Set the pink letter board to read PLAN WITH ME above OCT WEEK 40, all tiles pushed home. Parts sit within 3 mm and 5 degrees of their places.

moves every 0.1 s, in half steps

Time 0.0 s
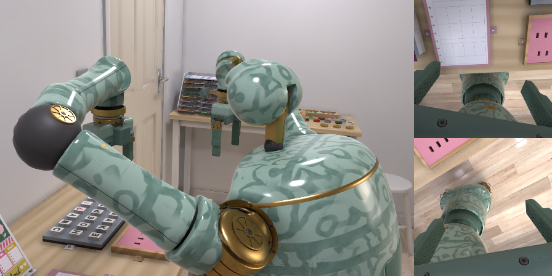C517 R518589523500600501546499589110e560564574 L452590464500600500547500588110e447545392

hold
L502498500
L502494498
Re502496500 L502490498e508486498
R502500498e504494500 L502488498e510478498
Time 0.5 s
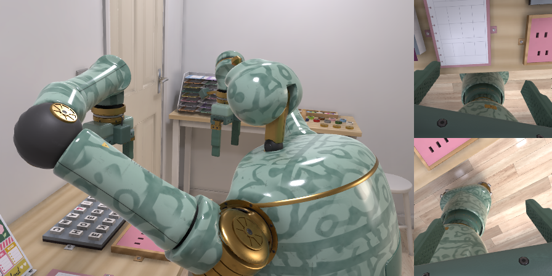C517 R517589523501600501546499589110e560563574 L452589464500600500547500588110e447544392

Re506494500 L502484500e510478498
Re508492500 L502482500e510478498
Re508490500 L500478500e510474498
Re508488500 L502472498e512470498
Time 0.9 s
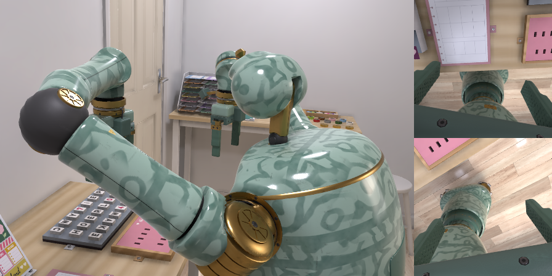C517 R517589523501600500547499589110e561561574 L452584464500600500547500588110e450538391

Re510488500 L502470498e512468498
R502502500e510486498 L500470500e512468498
Re512482498 L500466500e512464498
Re512482498 L502464498e514462498
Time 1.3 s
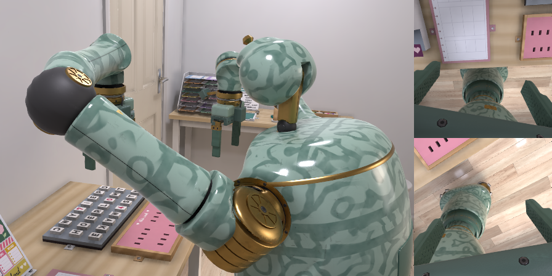C517 R517590523501600501546499589110e563558574 L452578464500600500547500588110e453531391

Re512482498 L502462498e514460498
Re512480498 L502460500e514460500
Re512478496 L500458500e514458500
Re512478496 L500458500e514458498
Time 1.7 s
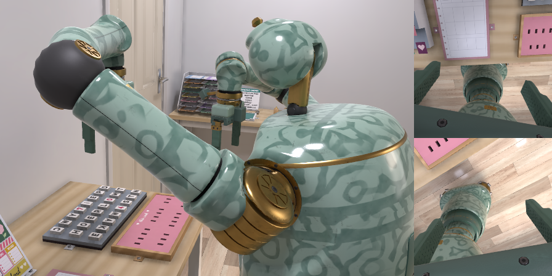C517 R517589523501600500546499589110e566554573 L452569464500600500547500588110e456522391

Re512478496 L502456498e514458500
Re510480496 L502454498e514458500
Re510478496 L500454500e514458500
R502500500e510478496 L500458500e512460500
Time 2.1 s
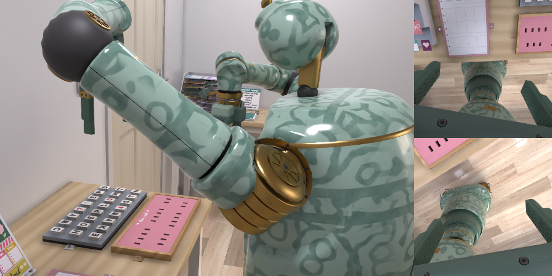C517 R517589523501600500546499589110e568549572 L452559464500600500547500588110e459512391

Re510478496 L502462500e510462500
Re510476496 L500460500e510460500
Re508476496 L500458500e510458500
Re508476496 L500458498e510458500
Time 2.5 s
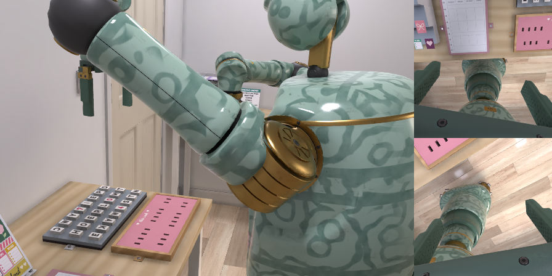C517 R517590523501600500546500589110e571544571 L452550464500600500547500588110e461503392

Re508474496 L500458500e510460500
R502498500e506476496 L500460500e510460500
Re506478496 L500460500e508462500
Re506476496 L500462500e506464500
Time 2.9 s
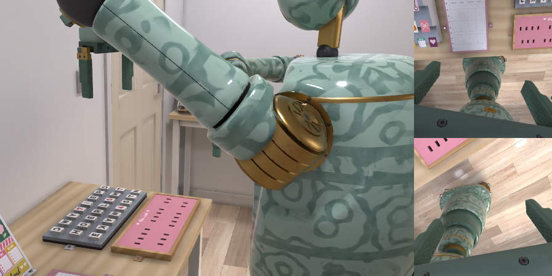C517 R518589523501600500546500589110e572539570 L452541464500600500547500588110e463495392

Re504476496 L502466500e506464500
Re504478496 L500468498e506464500
Re502478496 L500470498e504468498
Re502482496 L500474500e502472500
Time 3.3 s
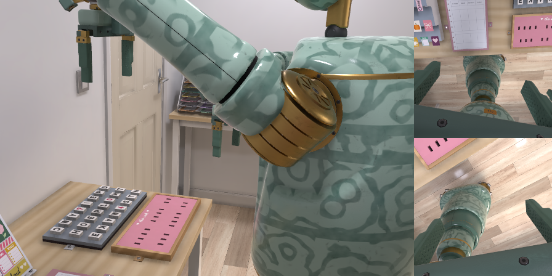C517 R517589523500600500547500589110e573533570 L452534464500600500547500588110e465487392

Re502486496 L500478500e502478500
R502498500e502488498 L500480500e504482500
Re500490498 L500484500e504486500
Re500492498 L502486500e502486500
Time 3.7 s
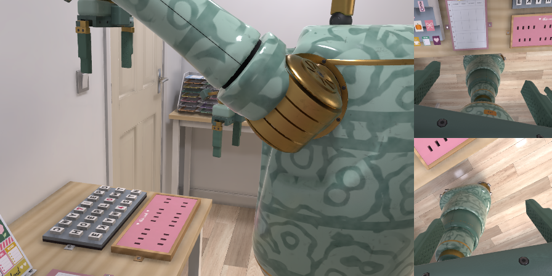C517 R518589523500600500547500589110e574531569 L452530464500600501547500588110e465483393

L502490500
hold
L500498498
R500496500
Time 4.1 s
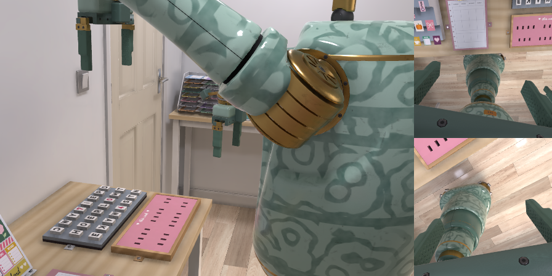C517 R518589523500600500547500589110e574530569 L452529464500600500547500588110e465482393

hold
hold
hold
B500499502
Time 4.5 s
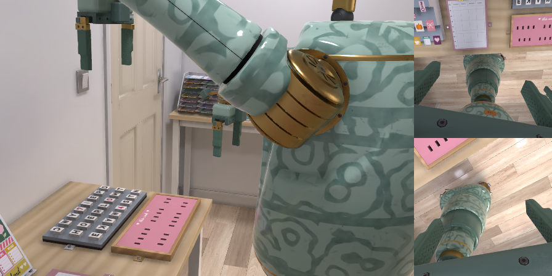C517 R518589523500600500546500589110e574530569 L452529464500600500547500588110e465482392

B502495508
B505490518
B508483529
B511477540
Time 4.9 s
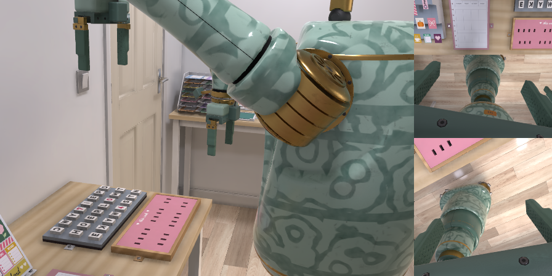C517 R512589525500600500540500591110e567530574 L451529462500600501541500591110e468482392

R500500502 B514472549
B516468557
B518464564
B520461570
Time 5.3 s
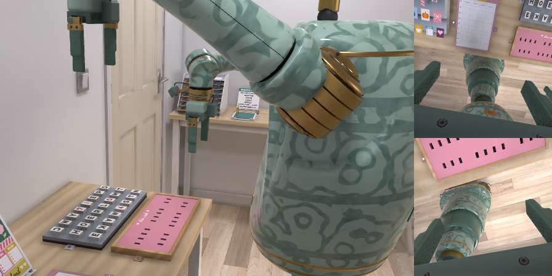C517 R496589531500600500523500597110e543530587 L447529457500600501523500597110e476482391

B521459574
B522458577
B523457578
R500498498502500500500 B523457577
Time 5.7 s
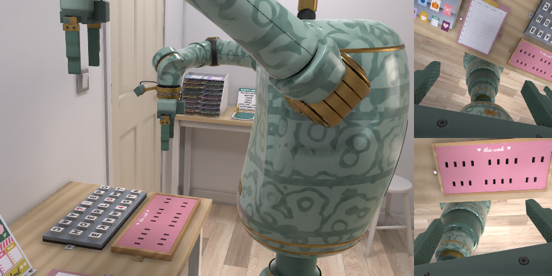C517 R474589532500600500500500600110e507530599 L444529450499600500500500600110e487482392

B522458575
B520460571
B519463566
B517466560
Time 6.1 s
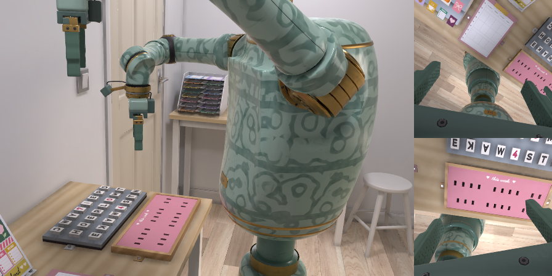C517 R454589530500600501478499598110e471530601 L442529443499600500479500598110e497482396

B514471552
B512476543
B509481534
B506487523
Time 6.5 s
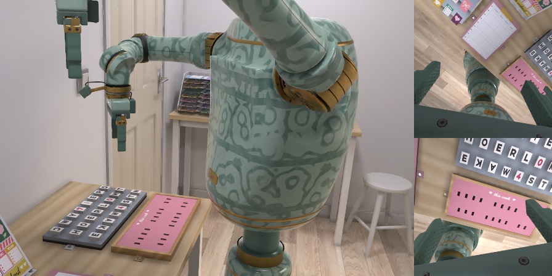C517 R443589526500600501466499594110e449530599 L442529438500600500467500594110e503482399

B503493512
hold
hold
L502498500
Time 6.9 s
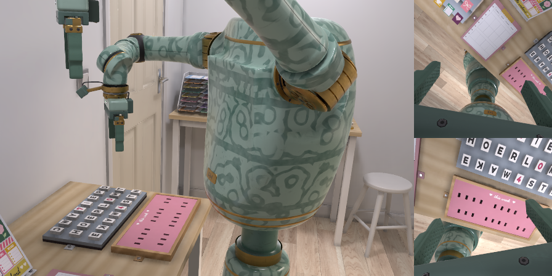C517 R442589526500600501465499594110e445530598 L442529438499600500466500594110e504482400

hold
hold
hold
R506500498498502498500
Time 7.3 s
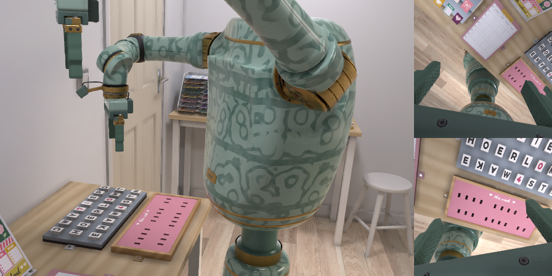C517 R442589526500600501465499594110e445530598 L442529438499600500466500594110e504482400

R512502496496504494500
R518504492494506490500
R524506488490510484500e504502506
R530504486488514480500e506500508
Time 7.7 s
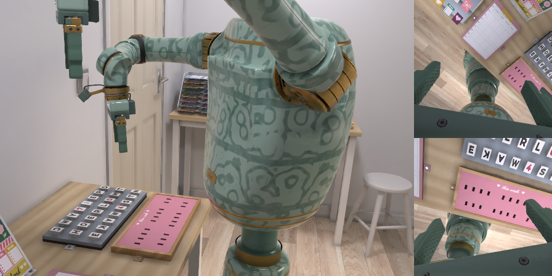C517 R447590524509599495472508596110e446531599 L442529438500600500466500594110e504482400

R538502483486516476500e508506510
R544500477482520472500e512512516
R546496473480526468500e514512518
R548490467479532462500e514510516
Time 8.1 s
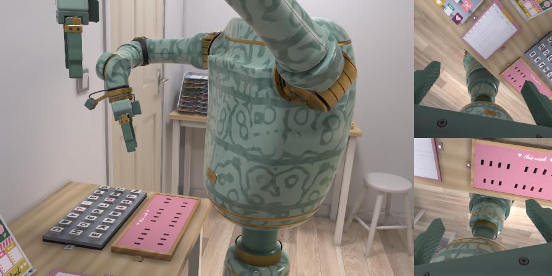C517 R456590518529593479492525597110e448533602 L442529438499600500466500594110e504482400

R547482461479538456500e516510522
R543472457479544452500e518512522
R537462452477550448500e520512520
R525454450477556444500e522508522
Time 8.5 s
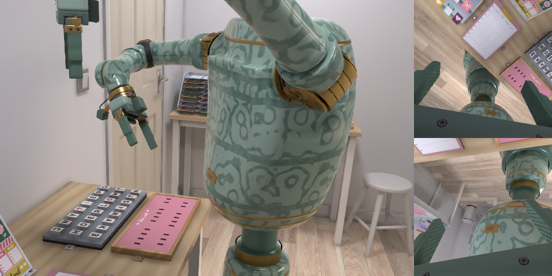C517 R465583508548572451536535587110e452535606 L442529438500600500466500594110e504482400

R507448450479562438500e524510524
R487442452481566434500e526510526
R465442456485572430500e528510528
R442446465487576426500e528506526
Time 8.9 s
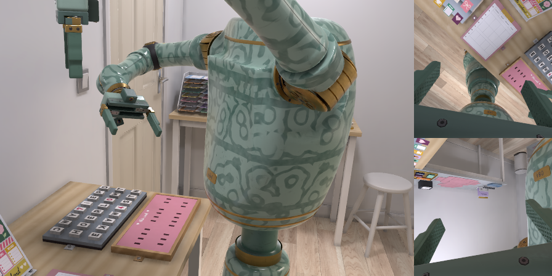C517 R460571498543540419586511550110e457537611 L442529438499600500466500594110e504482400

R420456477489580422500e528504524
R400472493491584420500e530502524
R386490510493586418500
R378510532495586416500
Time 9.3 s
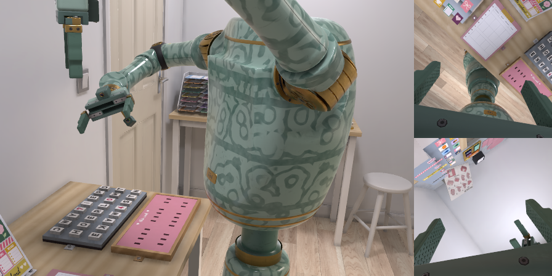C517 R438566498503520402589454493110e463537616 L442529438499600500466500594110e504482400

R377532554499586416500
R387554575501586418500
R401572591501586418500
R421586607505586420500
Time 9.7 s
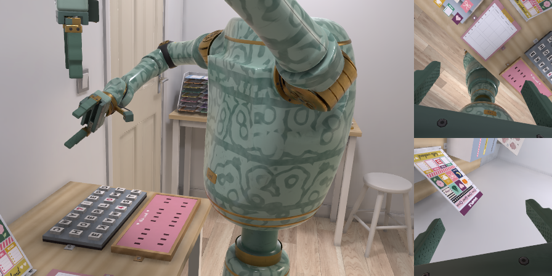C517 R414579515459534415525415454110e469536621 L442529438499600500466500594110e504482400

R444596619507584422500
R470600626509580426500
R496600628511578428500
R518592626511574432500
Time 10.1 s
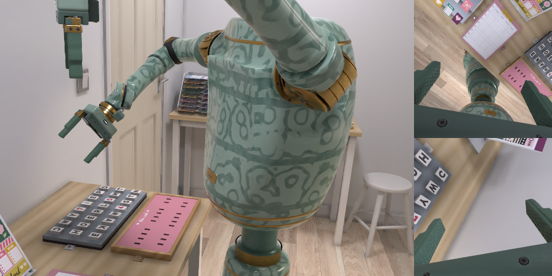C517 R409601542446567449449425457110e474533624 L442529438499600500466500594110e504482400

R538582621513568438500
R555572613515562442500
R565560601515558444500
R569548589517552450500
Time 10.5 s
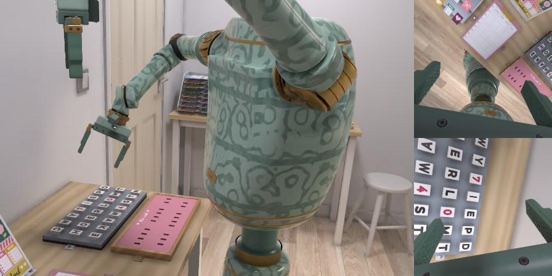C517 R421616565464590478410460485110e479530627 L442529438499600500466500594110e504482400

R571536577517546456500
R569526567515540460500
R563518555512534464500
R555510545510528470500
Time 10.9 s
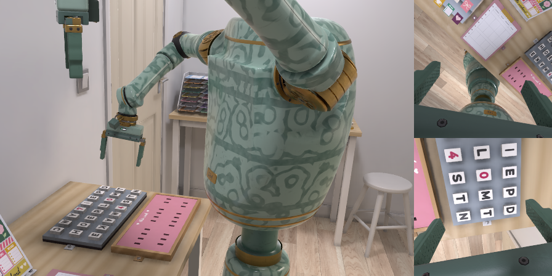C517 R435622578487599494401488509110e482528628 L442529438499600500466500594110e504482400

R548504535510524476500e502488500 Le500500500
R538502526508518482500
R528502516506512486500
R514500508
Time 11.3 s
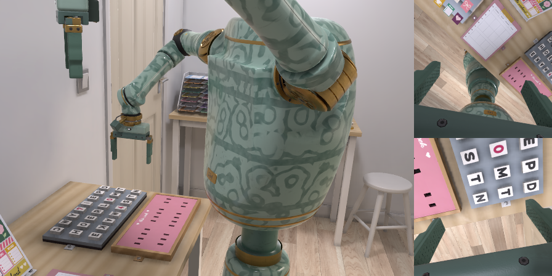C517 R442622583499600500402499521110e482526628 L442529438499600500466500594110e504482400

R506500504
R502500502500500498500
hold
hold
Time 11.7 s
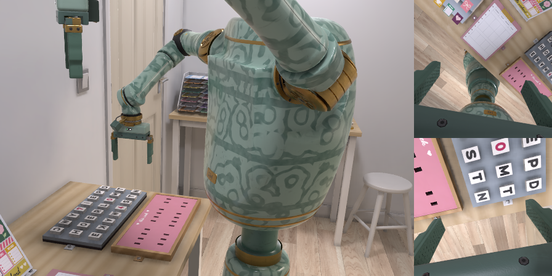C517 R442623584500600500402500521110e482526628 L442529438499600500466500594110e504482400

R486504498500500502460
R470512498500500502460
R454522497500500500460
R442528497500500500475
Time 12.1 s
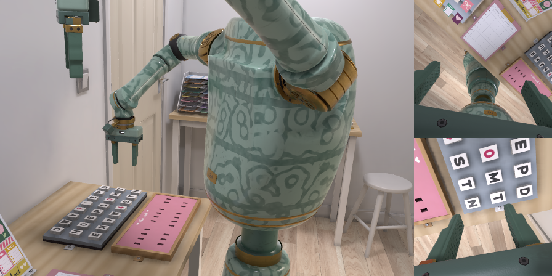C517 R435626583500600500402500521045e479530627 L442528438499600500466500594110e504482400

R438532495
R440536495
R444542497500498502500
R448546497
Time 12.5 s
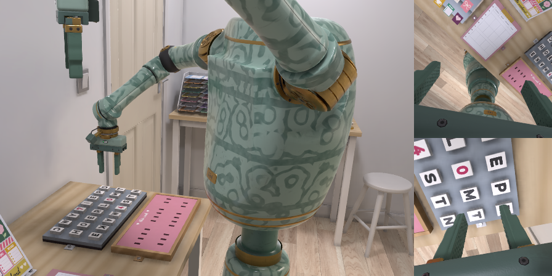C517 R422635582500600500402500520045e471540621 L442529438499600500466500594110e504482400

R454550497
R462552497498500502500
R474542498
R488528500
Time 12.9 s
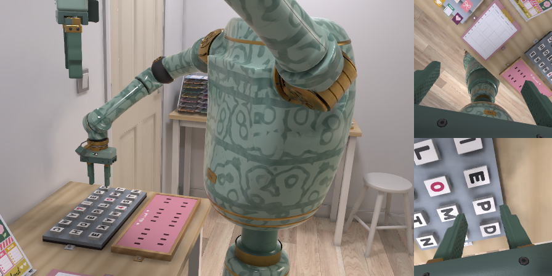C517 R414645582500600498402500521045e466549615 L442529438499600500466500594110e504482400

R496512500
R500502500
hold
hold
R500518502
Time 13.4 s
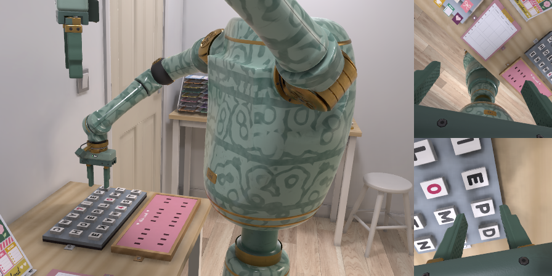C517 R414646582499600499402499521045e466550615 L442529438499600500466500594110e504482400

R500534502
R502532500
R502522500
R502512500
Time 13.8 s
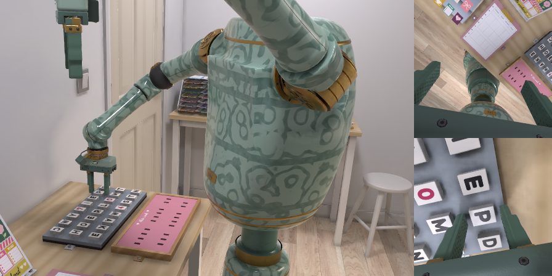C517 R414653582499600499402500521045e465554612 L442529438499600500466500594110e504482400

hold
hold
R500498500500500500460
R500498500500500500460
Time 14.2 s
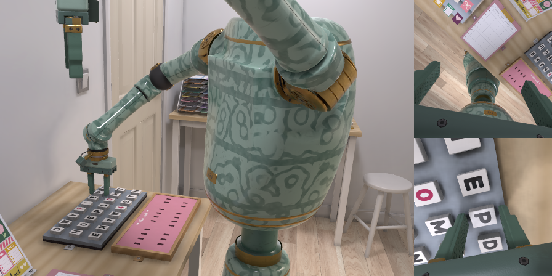C517 R414653582499600499402499521031e465554612 L442529438499600500466500594110e504482400

R500500500500500500469
hold
R500498500
R500490500
R502480500
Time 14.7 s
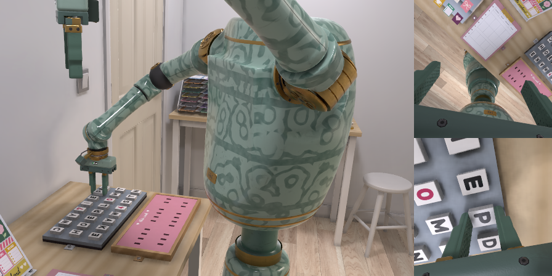C517 R414652582499600499402499521031e465554612 L442529438500600500466500594110e504482400

R504464496
R508454488
R520460464
R535472436
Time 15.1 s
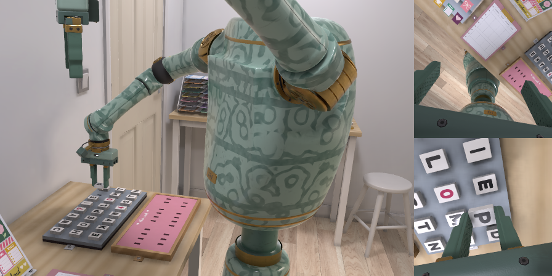C517 R417643576499600499402499521031e466549615 L442529438499600500466500594110e504482400

R545484421
R549496413500500500500
R549500413
R551502413
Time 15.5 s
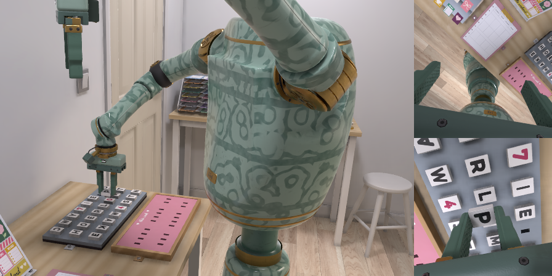C517 R428642558499600499402499521031e464552613 L442529438500600500466500594110e504482400

R551502411
R549502411
R549500411e477532458
R549500413e475532452
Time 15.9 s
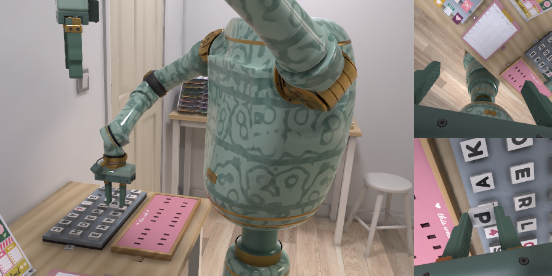C517 R439642538499600499402500521031e460560605 L442529438499600500466500594110e504482400

R549500413
R549502411500500502500
R551502411
R549500413
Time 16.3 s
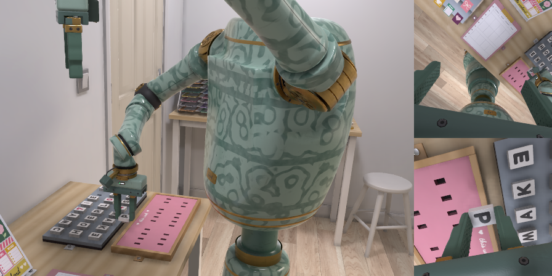C517 R450643518499600499402499521031e455569591 L442529438499600500466500594110e504482400

R543500425
R535502438
R525500456
R516500472
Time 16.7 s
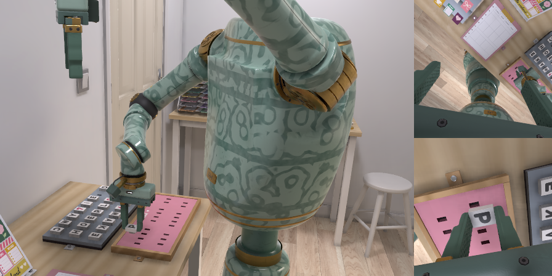C517 R457643506499600499402499521031e454574579 L442529438499600500466500594110e504482400

R508500488
hold
hold
R508506502
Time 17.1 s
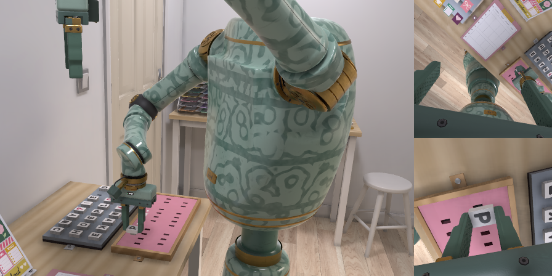C517 R457643505499600499402499521031e453575577 L442529438499600500466500594110e504482400

R514512504500498500500
R512514506
R508518504
R506522502
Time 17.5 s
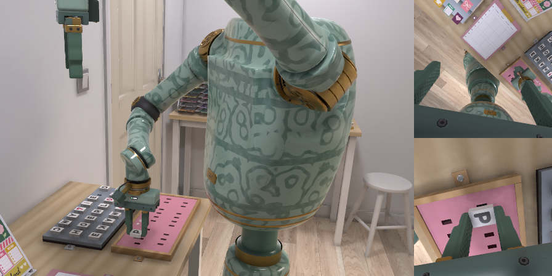C517 R460647506499600499402499520031e455577578 L442529438499600500466500594110e504482400

R504522502
R500518502
R500514500
R502514500
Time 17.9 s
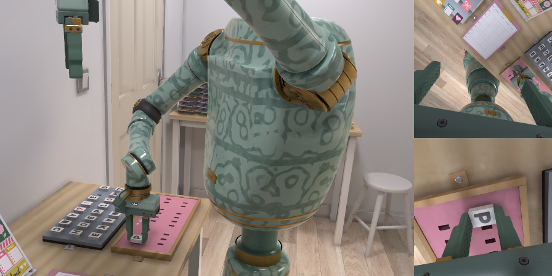C517 R460651506499600499402499520031e456578577 L442529438499600500466500594110e504482400

R502514500
R502516500
R502518502
hold
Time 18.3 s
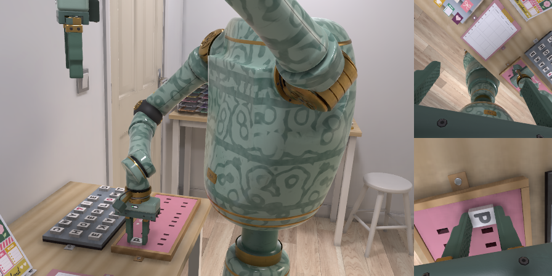C517 R460653506499600499402499520031e457579577 L442528438499600500466500594110e504482400

R502512502
hold
hold
R502506502
R502502502500500500514
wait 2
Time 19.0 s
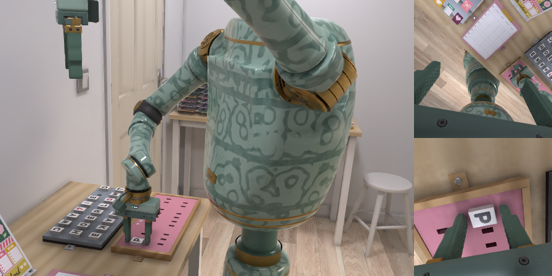C517 R460653506499600499402500520045e457579577 L442529438500600500466500594110e504482400

R500498500
hold
R500490500
R498480502
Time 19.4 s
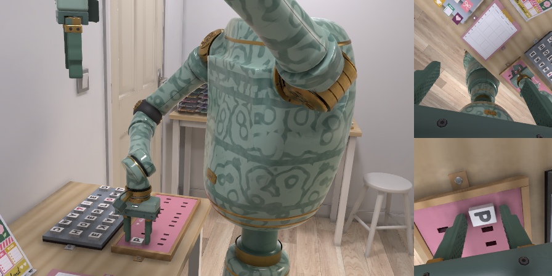C517 R460652506499600499402499520045e457579577 L442529438499600500466500594110e504482400

R494468508
R486462520
R471470544
R457482561
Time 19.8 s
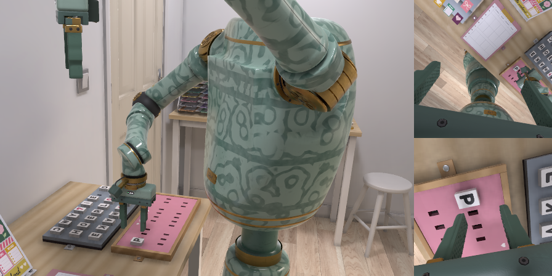C517 R455645513499600499402499520045e455574583 L442529438499600500466500594110e504482400

R451492571
R449498573
R451500573
R451500573
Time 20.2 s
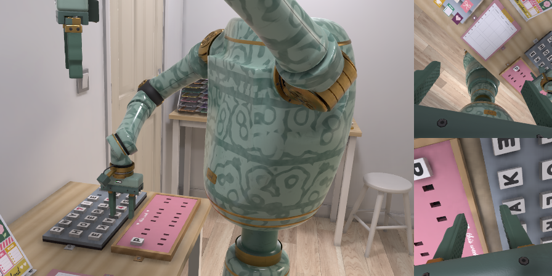C517 R444645529499600499402499520045e457566596 L442529438499600500466500594110e504482400

R449502573500502500500
R451502573
R451502573
R451504571500500498500
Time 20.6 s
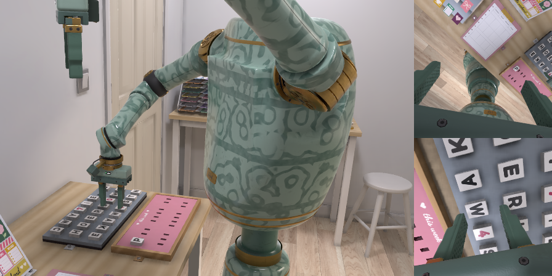C517 R432645545499600498402499520045e460559605 L442529438499600500466500594110e504482400

R453504565
R459502557
R473502542
R484502526
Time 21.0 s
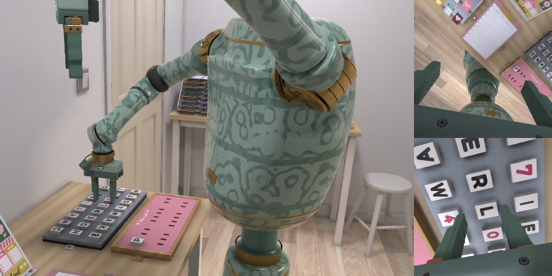C517 R425646556500600498402500520045e462556609 L442529438499600500466500594110e504482400

R492500512
hold
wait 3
R502498498
hold
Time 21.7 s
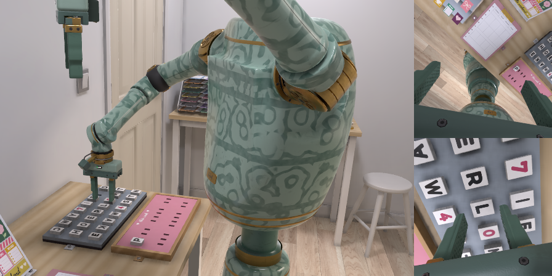C517 R424646557499600498402500521045e462556609 L442529438499600500466500594110e504482400

hold
hold
R502518500
R502532500
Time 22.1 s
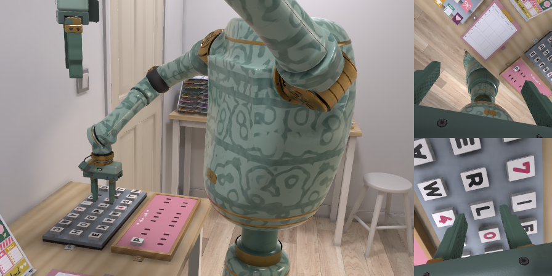C517 R424649557500600498402500520045e462556609 L442529438499600500466500594110e504482400

R502532500
R500522500
R500512500
hold
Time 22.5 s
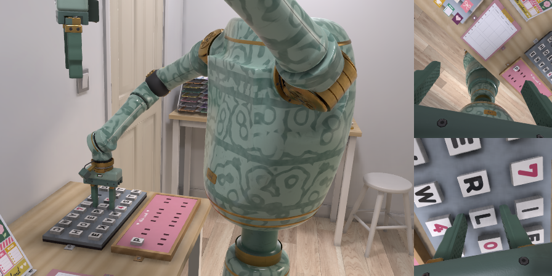C517 R424653557499600498402500520045e462559607 L442529438499600500466500594110e504482400

hold
R502498502500500500460
R502498502500500500460
R500500500500500500463
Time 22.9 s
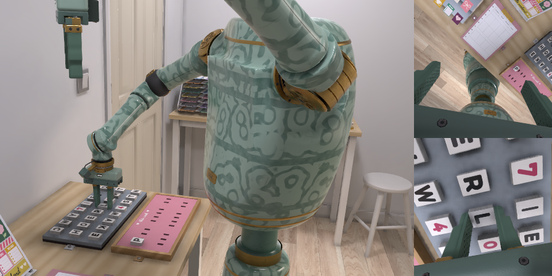C517 R424653557500600498402500520031e462559607 L442529438499600500466500594110e504482400

hold
R502498500
R502490500
R502480498
R504466496
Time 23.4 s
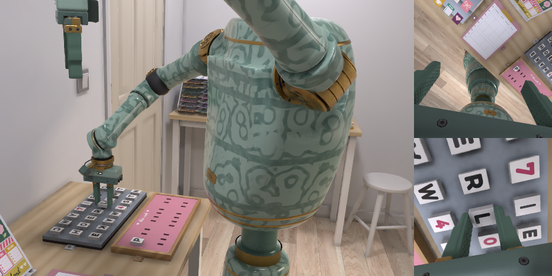C517 R424650557500600498402500521031e462558608 L442529438500600500466500594110e504482400

R508454490
R524458470
R543472449
R551486437
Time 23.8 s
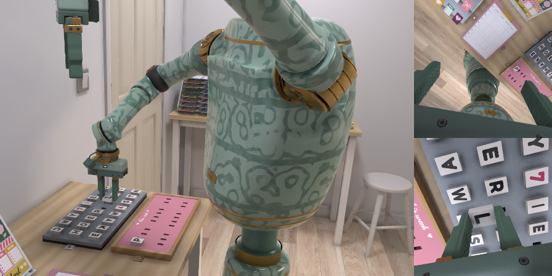C517 R431642549499600498402500520031e462556609 L442529438500600500466500594110e504482400

R553494435
R555498435
R555500435
R555502433e485526462
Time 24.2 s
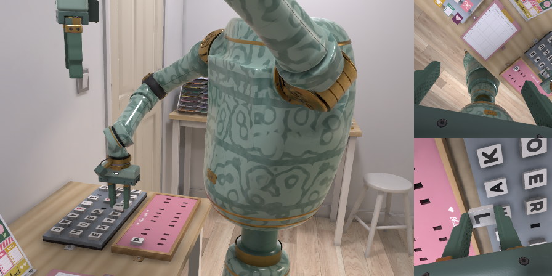C517 R443642534500600499402500521031e460561603 L442529438499600500466500594110e504482400

R555502433
R555500435
R555502437
R551502441
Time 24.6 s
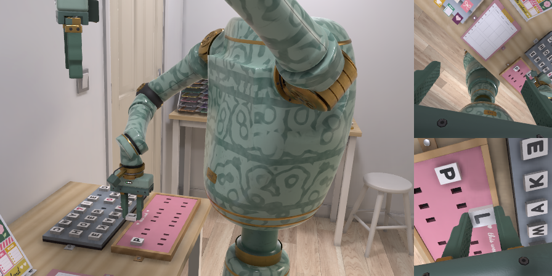C517 R455643520500600499402500521031e457568593 L442529438500600500466500594110e504482400

R545500447
R533500460
R520500474
R510500488
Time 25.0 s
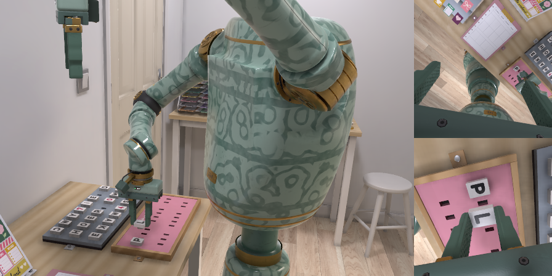C517 R461643512500600499402501521031e456573585 L442529438499600500466500594110e504482400

hold
hold
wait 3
R500498502
hold
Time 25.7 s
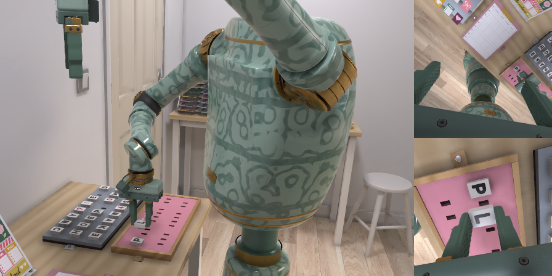C517 R461643512500600499402501521031e456573584 L442529438499600500466500594110e504482400

hold
R500500500
hold
R500502500
R500514502
R500528502
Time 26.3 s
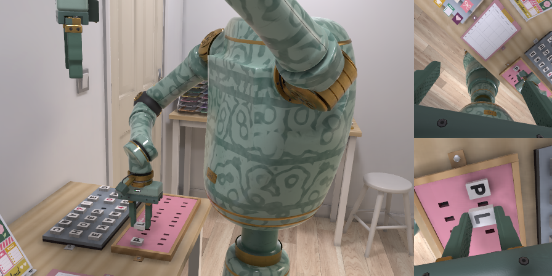C517 R461645513500600499402501521031e456574584 L442529438499600500466500594110e504482400

R500532502
R502528500
R502520500
R500514500
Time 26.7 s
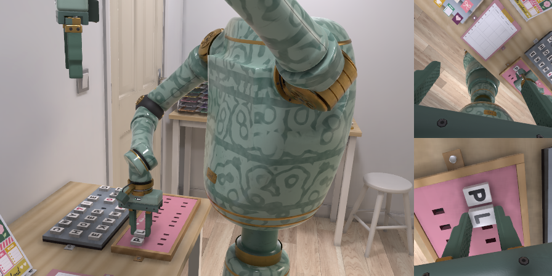C517 R461651512500600499402501521031e458576584 L442529438499600500466500594110e504482400

R500514502
R500514502
R500516502
R500518502
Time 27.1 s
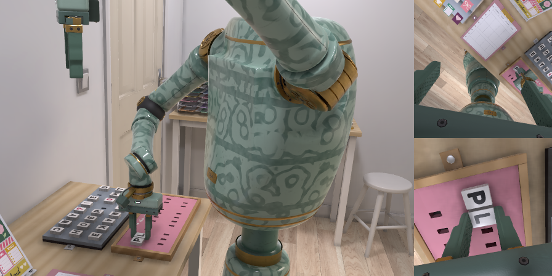C517 R461653513500600498402501521031e458577583 L442528438499600500466500594110e504482400

hold
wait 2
R500508500
R500502500500500500514
hold
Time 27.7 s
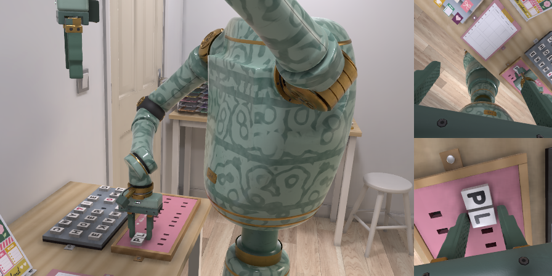C517 R461653513501600498402501521045e458577583 L442529438499600500466500594110e504482400

hold
R502498500
hold
R500490502
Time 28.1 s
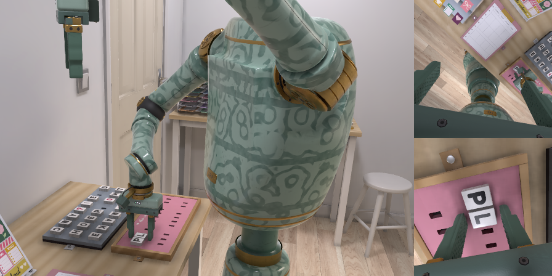C517 R461653513501600498402501521045e459577583 L442528438499600500466500594110e504482400

R498480502
R492468506
R480462514
R458470531
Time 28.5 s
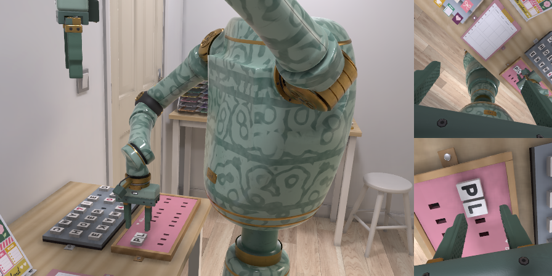C517 R457646515500600498402501520045e457574586 L442528438499600500466500594110e504482400

R437482547
R429494553
R427500553
R435504549
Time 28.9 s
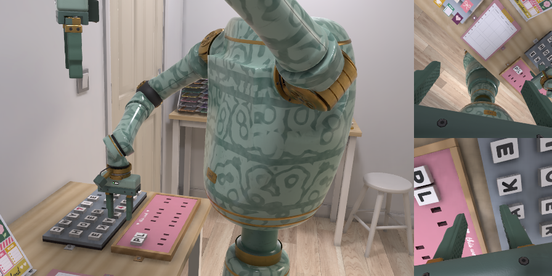C517 R442645526500600498402501520045e456567594 L442529438499600500466500594110e504482400

R443506541
R460506529
R476504520
R490502510
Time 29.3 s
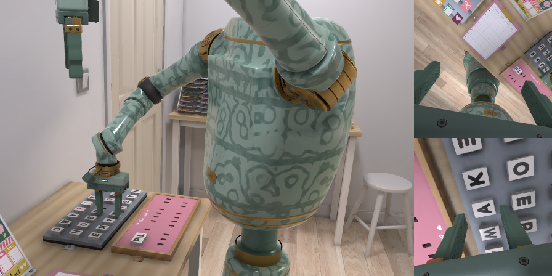C517 R434646532500600498402500520045e457564597 L442529438499600500466500594110e504482400

hold
hold
hold
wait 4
R502516498
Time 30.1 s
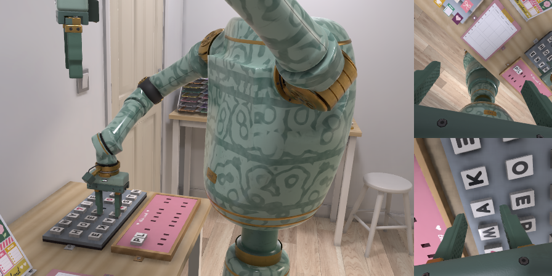C517 R434647532500600498402500520045e457564597 L442529438499600500466500594110e504482400

R502530498
R500530500
R500522500
R500512502
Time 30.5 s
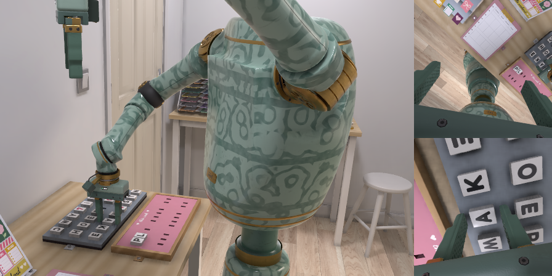C517 R434653532500600498402501520045e457567595 L442529438499600500466500594110e504482400

hold
hold
R502498500500500502460
R502498500500500500460
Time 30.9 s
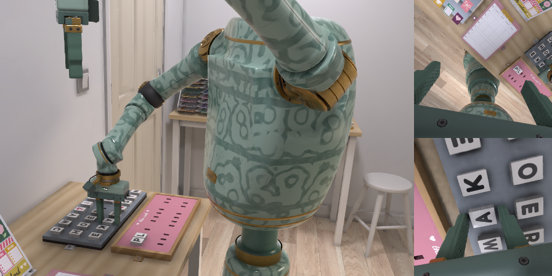C517 R434653532499600498402500520031e458567595 L442529438499600500466500594110e504482400

R502500500500500500460
hold
hold
hold
R502492500
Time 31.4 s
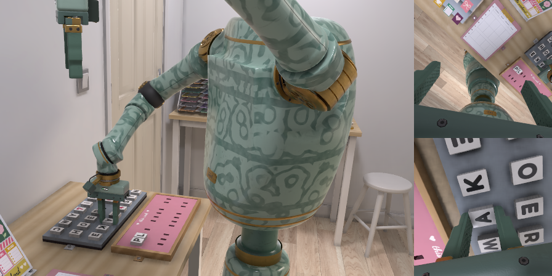C517 R434653532499600498402500520031e458567595 L442529438499600500466500594110e504482400

R502482500
R502472500
R502466498500498500500
R506466496500480500500
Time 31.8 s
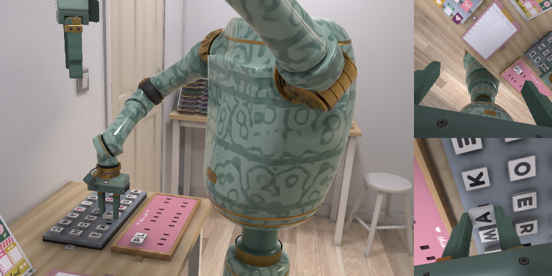C517 R434646532499600498402500518031e457565597 L442528438499600500466500594110e504482400

R514472492500456498500
R522480490502428500500
R528486488502404500500
R530490486500396498500
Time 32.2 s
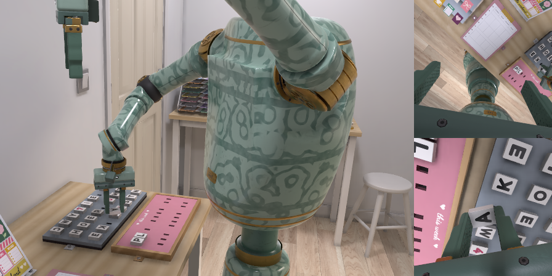C517 R440643530500600499409499459031e456563597 L442529438499600500466500594110e504482400

R530494484500394498500
R530496484500394500500
R532498486500394500500
R532500486500394498500
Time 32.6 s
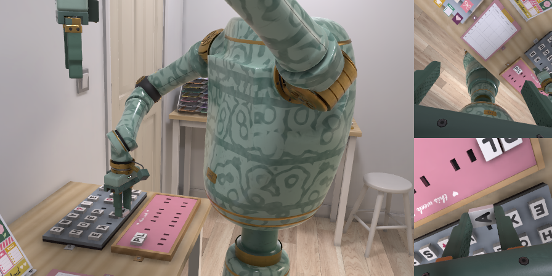C517 R446642527500600499467499406031e455563596 L442529438499600500466500594110e504482400

R532500484500394498500
R532500484500396500500
R530500486500396500500
R530500486500394498500
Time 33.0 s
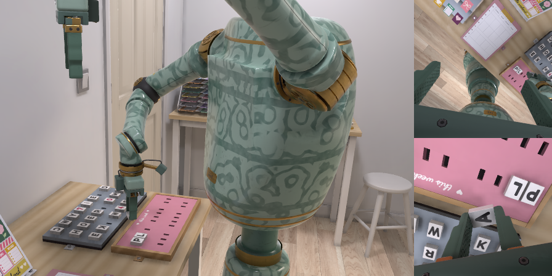C517 R453642523500600499545499411031e454564593 L442529438499600500466500594110e504482400

R532500486500394498500
R532502486500398500500
R530502486498408500500e488500482
R528502486500430498500
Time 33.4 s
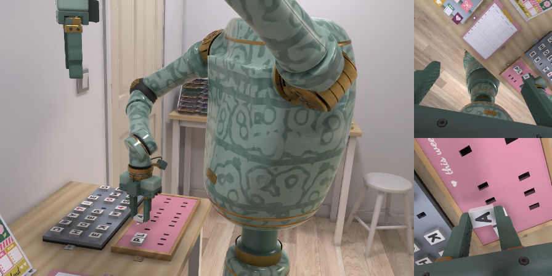C517 R460643520500600499593499464031e452564590 L442529438499600500466500594110e504482400

R522500490500452498500
R514500494500476500500
hold
R502500500500500500500
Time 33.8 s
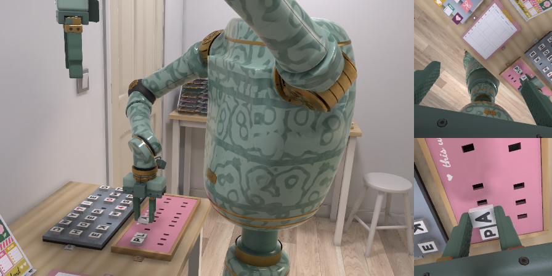C517 R463643519500600499598500479031e451565588 L442528438499600500466500594110e504482400

hold
R500502500500500500500
R500514502
R500528502500498500500
R500530502
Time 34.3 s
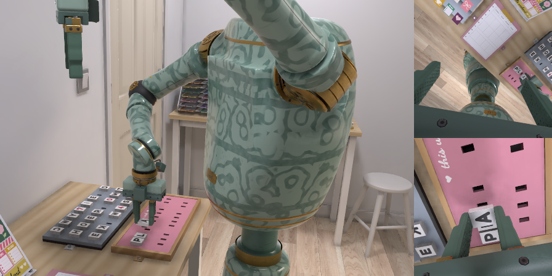C517 R462646519500600499598499480031e452566588 L442529438499600500466500594110e504482400

R500528502
R500520500
R500514500
R502512500
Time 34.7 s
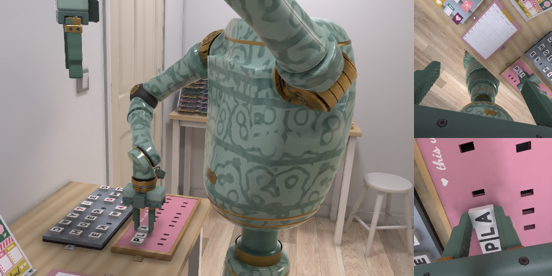C517 R462651519500600499598499480031e453568587 L442529438499600500466500594110e504482400

R502514500
R502516502
R502518502
hold
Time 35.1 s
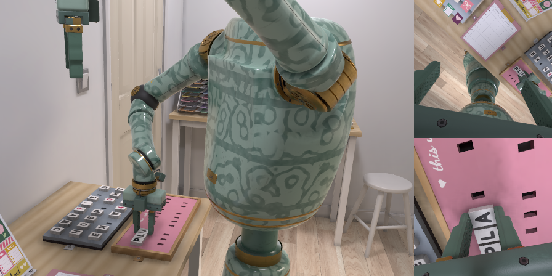C517 R462653519500600498598500480031e453569587 L442528438499600500466500594110e504482400

hold
hold
R502508502
R502502502502500500514
hold
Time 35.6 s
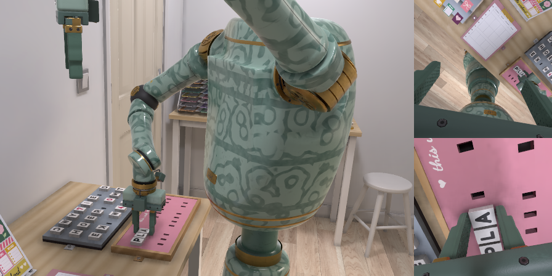C517 R462653519500600499598499480045e453569587 L442529438500600500466500594110e504482400

hold
hold
R500498500
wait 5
R498498500
hold
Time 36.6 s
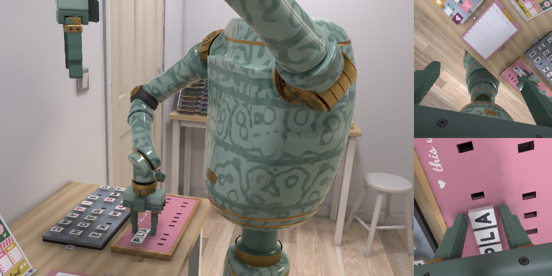C517 R462653519500600499598500480045e453569586 L442529438499600500466500594110e504482400

R500500502
hold
R502498500
R500490500
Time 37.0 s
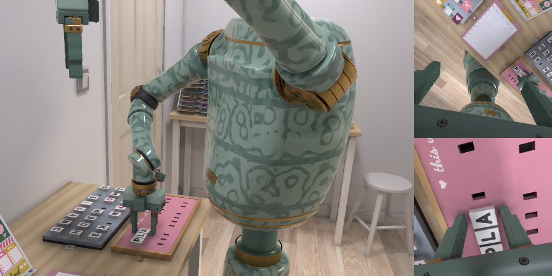C517 R462653519500600499598500480045e453569587 L442529438499600500466500594110e504482400

R500482502
R498470510
R496462522500504500500
R489470544500522500500
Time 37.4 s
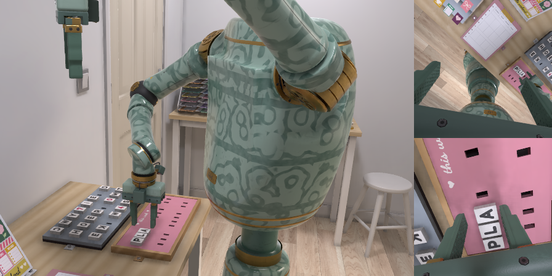C517 R461647522500600499598500479045e452566590 L442529438499600500466500594110e504482400

R485482562500544500500
R485492570500572500500
R483496570500596500500
R483498572500604500500
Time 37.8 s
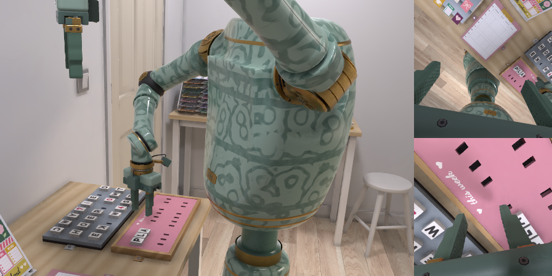C517 R458644536500600499574499433045e458559603 L442529438499600500466500594110e504482400

R483500572500606502500
R483502572502606502500
R483502572502606500500
R483500570500606500500
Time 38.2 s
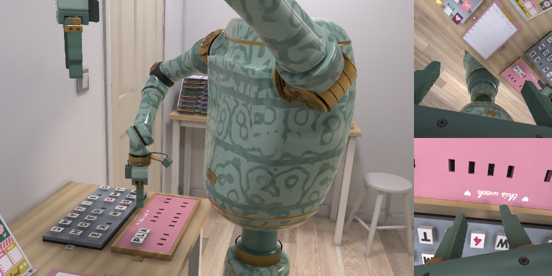C517 R454645552500600499502499400045e466552614 L442529438499600500466500594110e504482400

R483500570500606502500
R483502572500606502500
R483502572500604500500
R483502570500604500500
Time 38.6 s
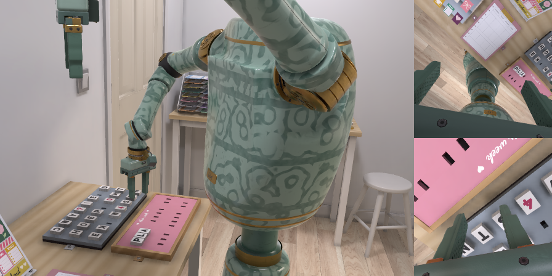C517 R450645568500600498429499430045e472545621 L442529438499600500466500594110e504482400

R483502570502604500500
R483502570502602502500
R485504566500594502500
R489502550500570500500
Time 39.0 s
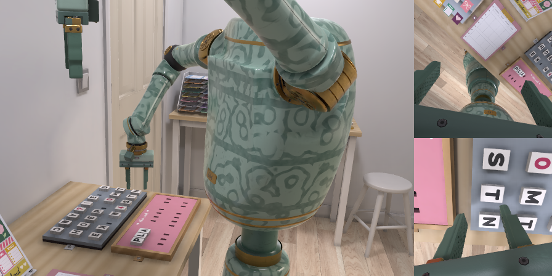C517 R446646583499600499400499499045e476539625 L442529438499600500466500594110e504482400

R494500530500546500500
R496500514500524500500
hold
hold
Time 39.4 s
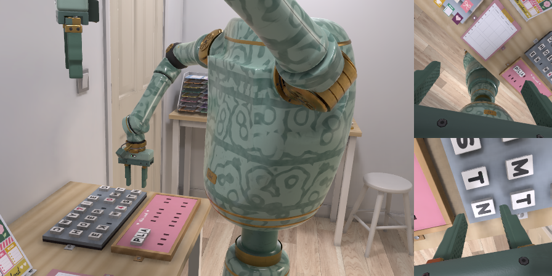C517 R445647587500600499402500521045e477537625 L442529438499600500466500594110e504482400

hold
hold
R500516500
R500532500
R500532502502498500500
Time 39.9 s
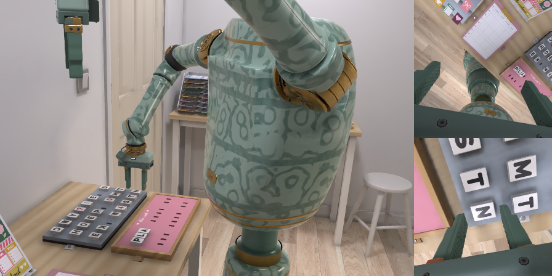C517 R445650587500600499402500521045e476540624 L442529438499600500466500594110e504482400

R500522502
R502512500
hold
hold
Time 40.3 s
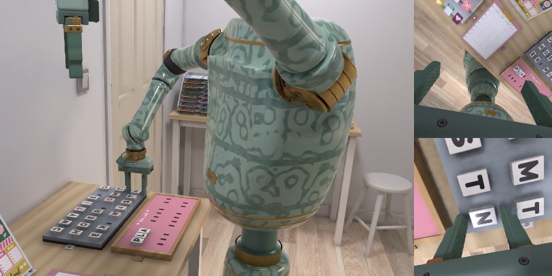C517 R445653587500600499402500520045e475542623 L442529438499600500466500594110e504482400

R500498500500500500460
R500498500500500500460
R500498500500500502460
R500500500500500502490
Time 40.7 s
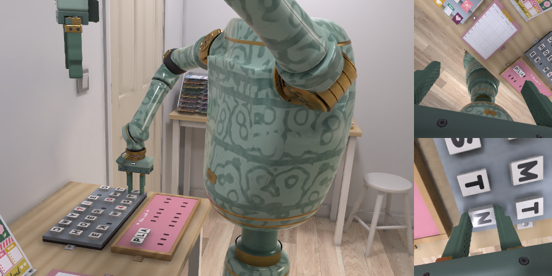C517 R445653587499600499402499520031e475542623 L442529438499600500466500594110e504482400

R500498500500500500490
R500490500500500500490
R500480500
R502466496
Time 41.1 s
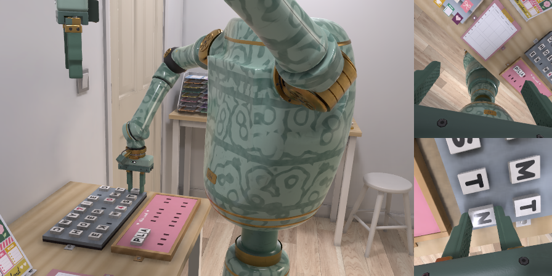C517 R445651587499600499402499520031e476541624 L442529438500600500466500594110e504482400

R504456486
R513460458
R523472430
R527484414
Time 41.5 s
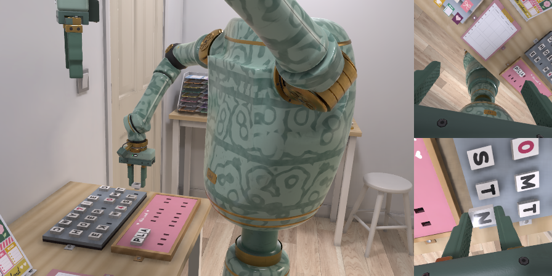C517 R447643579499600499402499520031e476539625 L442529438499600500466500594110e504482400

R527494406
R527500406e468546470
R529502406e464548464
R529502406498500500500
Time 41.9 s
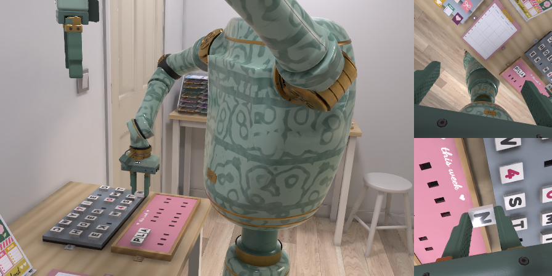C517 R454642558499600499402499520031e470548618 L442528438499600500466500594110e504482400

R529502406
R527500406
R527500408
R527500418
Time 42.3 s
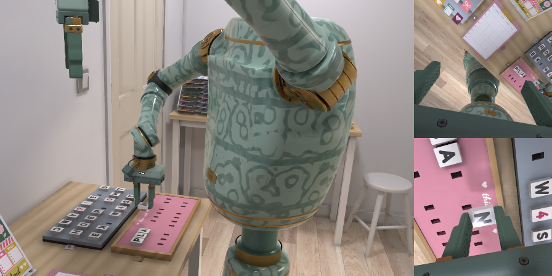C517 R460643538500600499402500520031e463561606 L442529438499600500466500594110e504482400

R523500430
R515502452
R510502470
R506500486
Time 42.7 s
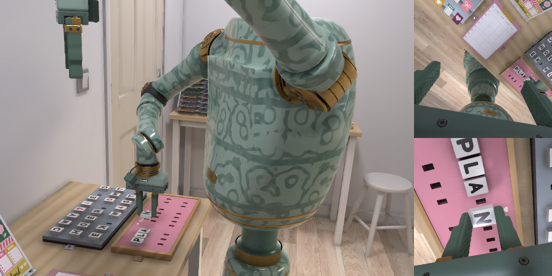C517 R463643526500600499402500520031e460568597 L442529438499600500466500594110e504482400

hold
hold
R500514502500502500500
R500528504
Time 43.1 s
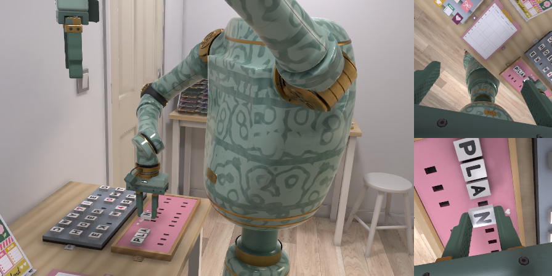C517 R463644526500600499402500521031e460569597 L442529438499600500466500594110e504482400

R502532502
R502528502
R500520502
R500514500
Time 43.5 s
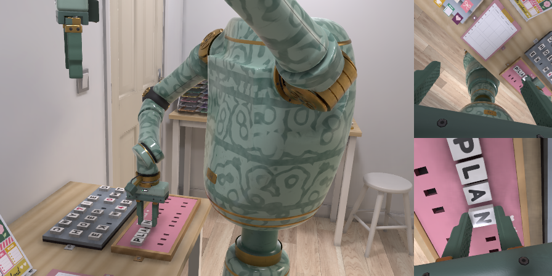C517 R464650526500600499402500521031e461571596 L442529438499600500466500594110e504482400

R500512500
R502514500
R500516502
R500518502
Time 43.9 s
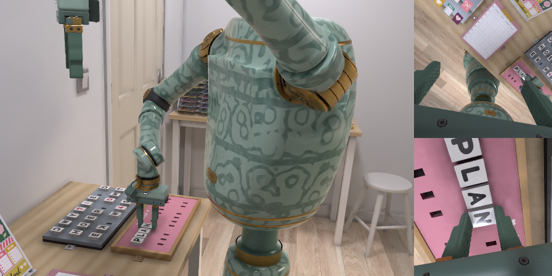C517 R463653526500600499402500521031e462572595 L442528438499600500466500594110e504482400

hold
R502512502
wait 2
R502506502
R500502500500500500514
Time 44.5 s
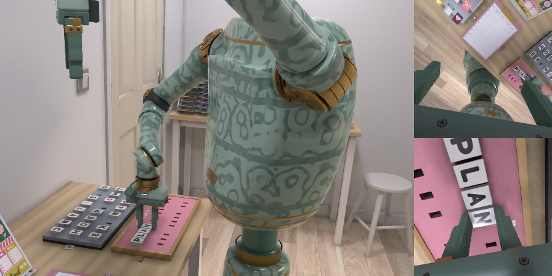C517 R463653526500600499402500521031e462573595 L442529438499600500466500594110e504482400

hold
R502500500
hold
R500496502
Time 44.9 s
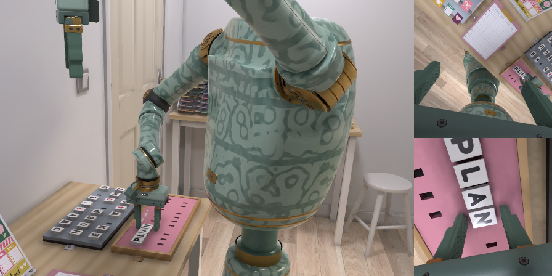C517 R464653526500600499402500521045e462573595 L442528438499600500466500594110e504482400

R500490500
R498482500
R490470506
R480462514
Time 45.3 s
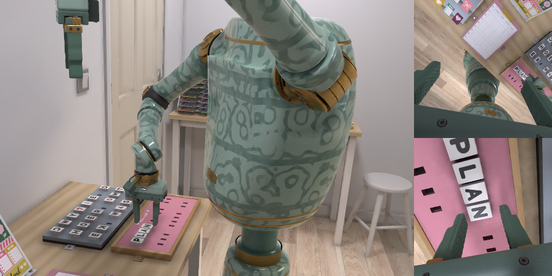C517 R462648527500600499402500521045e461571596 L442529438499600500466500594110e504482400

R458470525
R437482539
R427492545
R427500545
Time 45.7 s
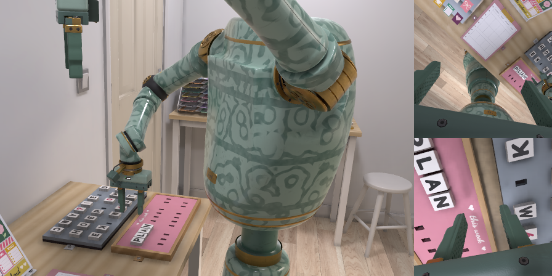C517 R448645536500600499402500521045e460563602 L442529438499600500466500594110e504482400

R433504541
R444506537
R458504527
R474504516
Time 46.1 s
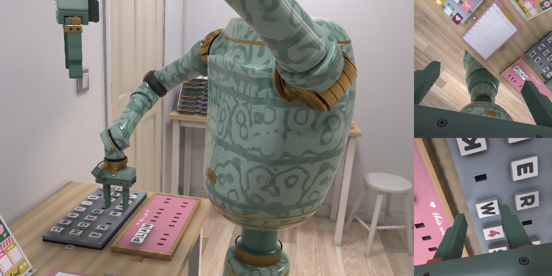C517 R437646543500600499402500521045e460560605 L442529438499600500466500594110e504482400

R488502508500500502500
hold
hold
hold
R502516500
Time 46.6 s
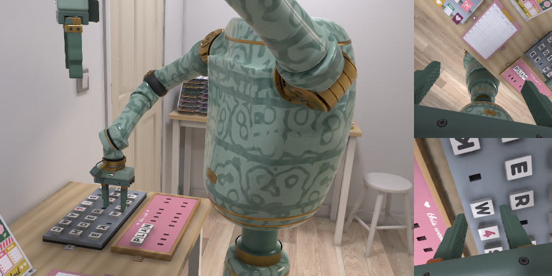C517 R436646543499600499402500521045e460559605 L442529438499600500466500594110e504482400

R502532500
R502532500500498500500
R502522500
R500510502
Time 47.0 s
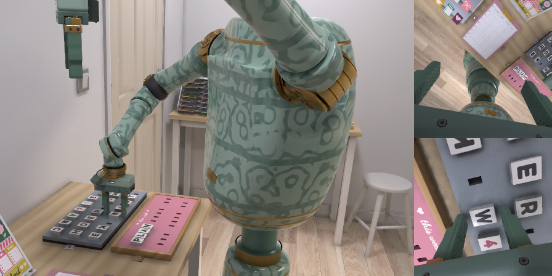C517 R436652543499600499402500520045e461563603 L442529438499600500466500594110e504482400

hold
R500500500
R500500500500500500460
R502500500500500500460
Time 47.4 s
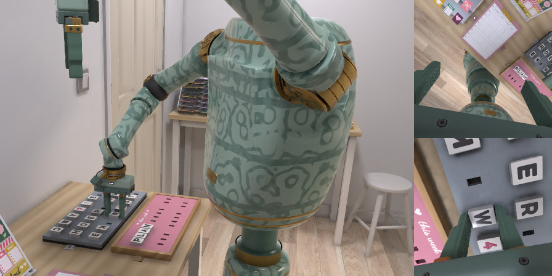C517 R436653543499600499402500520031e461563603 L442529438499600500466500594110e504482400

R502500500500500500466
hold
R500498500
R500490500
R502480500
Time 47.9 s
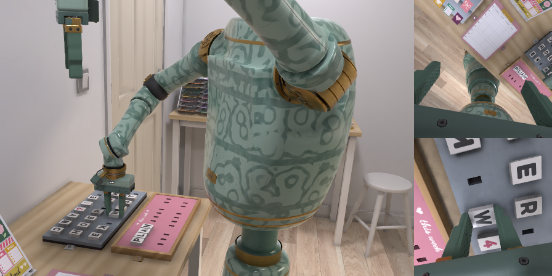C517 R436652543499600499402500520031e461562603 L442529438499600500466500594110e504482400

R504466498
R512454498
R540458495
R568470491
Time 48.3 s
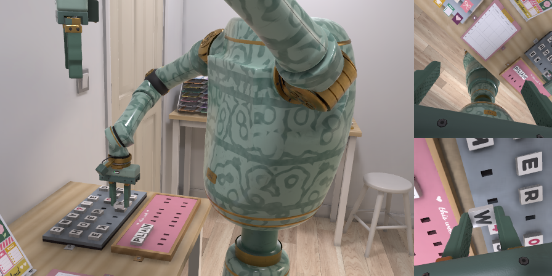C517 R442643542499600498402499520031e461559607 L442529438500600500466500594110e504482400

R584486489
R586498491
R580502489500502500500e508510502
R570502491
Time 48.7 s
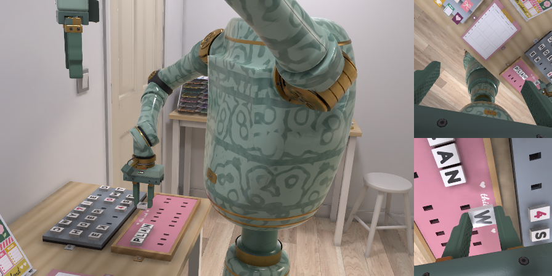C517 R460642540499600499402499521031e464560608 L442529438500600500466500594110e504482400

R550502493
R532502496
R516502498
hold
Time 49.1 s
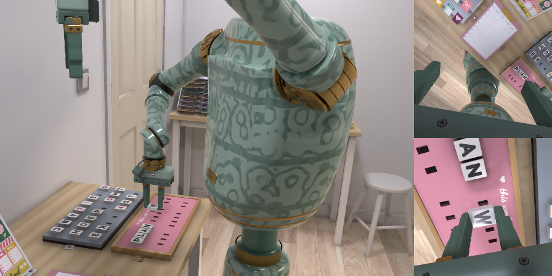C517 R466643539499600499402500521031e465562608 L442529438499600500466500594110e504482400

hold
hold
R500514502
R500530502
R500532502
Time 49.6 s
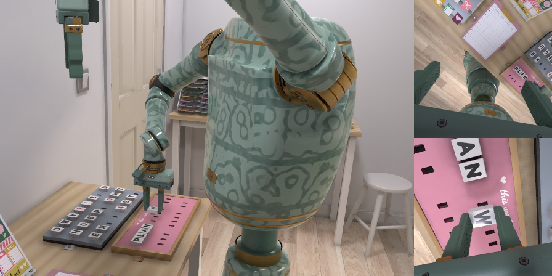C517 R466646540500600499402500521031e465563607 L442529438499600500466500594110e504482400

R500526500
R502520500
R502514500
R500512500
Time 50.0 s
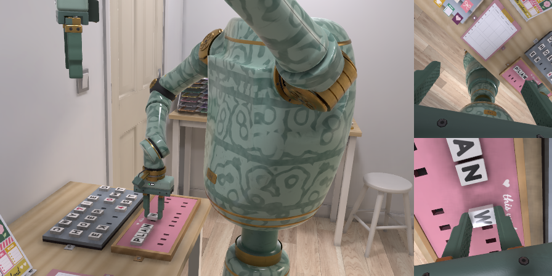C517 R466651539499600499402500521031e466565606 L442529438499600500466500594110e504482400

R500514500
R500516502
R500516502
R500514500
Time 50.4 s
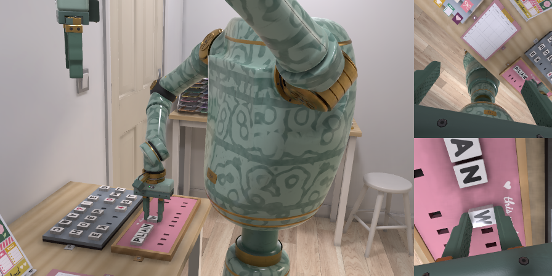C517 R466653539500600499402500521031e466566606 L442528438499600500466500594110e504482400

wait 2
R500512500500500500500
hold
R500506500
R500502500500500500514
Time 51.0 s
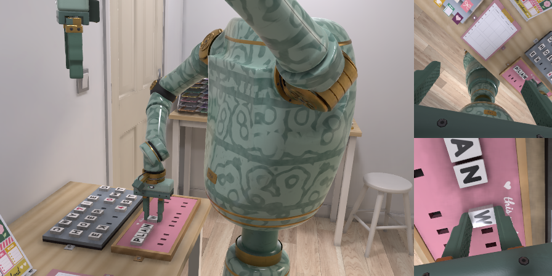C517 R466653539500600499402500521032e466566606 L442529438499600500466500594110e504482400

hold
R502500500
hold
hold
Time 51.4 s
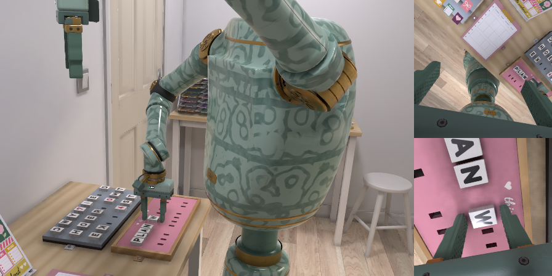C517 R466653539500600499402500521045e466566606 L442528438499600500466500594110e504482400

R500490500
R498480502
R490470504
R476464508
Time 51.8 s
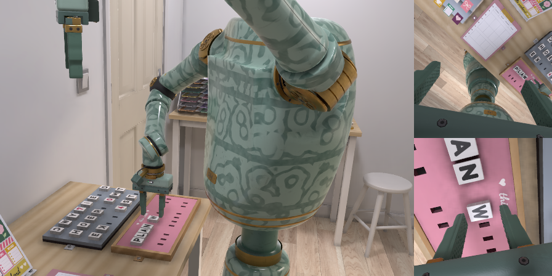C517 R464648540499600499402500521045e466564607 L442528438499600500466500594110e504482400

R450470517
R426480527
R408492533
R400498537
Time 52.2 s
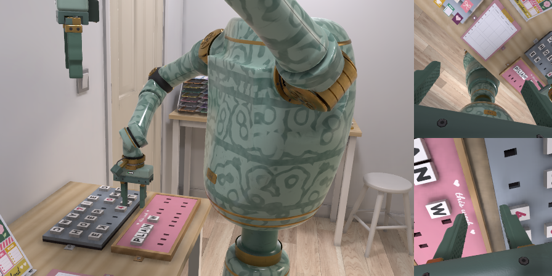C517 R447645546499600499402500520045e464557610 L442529438499600500466500594110e504482400

R398500537
R398500537500500500500
R398502537
R400504537
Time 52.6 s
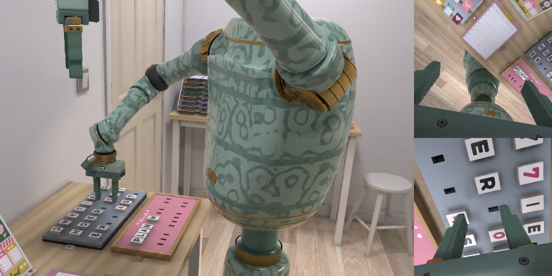C517 R424645555500600498402500520045e461555609 L442529438499600500466500594110e504482400

R414504531
R432502525
R454500517
R474500512
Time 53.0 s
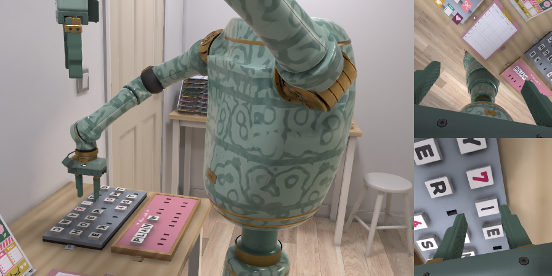C517 R411646560500600498402500520045e458556605 L442529438499600500466500594110e504482400

R488500504
hold
R500500500
hold
R502502500
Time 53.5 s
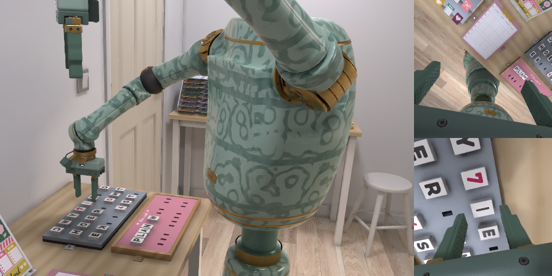C517 R409646560499600499402499520045e458557604 L442529438499600500466500594110e504482400

R502516500
R502532502
R502532500
R500522500
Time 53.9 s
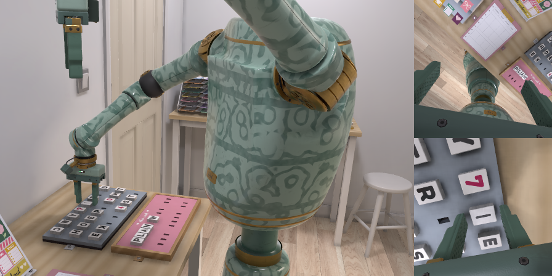C517 R410652560499600499402499520045e457559602 L442529438499600500466500594110e504482400

R500512500
hold
hold
R502498500500500500460
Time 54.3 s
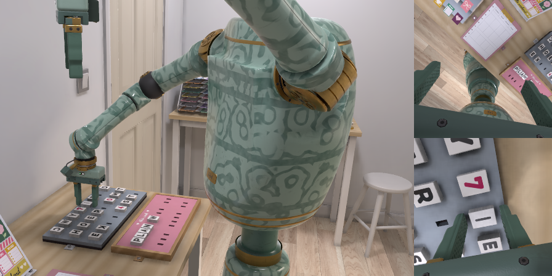C517 R410653560499600499402499520043e457560601 L442529438499600500466500594110e504482400

R502498502500500500460
R500500500500500500469
R500500500
R500498500
R500490500
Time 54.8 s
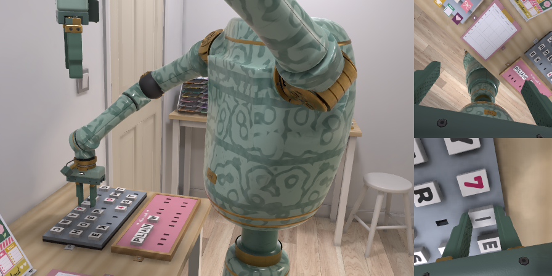C517 R410653560499600499402499520031e457560601 L442529438499600500466500594110e504482400

R502480500
R506464500
R512454498
R538458491
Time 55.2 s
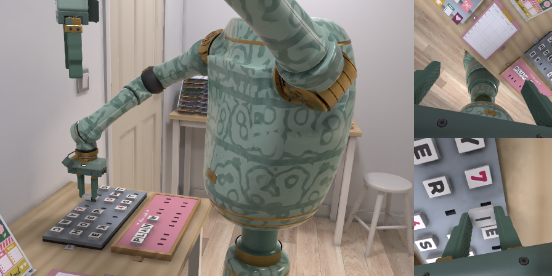C517 R412645559499600499402499520031e458556605 L442529438500600500466500594110e504482400

R566470483e514472530
R582486481
R586496481
R586500481
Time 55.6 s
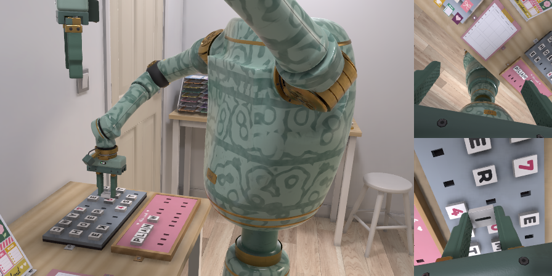C517 R430642555499600499402499520031e462552611 L442529438500600500466500594110e504482400

R586502479
R586502479
R586500479
R586500479
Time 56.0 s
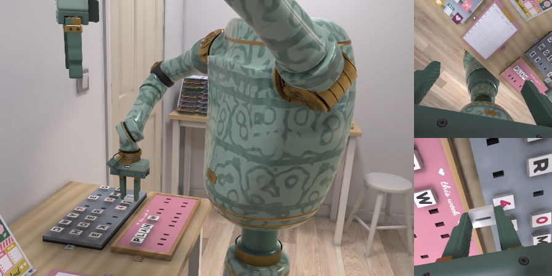C517 R449642551499600499402500520031e465553613 L442529438500600500466500594110e504482400

R584502481
R578502481
R568502483
R550500487
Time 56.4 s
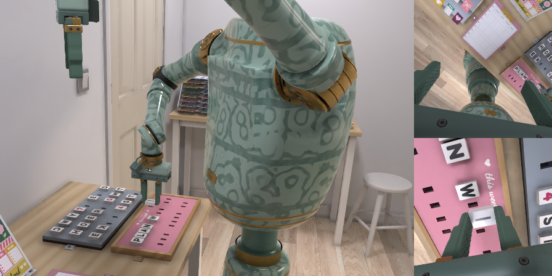C517 R465643547500600499402500521031e468556613 L442529438499600500466500594110e504482400

R532500492
R514500498
hold
R500500500
hold
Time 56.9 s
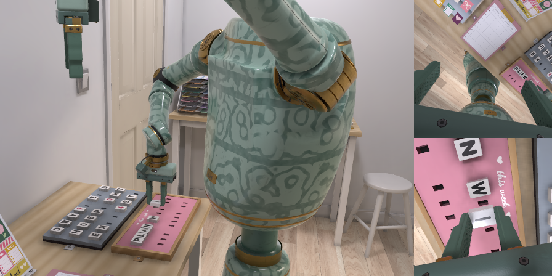C517 R467643546500600499402500521031e468558613 L442529438499600500466500594110e504482400

R500502500
R500514500
R500528500
R500532500
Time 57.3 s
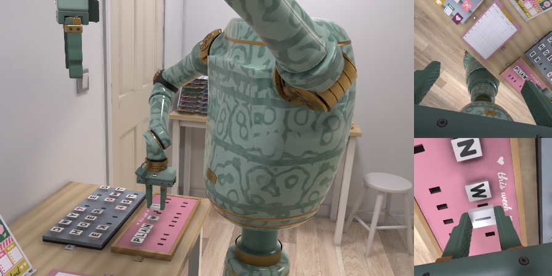C517 R467647546500600499402500521031e468559612 L442529438499600500466500594110e504482400

R500528500
R502520502
R502514500
R500512500
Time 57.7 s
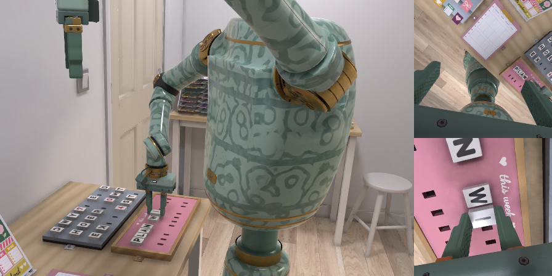C517 R467652546500600499402500521031e469562611 L442528438499600500466500594110e504482400

R500514500
R500516500
R500516500
R500512500
R500512500
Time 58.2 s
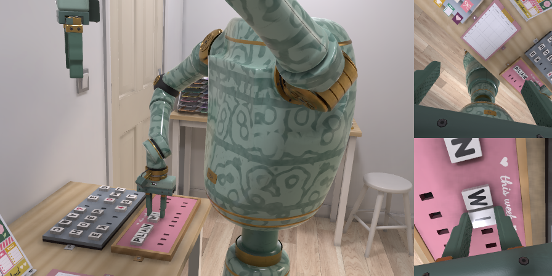C517 R467653546500600499402500521031e469563610 L443529438499600500466500594110e504482400

hold
hold
R500506500
R500502500500500500514
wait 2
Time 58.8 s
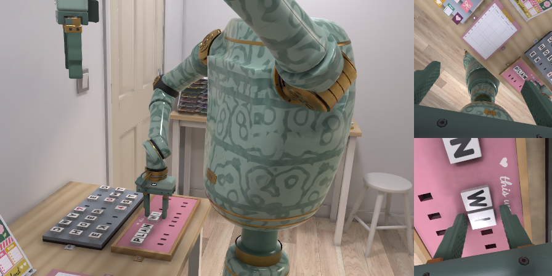C517 R467654546500600499402500521045e469563610 L442529438500600500466500594110e504482400

R502498500
R502496500
R500490500
R498482502
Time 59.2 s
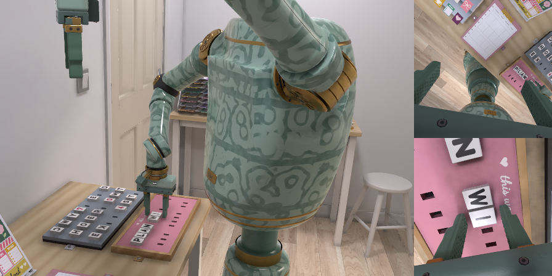C517 R467652546500600499402500521045e469562611 L442528438499600500466500594110e504482400

R494470508
R486462518
R470468536
R457482551
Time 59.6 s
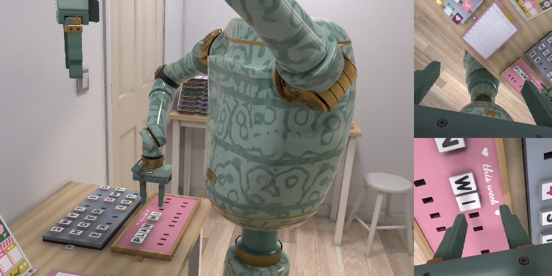C517 R462645552500600499402500520045e469556615 L442529438499600500466500594110e504482400

R451492559
R451498561
R451500561
R453502559
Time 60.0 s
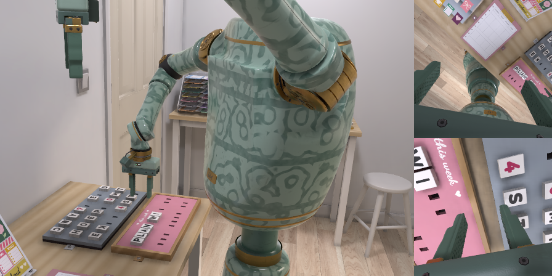C517 R451645565500600499402500520045e472547620 L442529438499600500466500594110e504482400

R453504557
R457506553
R469504540
R482502524
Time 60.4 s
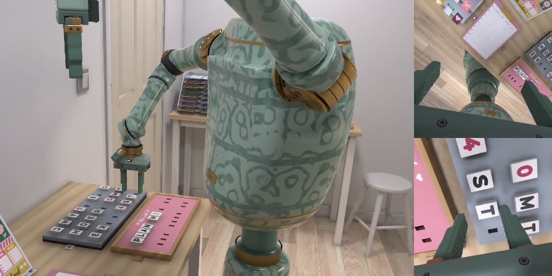C517 R443646575499600498402500520045e473543622 L442529438499600500466500594110e504482400

R492500512
hold
R500500500
hold
R502502500
R502516500
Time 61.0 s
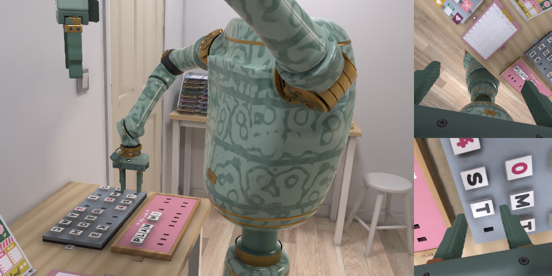C517 R442647576499600499402500520045e473543622 L442529438499600500466500594110e504482400

R502530500
R500530500
R500524500
R502512500
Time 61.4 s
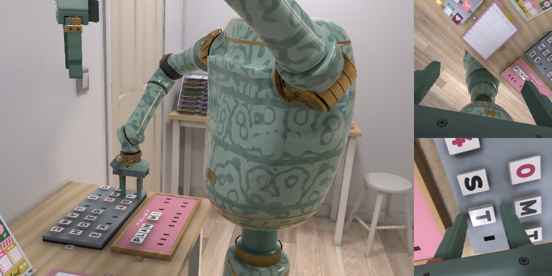C517 R442653576499600499402500520045e472547620 L442529438499600500466500594110e504482400

hold
hold
R500498500500500500460
R500500500500500500460
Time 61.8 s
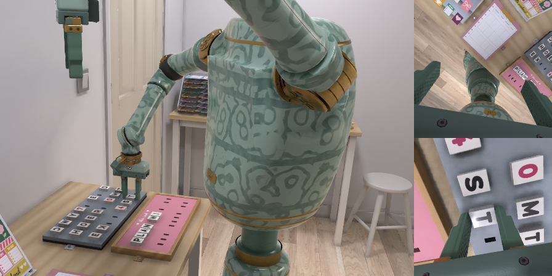C517 R442653576499600499402500520031e472547620 L442529438499600500466500594110e504482400

R500500500500500500466
hold
R500498500
R500492500
R502480500
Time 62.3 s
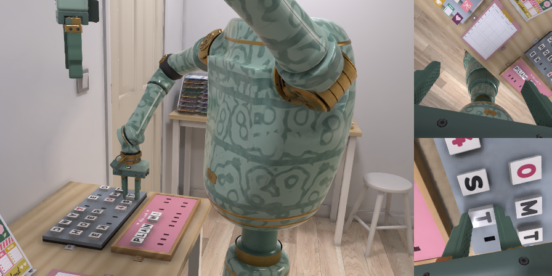C517 R442652576499600499402500520031e472547620 L442529438500600500466500594110e504482400

R504464498
R508456492
R524460476
R543470461
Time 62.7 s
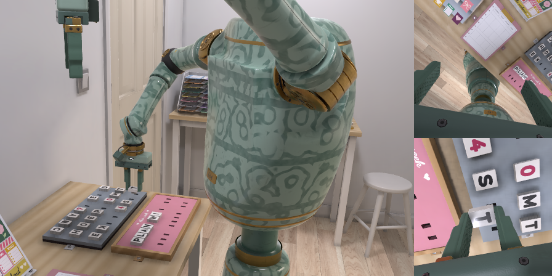C517 R446644573499600499402500520031e474542623 L442529438499600500466500594110e504482400

R551484455
R555496453
R557502451
R555502451e488524486
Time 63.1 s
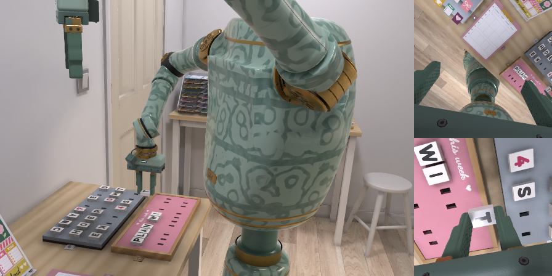C517 R459643562500600499402500520031e473545621 L442529438500600500466500594110e504482400

R553502451e486530482
R551502455e488532482
R538502467
R524500478
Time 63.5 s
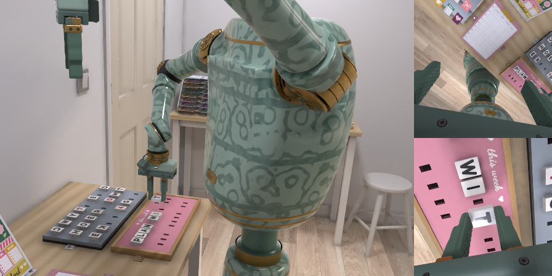C517 R468643553500600499402500521031e471551618 L442529438499600500466500594110e504482400

hold
R504500498
hold
hold
R500514500
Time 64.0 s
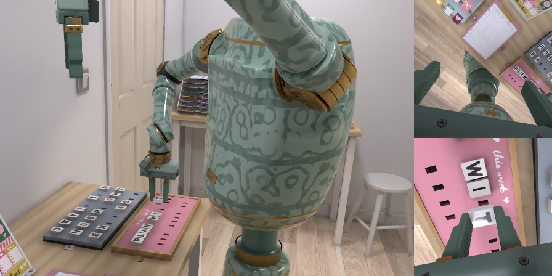C517 R469643553500600499402500521031e471553617 L442529438499600500466500594110e504482400

R500530500
R500532502
R500528502
R500520500
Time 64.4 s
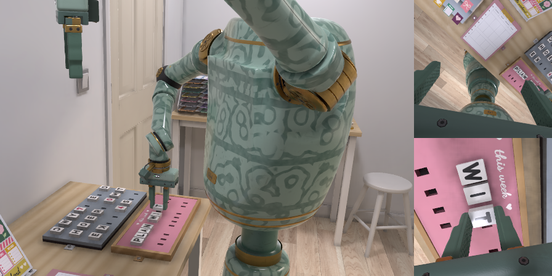C517 R469650553500600499402500521031e471556616 L442529438499600500466500594110e504482400

R500514500
R502512500
R500514500
R500516500
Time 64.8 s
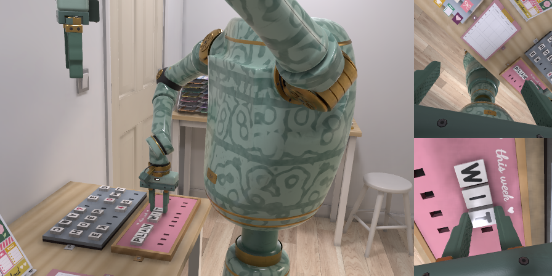C517 R469653553500600499402500520031e471558615 L442528438499600500466500594110e504482400

R500516500
R500512500
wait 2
R500506500
R500502500500500500514
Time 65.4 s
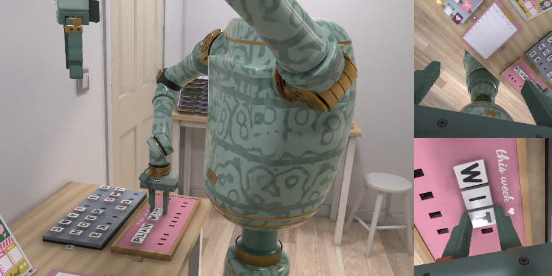C517 R469653553500600499402500520031e471558615 L442529438499600500466500594110e504482400

hold
hold
hold
R502496500
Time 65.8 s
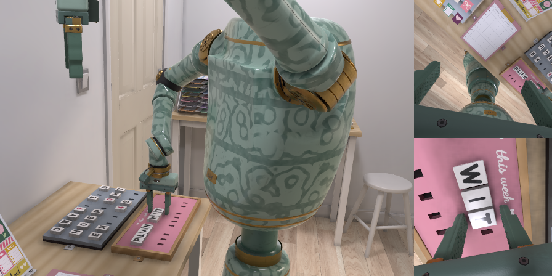C517 R469653553500600499402500520045e470558614 L442528438499600500466500594110e504482400

R502490500
R498480500
R492470494
R480464484
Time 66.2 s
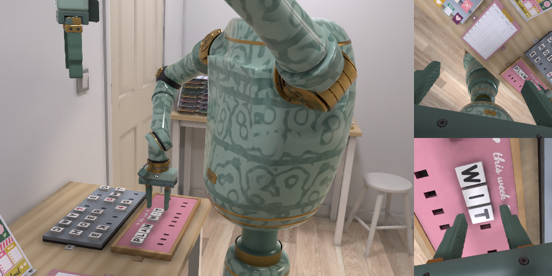C517 R467648552500600499402500520045e470556615 L442528438499600500466500594110e504482400

R456470465
R437482451
R427492443
R423498441
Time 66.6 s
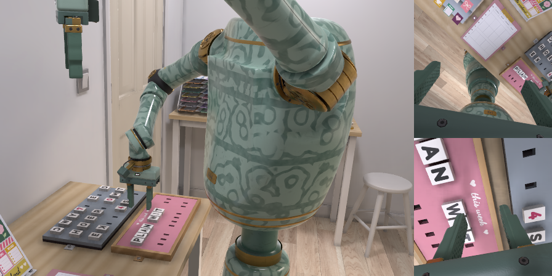C517 R453645541500600499402501520045e464559609 L442529438499600500466500594110e504482400

R423500441
R423500443
R423500441
R423502441
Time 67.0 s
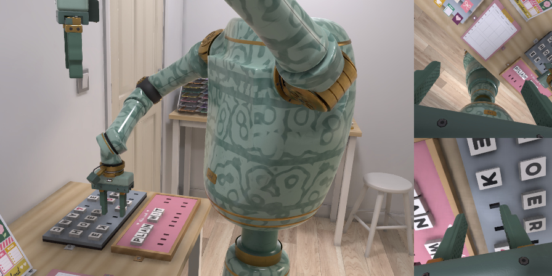C517 R436645528501600499402501520045e456564596 L442529438499600500466500594110e504482400

R423502443e465508434
R425502443
R433502449
R443502457
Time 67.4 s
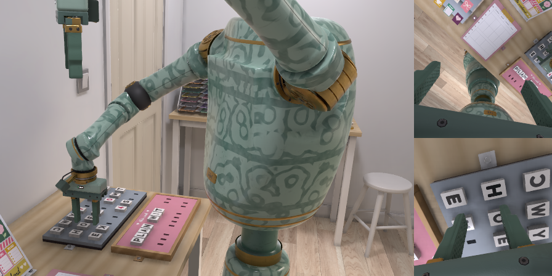C517 R420646517501600499402501520045e449566581 L442529438499600500466500594110e504482400

R458500469
R476500482
R490500492
hold
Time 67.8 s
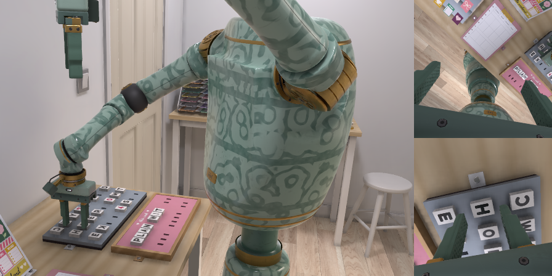C517 R415646513500600499402500520045e447567575 L442529438499600500466500594110e504482400

hold
hold
hold
R502516500
R502532500
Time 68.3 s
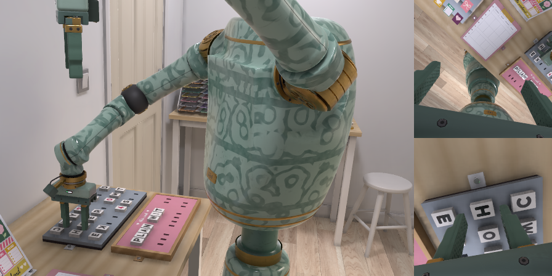C517 R415649513500600499402500520045e447567574 L442529438499600500466500594110e504482400

R502530500
R500522502
R500512502
hold
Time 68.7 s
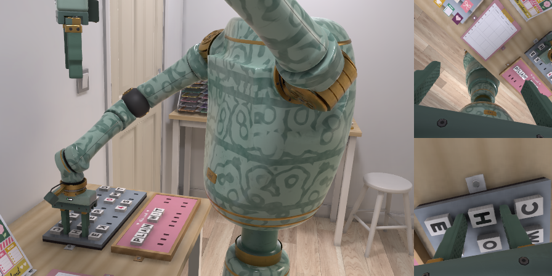C517 R415653513500600499402500520045e448570573 L442529438499600500466500594110e504482400

hold
R502498500500500502460
R500498500500500502460
R500498500500500500463
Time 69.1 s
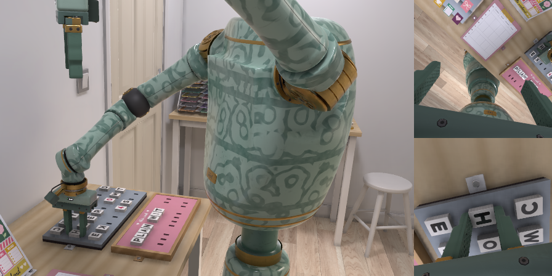C517 R415653513499600499402499520031e448570573 L442529438499600500466500594110e504482400

hold
hold
R502492500
R502480500
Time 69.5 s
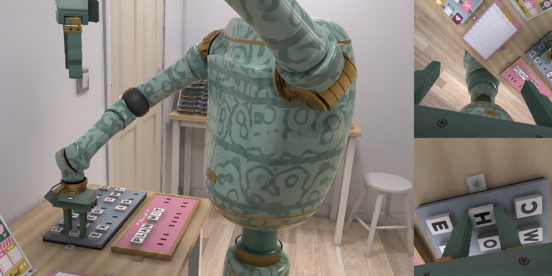C517 R415651513499600499402500520031e448570573 L442529438499600500466500594110e504482400

R504464502
R510454508
R532460526
R553470547
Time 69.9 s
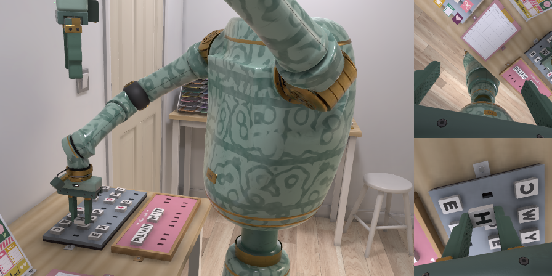C517 R420643517499600499402499520031e448566580 L442529438500600500466500594110e504482400

R567484559
R573496561
R573500561
R571502561
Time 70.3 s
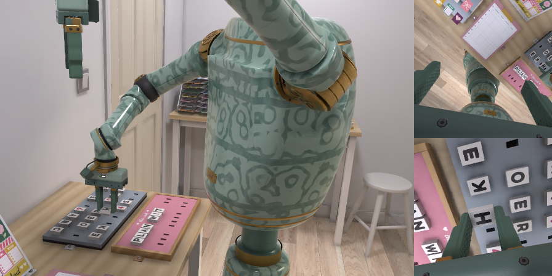C517 R435642530499600499402499520031e454562595 L442529438500600500466500594110e504482400

R571502561
R571502561
R571502561
R571502559
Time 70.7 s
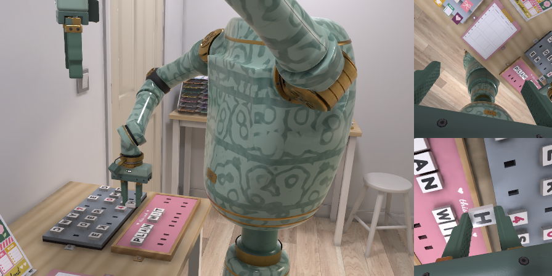C517 R451642543499600499402499520031e462558608 L442529438500600500466500594110e504482400

R569502559
R569502559
R563502555
R555502547
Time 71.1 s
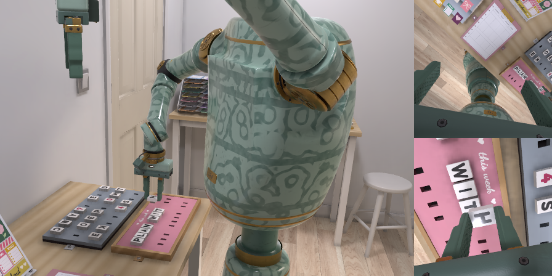C517 R465643556499600499402500520031e471551618 L442529438499600500466500594110e504482400

R540500533
R524500520
R512500510
hold
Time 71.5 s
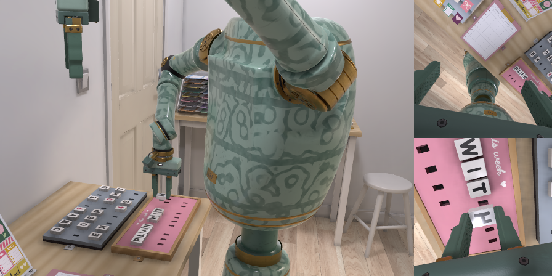C517 R470643560500600499402500520031e474548621 L442529438499600500466500594110e504482400

hold
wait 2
R500516500
R500530500500502500500
R500532502
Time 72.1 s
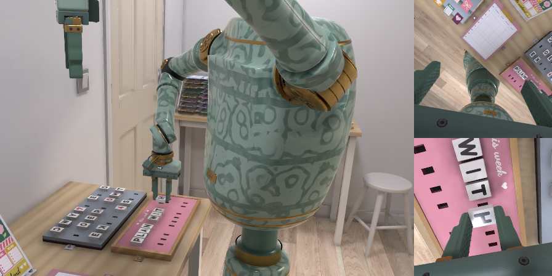C517 R470646560500600499402500521031e474550620 L442529438499600500466500594110e504482400

R502526502
R502520502
R500514500
R500512498
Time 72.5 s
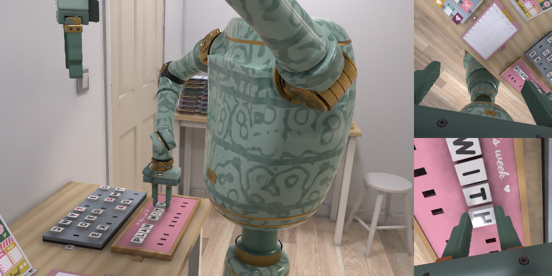C517 R470651560500600499402500521031e474553619 L442528438499600500466500594110e504482400

R500514500
R500516500
R500516500
R500514500
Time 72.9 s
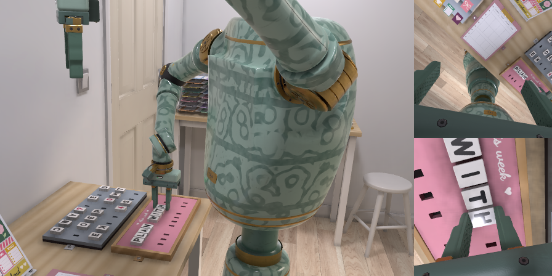C517 R470653560500600499402500521031e474554618 L442528438499600500466500594110e504482400

hold
hold
R500508500
R500502500500500500514
hold
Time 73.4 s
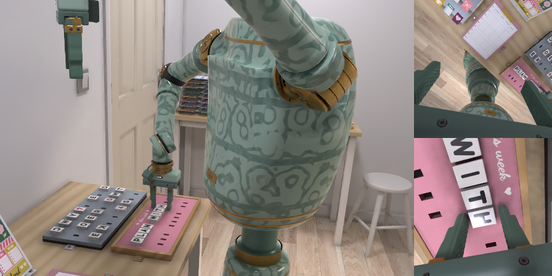C517 R470653560500600499402500521045e474554618 L442529438500600500466500594110e504482400

hold
hold
R502496500
R502490500
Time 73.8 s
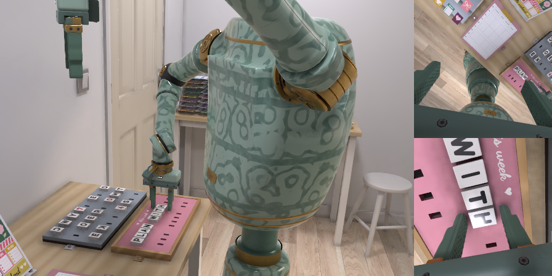C517 R470653560500600499402500521045e474554618 L442528438499600500466500594110e504482400

R498482502
R490470504
R478462510
R452468521
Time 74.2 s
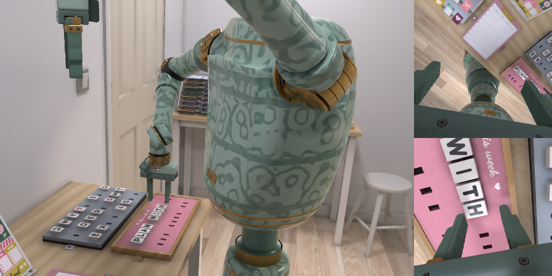C517 R466646561500600499402500521045e474550620 L442528438499600500466500594110e504482400

R428482533
R415492541
R409498543
R407502543
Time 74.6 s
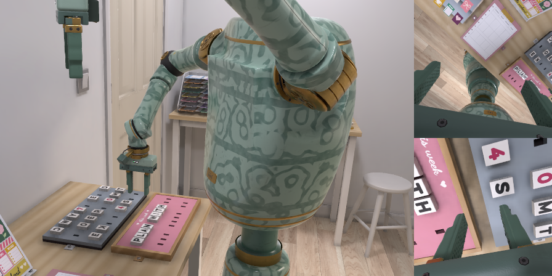C517 R447645570499600499402500521045e473544622 L442529438499600500466500594110e504482400

R409504541
R422504537
R434504531
R456502521
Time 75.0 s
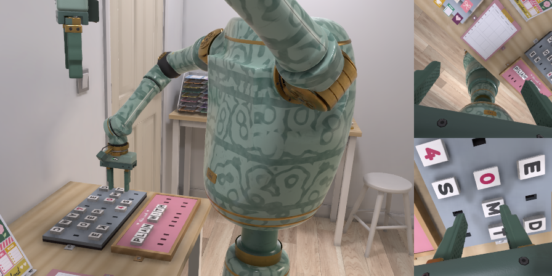C517 R431646578499600499402500521045e471545620 L442529438499600500466500594110e504482400

R474500512
R488500506
R496500502
hold
hold
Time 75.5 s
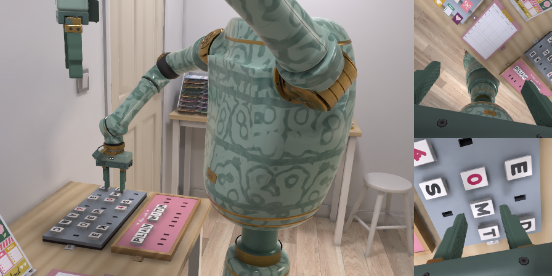C517 R428646579499600499402499521045e470546619 L442529438499600500466500594110e504482400

R502518500500498500500
R502534502e490514490
R502532500
R500520500
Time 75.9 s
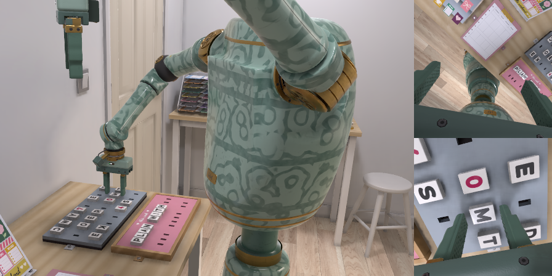C517 R428652579499600499402499520045e468548617 L442529438500600500466500594110e504482400

R502510500
hold
R500500500
R500500500500500500460
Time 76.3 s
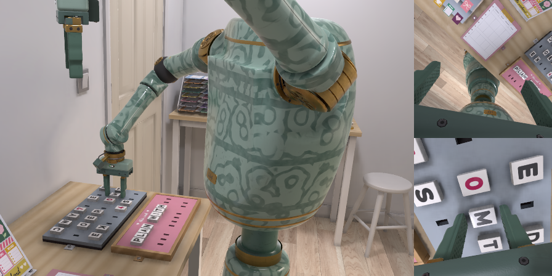C517 R428653579499600499402499520045e468549617 L442528438499600500466500594110e504482400

R500500500500500500460
R500498500500500500463
hold
hold
R502490500
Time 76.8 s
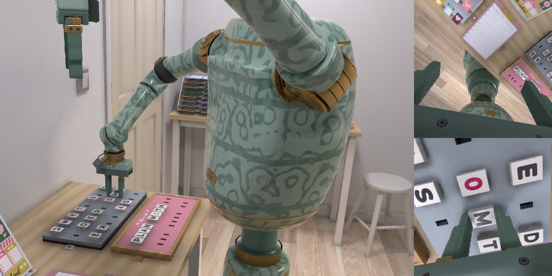C517 R428653579499600499402499520031e468549617 L442529438499600500466500594110e504482400

R502480500
R504466498
R514456498
R542458495
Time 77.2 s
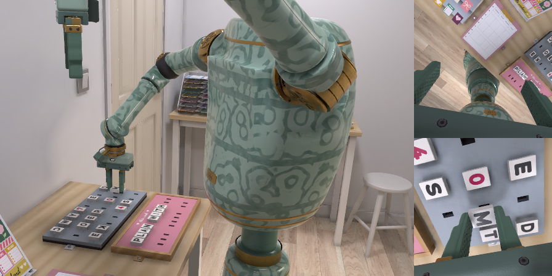C517 R429646579499600499402499520031e470545619 L442529438500600500466500594110e504482400

R572470491
R594486487
R604496485
R608500487
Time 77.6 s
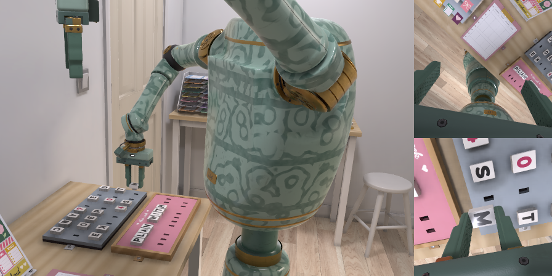C517 R449642576499600499402499520031e476539624 L442529438500600500466500594110e504482400

R604502487
R590502487
R572502489
R552502493
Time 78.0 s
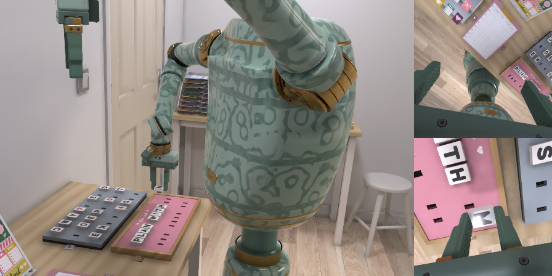C517 R468643574499600499402500520031e479538626 L442529438499600500466500594110e504482400

R532502494498500500500
R514500498
R504500500
hold
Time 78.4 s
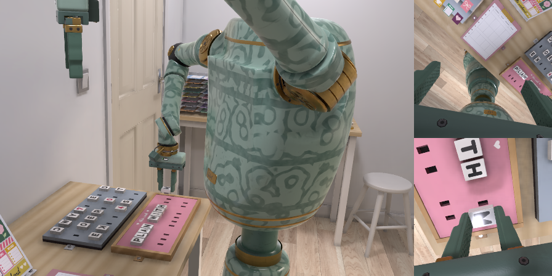C517 R473643573499600498402500520031e479538626 L442529438499600500466500594110e504482400

hold
R500514500
R500530502
R500532502
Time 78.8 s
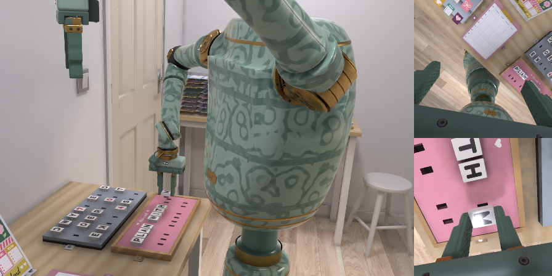C517 R473648573500600498402500520031e479540625 L442529438499600500466500594110e504482400

R500528500
R500520500
R500514500
R502512500
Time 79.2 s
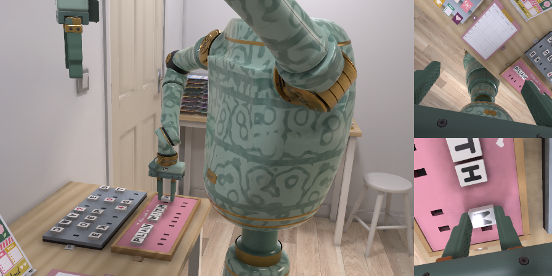C517 R473652573499600498402500520031e478544624 L442528438499600500466500594110e504482400

R502514500
R500516500
R500516500
R500512500
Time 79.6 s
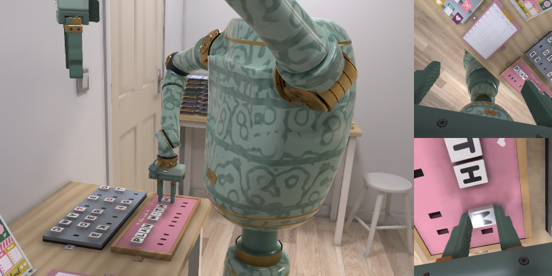C517 R473654573499600498402500521031e477545624 L442529438499600500466500594110e504482400

hold
hold
R500506500
R500502500500502500514
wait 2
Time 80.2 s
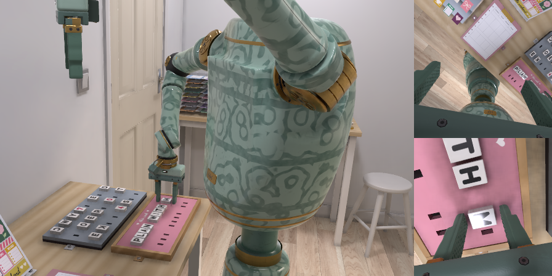C517 R473654573500600499402500521045e477546623 L442529438500600500466500594110e504482400

hold
R502496500
R500490502
R498482500
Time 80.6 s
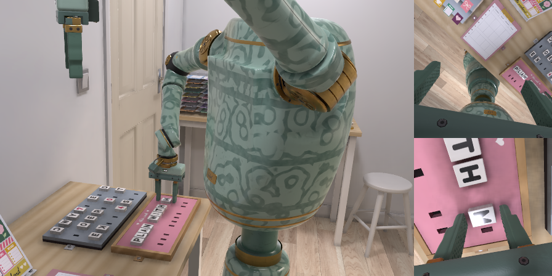C517 R472653573499600499402500521045e478545624 L442528438499600500466500594110e504482400

R490470498
R476462498
R450470497
R426482497
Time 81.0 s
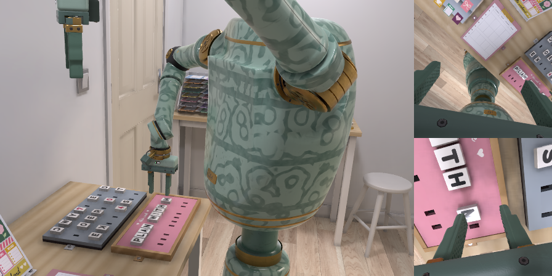C517 R464646573499600499402500521045e478541625 L442528438499600500466500594110e504482400

R414492497
R414498497
R416500497
R416500497e472514480
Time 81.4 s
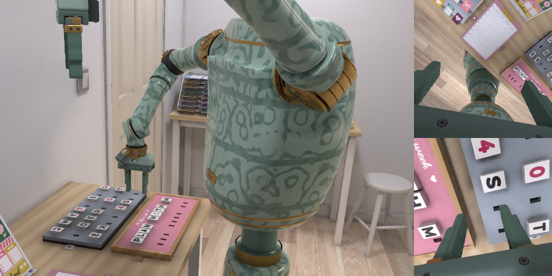C517 R445645572500600499402500521045e474543622 L442528438499600500466500594110e504482400

R414500495
R414500497
R414502497
R416502497
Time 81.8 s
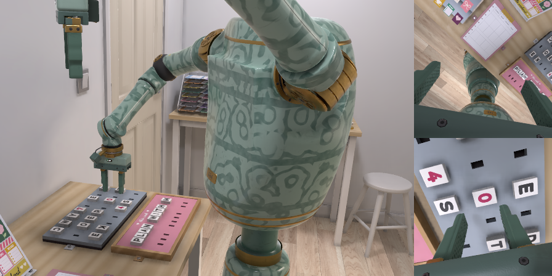C517 R426646571499600499402500521045e467547617 L442529438499600500466500594110e504482400

R422502497
R432502497
R450500497
R470500500
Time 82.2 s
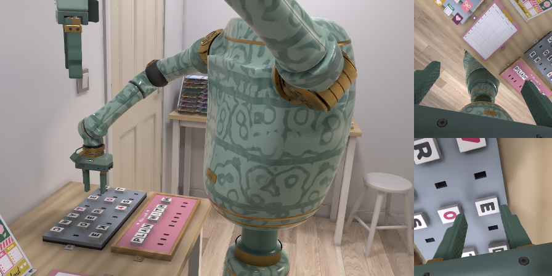C517 R413646571499600499402500521045e461551610 L442529438499600500466500594110e504482400

R486500500
hold
hold
R502498500500498500500
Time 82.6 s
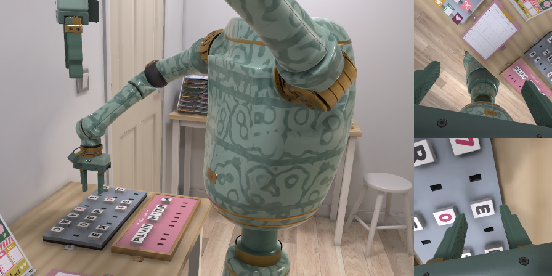C517 R412646571499600499402499521045e461552610 L442529438499600500466500594110e504482400

hold
hold
R500516502
R500532502
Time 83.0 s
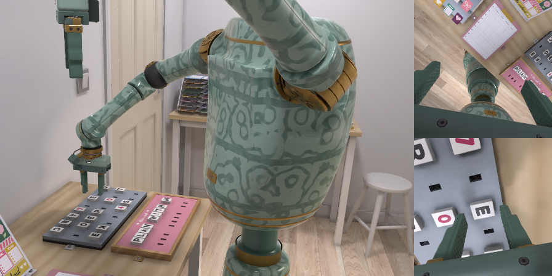C517 R412649571499600499402499520045e461553609 L442529438499600500466500594110e504482400

R502532502
R502524500
hold
R500502500
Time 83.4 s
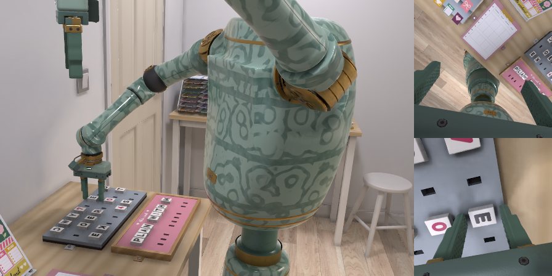C517 R412653571499600499402499520045e460556607 L442529438499600500466500594110e504482400

hold
R502500500500502500460
R502500500500502500460
R500498500500500500469
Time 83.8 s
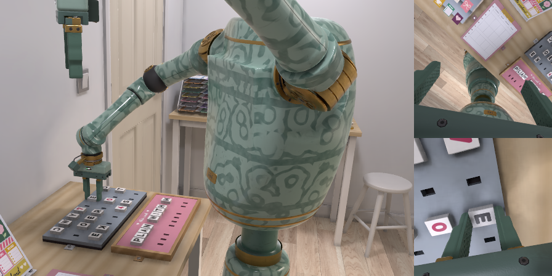C517 R412653571499600499402499521031e460556607 L442529438499600500466500594110e504482400

hold
R500494500
R502486500
R504474500
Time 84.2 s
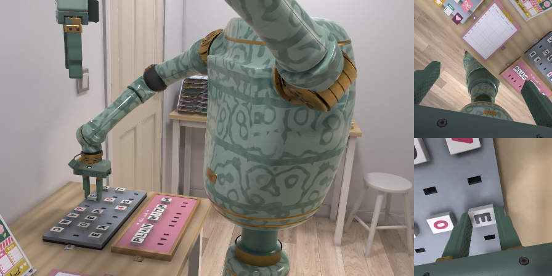C517 R412651571499600499402499521031e460555608 L442529438500600500466500594110e504482400

R506458500
R526454502
R558464509
R582478513
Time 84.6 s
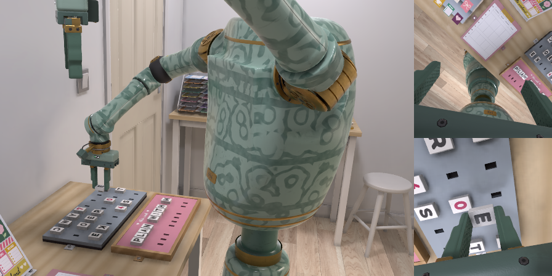C517 R420643572499600499402499521031e464549614 L442529438500600500466500594110e504482400

R592490513
R596498513
R594502513
R594502513
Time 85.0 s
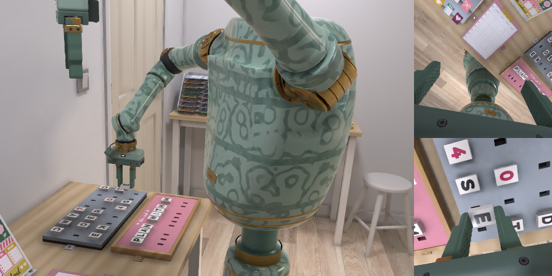C517 R441642575499600499402499521031e472542622 L442529438500600500466500594110e504482400

R594502513
R594500513
R594502515500500500500
R588502513
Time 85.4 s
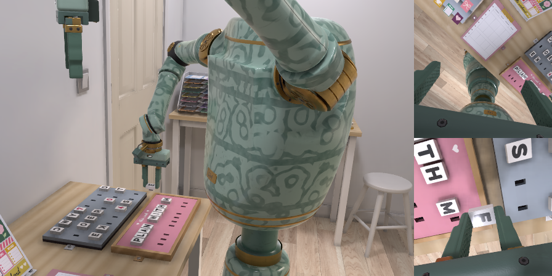C517 R462643578499600499402499521031e479536626 L442529438500600500466500594110e504482400

R578502511
R562502509
R540500505
R522500502
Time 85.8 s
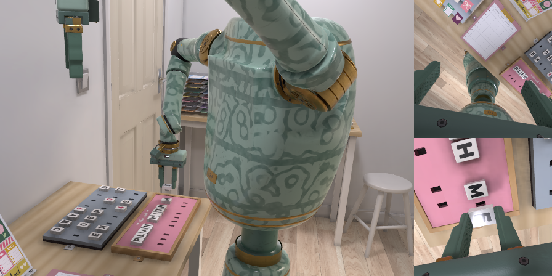C517 R473643579499600499402499521031e481533627 L442529438499600500466500594110e504482400

R510500502
hold
R500500500
hold
hold
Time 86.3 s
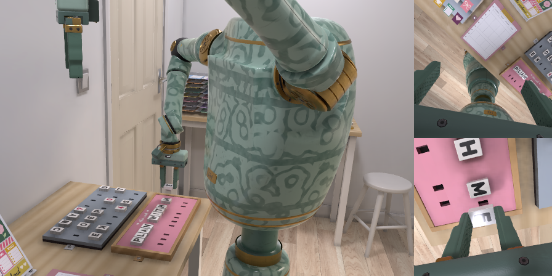C517 R474643580499600499402500521031e481533628 L442529438499600500466500594110e504482400

R500514500
R500530502
R500532502
R500526500
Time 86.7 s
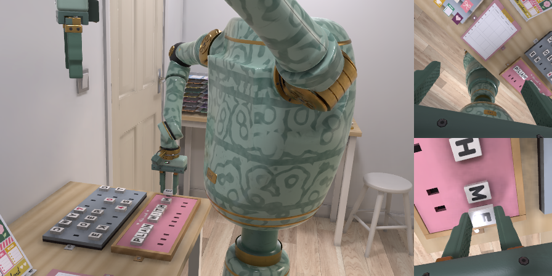C517 R474649580499600499402500521031e480537627 L442529438499600500466500594110e504482400

R502520500
R502514500
R500512500
R500514500
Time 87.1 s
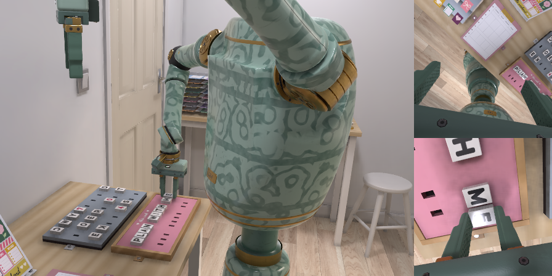C517 R474652580499600499402500521031e480540626 L442528438499600500466500594110e504482400

R500516500
R500516500
R500512500
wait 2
R500506500
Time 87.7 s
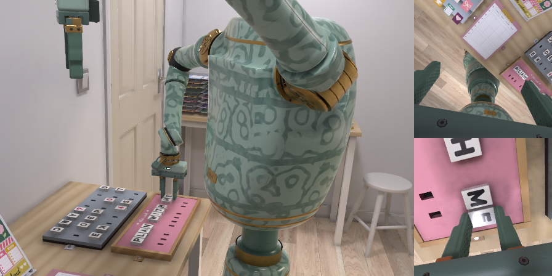C517 R474653580499600499402500521031e479541625 L442529438499600500466500594110e504482400

R500502500498498500514
hold
R500502500500500500500
hold
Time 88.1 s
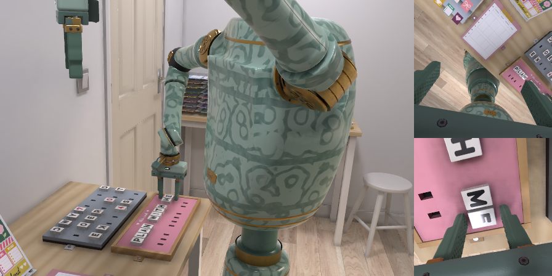C517 R474654580500600498402500520045e479541625 L442529438499600500466500594110e504482400

R500496500
R500488500
R500480498
R494470492
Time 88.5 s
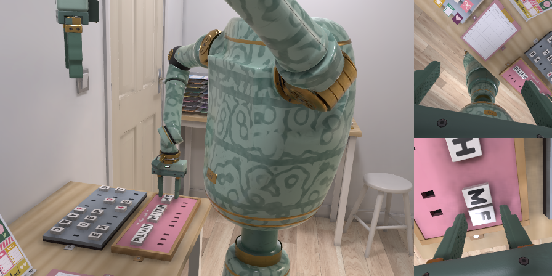C517 R474652580499600498402500520045e480540626 L442528438499600500466500594110e504482400

R482464482
R463470462
R443482441
R433494433e460540471
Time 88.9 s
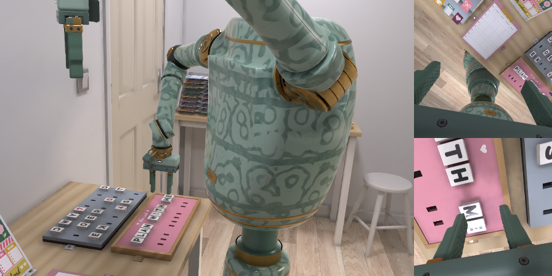C517 R466645572499600498402500520045e478540625 L442528438499600500466500594110e504482400

R429500429
R427500427
R431500427
R429500429
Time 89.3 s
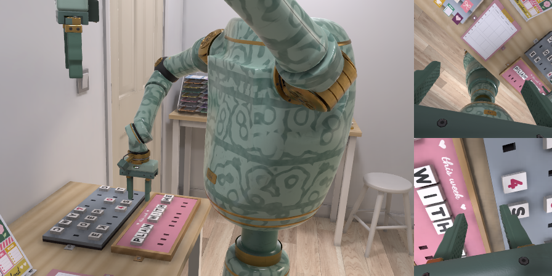C517 R450645556500600498402500520045e467550616 L442528438499600500466500594110e504482400

R429500429
R429502429
R429502429
R429500429
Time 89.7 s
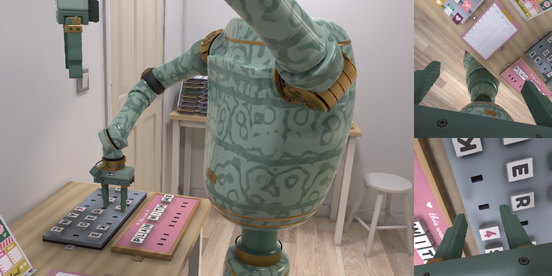C517 R434646540500600498402500520045e457558603 L442529438499600500466500594110e504482400

R429500429
R439502437
R451502449
R464500466
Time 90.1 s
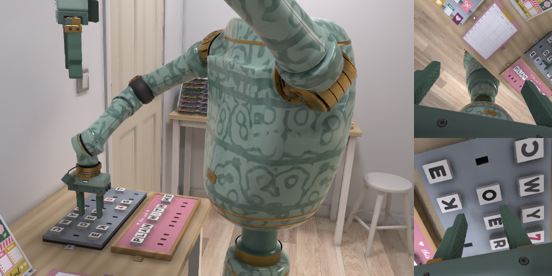C517 R420646527500600498402500520045e450563588 L442529438499600500466500594110e504482400

R478498480
R490498490
hold
hold
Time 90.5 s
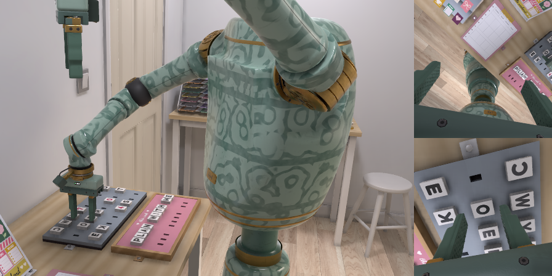C517 R417646524500600498402500520045e448563585 L442529438499600500466500594110e504482400

hold
R502518502
R502534502
R502532502
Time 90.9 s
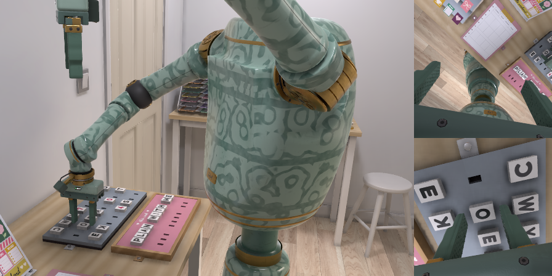C517 R418651524500600498402500520045e449565584 L442529438499600500466500594110e504482400

R502522500
R500510500
hold
hold
R502500502500502500460
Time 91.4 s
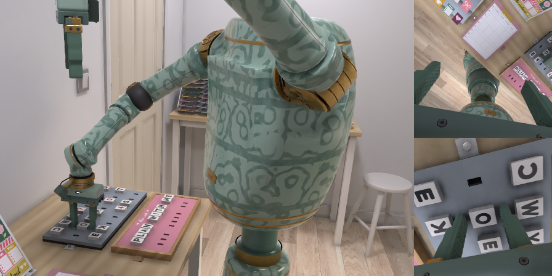C517 R418653524499600498402500520045e450567583 L442529438499600500466500594110e504482400

R502500502500502500460
R500498500500500500466
hold
hold
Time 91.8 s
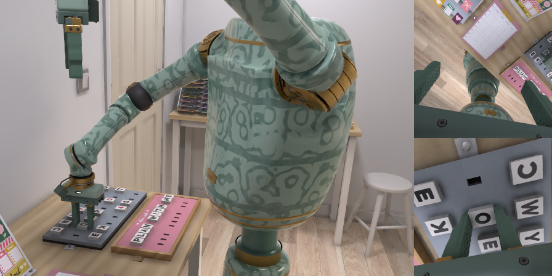C517 R418653524500600498402500521031e450567583 L442529438499600500466500594110e504482400

R500492500
R502480500
R504464500
R512454496
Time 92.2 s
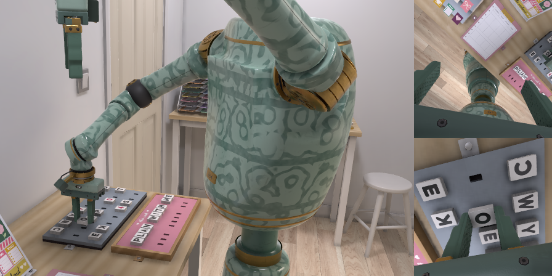C517 R418647524499600498402500521031e449565585 L442529438499600500466500594110e504482400

R540460487e494478514
R568472479
R580484475
R586494473
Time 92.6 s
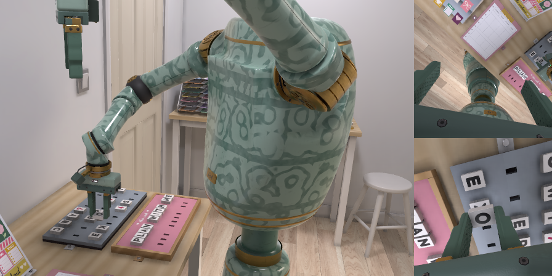C517 R433642519499600498402500521031e449562587 L442529438500600500466500594110e504482400

R588500473
R586500473
R586502473
R586502473
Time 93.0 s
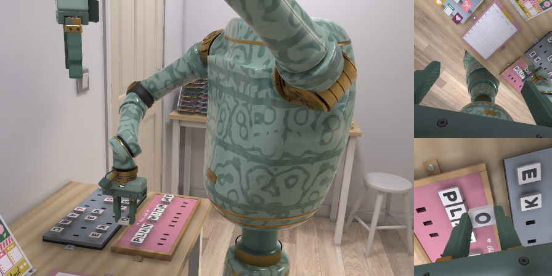C517 R452642513500600499402500521031e450566585 L442529438500600500466500594110e504482400

R586502473
R584502473
R578502475
R568502479
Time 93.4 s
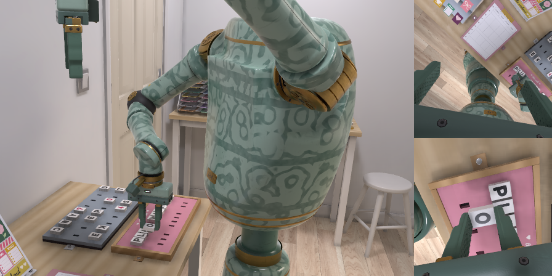C517 R470643508500600499402500521031e452572579 L442529438499600500466500594110e504482400

R548500487
R530500492
R516500496
hold
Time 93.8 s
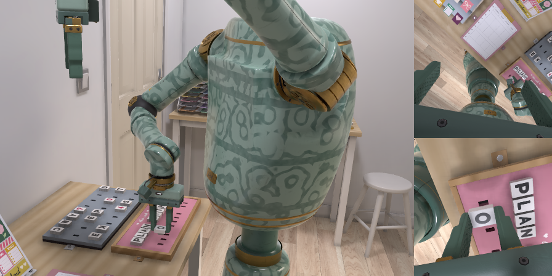C517 R476643506500600499402501521031e453575575 L442529438499600500466500594110e504482400

hold
hold
R498514500
R500530502500498500500
R502532502
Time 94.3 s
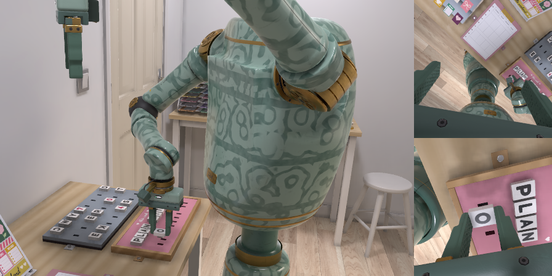C517 R476646506501600499402501520031e454577575 L442529438499600500466500594110e504482400

R500526502
R500520502
R502514500
R502512500
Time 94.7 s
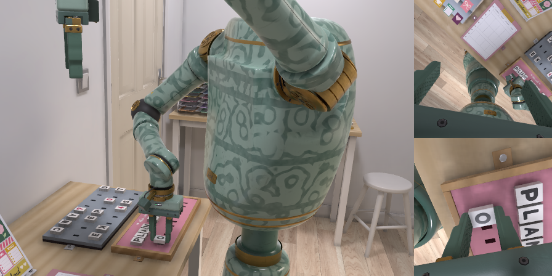C517 R476651506501600499402501520031e456578575 L442529438499600500466500594110e504482400

R500514500
R500516502
R500516502
R500514502
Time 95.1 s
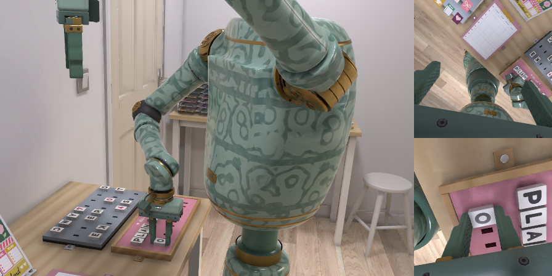C517 R476653506500600498402501520031e456579575 L442528438499600500466500594110e504482400

hold
hold
R500506500
R500502500500500500514
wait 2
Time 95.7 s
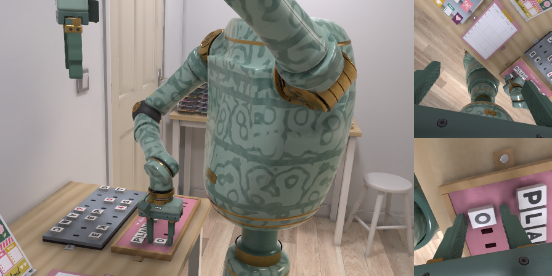C517 R475653506501600498402501520045e456579575 L442529438500600500466500594110e504482400

hold
R502496502
R500490500
R498482500
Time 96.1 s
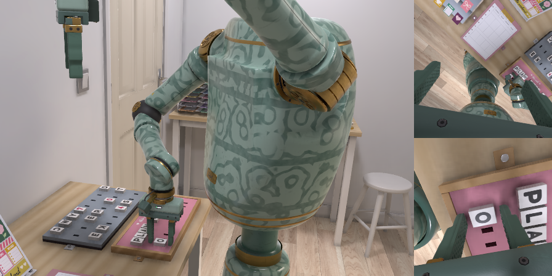C517 R476652506501600498402501520045e456579575 L442528438499600500466500594110e504482400

R490468502
R476462504
R448470505
R422482509
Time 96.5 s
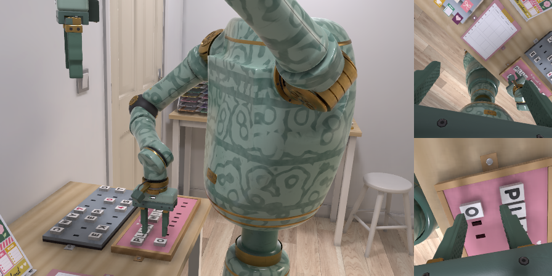C517 R469646507500600498402501520045e453574577 L442528438499600500466500594110e504482400

R410492511
R408498513
R408500513
R408498511
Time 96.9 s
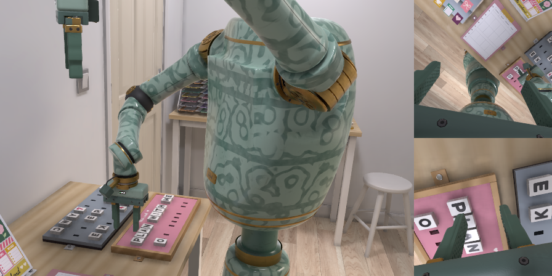C517 R449645510501600498402501520045e450568580 L442529438499600500466500594110e504482400

R408500513
R408500513
R410502513500502502500
R410502511
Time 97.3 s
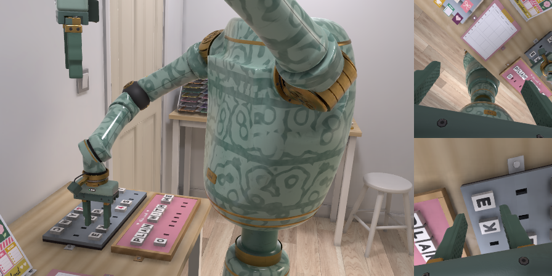C517 R428645512500600498402500520045e447565579 L442529438499600500466500594110e504482400

R410502511
R410500511
R420500511
R432502509
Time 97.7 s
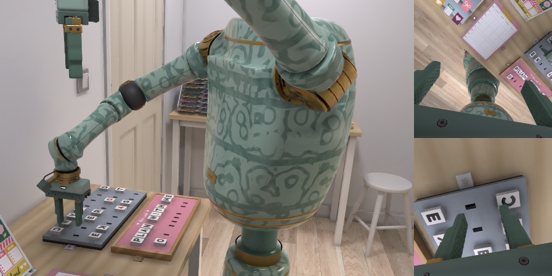C517 R409646515500600498402500520045e445564574 L442529438499600500466500594110e504482400

R450502507
R470500504
R488500500
hold
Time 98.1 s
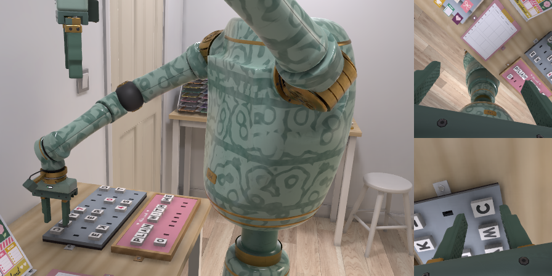C517 R401646516500600498402500520045e444564570 L442529438499600500466500594110e504482400

hold
R500516502
R500532502
R502530500
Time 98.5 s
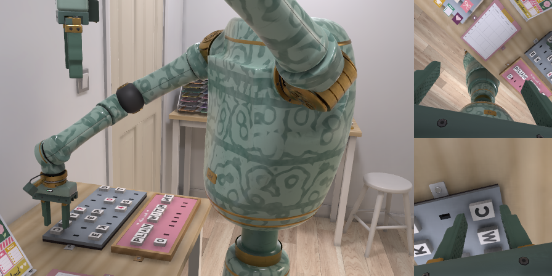C517 R401650516499600498402500521045e445566568 L442529438499600500466500594110e504482400

R502522500
R502512502
hold
hold
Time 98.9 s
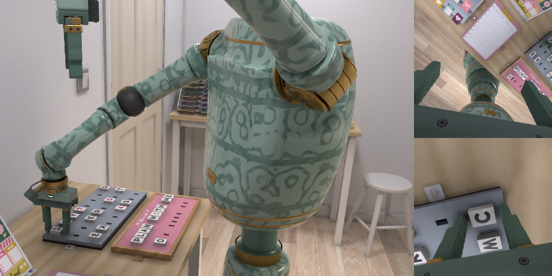C517 R401653516499600498402499520045e445568567 L442529438499600500466500594110e504482400

R500498498500500500460
R500498498500500500460
R500498500500500500469
hold
hold
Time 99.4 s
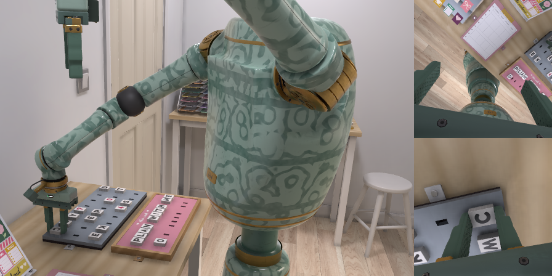C517 R401653516499600498402500520031e445568567 L442529438499600500466500594110e504482400

hold
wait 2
R502492500
R502480500
R504464500
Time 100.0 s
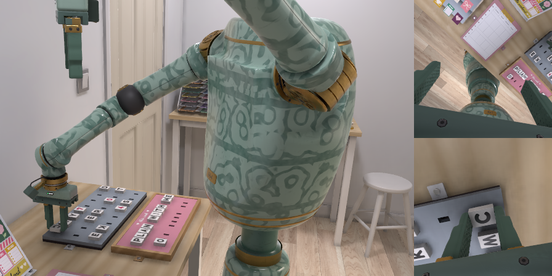C517 R401650516499600498402499520031e445567568 L442529438499600500466500594110e504482400

R512454500500496500500
R538460499500478500500
R566470497500456498500
R580486497502428498500e505490538
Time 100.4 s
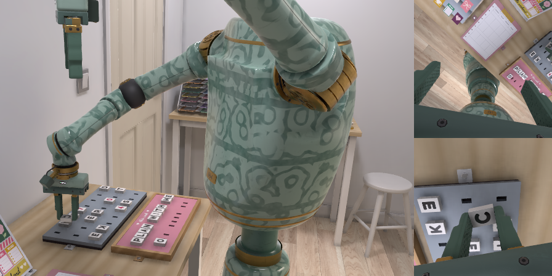C517 R411642515499600498400499496031e445563576 L442529438500600500466500594110e504482400

R584496497502404498500e508494532
R586500497500394498500e510500526
R586502497500394498500
R586502497500394498500
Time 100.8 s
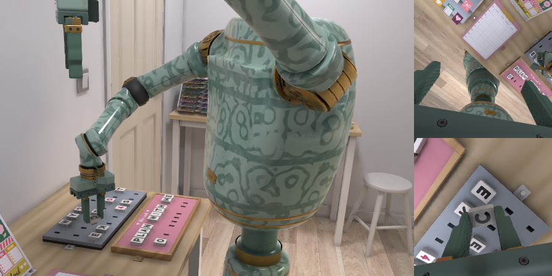C517 R430642515499600498433498426031e447563582 L442529438500600500466500594110e504482400

R586502497500394498500
R584500495500394500500
R584500497500394500500
R584502497500396498500
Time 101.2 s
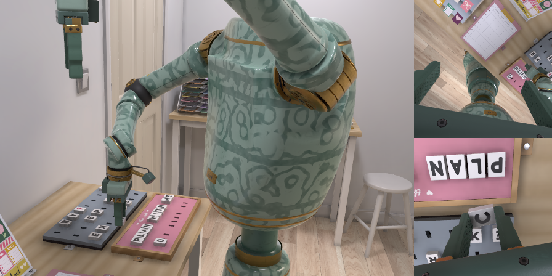C517 R449642514500600498508498400031e449564584 L442529438500600500466500594110e504482400

R584502497500396498500
R584502497500394500500
R582500495500394500500
R578500495500400500500
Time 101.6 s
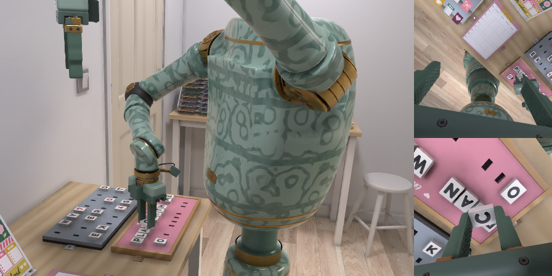C517 R467642513500600498577499436031e449567582 L442529438500600500466500594110e504482400

R568502497500408500500
R550502499500428500500
R532500500500454500500
R516498500500478500500
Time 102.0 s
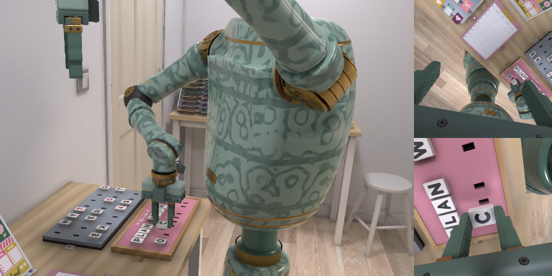C517 R477643513500600498598499479031e449569579 L442529438499600500466500594110e504482400

R504500500
R500500500500500498500
hold
R500500500500500500500
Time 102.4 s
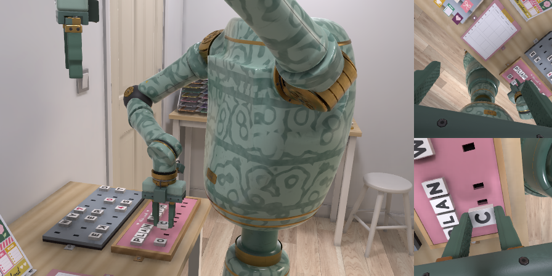C517 R477643513501600498598499480031e449568579 L442529438499600500466500594110e504482400

R500502500
R500514502
R502526502
R502530500
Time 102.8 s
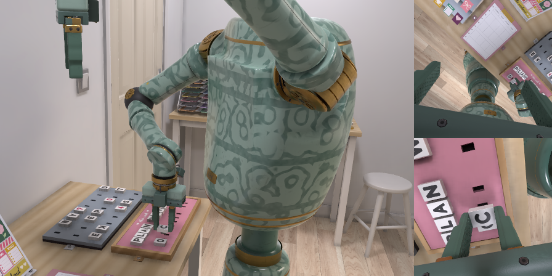C517 R477647513501600498598499480031e450570578 L442529438499600500466500594110e504482400

R502528500
R500520500
R500514500
R502512500
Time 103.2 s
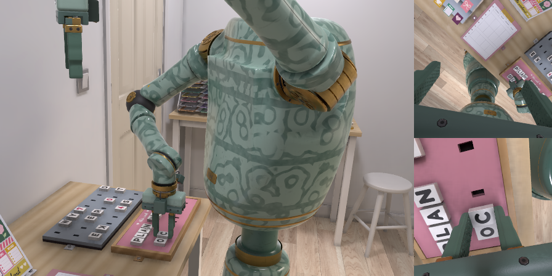C517 R477651513501600498598499480031e451572578 L442529438499600500466500594110e504482400

R502512500
R500516502
R500518502
hold
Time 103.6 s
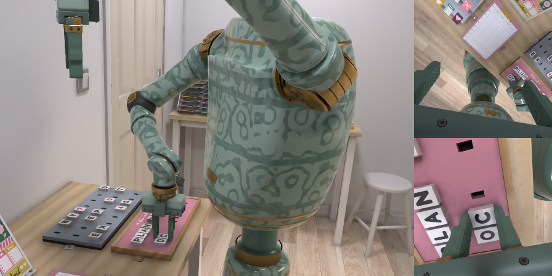C517 R477653513501600498598499480031e452573578 L442528438499600500466500594110e504482400

hold
R502506502
R502502502500500500514
hold
hold
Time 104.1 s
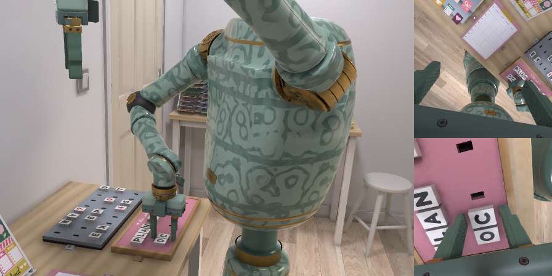C517 R477653513501600498598499480045e452573578 L442529438500600500466500594110e504482400

R500498500
hold
hold
hold
R500490500
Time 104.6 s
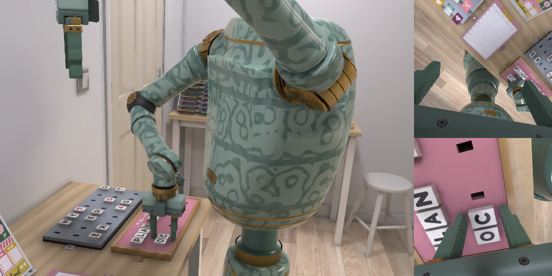C517 R477653513501600498598499480045e452573578 L442529438499600500466500594110e504482400

R500480502
R494470508
R488464520500504500500
R473470546500522500500
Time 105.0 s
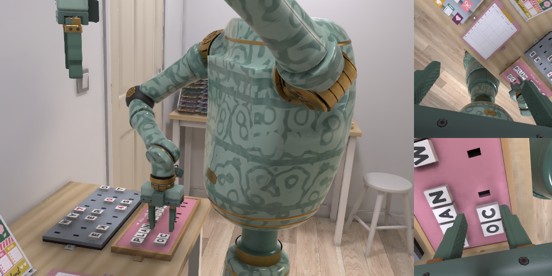C517 R475646516501600498597499476045e450569581 L442529438499600500466500594110e504482400

R459480569500544500500
R453492581500572500500
R451498585502594500500
R451500587502604500500
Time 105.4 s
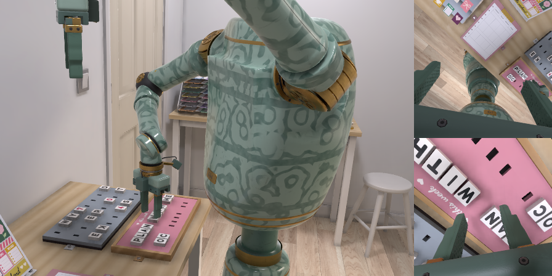C517 R464645534500600498567498426045e455560599 L442529438499600500466500594110e504482400

R451500587500606500500
R449500587500606500500
R449502587502606500500
R449502585502606500500
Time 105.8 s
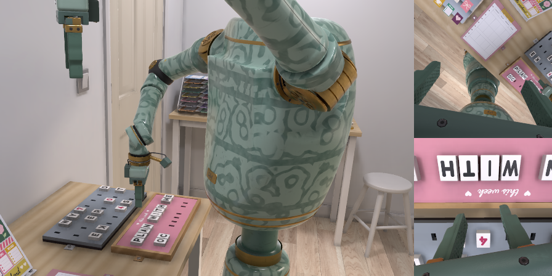C517 R452645553500600498492498400045e464551613 L442529438499600500466500594110e504482400

R449500585500604502500
R451502587500604502500
R451502585502606500500
R449502585502606500500
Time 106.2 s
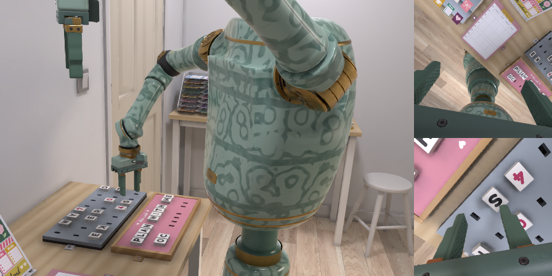C517 R441646572500600499422499438045e470544620 L442528438499600500466500594110e504482400

R449502583500604500500
R457502575500600502500
R465502562502592502500
R475502544502570500500
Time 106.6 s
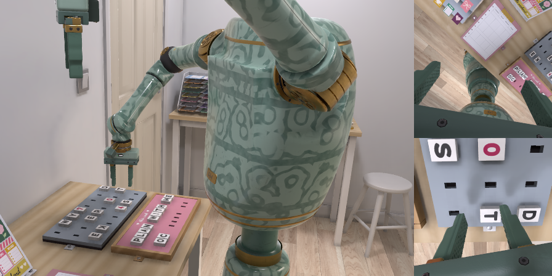C517 R432646588499600499400499506045e473541622 L442528438499600500466500594110e504482400

R484502526500546500500
R492500512500522502500
hold
hold
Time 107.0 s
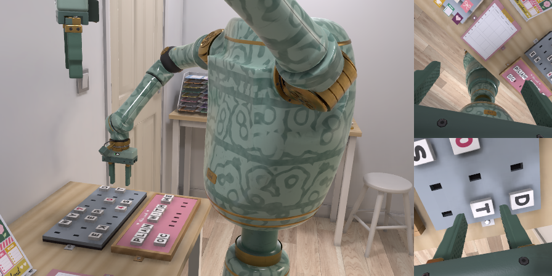C517 R430647590499600499402499521045e473541622 L442529438499600500466500594110e504482400

hold
R502516500
R502532500
R500532500
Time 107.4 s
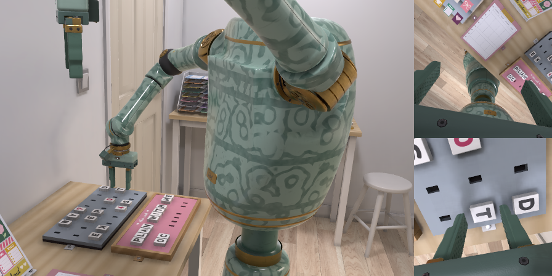C517 R430651590499600499402499520045e472543621 L442529438499600500466500594110e504482400

R500522500
R502510500
hold
hold
R500500500500500500460
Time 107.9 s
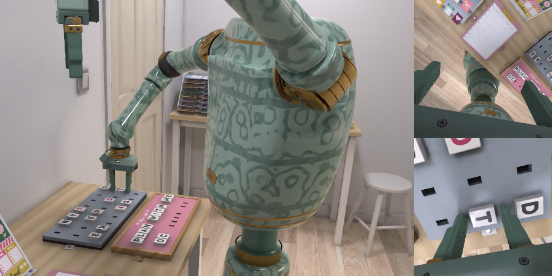C517 R430653590499600499402499520045e471545620 L442528438499600500466500594110e504482400

R500500500500500500460
R500498498500500500463
hold
hold
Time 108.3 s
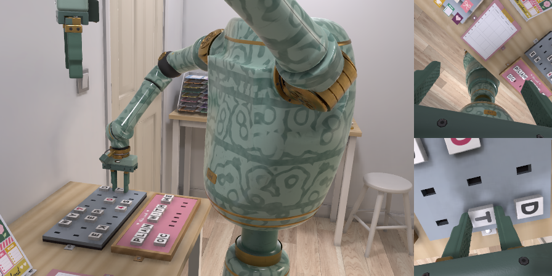C517 R430653590499600499402499520031e471545620 L442529438499600500466500594110e504482400

R500490500
R502480498
R504466496
R508456488
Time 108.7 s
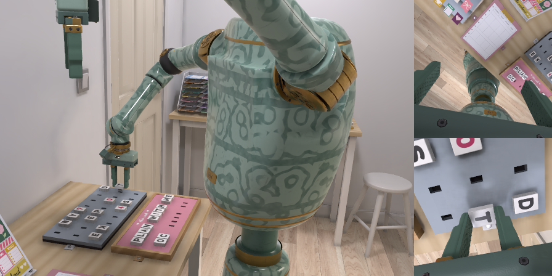C517 R431648589498600499402499520031e472542622 L442529438499600500466500594110e504482400

R524458466
R541470441
R549486427
R553496421
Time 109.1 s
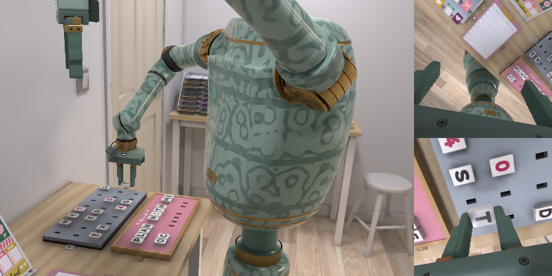C517 R440642576499600499402499520031e473540623 L442529438499600500466500594110e504482400

R555500419e480520484
R555502421
R553500421
R555500421
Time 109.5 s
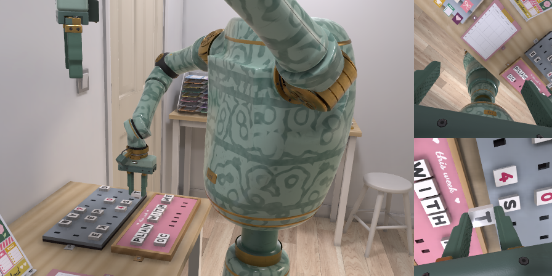C517 R452642559499600499402499520031e469546618 L442529438499600500466500594110e504482400

R553500419
R555502419
R555502421
R555500421
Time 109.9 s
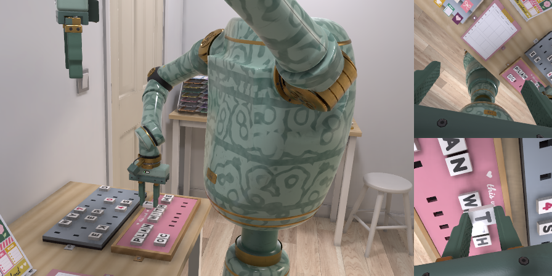C517 R464643541500600499402500520031e464557610 L442529438499600500466500594110e504482400

R555500421
R553502421498500500500e477554434
R549500429
R541500441
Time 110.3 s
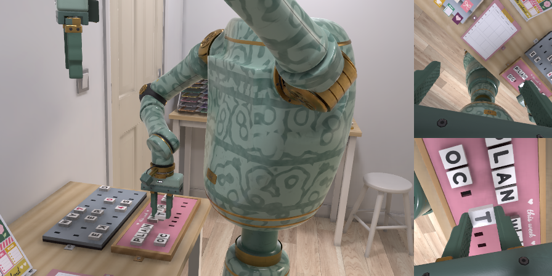C517 R475643524500600498402500520031e459569596 L442529438500600500466500594110e504482400

R529500458
R518500474
R510500488
hold
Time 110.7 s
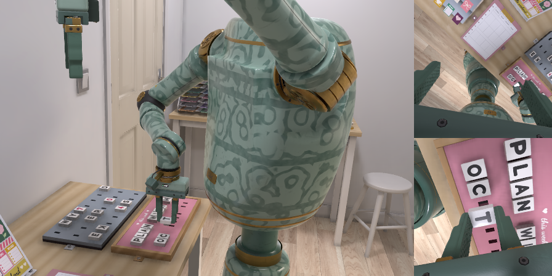C517 R478643519500600498402500520031e458574589 L442529438499600500466500594110e504482400

hold
R500514502
R500528502
R500532502
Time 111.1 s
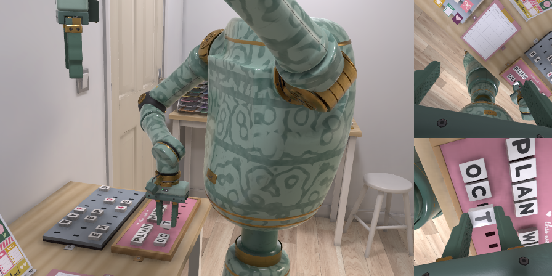C517 R478647520500600498402500521031e459575589 L442529438499600500466500594110e504482400

R500528502
R500520502
R500514500
R500512500
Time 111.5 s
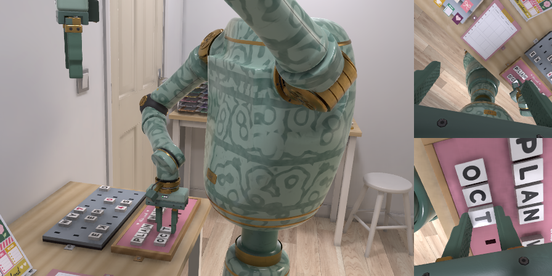C517 R478651520500600498402500521031e460576589 L442529438499600500466500594110e504482400

R500512500
R500516502
R500518502
hold
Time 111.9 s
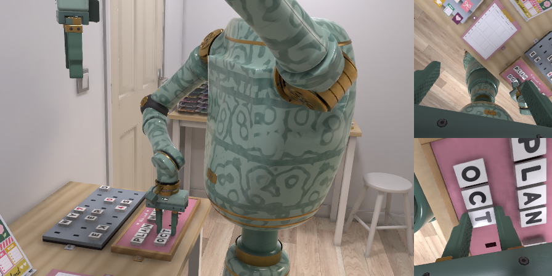C517 R478653520500600498402500520031e461577588 L442528438499600500466500594110e504482400

R500512500
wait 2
R500506500
R500502500500500500514
hold
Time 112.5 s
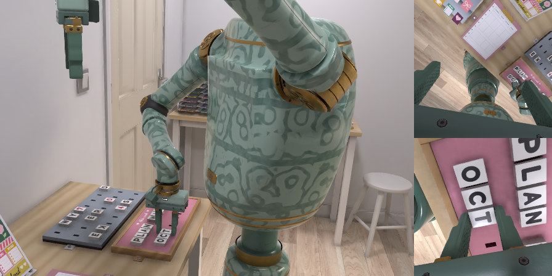C517 R478653520500600499402500520045e461577588 L442529438499600500466500594110e504482400

hold
hold
R500496500
R500490500
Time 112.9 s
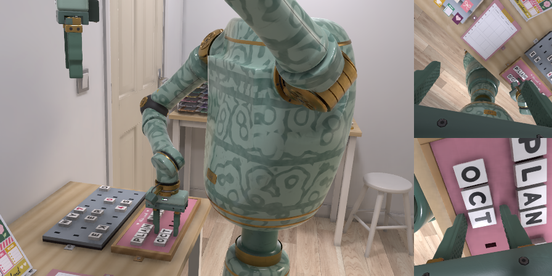C517 R478653520500600499402500520045e461577588 L442528438499600500466500594110e504482400

R498482500
R490470502
R476462502
R446470505
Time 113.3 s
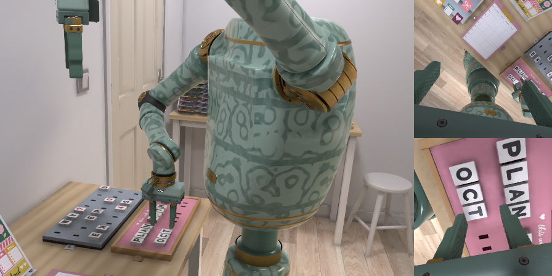C517 R474646520500600498402500520045e459574590 L442528438499600500466500594110e504482400

R422482507
R410492509
R408496509
R408498509
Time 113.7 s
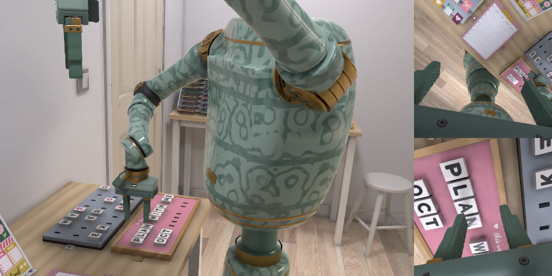C517 R454645522500600499402500520045e455567592 L442529438499600500466500594110e504482400

R408500507
R408502509
R408502509
R408500509
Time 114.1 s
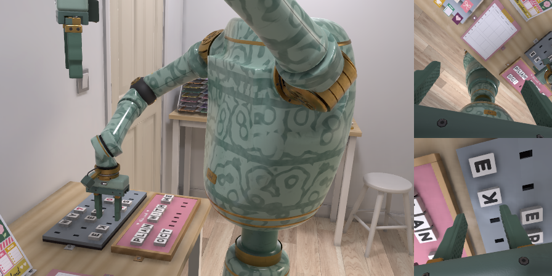C517 R433645524500600499402500520045e452564591 L442529438499600500466500594110e504482400

R408500509
R408502509
R410502509
R418502507
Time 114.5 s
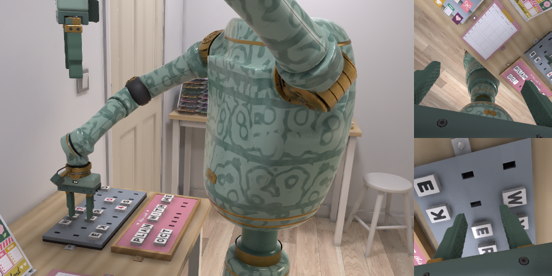C517 R413646526500600498402500520045e448563585 L442529438499600500466500594110e504482400

R432502507
R452500505
R470500502
R486500502
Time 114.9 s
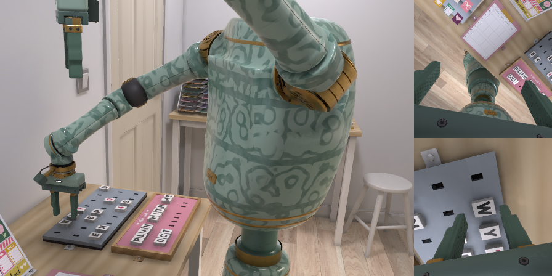C517 R403646527500600498402500520045e446563580 L442529438499600500466500594110e504482400

hold
hold
hold
R502516500
R502532500
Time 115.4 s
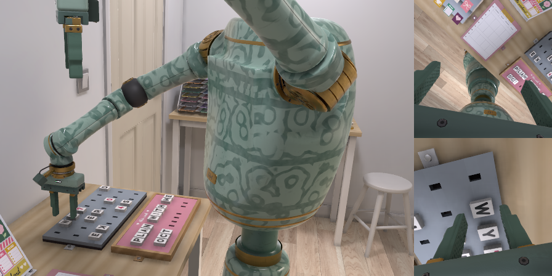C517 R403647527499600498402500520045e446564579 L442529438499600500466500594110e504482400

R502532500e500508486
R502522500e500504490
R500510500
hold
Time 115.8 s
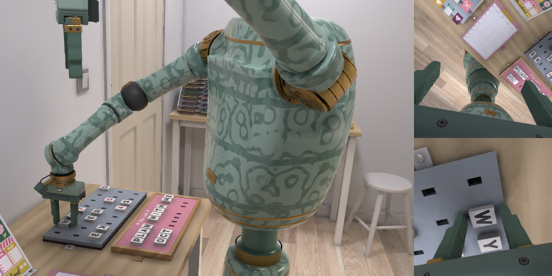C517 R403653527499600498402500520045e447566577 L442529438499600500466500594110e504482400

hold
R502500500500502500460
R502500500500502500460
R502498500500500500460
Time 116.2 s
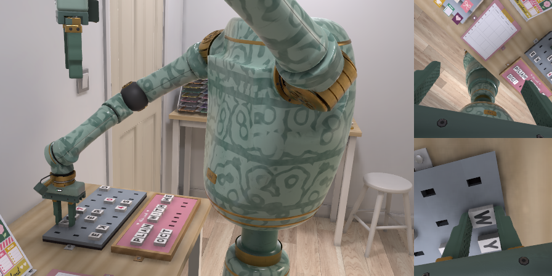C517 R403653527499600498402500521031e447566577 L442529438499600500466500594110e504482400

R500498500500500500490
R500498500500500500490
R500490500500500500490
R502480500
R504466500
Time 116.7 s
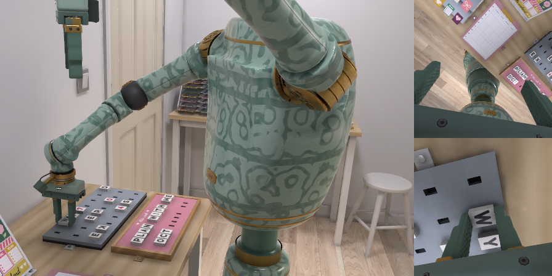C517 R403651527499600499402500521031e446565578 L442529438499600500466500594110e504482400

R514454502
R542458503
R574470505
R594486509
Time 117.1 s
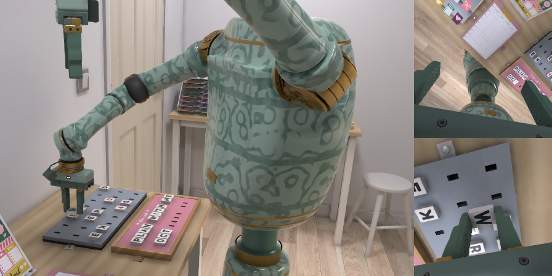C517 R412642527499600498402499521031e448560587 L442529438500600500466500594110e504482400

R602496509
R604500507
R604502509
R604502509
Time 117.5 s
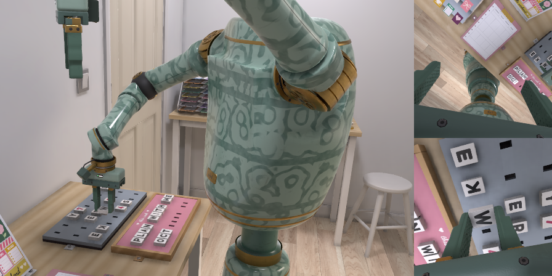C517 R434642529499600498402499521031e453560596 L442529438500600500466500594110e504482400

R604502509
R604502509
R602502509
R602502507
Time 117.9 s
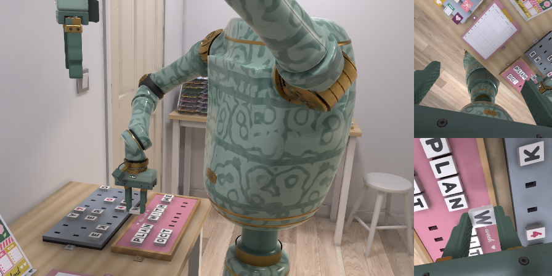C517 R457642531500600498402500521031e458562601 L442529438500600500466500594110e504482400

R600502507
R590502507
R574502505
R550500503
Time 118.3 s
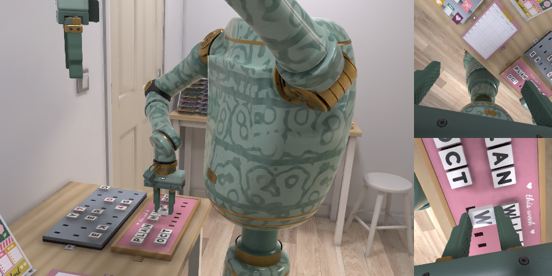C517 R477643533500600499402500521031e463567602 L442529438499600500466500594110e504482400

R532500502500498500500
hold
R504500502
hold
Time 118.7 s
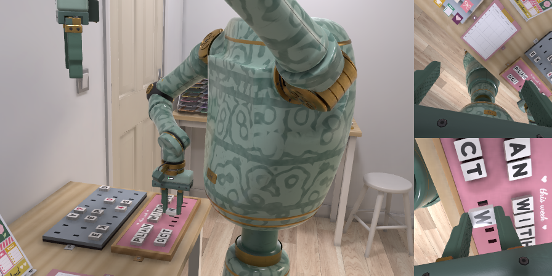C517 R481643533500600498402500520031e464568602 L442529438499600500466500594110e504482400

hold
R500516500e496502496
R500530500
R500532500
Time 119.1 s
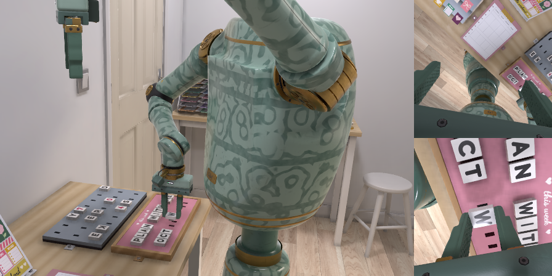C517 R481647533500600499402500521031e464569601 L442529438499600500466500594110e504482400

R502528502
R502520502
R500514500
R500512500
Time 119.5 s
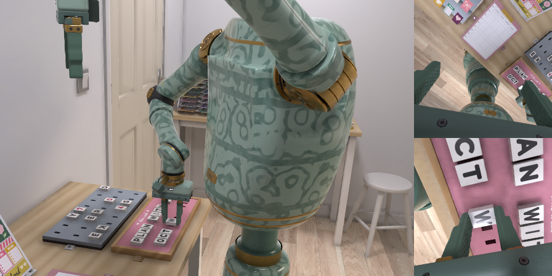C517 R481652533500600498402500520031e465571600 L442528438499600500466500594110e504482400

R500512500
R500516500
R500518502
hold
hold
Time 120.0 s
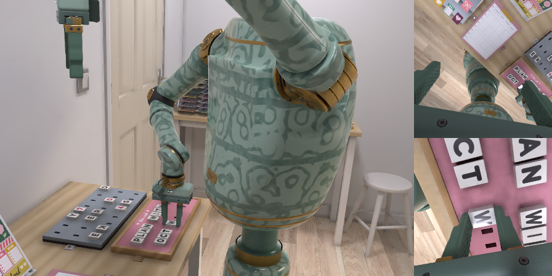C517 R481653533500600499402500520031e465571600 L442529438499600500466500594110e504482400

hold
R500508500
R500504500500500500514
R500502500
hold
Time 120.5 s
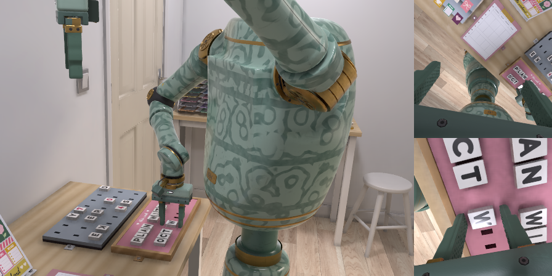C517 R481654533500600499402500520045e465572600 L442529438499600500466500594110e504482400

hold
hold
R500490500
R498480500
R490468496
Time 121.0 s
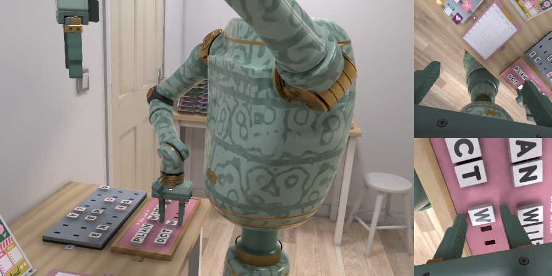C517 R480651533500600499402500520045e465571600 L442529438499600500466500594110e504482400

R478462490
R452470477
R428482465
R415492461
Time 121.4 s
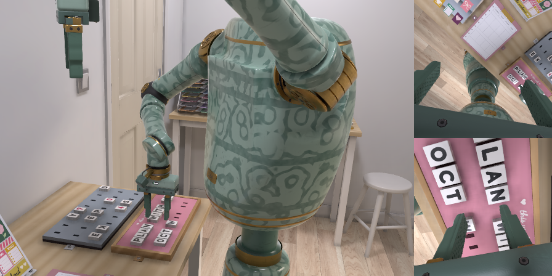C517 R468645527500600499402500520045e460568598 L442529438499600500466500594110e504482400

R413498461
R413502459
R411502459
R411502459
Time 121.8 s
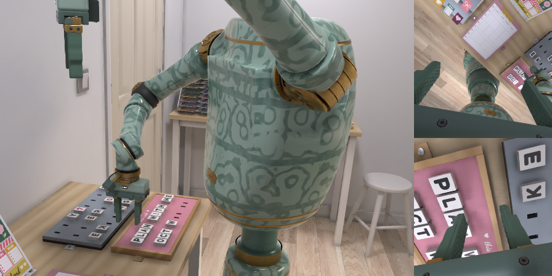C517 R446645517500600499402500520045e452567587 L442528438499600500466500594110e504482400

R413502461
R422502465
R436502471
R456502479
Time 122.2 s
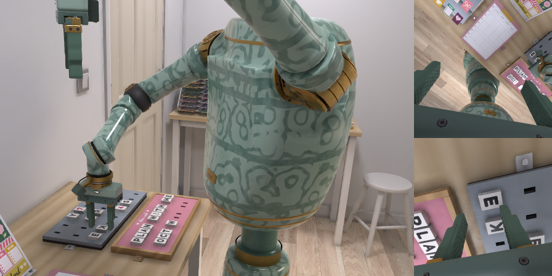C517 R432646511500600499402501520045e449567580 L442529438499600500466500594110e504482400

R472500488e490494482
R488498496
R496498500
hold
hold
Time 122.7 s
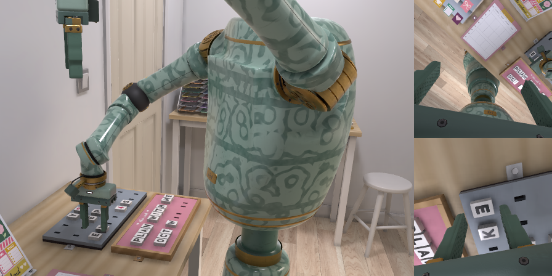C517 R429646510500600498402500520045e447567577 L442529438499600500466500594110e504482400

R502518500
R502532502500502500500
R502532502
R502522500
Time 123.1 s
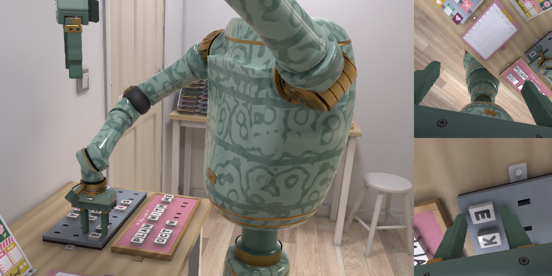C517 R430651510500600498402500521045e449569576 L442529438499600500466500594110e504482400

R500512500
hold
hold
R502498500500500500460
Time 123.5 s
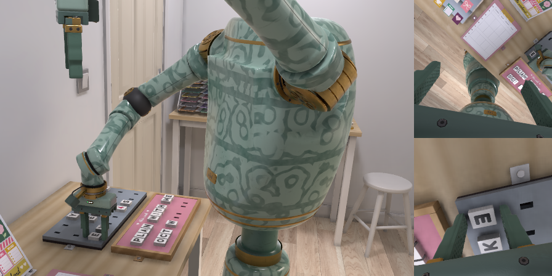C517 R430653510500600498402500521045e449570576 L442529438499600500466500594110e504482400

R502498502500500500460
R500498502500500500463
R500500500
R500498500
R500490500
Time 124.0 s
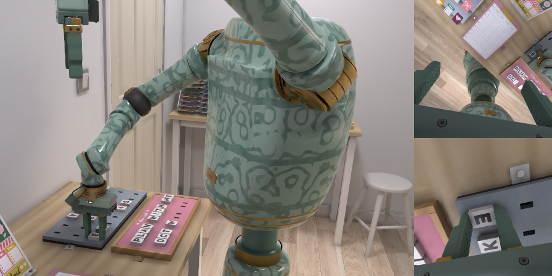C517 R430653510500600498402500521031e449570576 L442529438499600500466500594110e504482400

R500480500
R504466502
R512454506
R536458518
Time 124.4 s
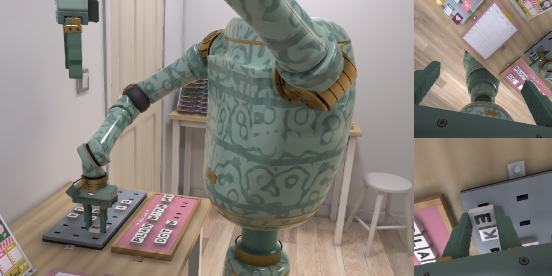C517 R431646511500600498402500521031e448567579 L442529438500600500466500594110e504482400

R562470535
R575484543
R577496545
R579500545
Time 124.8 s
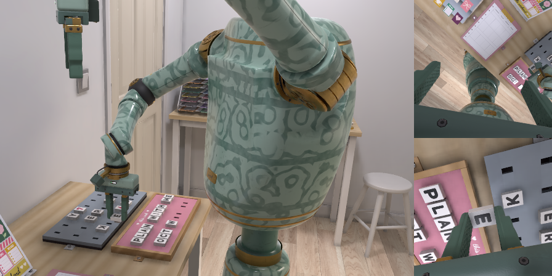C517 R446642519499600498402500521031e452564589 L442529438499600500466500594110e504482400

R579502543
R579502543
R579502545
R577502545
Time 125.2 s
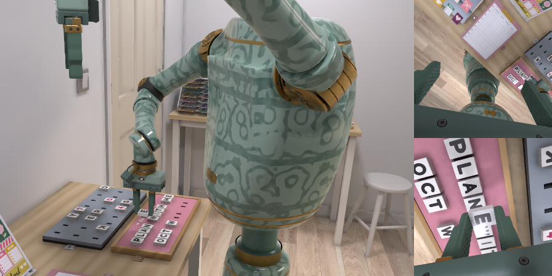C517 R463642529500600498402500521031e458564599 L442529438500600500466500594110e504482400

R577502543
R571502539
R562502535500498500500
R544502525
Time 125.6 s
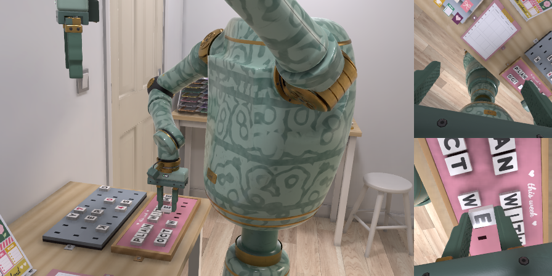C517 R478643538500600498402500521031e465564606 L442529438499600500466500594110e504482400

R528500514
R514500508
hold
hold
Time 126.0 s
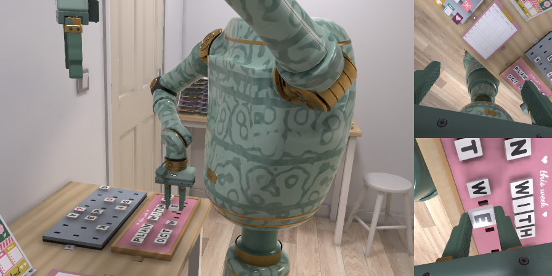C517 R482643540500600498402500520031e467564608 L442529438499600500466500594110e504482400

hold
R500514500
R500530500
R500532500
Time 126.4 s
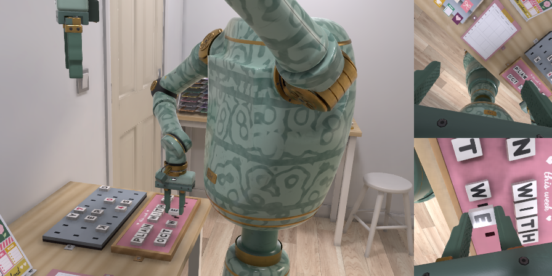C517 R482647540500600499402500520031e467566607 L442529438499600500466500594110e504482400

R500528500
R502520500
R502514500
R500512502
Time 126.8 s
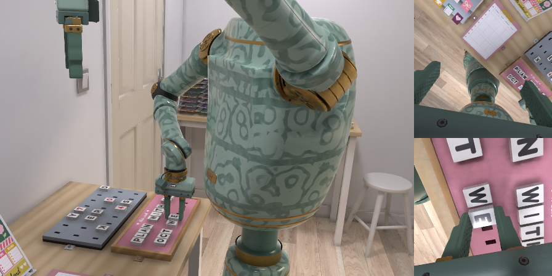C517 R482652540500600499402500520031e468568606 L442528438499600500466500594110e504482400

R500514500
R500516500
R500518500
hold
hold
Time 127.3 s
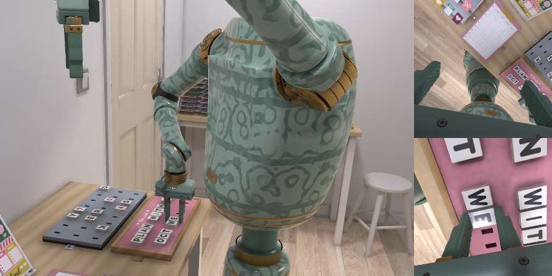C517 R482653540500600498402500520031e468568606 L442529438499600500466500594110e504482400

R500506500
R500502500500500500514
hold
hold
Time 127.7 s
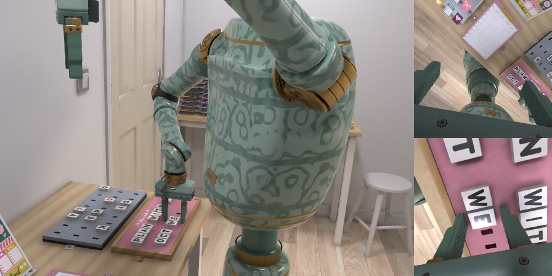C517 R482654540500600499402500520045e468569605 L442529438499600500466500594110e504482400

hold
R500496500
R500490500e492492500
R498480500
R490470498
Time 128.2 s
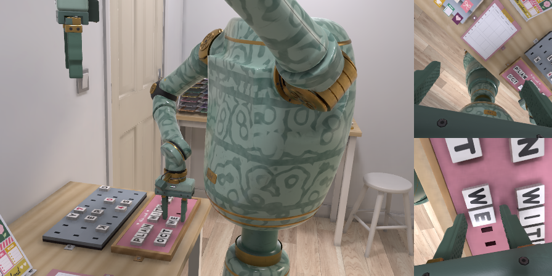C517 R482651540500600498402500520045e467567606 L442529438499600500466500594110e504482400

R476464498
R448470495
R424482493
R414492493
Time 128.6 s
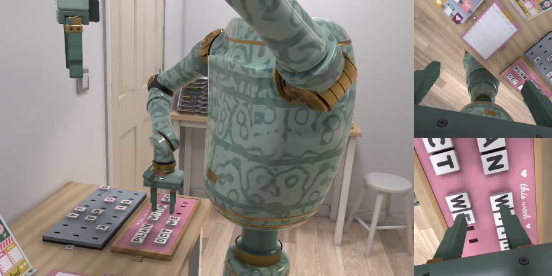C517 R471645539500600498402500520045e463562606 L442528438499600500466500594110e504482400

R412498493
R410500493
R412500493
R412500493
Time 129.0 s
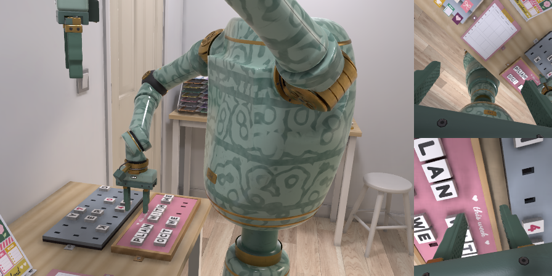C517 R451645537500600498402500520045e459559604 L442529438499600500466500594110e504482400

R412500493
R412502495
R412502493
R420502493
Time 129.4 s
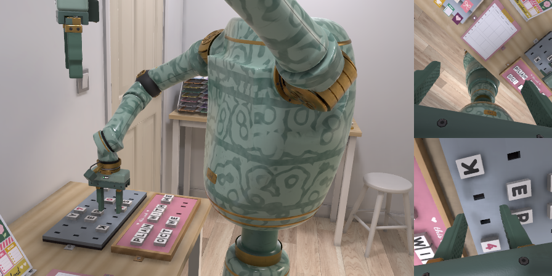C517 R432646536500600498402500520045e454559598 L442529438499600500466500594110e504482400

R432502495
R450502497
R470500498
R488498498
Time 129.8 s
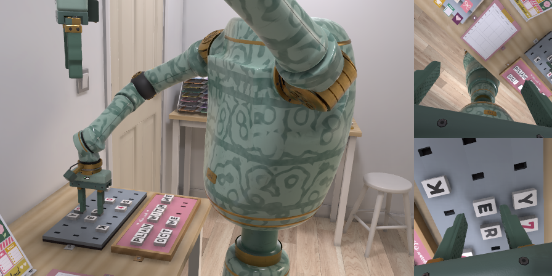C517 R420646535500600498402500520045e451560594 L442529438499600500466500594110e504482400

hold
R500500502
hold
R500502500
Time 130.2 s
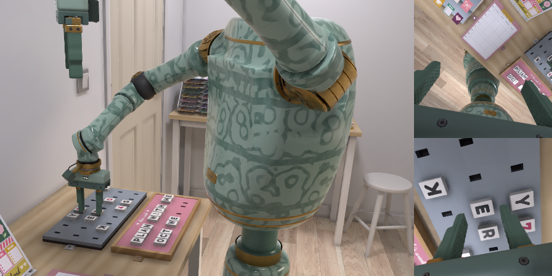C517 R419646535499600498402500520045e451560594 L442529438499600500466500594110e504482400

R502516500
R502530502500502500500
R502530502
R500522500
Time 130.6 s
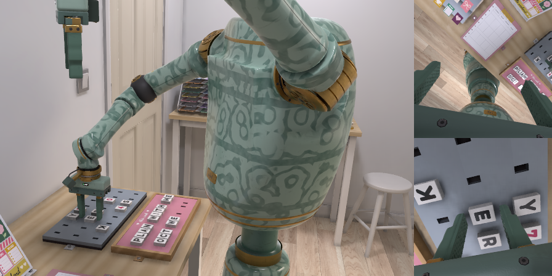C517 R420652535499600498402500521045e452562592 L442529438499600500466500594110e504482400

R500512500
hold
R502498500
R502498500500500500460
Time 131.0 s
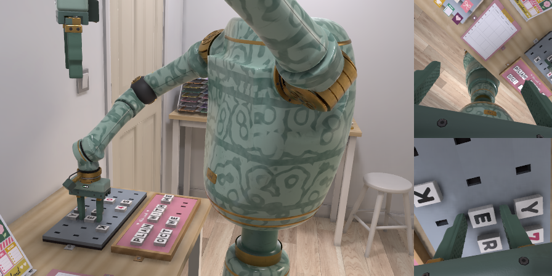C517 R420653535499600498402500521043e452563592 L442529438499600500466500594110e504482400

R500500500500500500460
R500500500500500500469
hold
R500498500
R500490500
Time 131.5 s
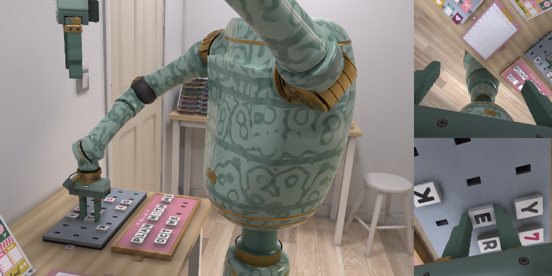C517 R420653535500600498402500521031e452563592 L442529438499600500466500594110e504482400

R502480500
R504466500e494478512
R514456500
R542458507
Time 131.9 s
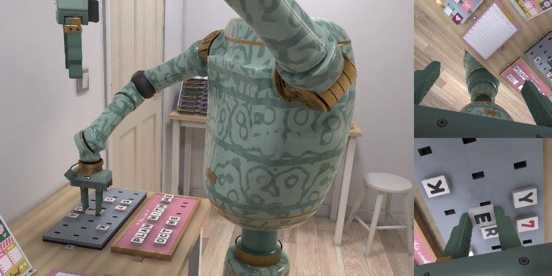C517 R422645535499600498402499521031e451559594 L442529438500600500466500594110e504482400

R572470513
R590484517
R596494517
R598500517
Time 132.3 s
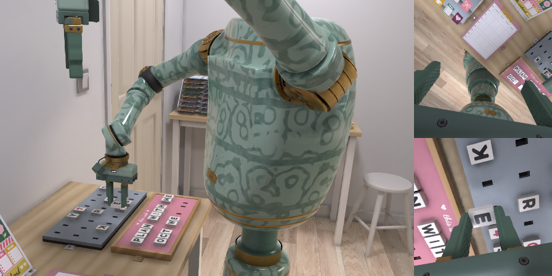C517 R442642539499600498402499521031e457556603 L442529438500600500466500594110e504482400

R598502517
R598502517
R598502519
R598502517
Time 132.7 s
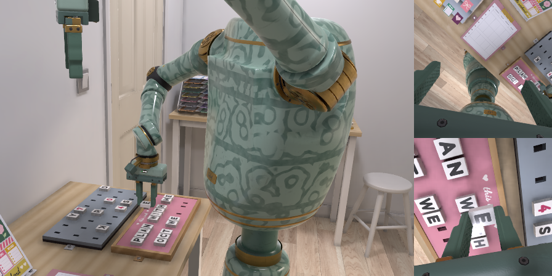C517 R463642543499600498402500521031e463557609 L442529438500600500466500594110e504482400

R596502517
R586502515
R572502513
R550502511
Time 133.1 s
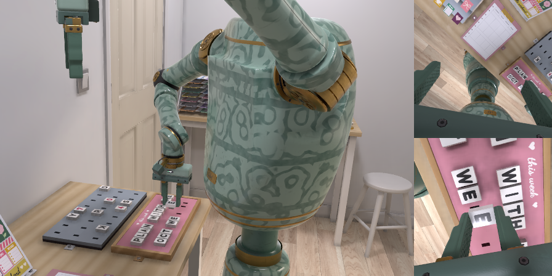C517 R481643546500600498402500521031e468559612 L442529438499600500466500594110e504482400

R530500506
R514500502
hold
R502500500
hold
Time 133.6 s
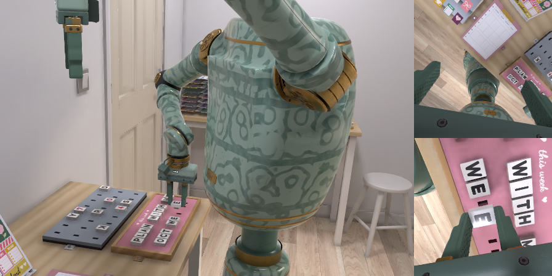C517 R483643546500600498402500521031e470560613 L442529438499600500466500594110e504482400

R500502500500498500500
R500514500
R500528502
R502532502e496512490
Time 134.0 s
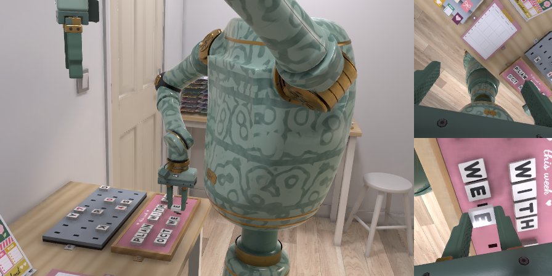C517 R483647547500600499402500520031e470561612 L442529438499600500466500594110e504482400

R502526500
R500518500
R500514500
R500514500
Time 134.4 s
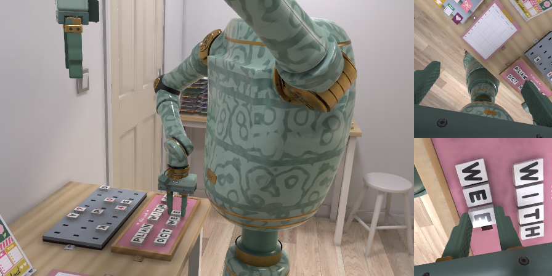C517 R483652547500600498402500520031e469563611 L442528438499600500466500594110e504482400

R500514500
R500516500
R500516500
R500512500
hold
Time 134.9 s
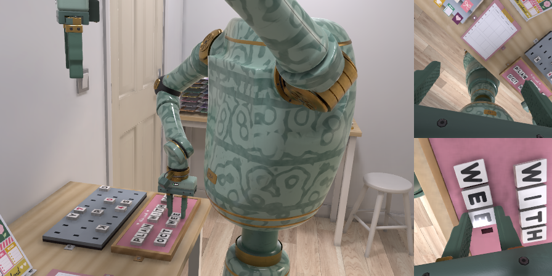C517 R483653547500600499402500520031e469564610 L442529438499600500466500594110e504482400

hold
R500508500
R500504500500498500514
R500502500
hold
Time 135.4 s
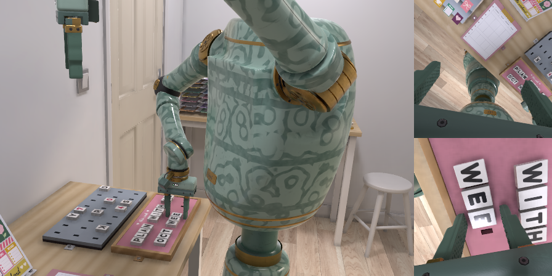C517 R483654547500600499402500519045e469564610 L442529438499600500466500594110e504482400

hold
hold
R500490500
R498480500
R490468494
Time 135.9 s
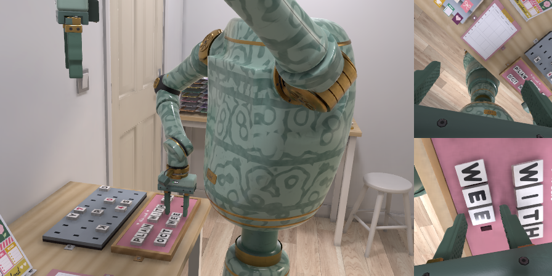C517 R483651546500600498402500519045e469563611 L442528438499600500466500594110e504482400

R478464488
R454472475
R428482465500502500500
R415492457
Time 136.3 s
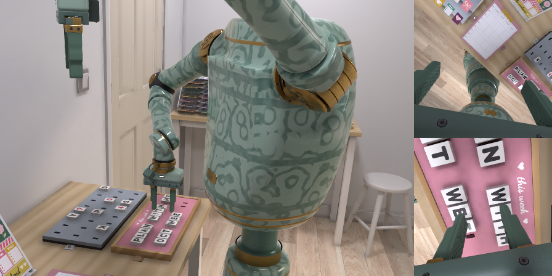C517 R471645540500600498402500520045e465561609 L442528438499600500466500594110e504482400

R411498455
R409500455
R409502455e461502451
R409502455
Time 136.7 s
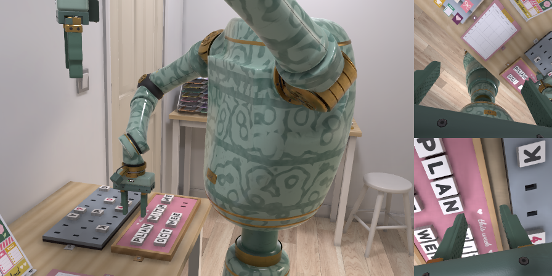C517 R450645530500600499402500520045e457562599 L442528438499600500466500594110e504482400

R411502455
R423502459
R436502467
R454502477
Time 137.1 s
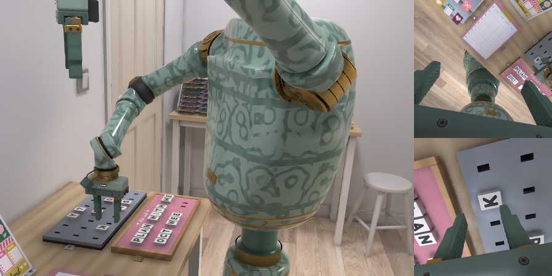C517 R434646522500600498402501520045e451563589 L442529438499600500466500594110e504482400

R472500486
hold
R498500500
R500500502
hold
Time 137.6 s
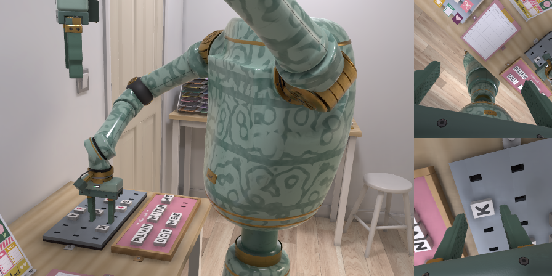C517 R432646521500600498402500520045e450563587 L442529438499600500466500594110e504482400

R500502500
R502516500500502500500
R502530502
R502530502
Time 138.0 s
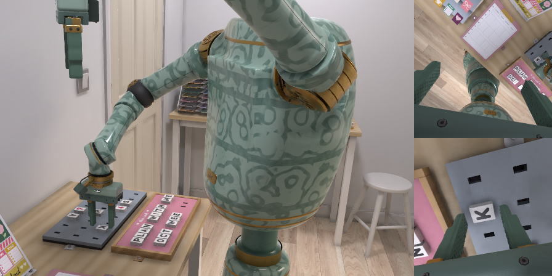C517 R432651521500600498402500521045e450565586 L442529438499600500466500594110e504482400

R502522500
R502512500
hold
hold
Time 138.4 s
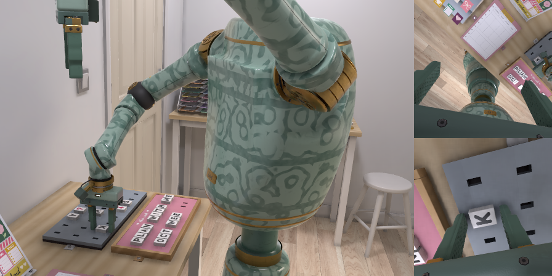C517 R432653521500600498402500521045e451567585 L442529438499600500466500594110e504482400

R500498500500500500460
R500498500500500500460
R500500500500500500469
hold
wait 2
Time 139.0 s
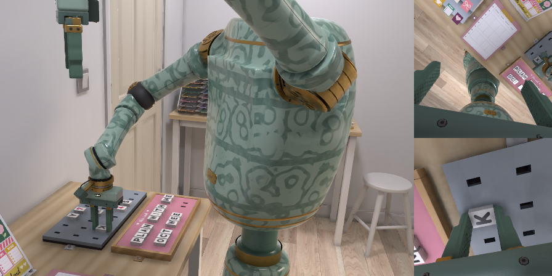C517 R432653521500600498402500521031e451567585 L442529438499600500466500594110e504482400

R502490500
R502480500
R504464502
R510454506500496500500
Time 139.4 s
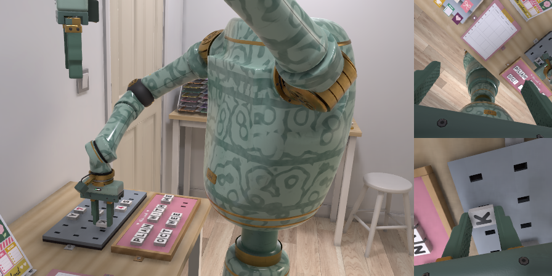C517 R432647521500600498402500520031e450565587 L442529438499600500466500594110e504482400

R526460516500480500500
R544472525500456500500
R554484533500428500500
R556494535502406500500
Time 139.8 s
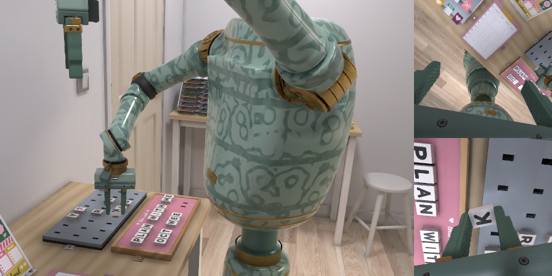C517 R444642528499600498405499469031e453560596 L442529438499600500466500594110e504482400

R558498535502396498500
R558500535502394498500
R558500535500394500500
R558500533500394500500
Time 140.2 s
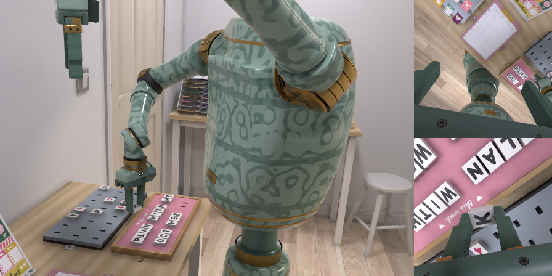C517 R455642535499600498448498414031e456558602 L442529438500600500466500594110e504482400

R558500533500394498500e514484524
R558502535500394498500e514482524
R556502535500394500500
R556502535500394500500
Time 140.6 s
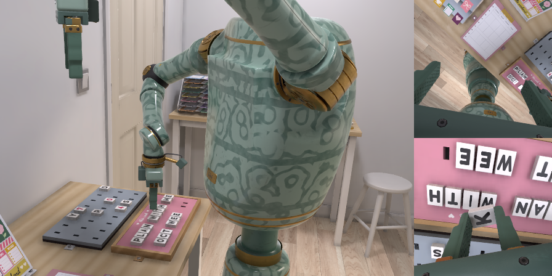C517 R467642542500600498527498404031e460555607 L442529438499600500466500594110e504482400

R558500535500394500500
R558500535500394500500
R558502535502398500500
R554502533502408500500
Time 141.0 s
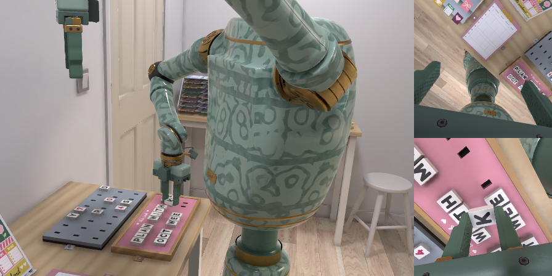C517 R480643550500600498587500451031e464553612 L442529438499600500466500594110e504482400

R542502525500430500500
R528502514500452498500
R514500508500476498500
hold
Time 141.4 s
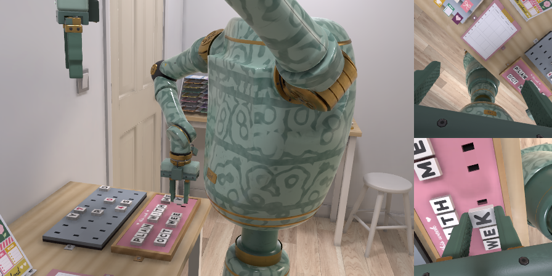C517 R485643553500600498598499479031e466552614 L442529438499600500466500594110e504482400

R500500500500500500500
hold
R500502500
R500514502
R500526502500498502500
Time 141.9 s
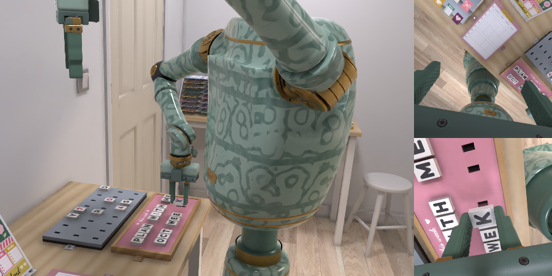C517 R485646553500600498598500479031e466552614 L442529438499600500466500594110e504482400

R500530500
R500528500500500500500
R500520500
R500514500e492506490
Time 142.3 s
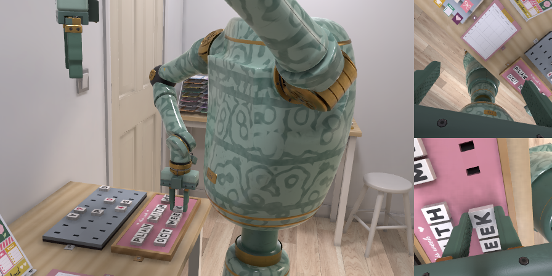C517 R485651553500600498598500480031e465556612 L442529438499600500466500594110e504482400

R500512500
R500512500
R500516500
R500516500
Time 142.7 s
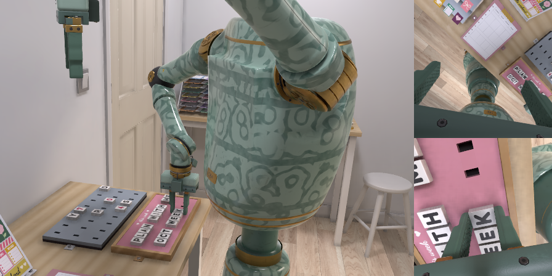C517 R485653553500600498598500480031e464557610 L442528438499600500466500594110e504482400

R500512500
hold
hold
R500506500
R500502500500500500514
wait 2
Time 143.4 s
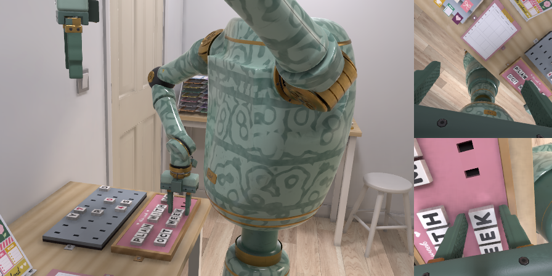C517 R485654553500600498598500480045e464557610 L442529438499600500466500594110e504482400

hold
hold
hold
R500490500
R498480500
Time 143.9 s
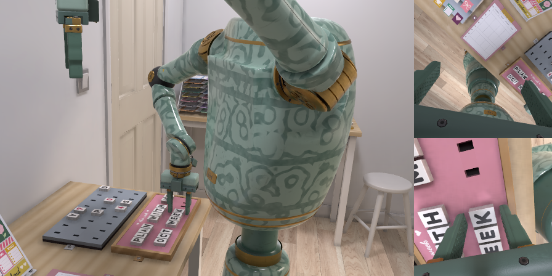C517 R485652553500600498598500480045e464557611 L442529438499600500466500594110e504482400

R492470500
R484466500500504500500
R470472500500522500500
R460482501500544500500
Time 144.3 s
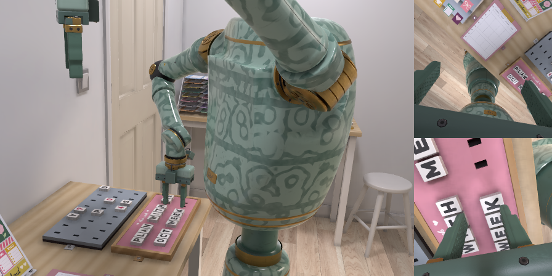C517 R479646553500600498595500468045e465552613 L442528438499600500466500594110e504482400

R456490501500572500500
R454496501500596500500
R454498501500604500500
R454500501500606500500
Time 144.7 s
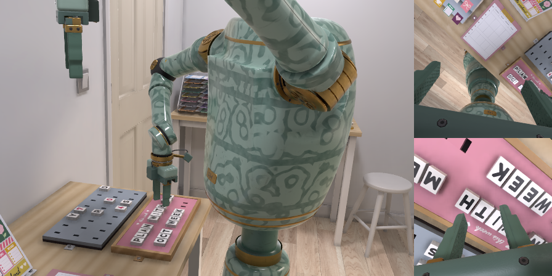C517 R469645553500600498551498414045e466550615 L442529438499600500466500594110e504482400

R454500501500606500500
R454500501500606500500
R454500501500606500500
R454502501500606502500
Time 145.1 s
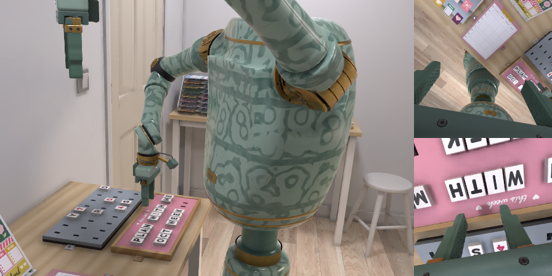C517 R459645554500600498472498404045e466549615 L442529438499600500466500594110e504482400

R454502501500606502500e490498492
R454500501500606500500
R452500499500604500500
R454502499500604500500
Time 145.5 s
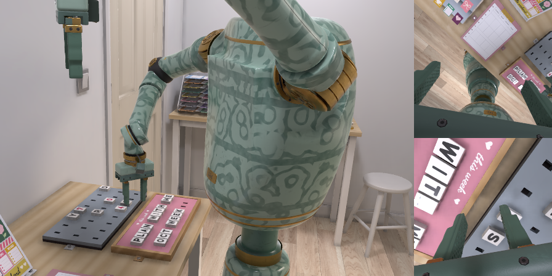C517 R448646554500600498411499454045e464549613 L442529438499600500466500594110e504482400

R454502501500602500500
R456502501500594502500
R464502502500570502500
R474502500500546500500
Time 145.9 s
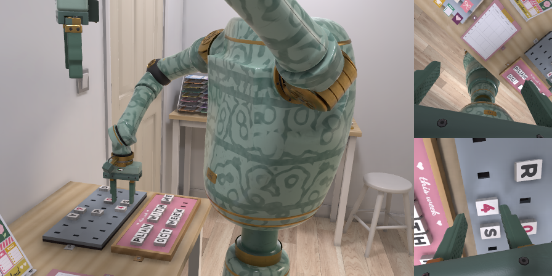C517 R439646554499600498401500514045e462551612 L442529438499600500466500594110e504482400

R486500500500524500500
hold
hold
hold
R502516500
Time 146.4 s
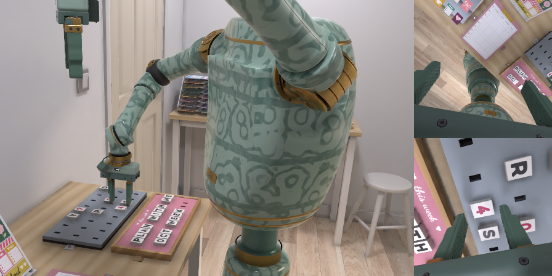C517 R438646554499600498402500521045e462551611 L442529438499600500466500594110e504482400

R502532500
R502532500
R500522500
R500510502
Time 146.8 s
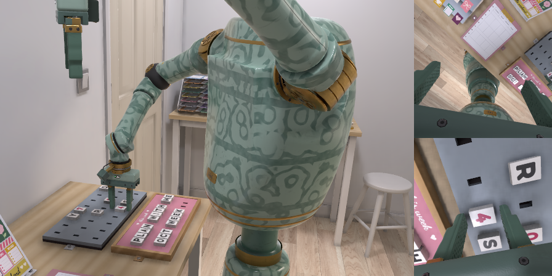C517 R438653554499600498402500521045e461554609 L442529438499600500466500594110e504482400

R502502500
hold
R500500500500498500460
R500500500500498500460
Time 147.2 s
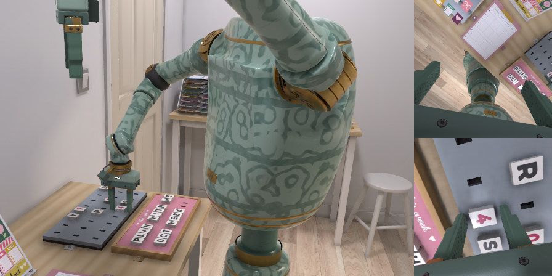C517 R438653554499600498402500520043e462555609 L442529438499600500466500594110e504482400

R500498500500500500460
R502498500500500500490
R500498500500500500490
R500492500500500500490
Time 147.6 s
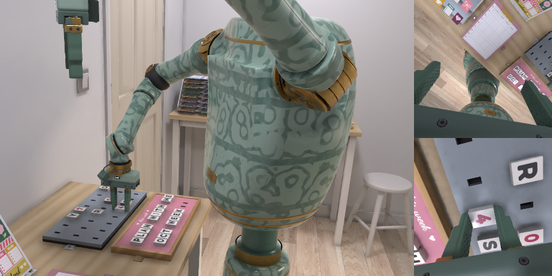C517 R438653554500600498402500520031e461555609 L442529438499600500466500594110e504482400

R502480500
R506464500
R512454502
R540460511
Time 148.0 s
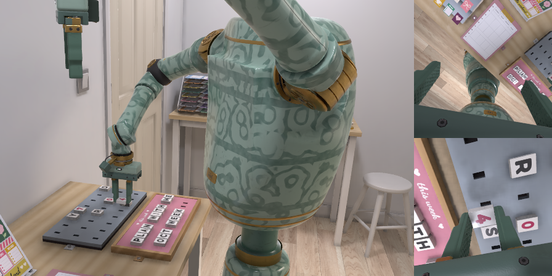C517 R440645555499600498402500520031e463551612 L442529438500600500466500594110e504482400

R568470517
R584484521
R588496523
R588500523500502500500
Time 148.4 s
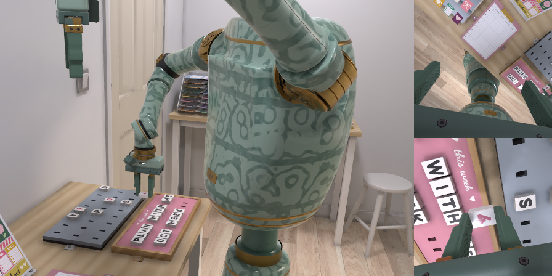C517 R459642559499600498402500520031e469546619 L442529438499600500466500594110e504482400

R588500521
R588502521
R586502523
R578502521
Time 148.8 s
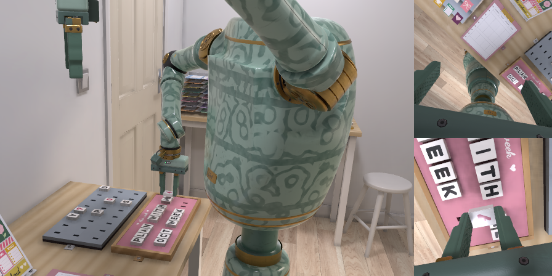C517 R478643564499600498402500521031e475544623 L442529438499600500466500594110e504482400

R568502519
R550502513
R532502506
R514500504
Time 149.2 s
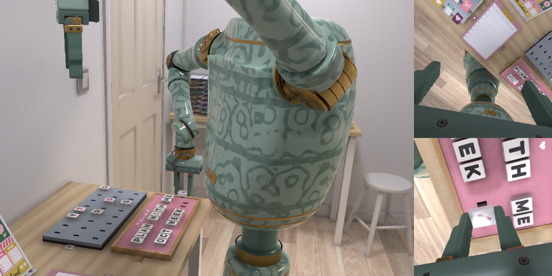C517 R487643566500600498402500521031e478544624 L442529438499600500466500594110e504482400

R504500502
hold
hold
R500514500
R500530500
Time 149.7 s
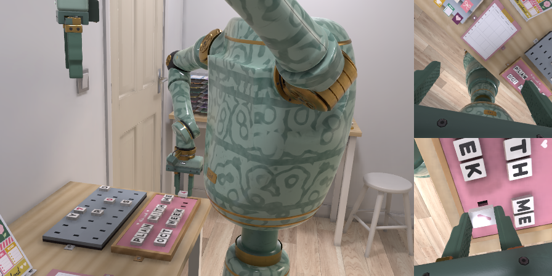C517 R487645567500600499402500521031e478545624 L442528438499600500466500594110e504482400

R502532500
R500528502e488516490
R500520500
R500514500
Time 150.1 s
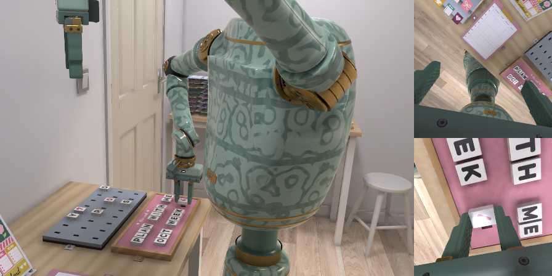C517 R487651567500600498402500521031e476549622 L442529438499600500466500594110e504482400

R500512500
R500514500
R500516500
R500516500
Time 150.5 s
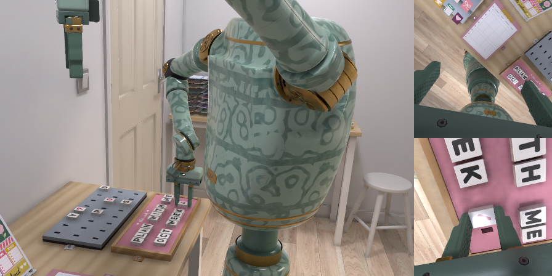C517 R487653567500600499402500521031e476550621 L442528438499600500466500594110e504482400

R500512500
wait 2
R500506500
R500502500500498500514
hold
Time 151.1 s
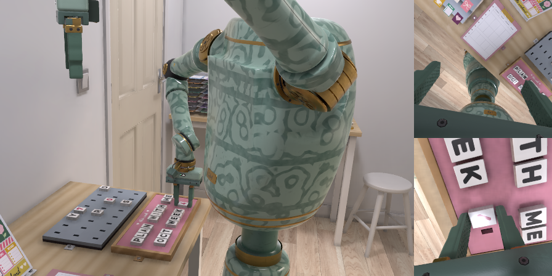C517 R487654567500600499402500520045e476551621 L442529438499600500466500594110e504482400

R500502500500500500500
hold
hold
R502490500
R500480500
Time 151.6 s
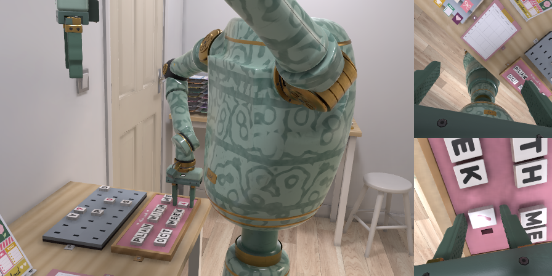C517 R487653567500600499402500520045e476550621 L442528438499600500466500594110e504482400

R488468500
R474462500
R450470499
R428484501
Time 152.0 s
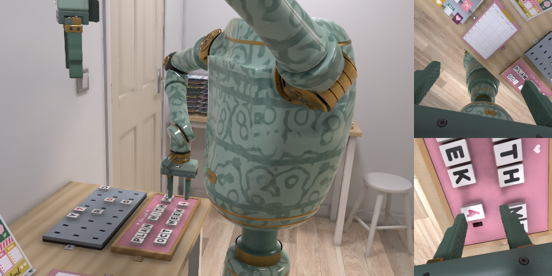C517 R481646567499600499402500520045e476545623 L442528438499600500466500594110e504482400

R416492503
R412498501
R414500501
R414500501
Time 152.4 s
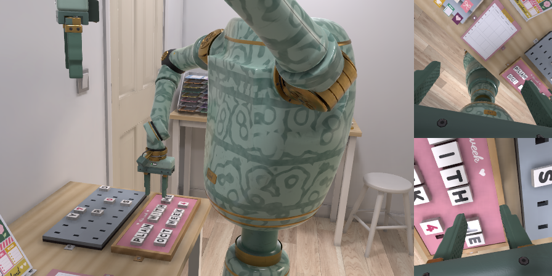C517 R462645567500600498402500520045e473543622 L442529438499600500466500594110e504482400

R414500503
R414502503
R414502501
R414502501
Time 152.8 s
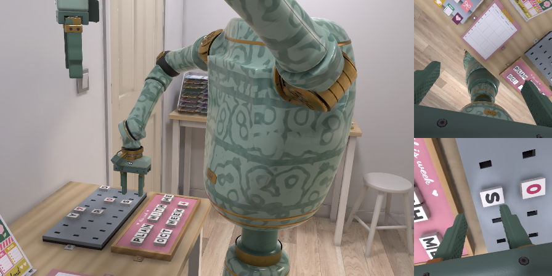C517 R443646568499600498402500520045e469545619 L442529438499600500466500594110e504482400

R422502501
R432502501
R450502501
R470500502500502500500e486502488
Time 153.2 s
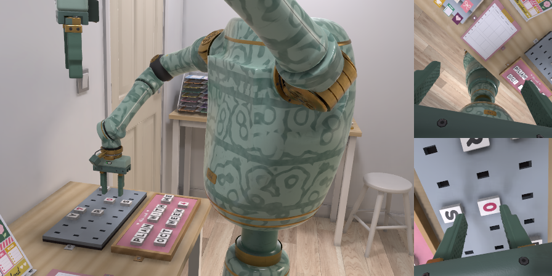C517 R428646568499600498402500520045e464548615 L442529438499600500466500594110e504482400

R486500502e490496494
hold
hold
R502498500
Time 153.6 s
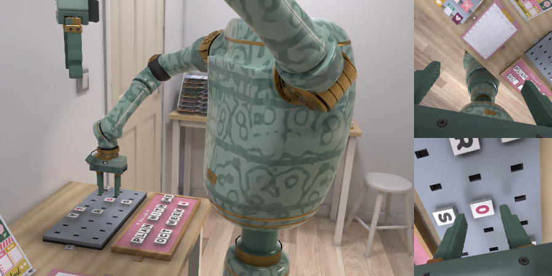C517 R426646568499600498402500521045e463547614 L442529438499600500466500594110e504482400

R502502500
R502516500
R502530500
R502530502500498500500
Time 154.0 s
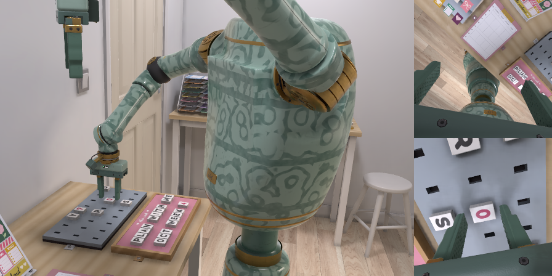C517 R426651568499600498402500521045e462549613 L442529438499600500466500594110e504482400

R500522500
R500510500
hold
R502500500
R502500500500500500460
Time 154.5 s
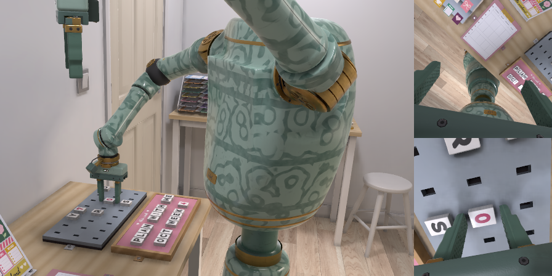C517 R426653568499600498402500520045e462551612 L442529438499600500466500594110e504482400

R502500500500500500460
R500498500500500500463
hold
hold
R502492500
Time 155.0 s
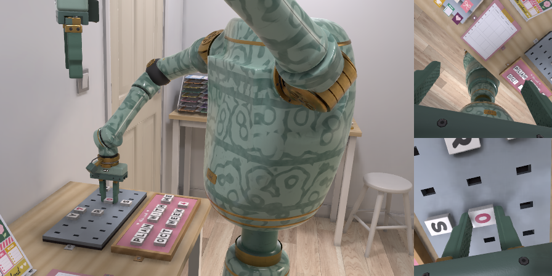C517 R426653568499600498402500520031e462551612 L442529438499600500466500594110e504482400

R502480500
R504464500
R514454500
R542460503
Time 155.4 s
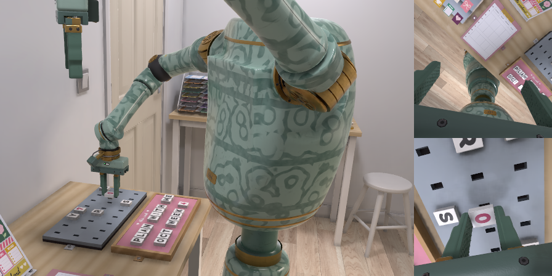C517 R427646568499600498402500520031e464547615 L442529438500600500466500594110e504482400

R572470505
R588484507500500500500
R592494509
R596500509
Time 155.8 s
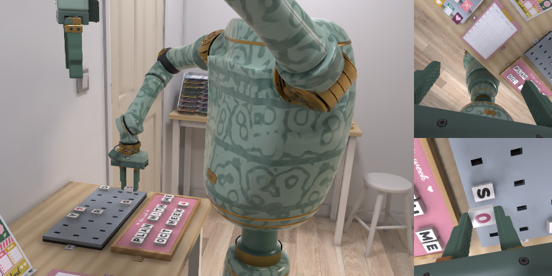C517 R445642570499600499402499520031e471541621 L442529438500600500466500594110e504482400

R596502507
R594502507
R594502507
R594502509
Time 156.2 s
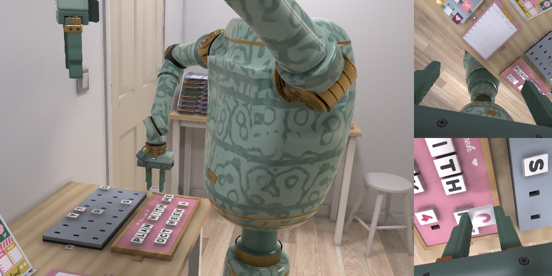C517 R466643571499600498402500520031e477538625 L442529438500600500466500594110e504482400

R592502509
R584502507
R572502505
R550500505
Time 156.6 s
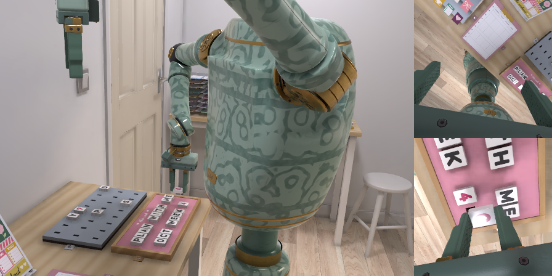C517 R484643573500600498402500520031e480538626 L442529438499600500466500594110e504482400

R530500502
R514500500
R506500500
hold
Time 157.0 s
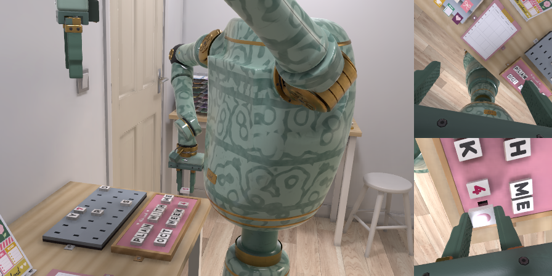C517 R489643573500600498402500520031e481538627 L442529438499600500466500594110e504482400

hold
R500514502
R500530502
R500532502
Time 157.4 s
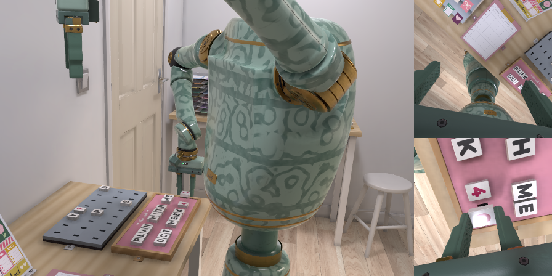C517 R489648573500600498402500520031e480541626 L442529438499600500466500594110e504482400

R500526500
R500520500
R500514500
R500512500
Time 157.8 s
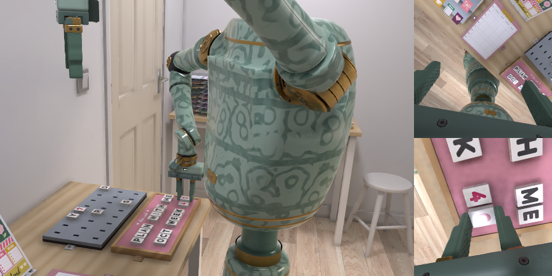C517 R489652573500600499402500520031e479545624 L442528438499600500466500594110e504482400

R500514500
R500516500
R500516500500500502500
R500512500
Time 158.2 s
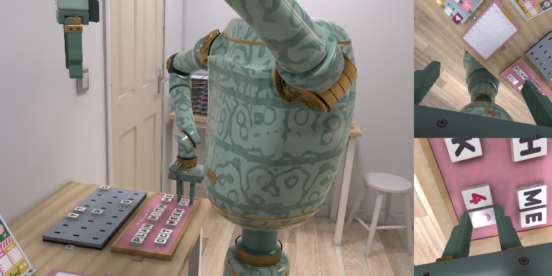C517 R489653573500600499402500520031e478546624 L442529438499600500466500594110e504482400

hold
hold
R500506500
R500502500500500500514
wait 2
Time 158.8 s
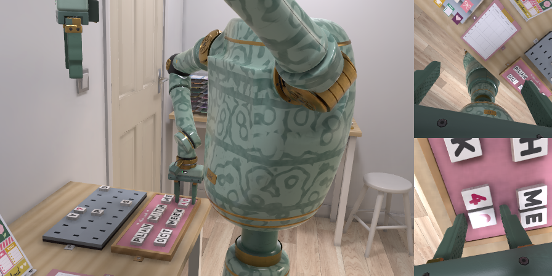C517 R489654573500600499402500520045e478546624 L442529438499600500466500594110e504482400

hold
R500498500
R500490500
R500480500
R500464500
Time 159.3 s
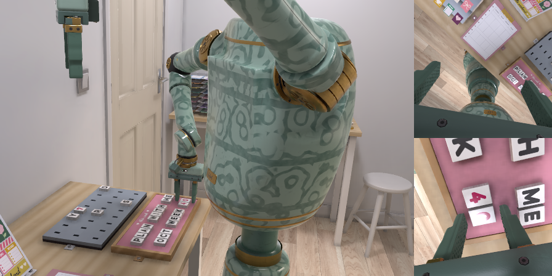C517 R489652573500600499402500520045e479545624 L442528438499600500466500594110e504482400

R498450502
R492440510
R486436520
R474444532
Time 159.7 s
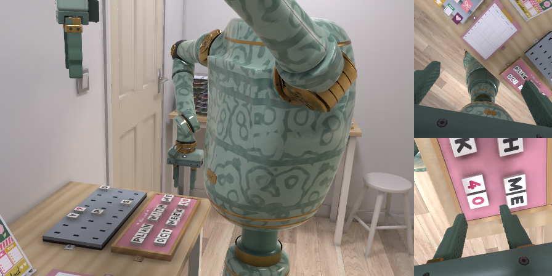C517 R487639576499600499402500520045e483533628 L442529438499600500466500594110e504482400

R463460544
R457476553e534444510
R453486557
R455484555
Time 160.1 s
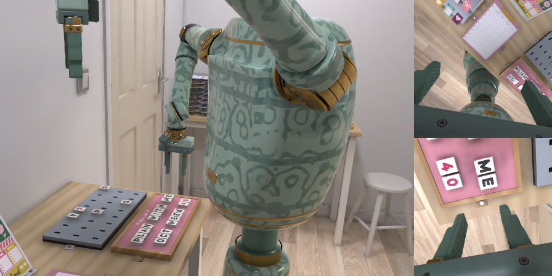C517 R477633587499600499402500520045e490520630 L442528438499600500466500594110e504482400

R459478549
R470478536
R482484520
R494492510500502500500
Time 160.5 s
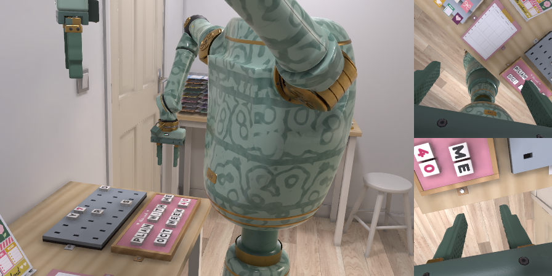C517 R471629595499600499402499520045e493513630 L442529438499600500466500594110e504482400

hold
R500500500
hold
hold
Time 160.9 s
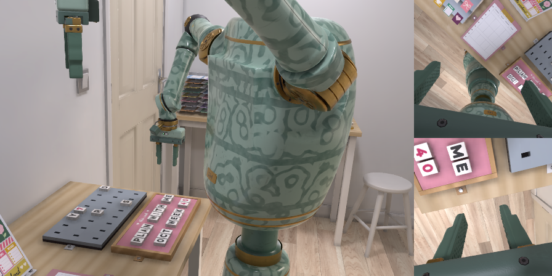C517 R470629595499600499402499521045e493513630 L442529438499600500466500594110e504482400

hold
hold
hold
hold
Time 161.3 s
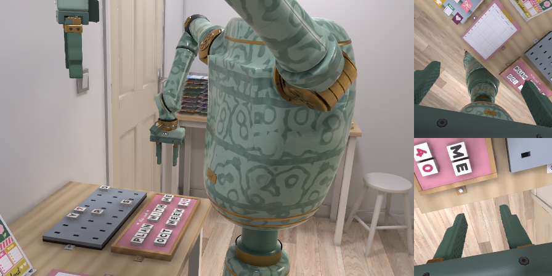C517 R470629595499600499402499521045e493513630 L442529438499600500466500594110e504482400

done
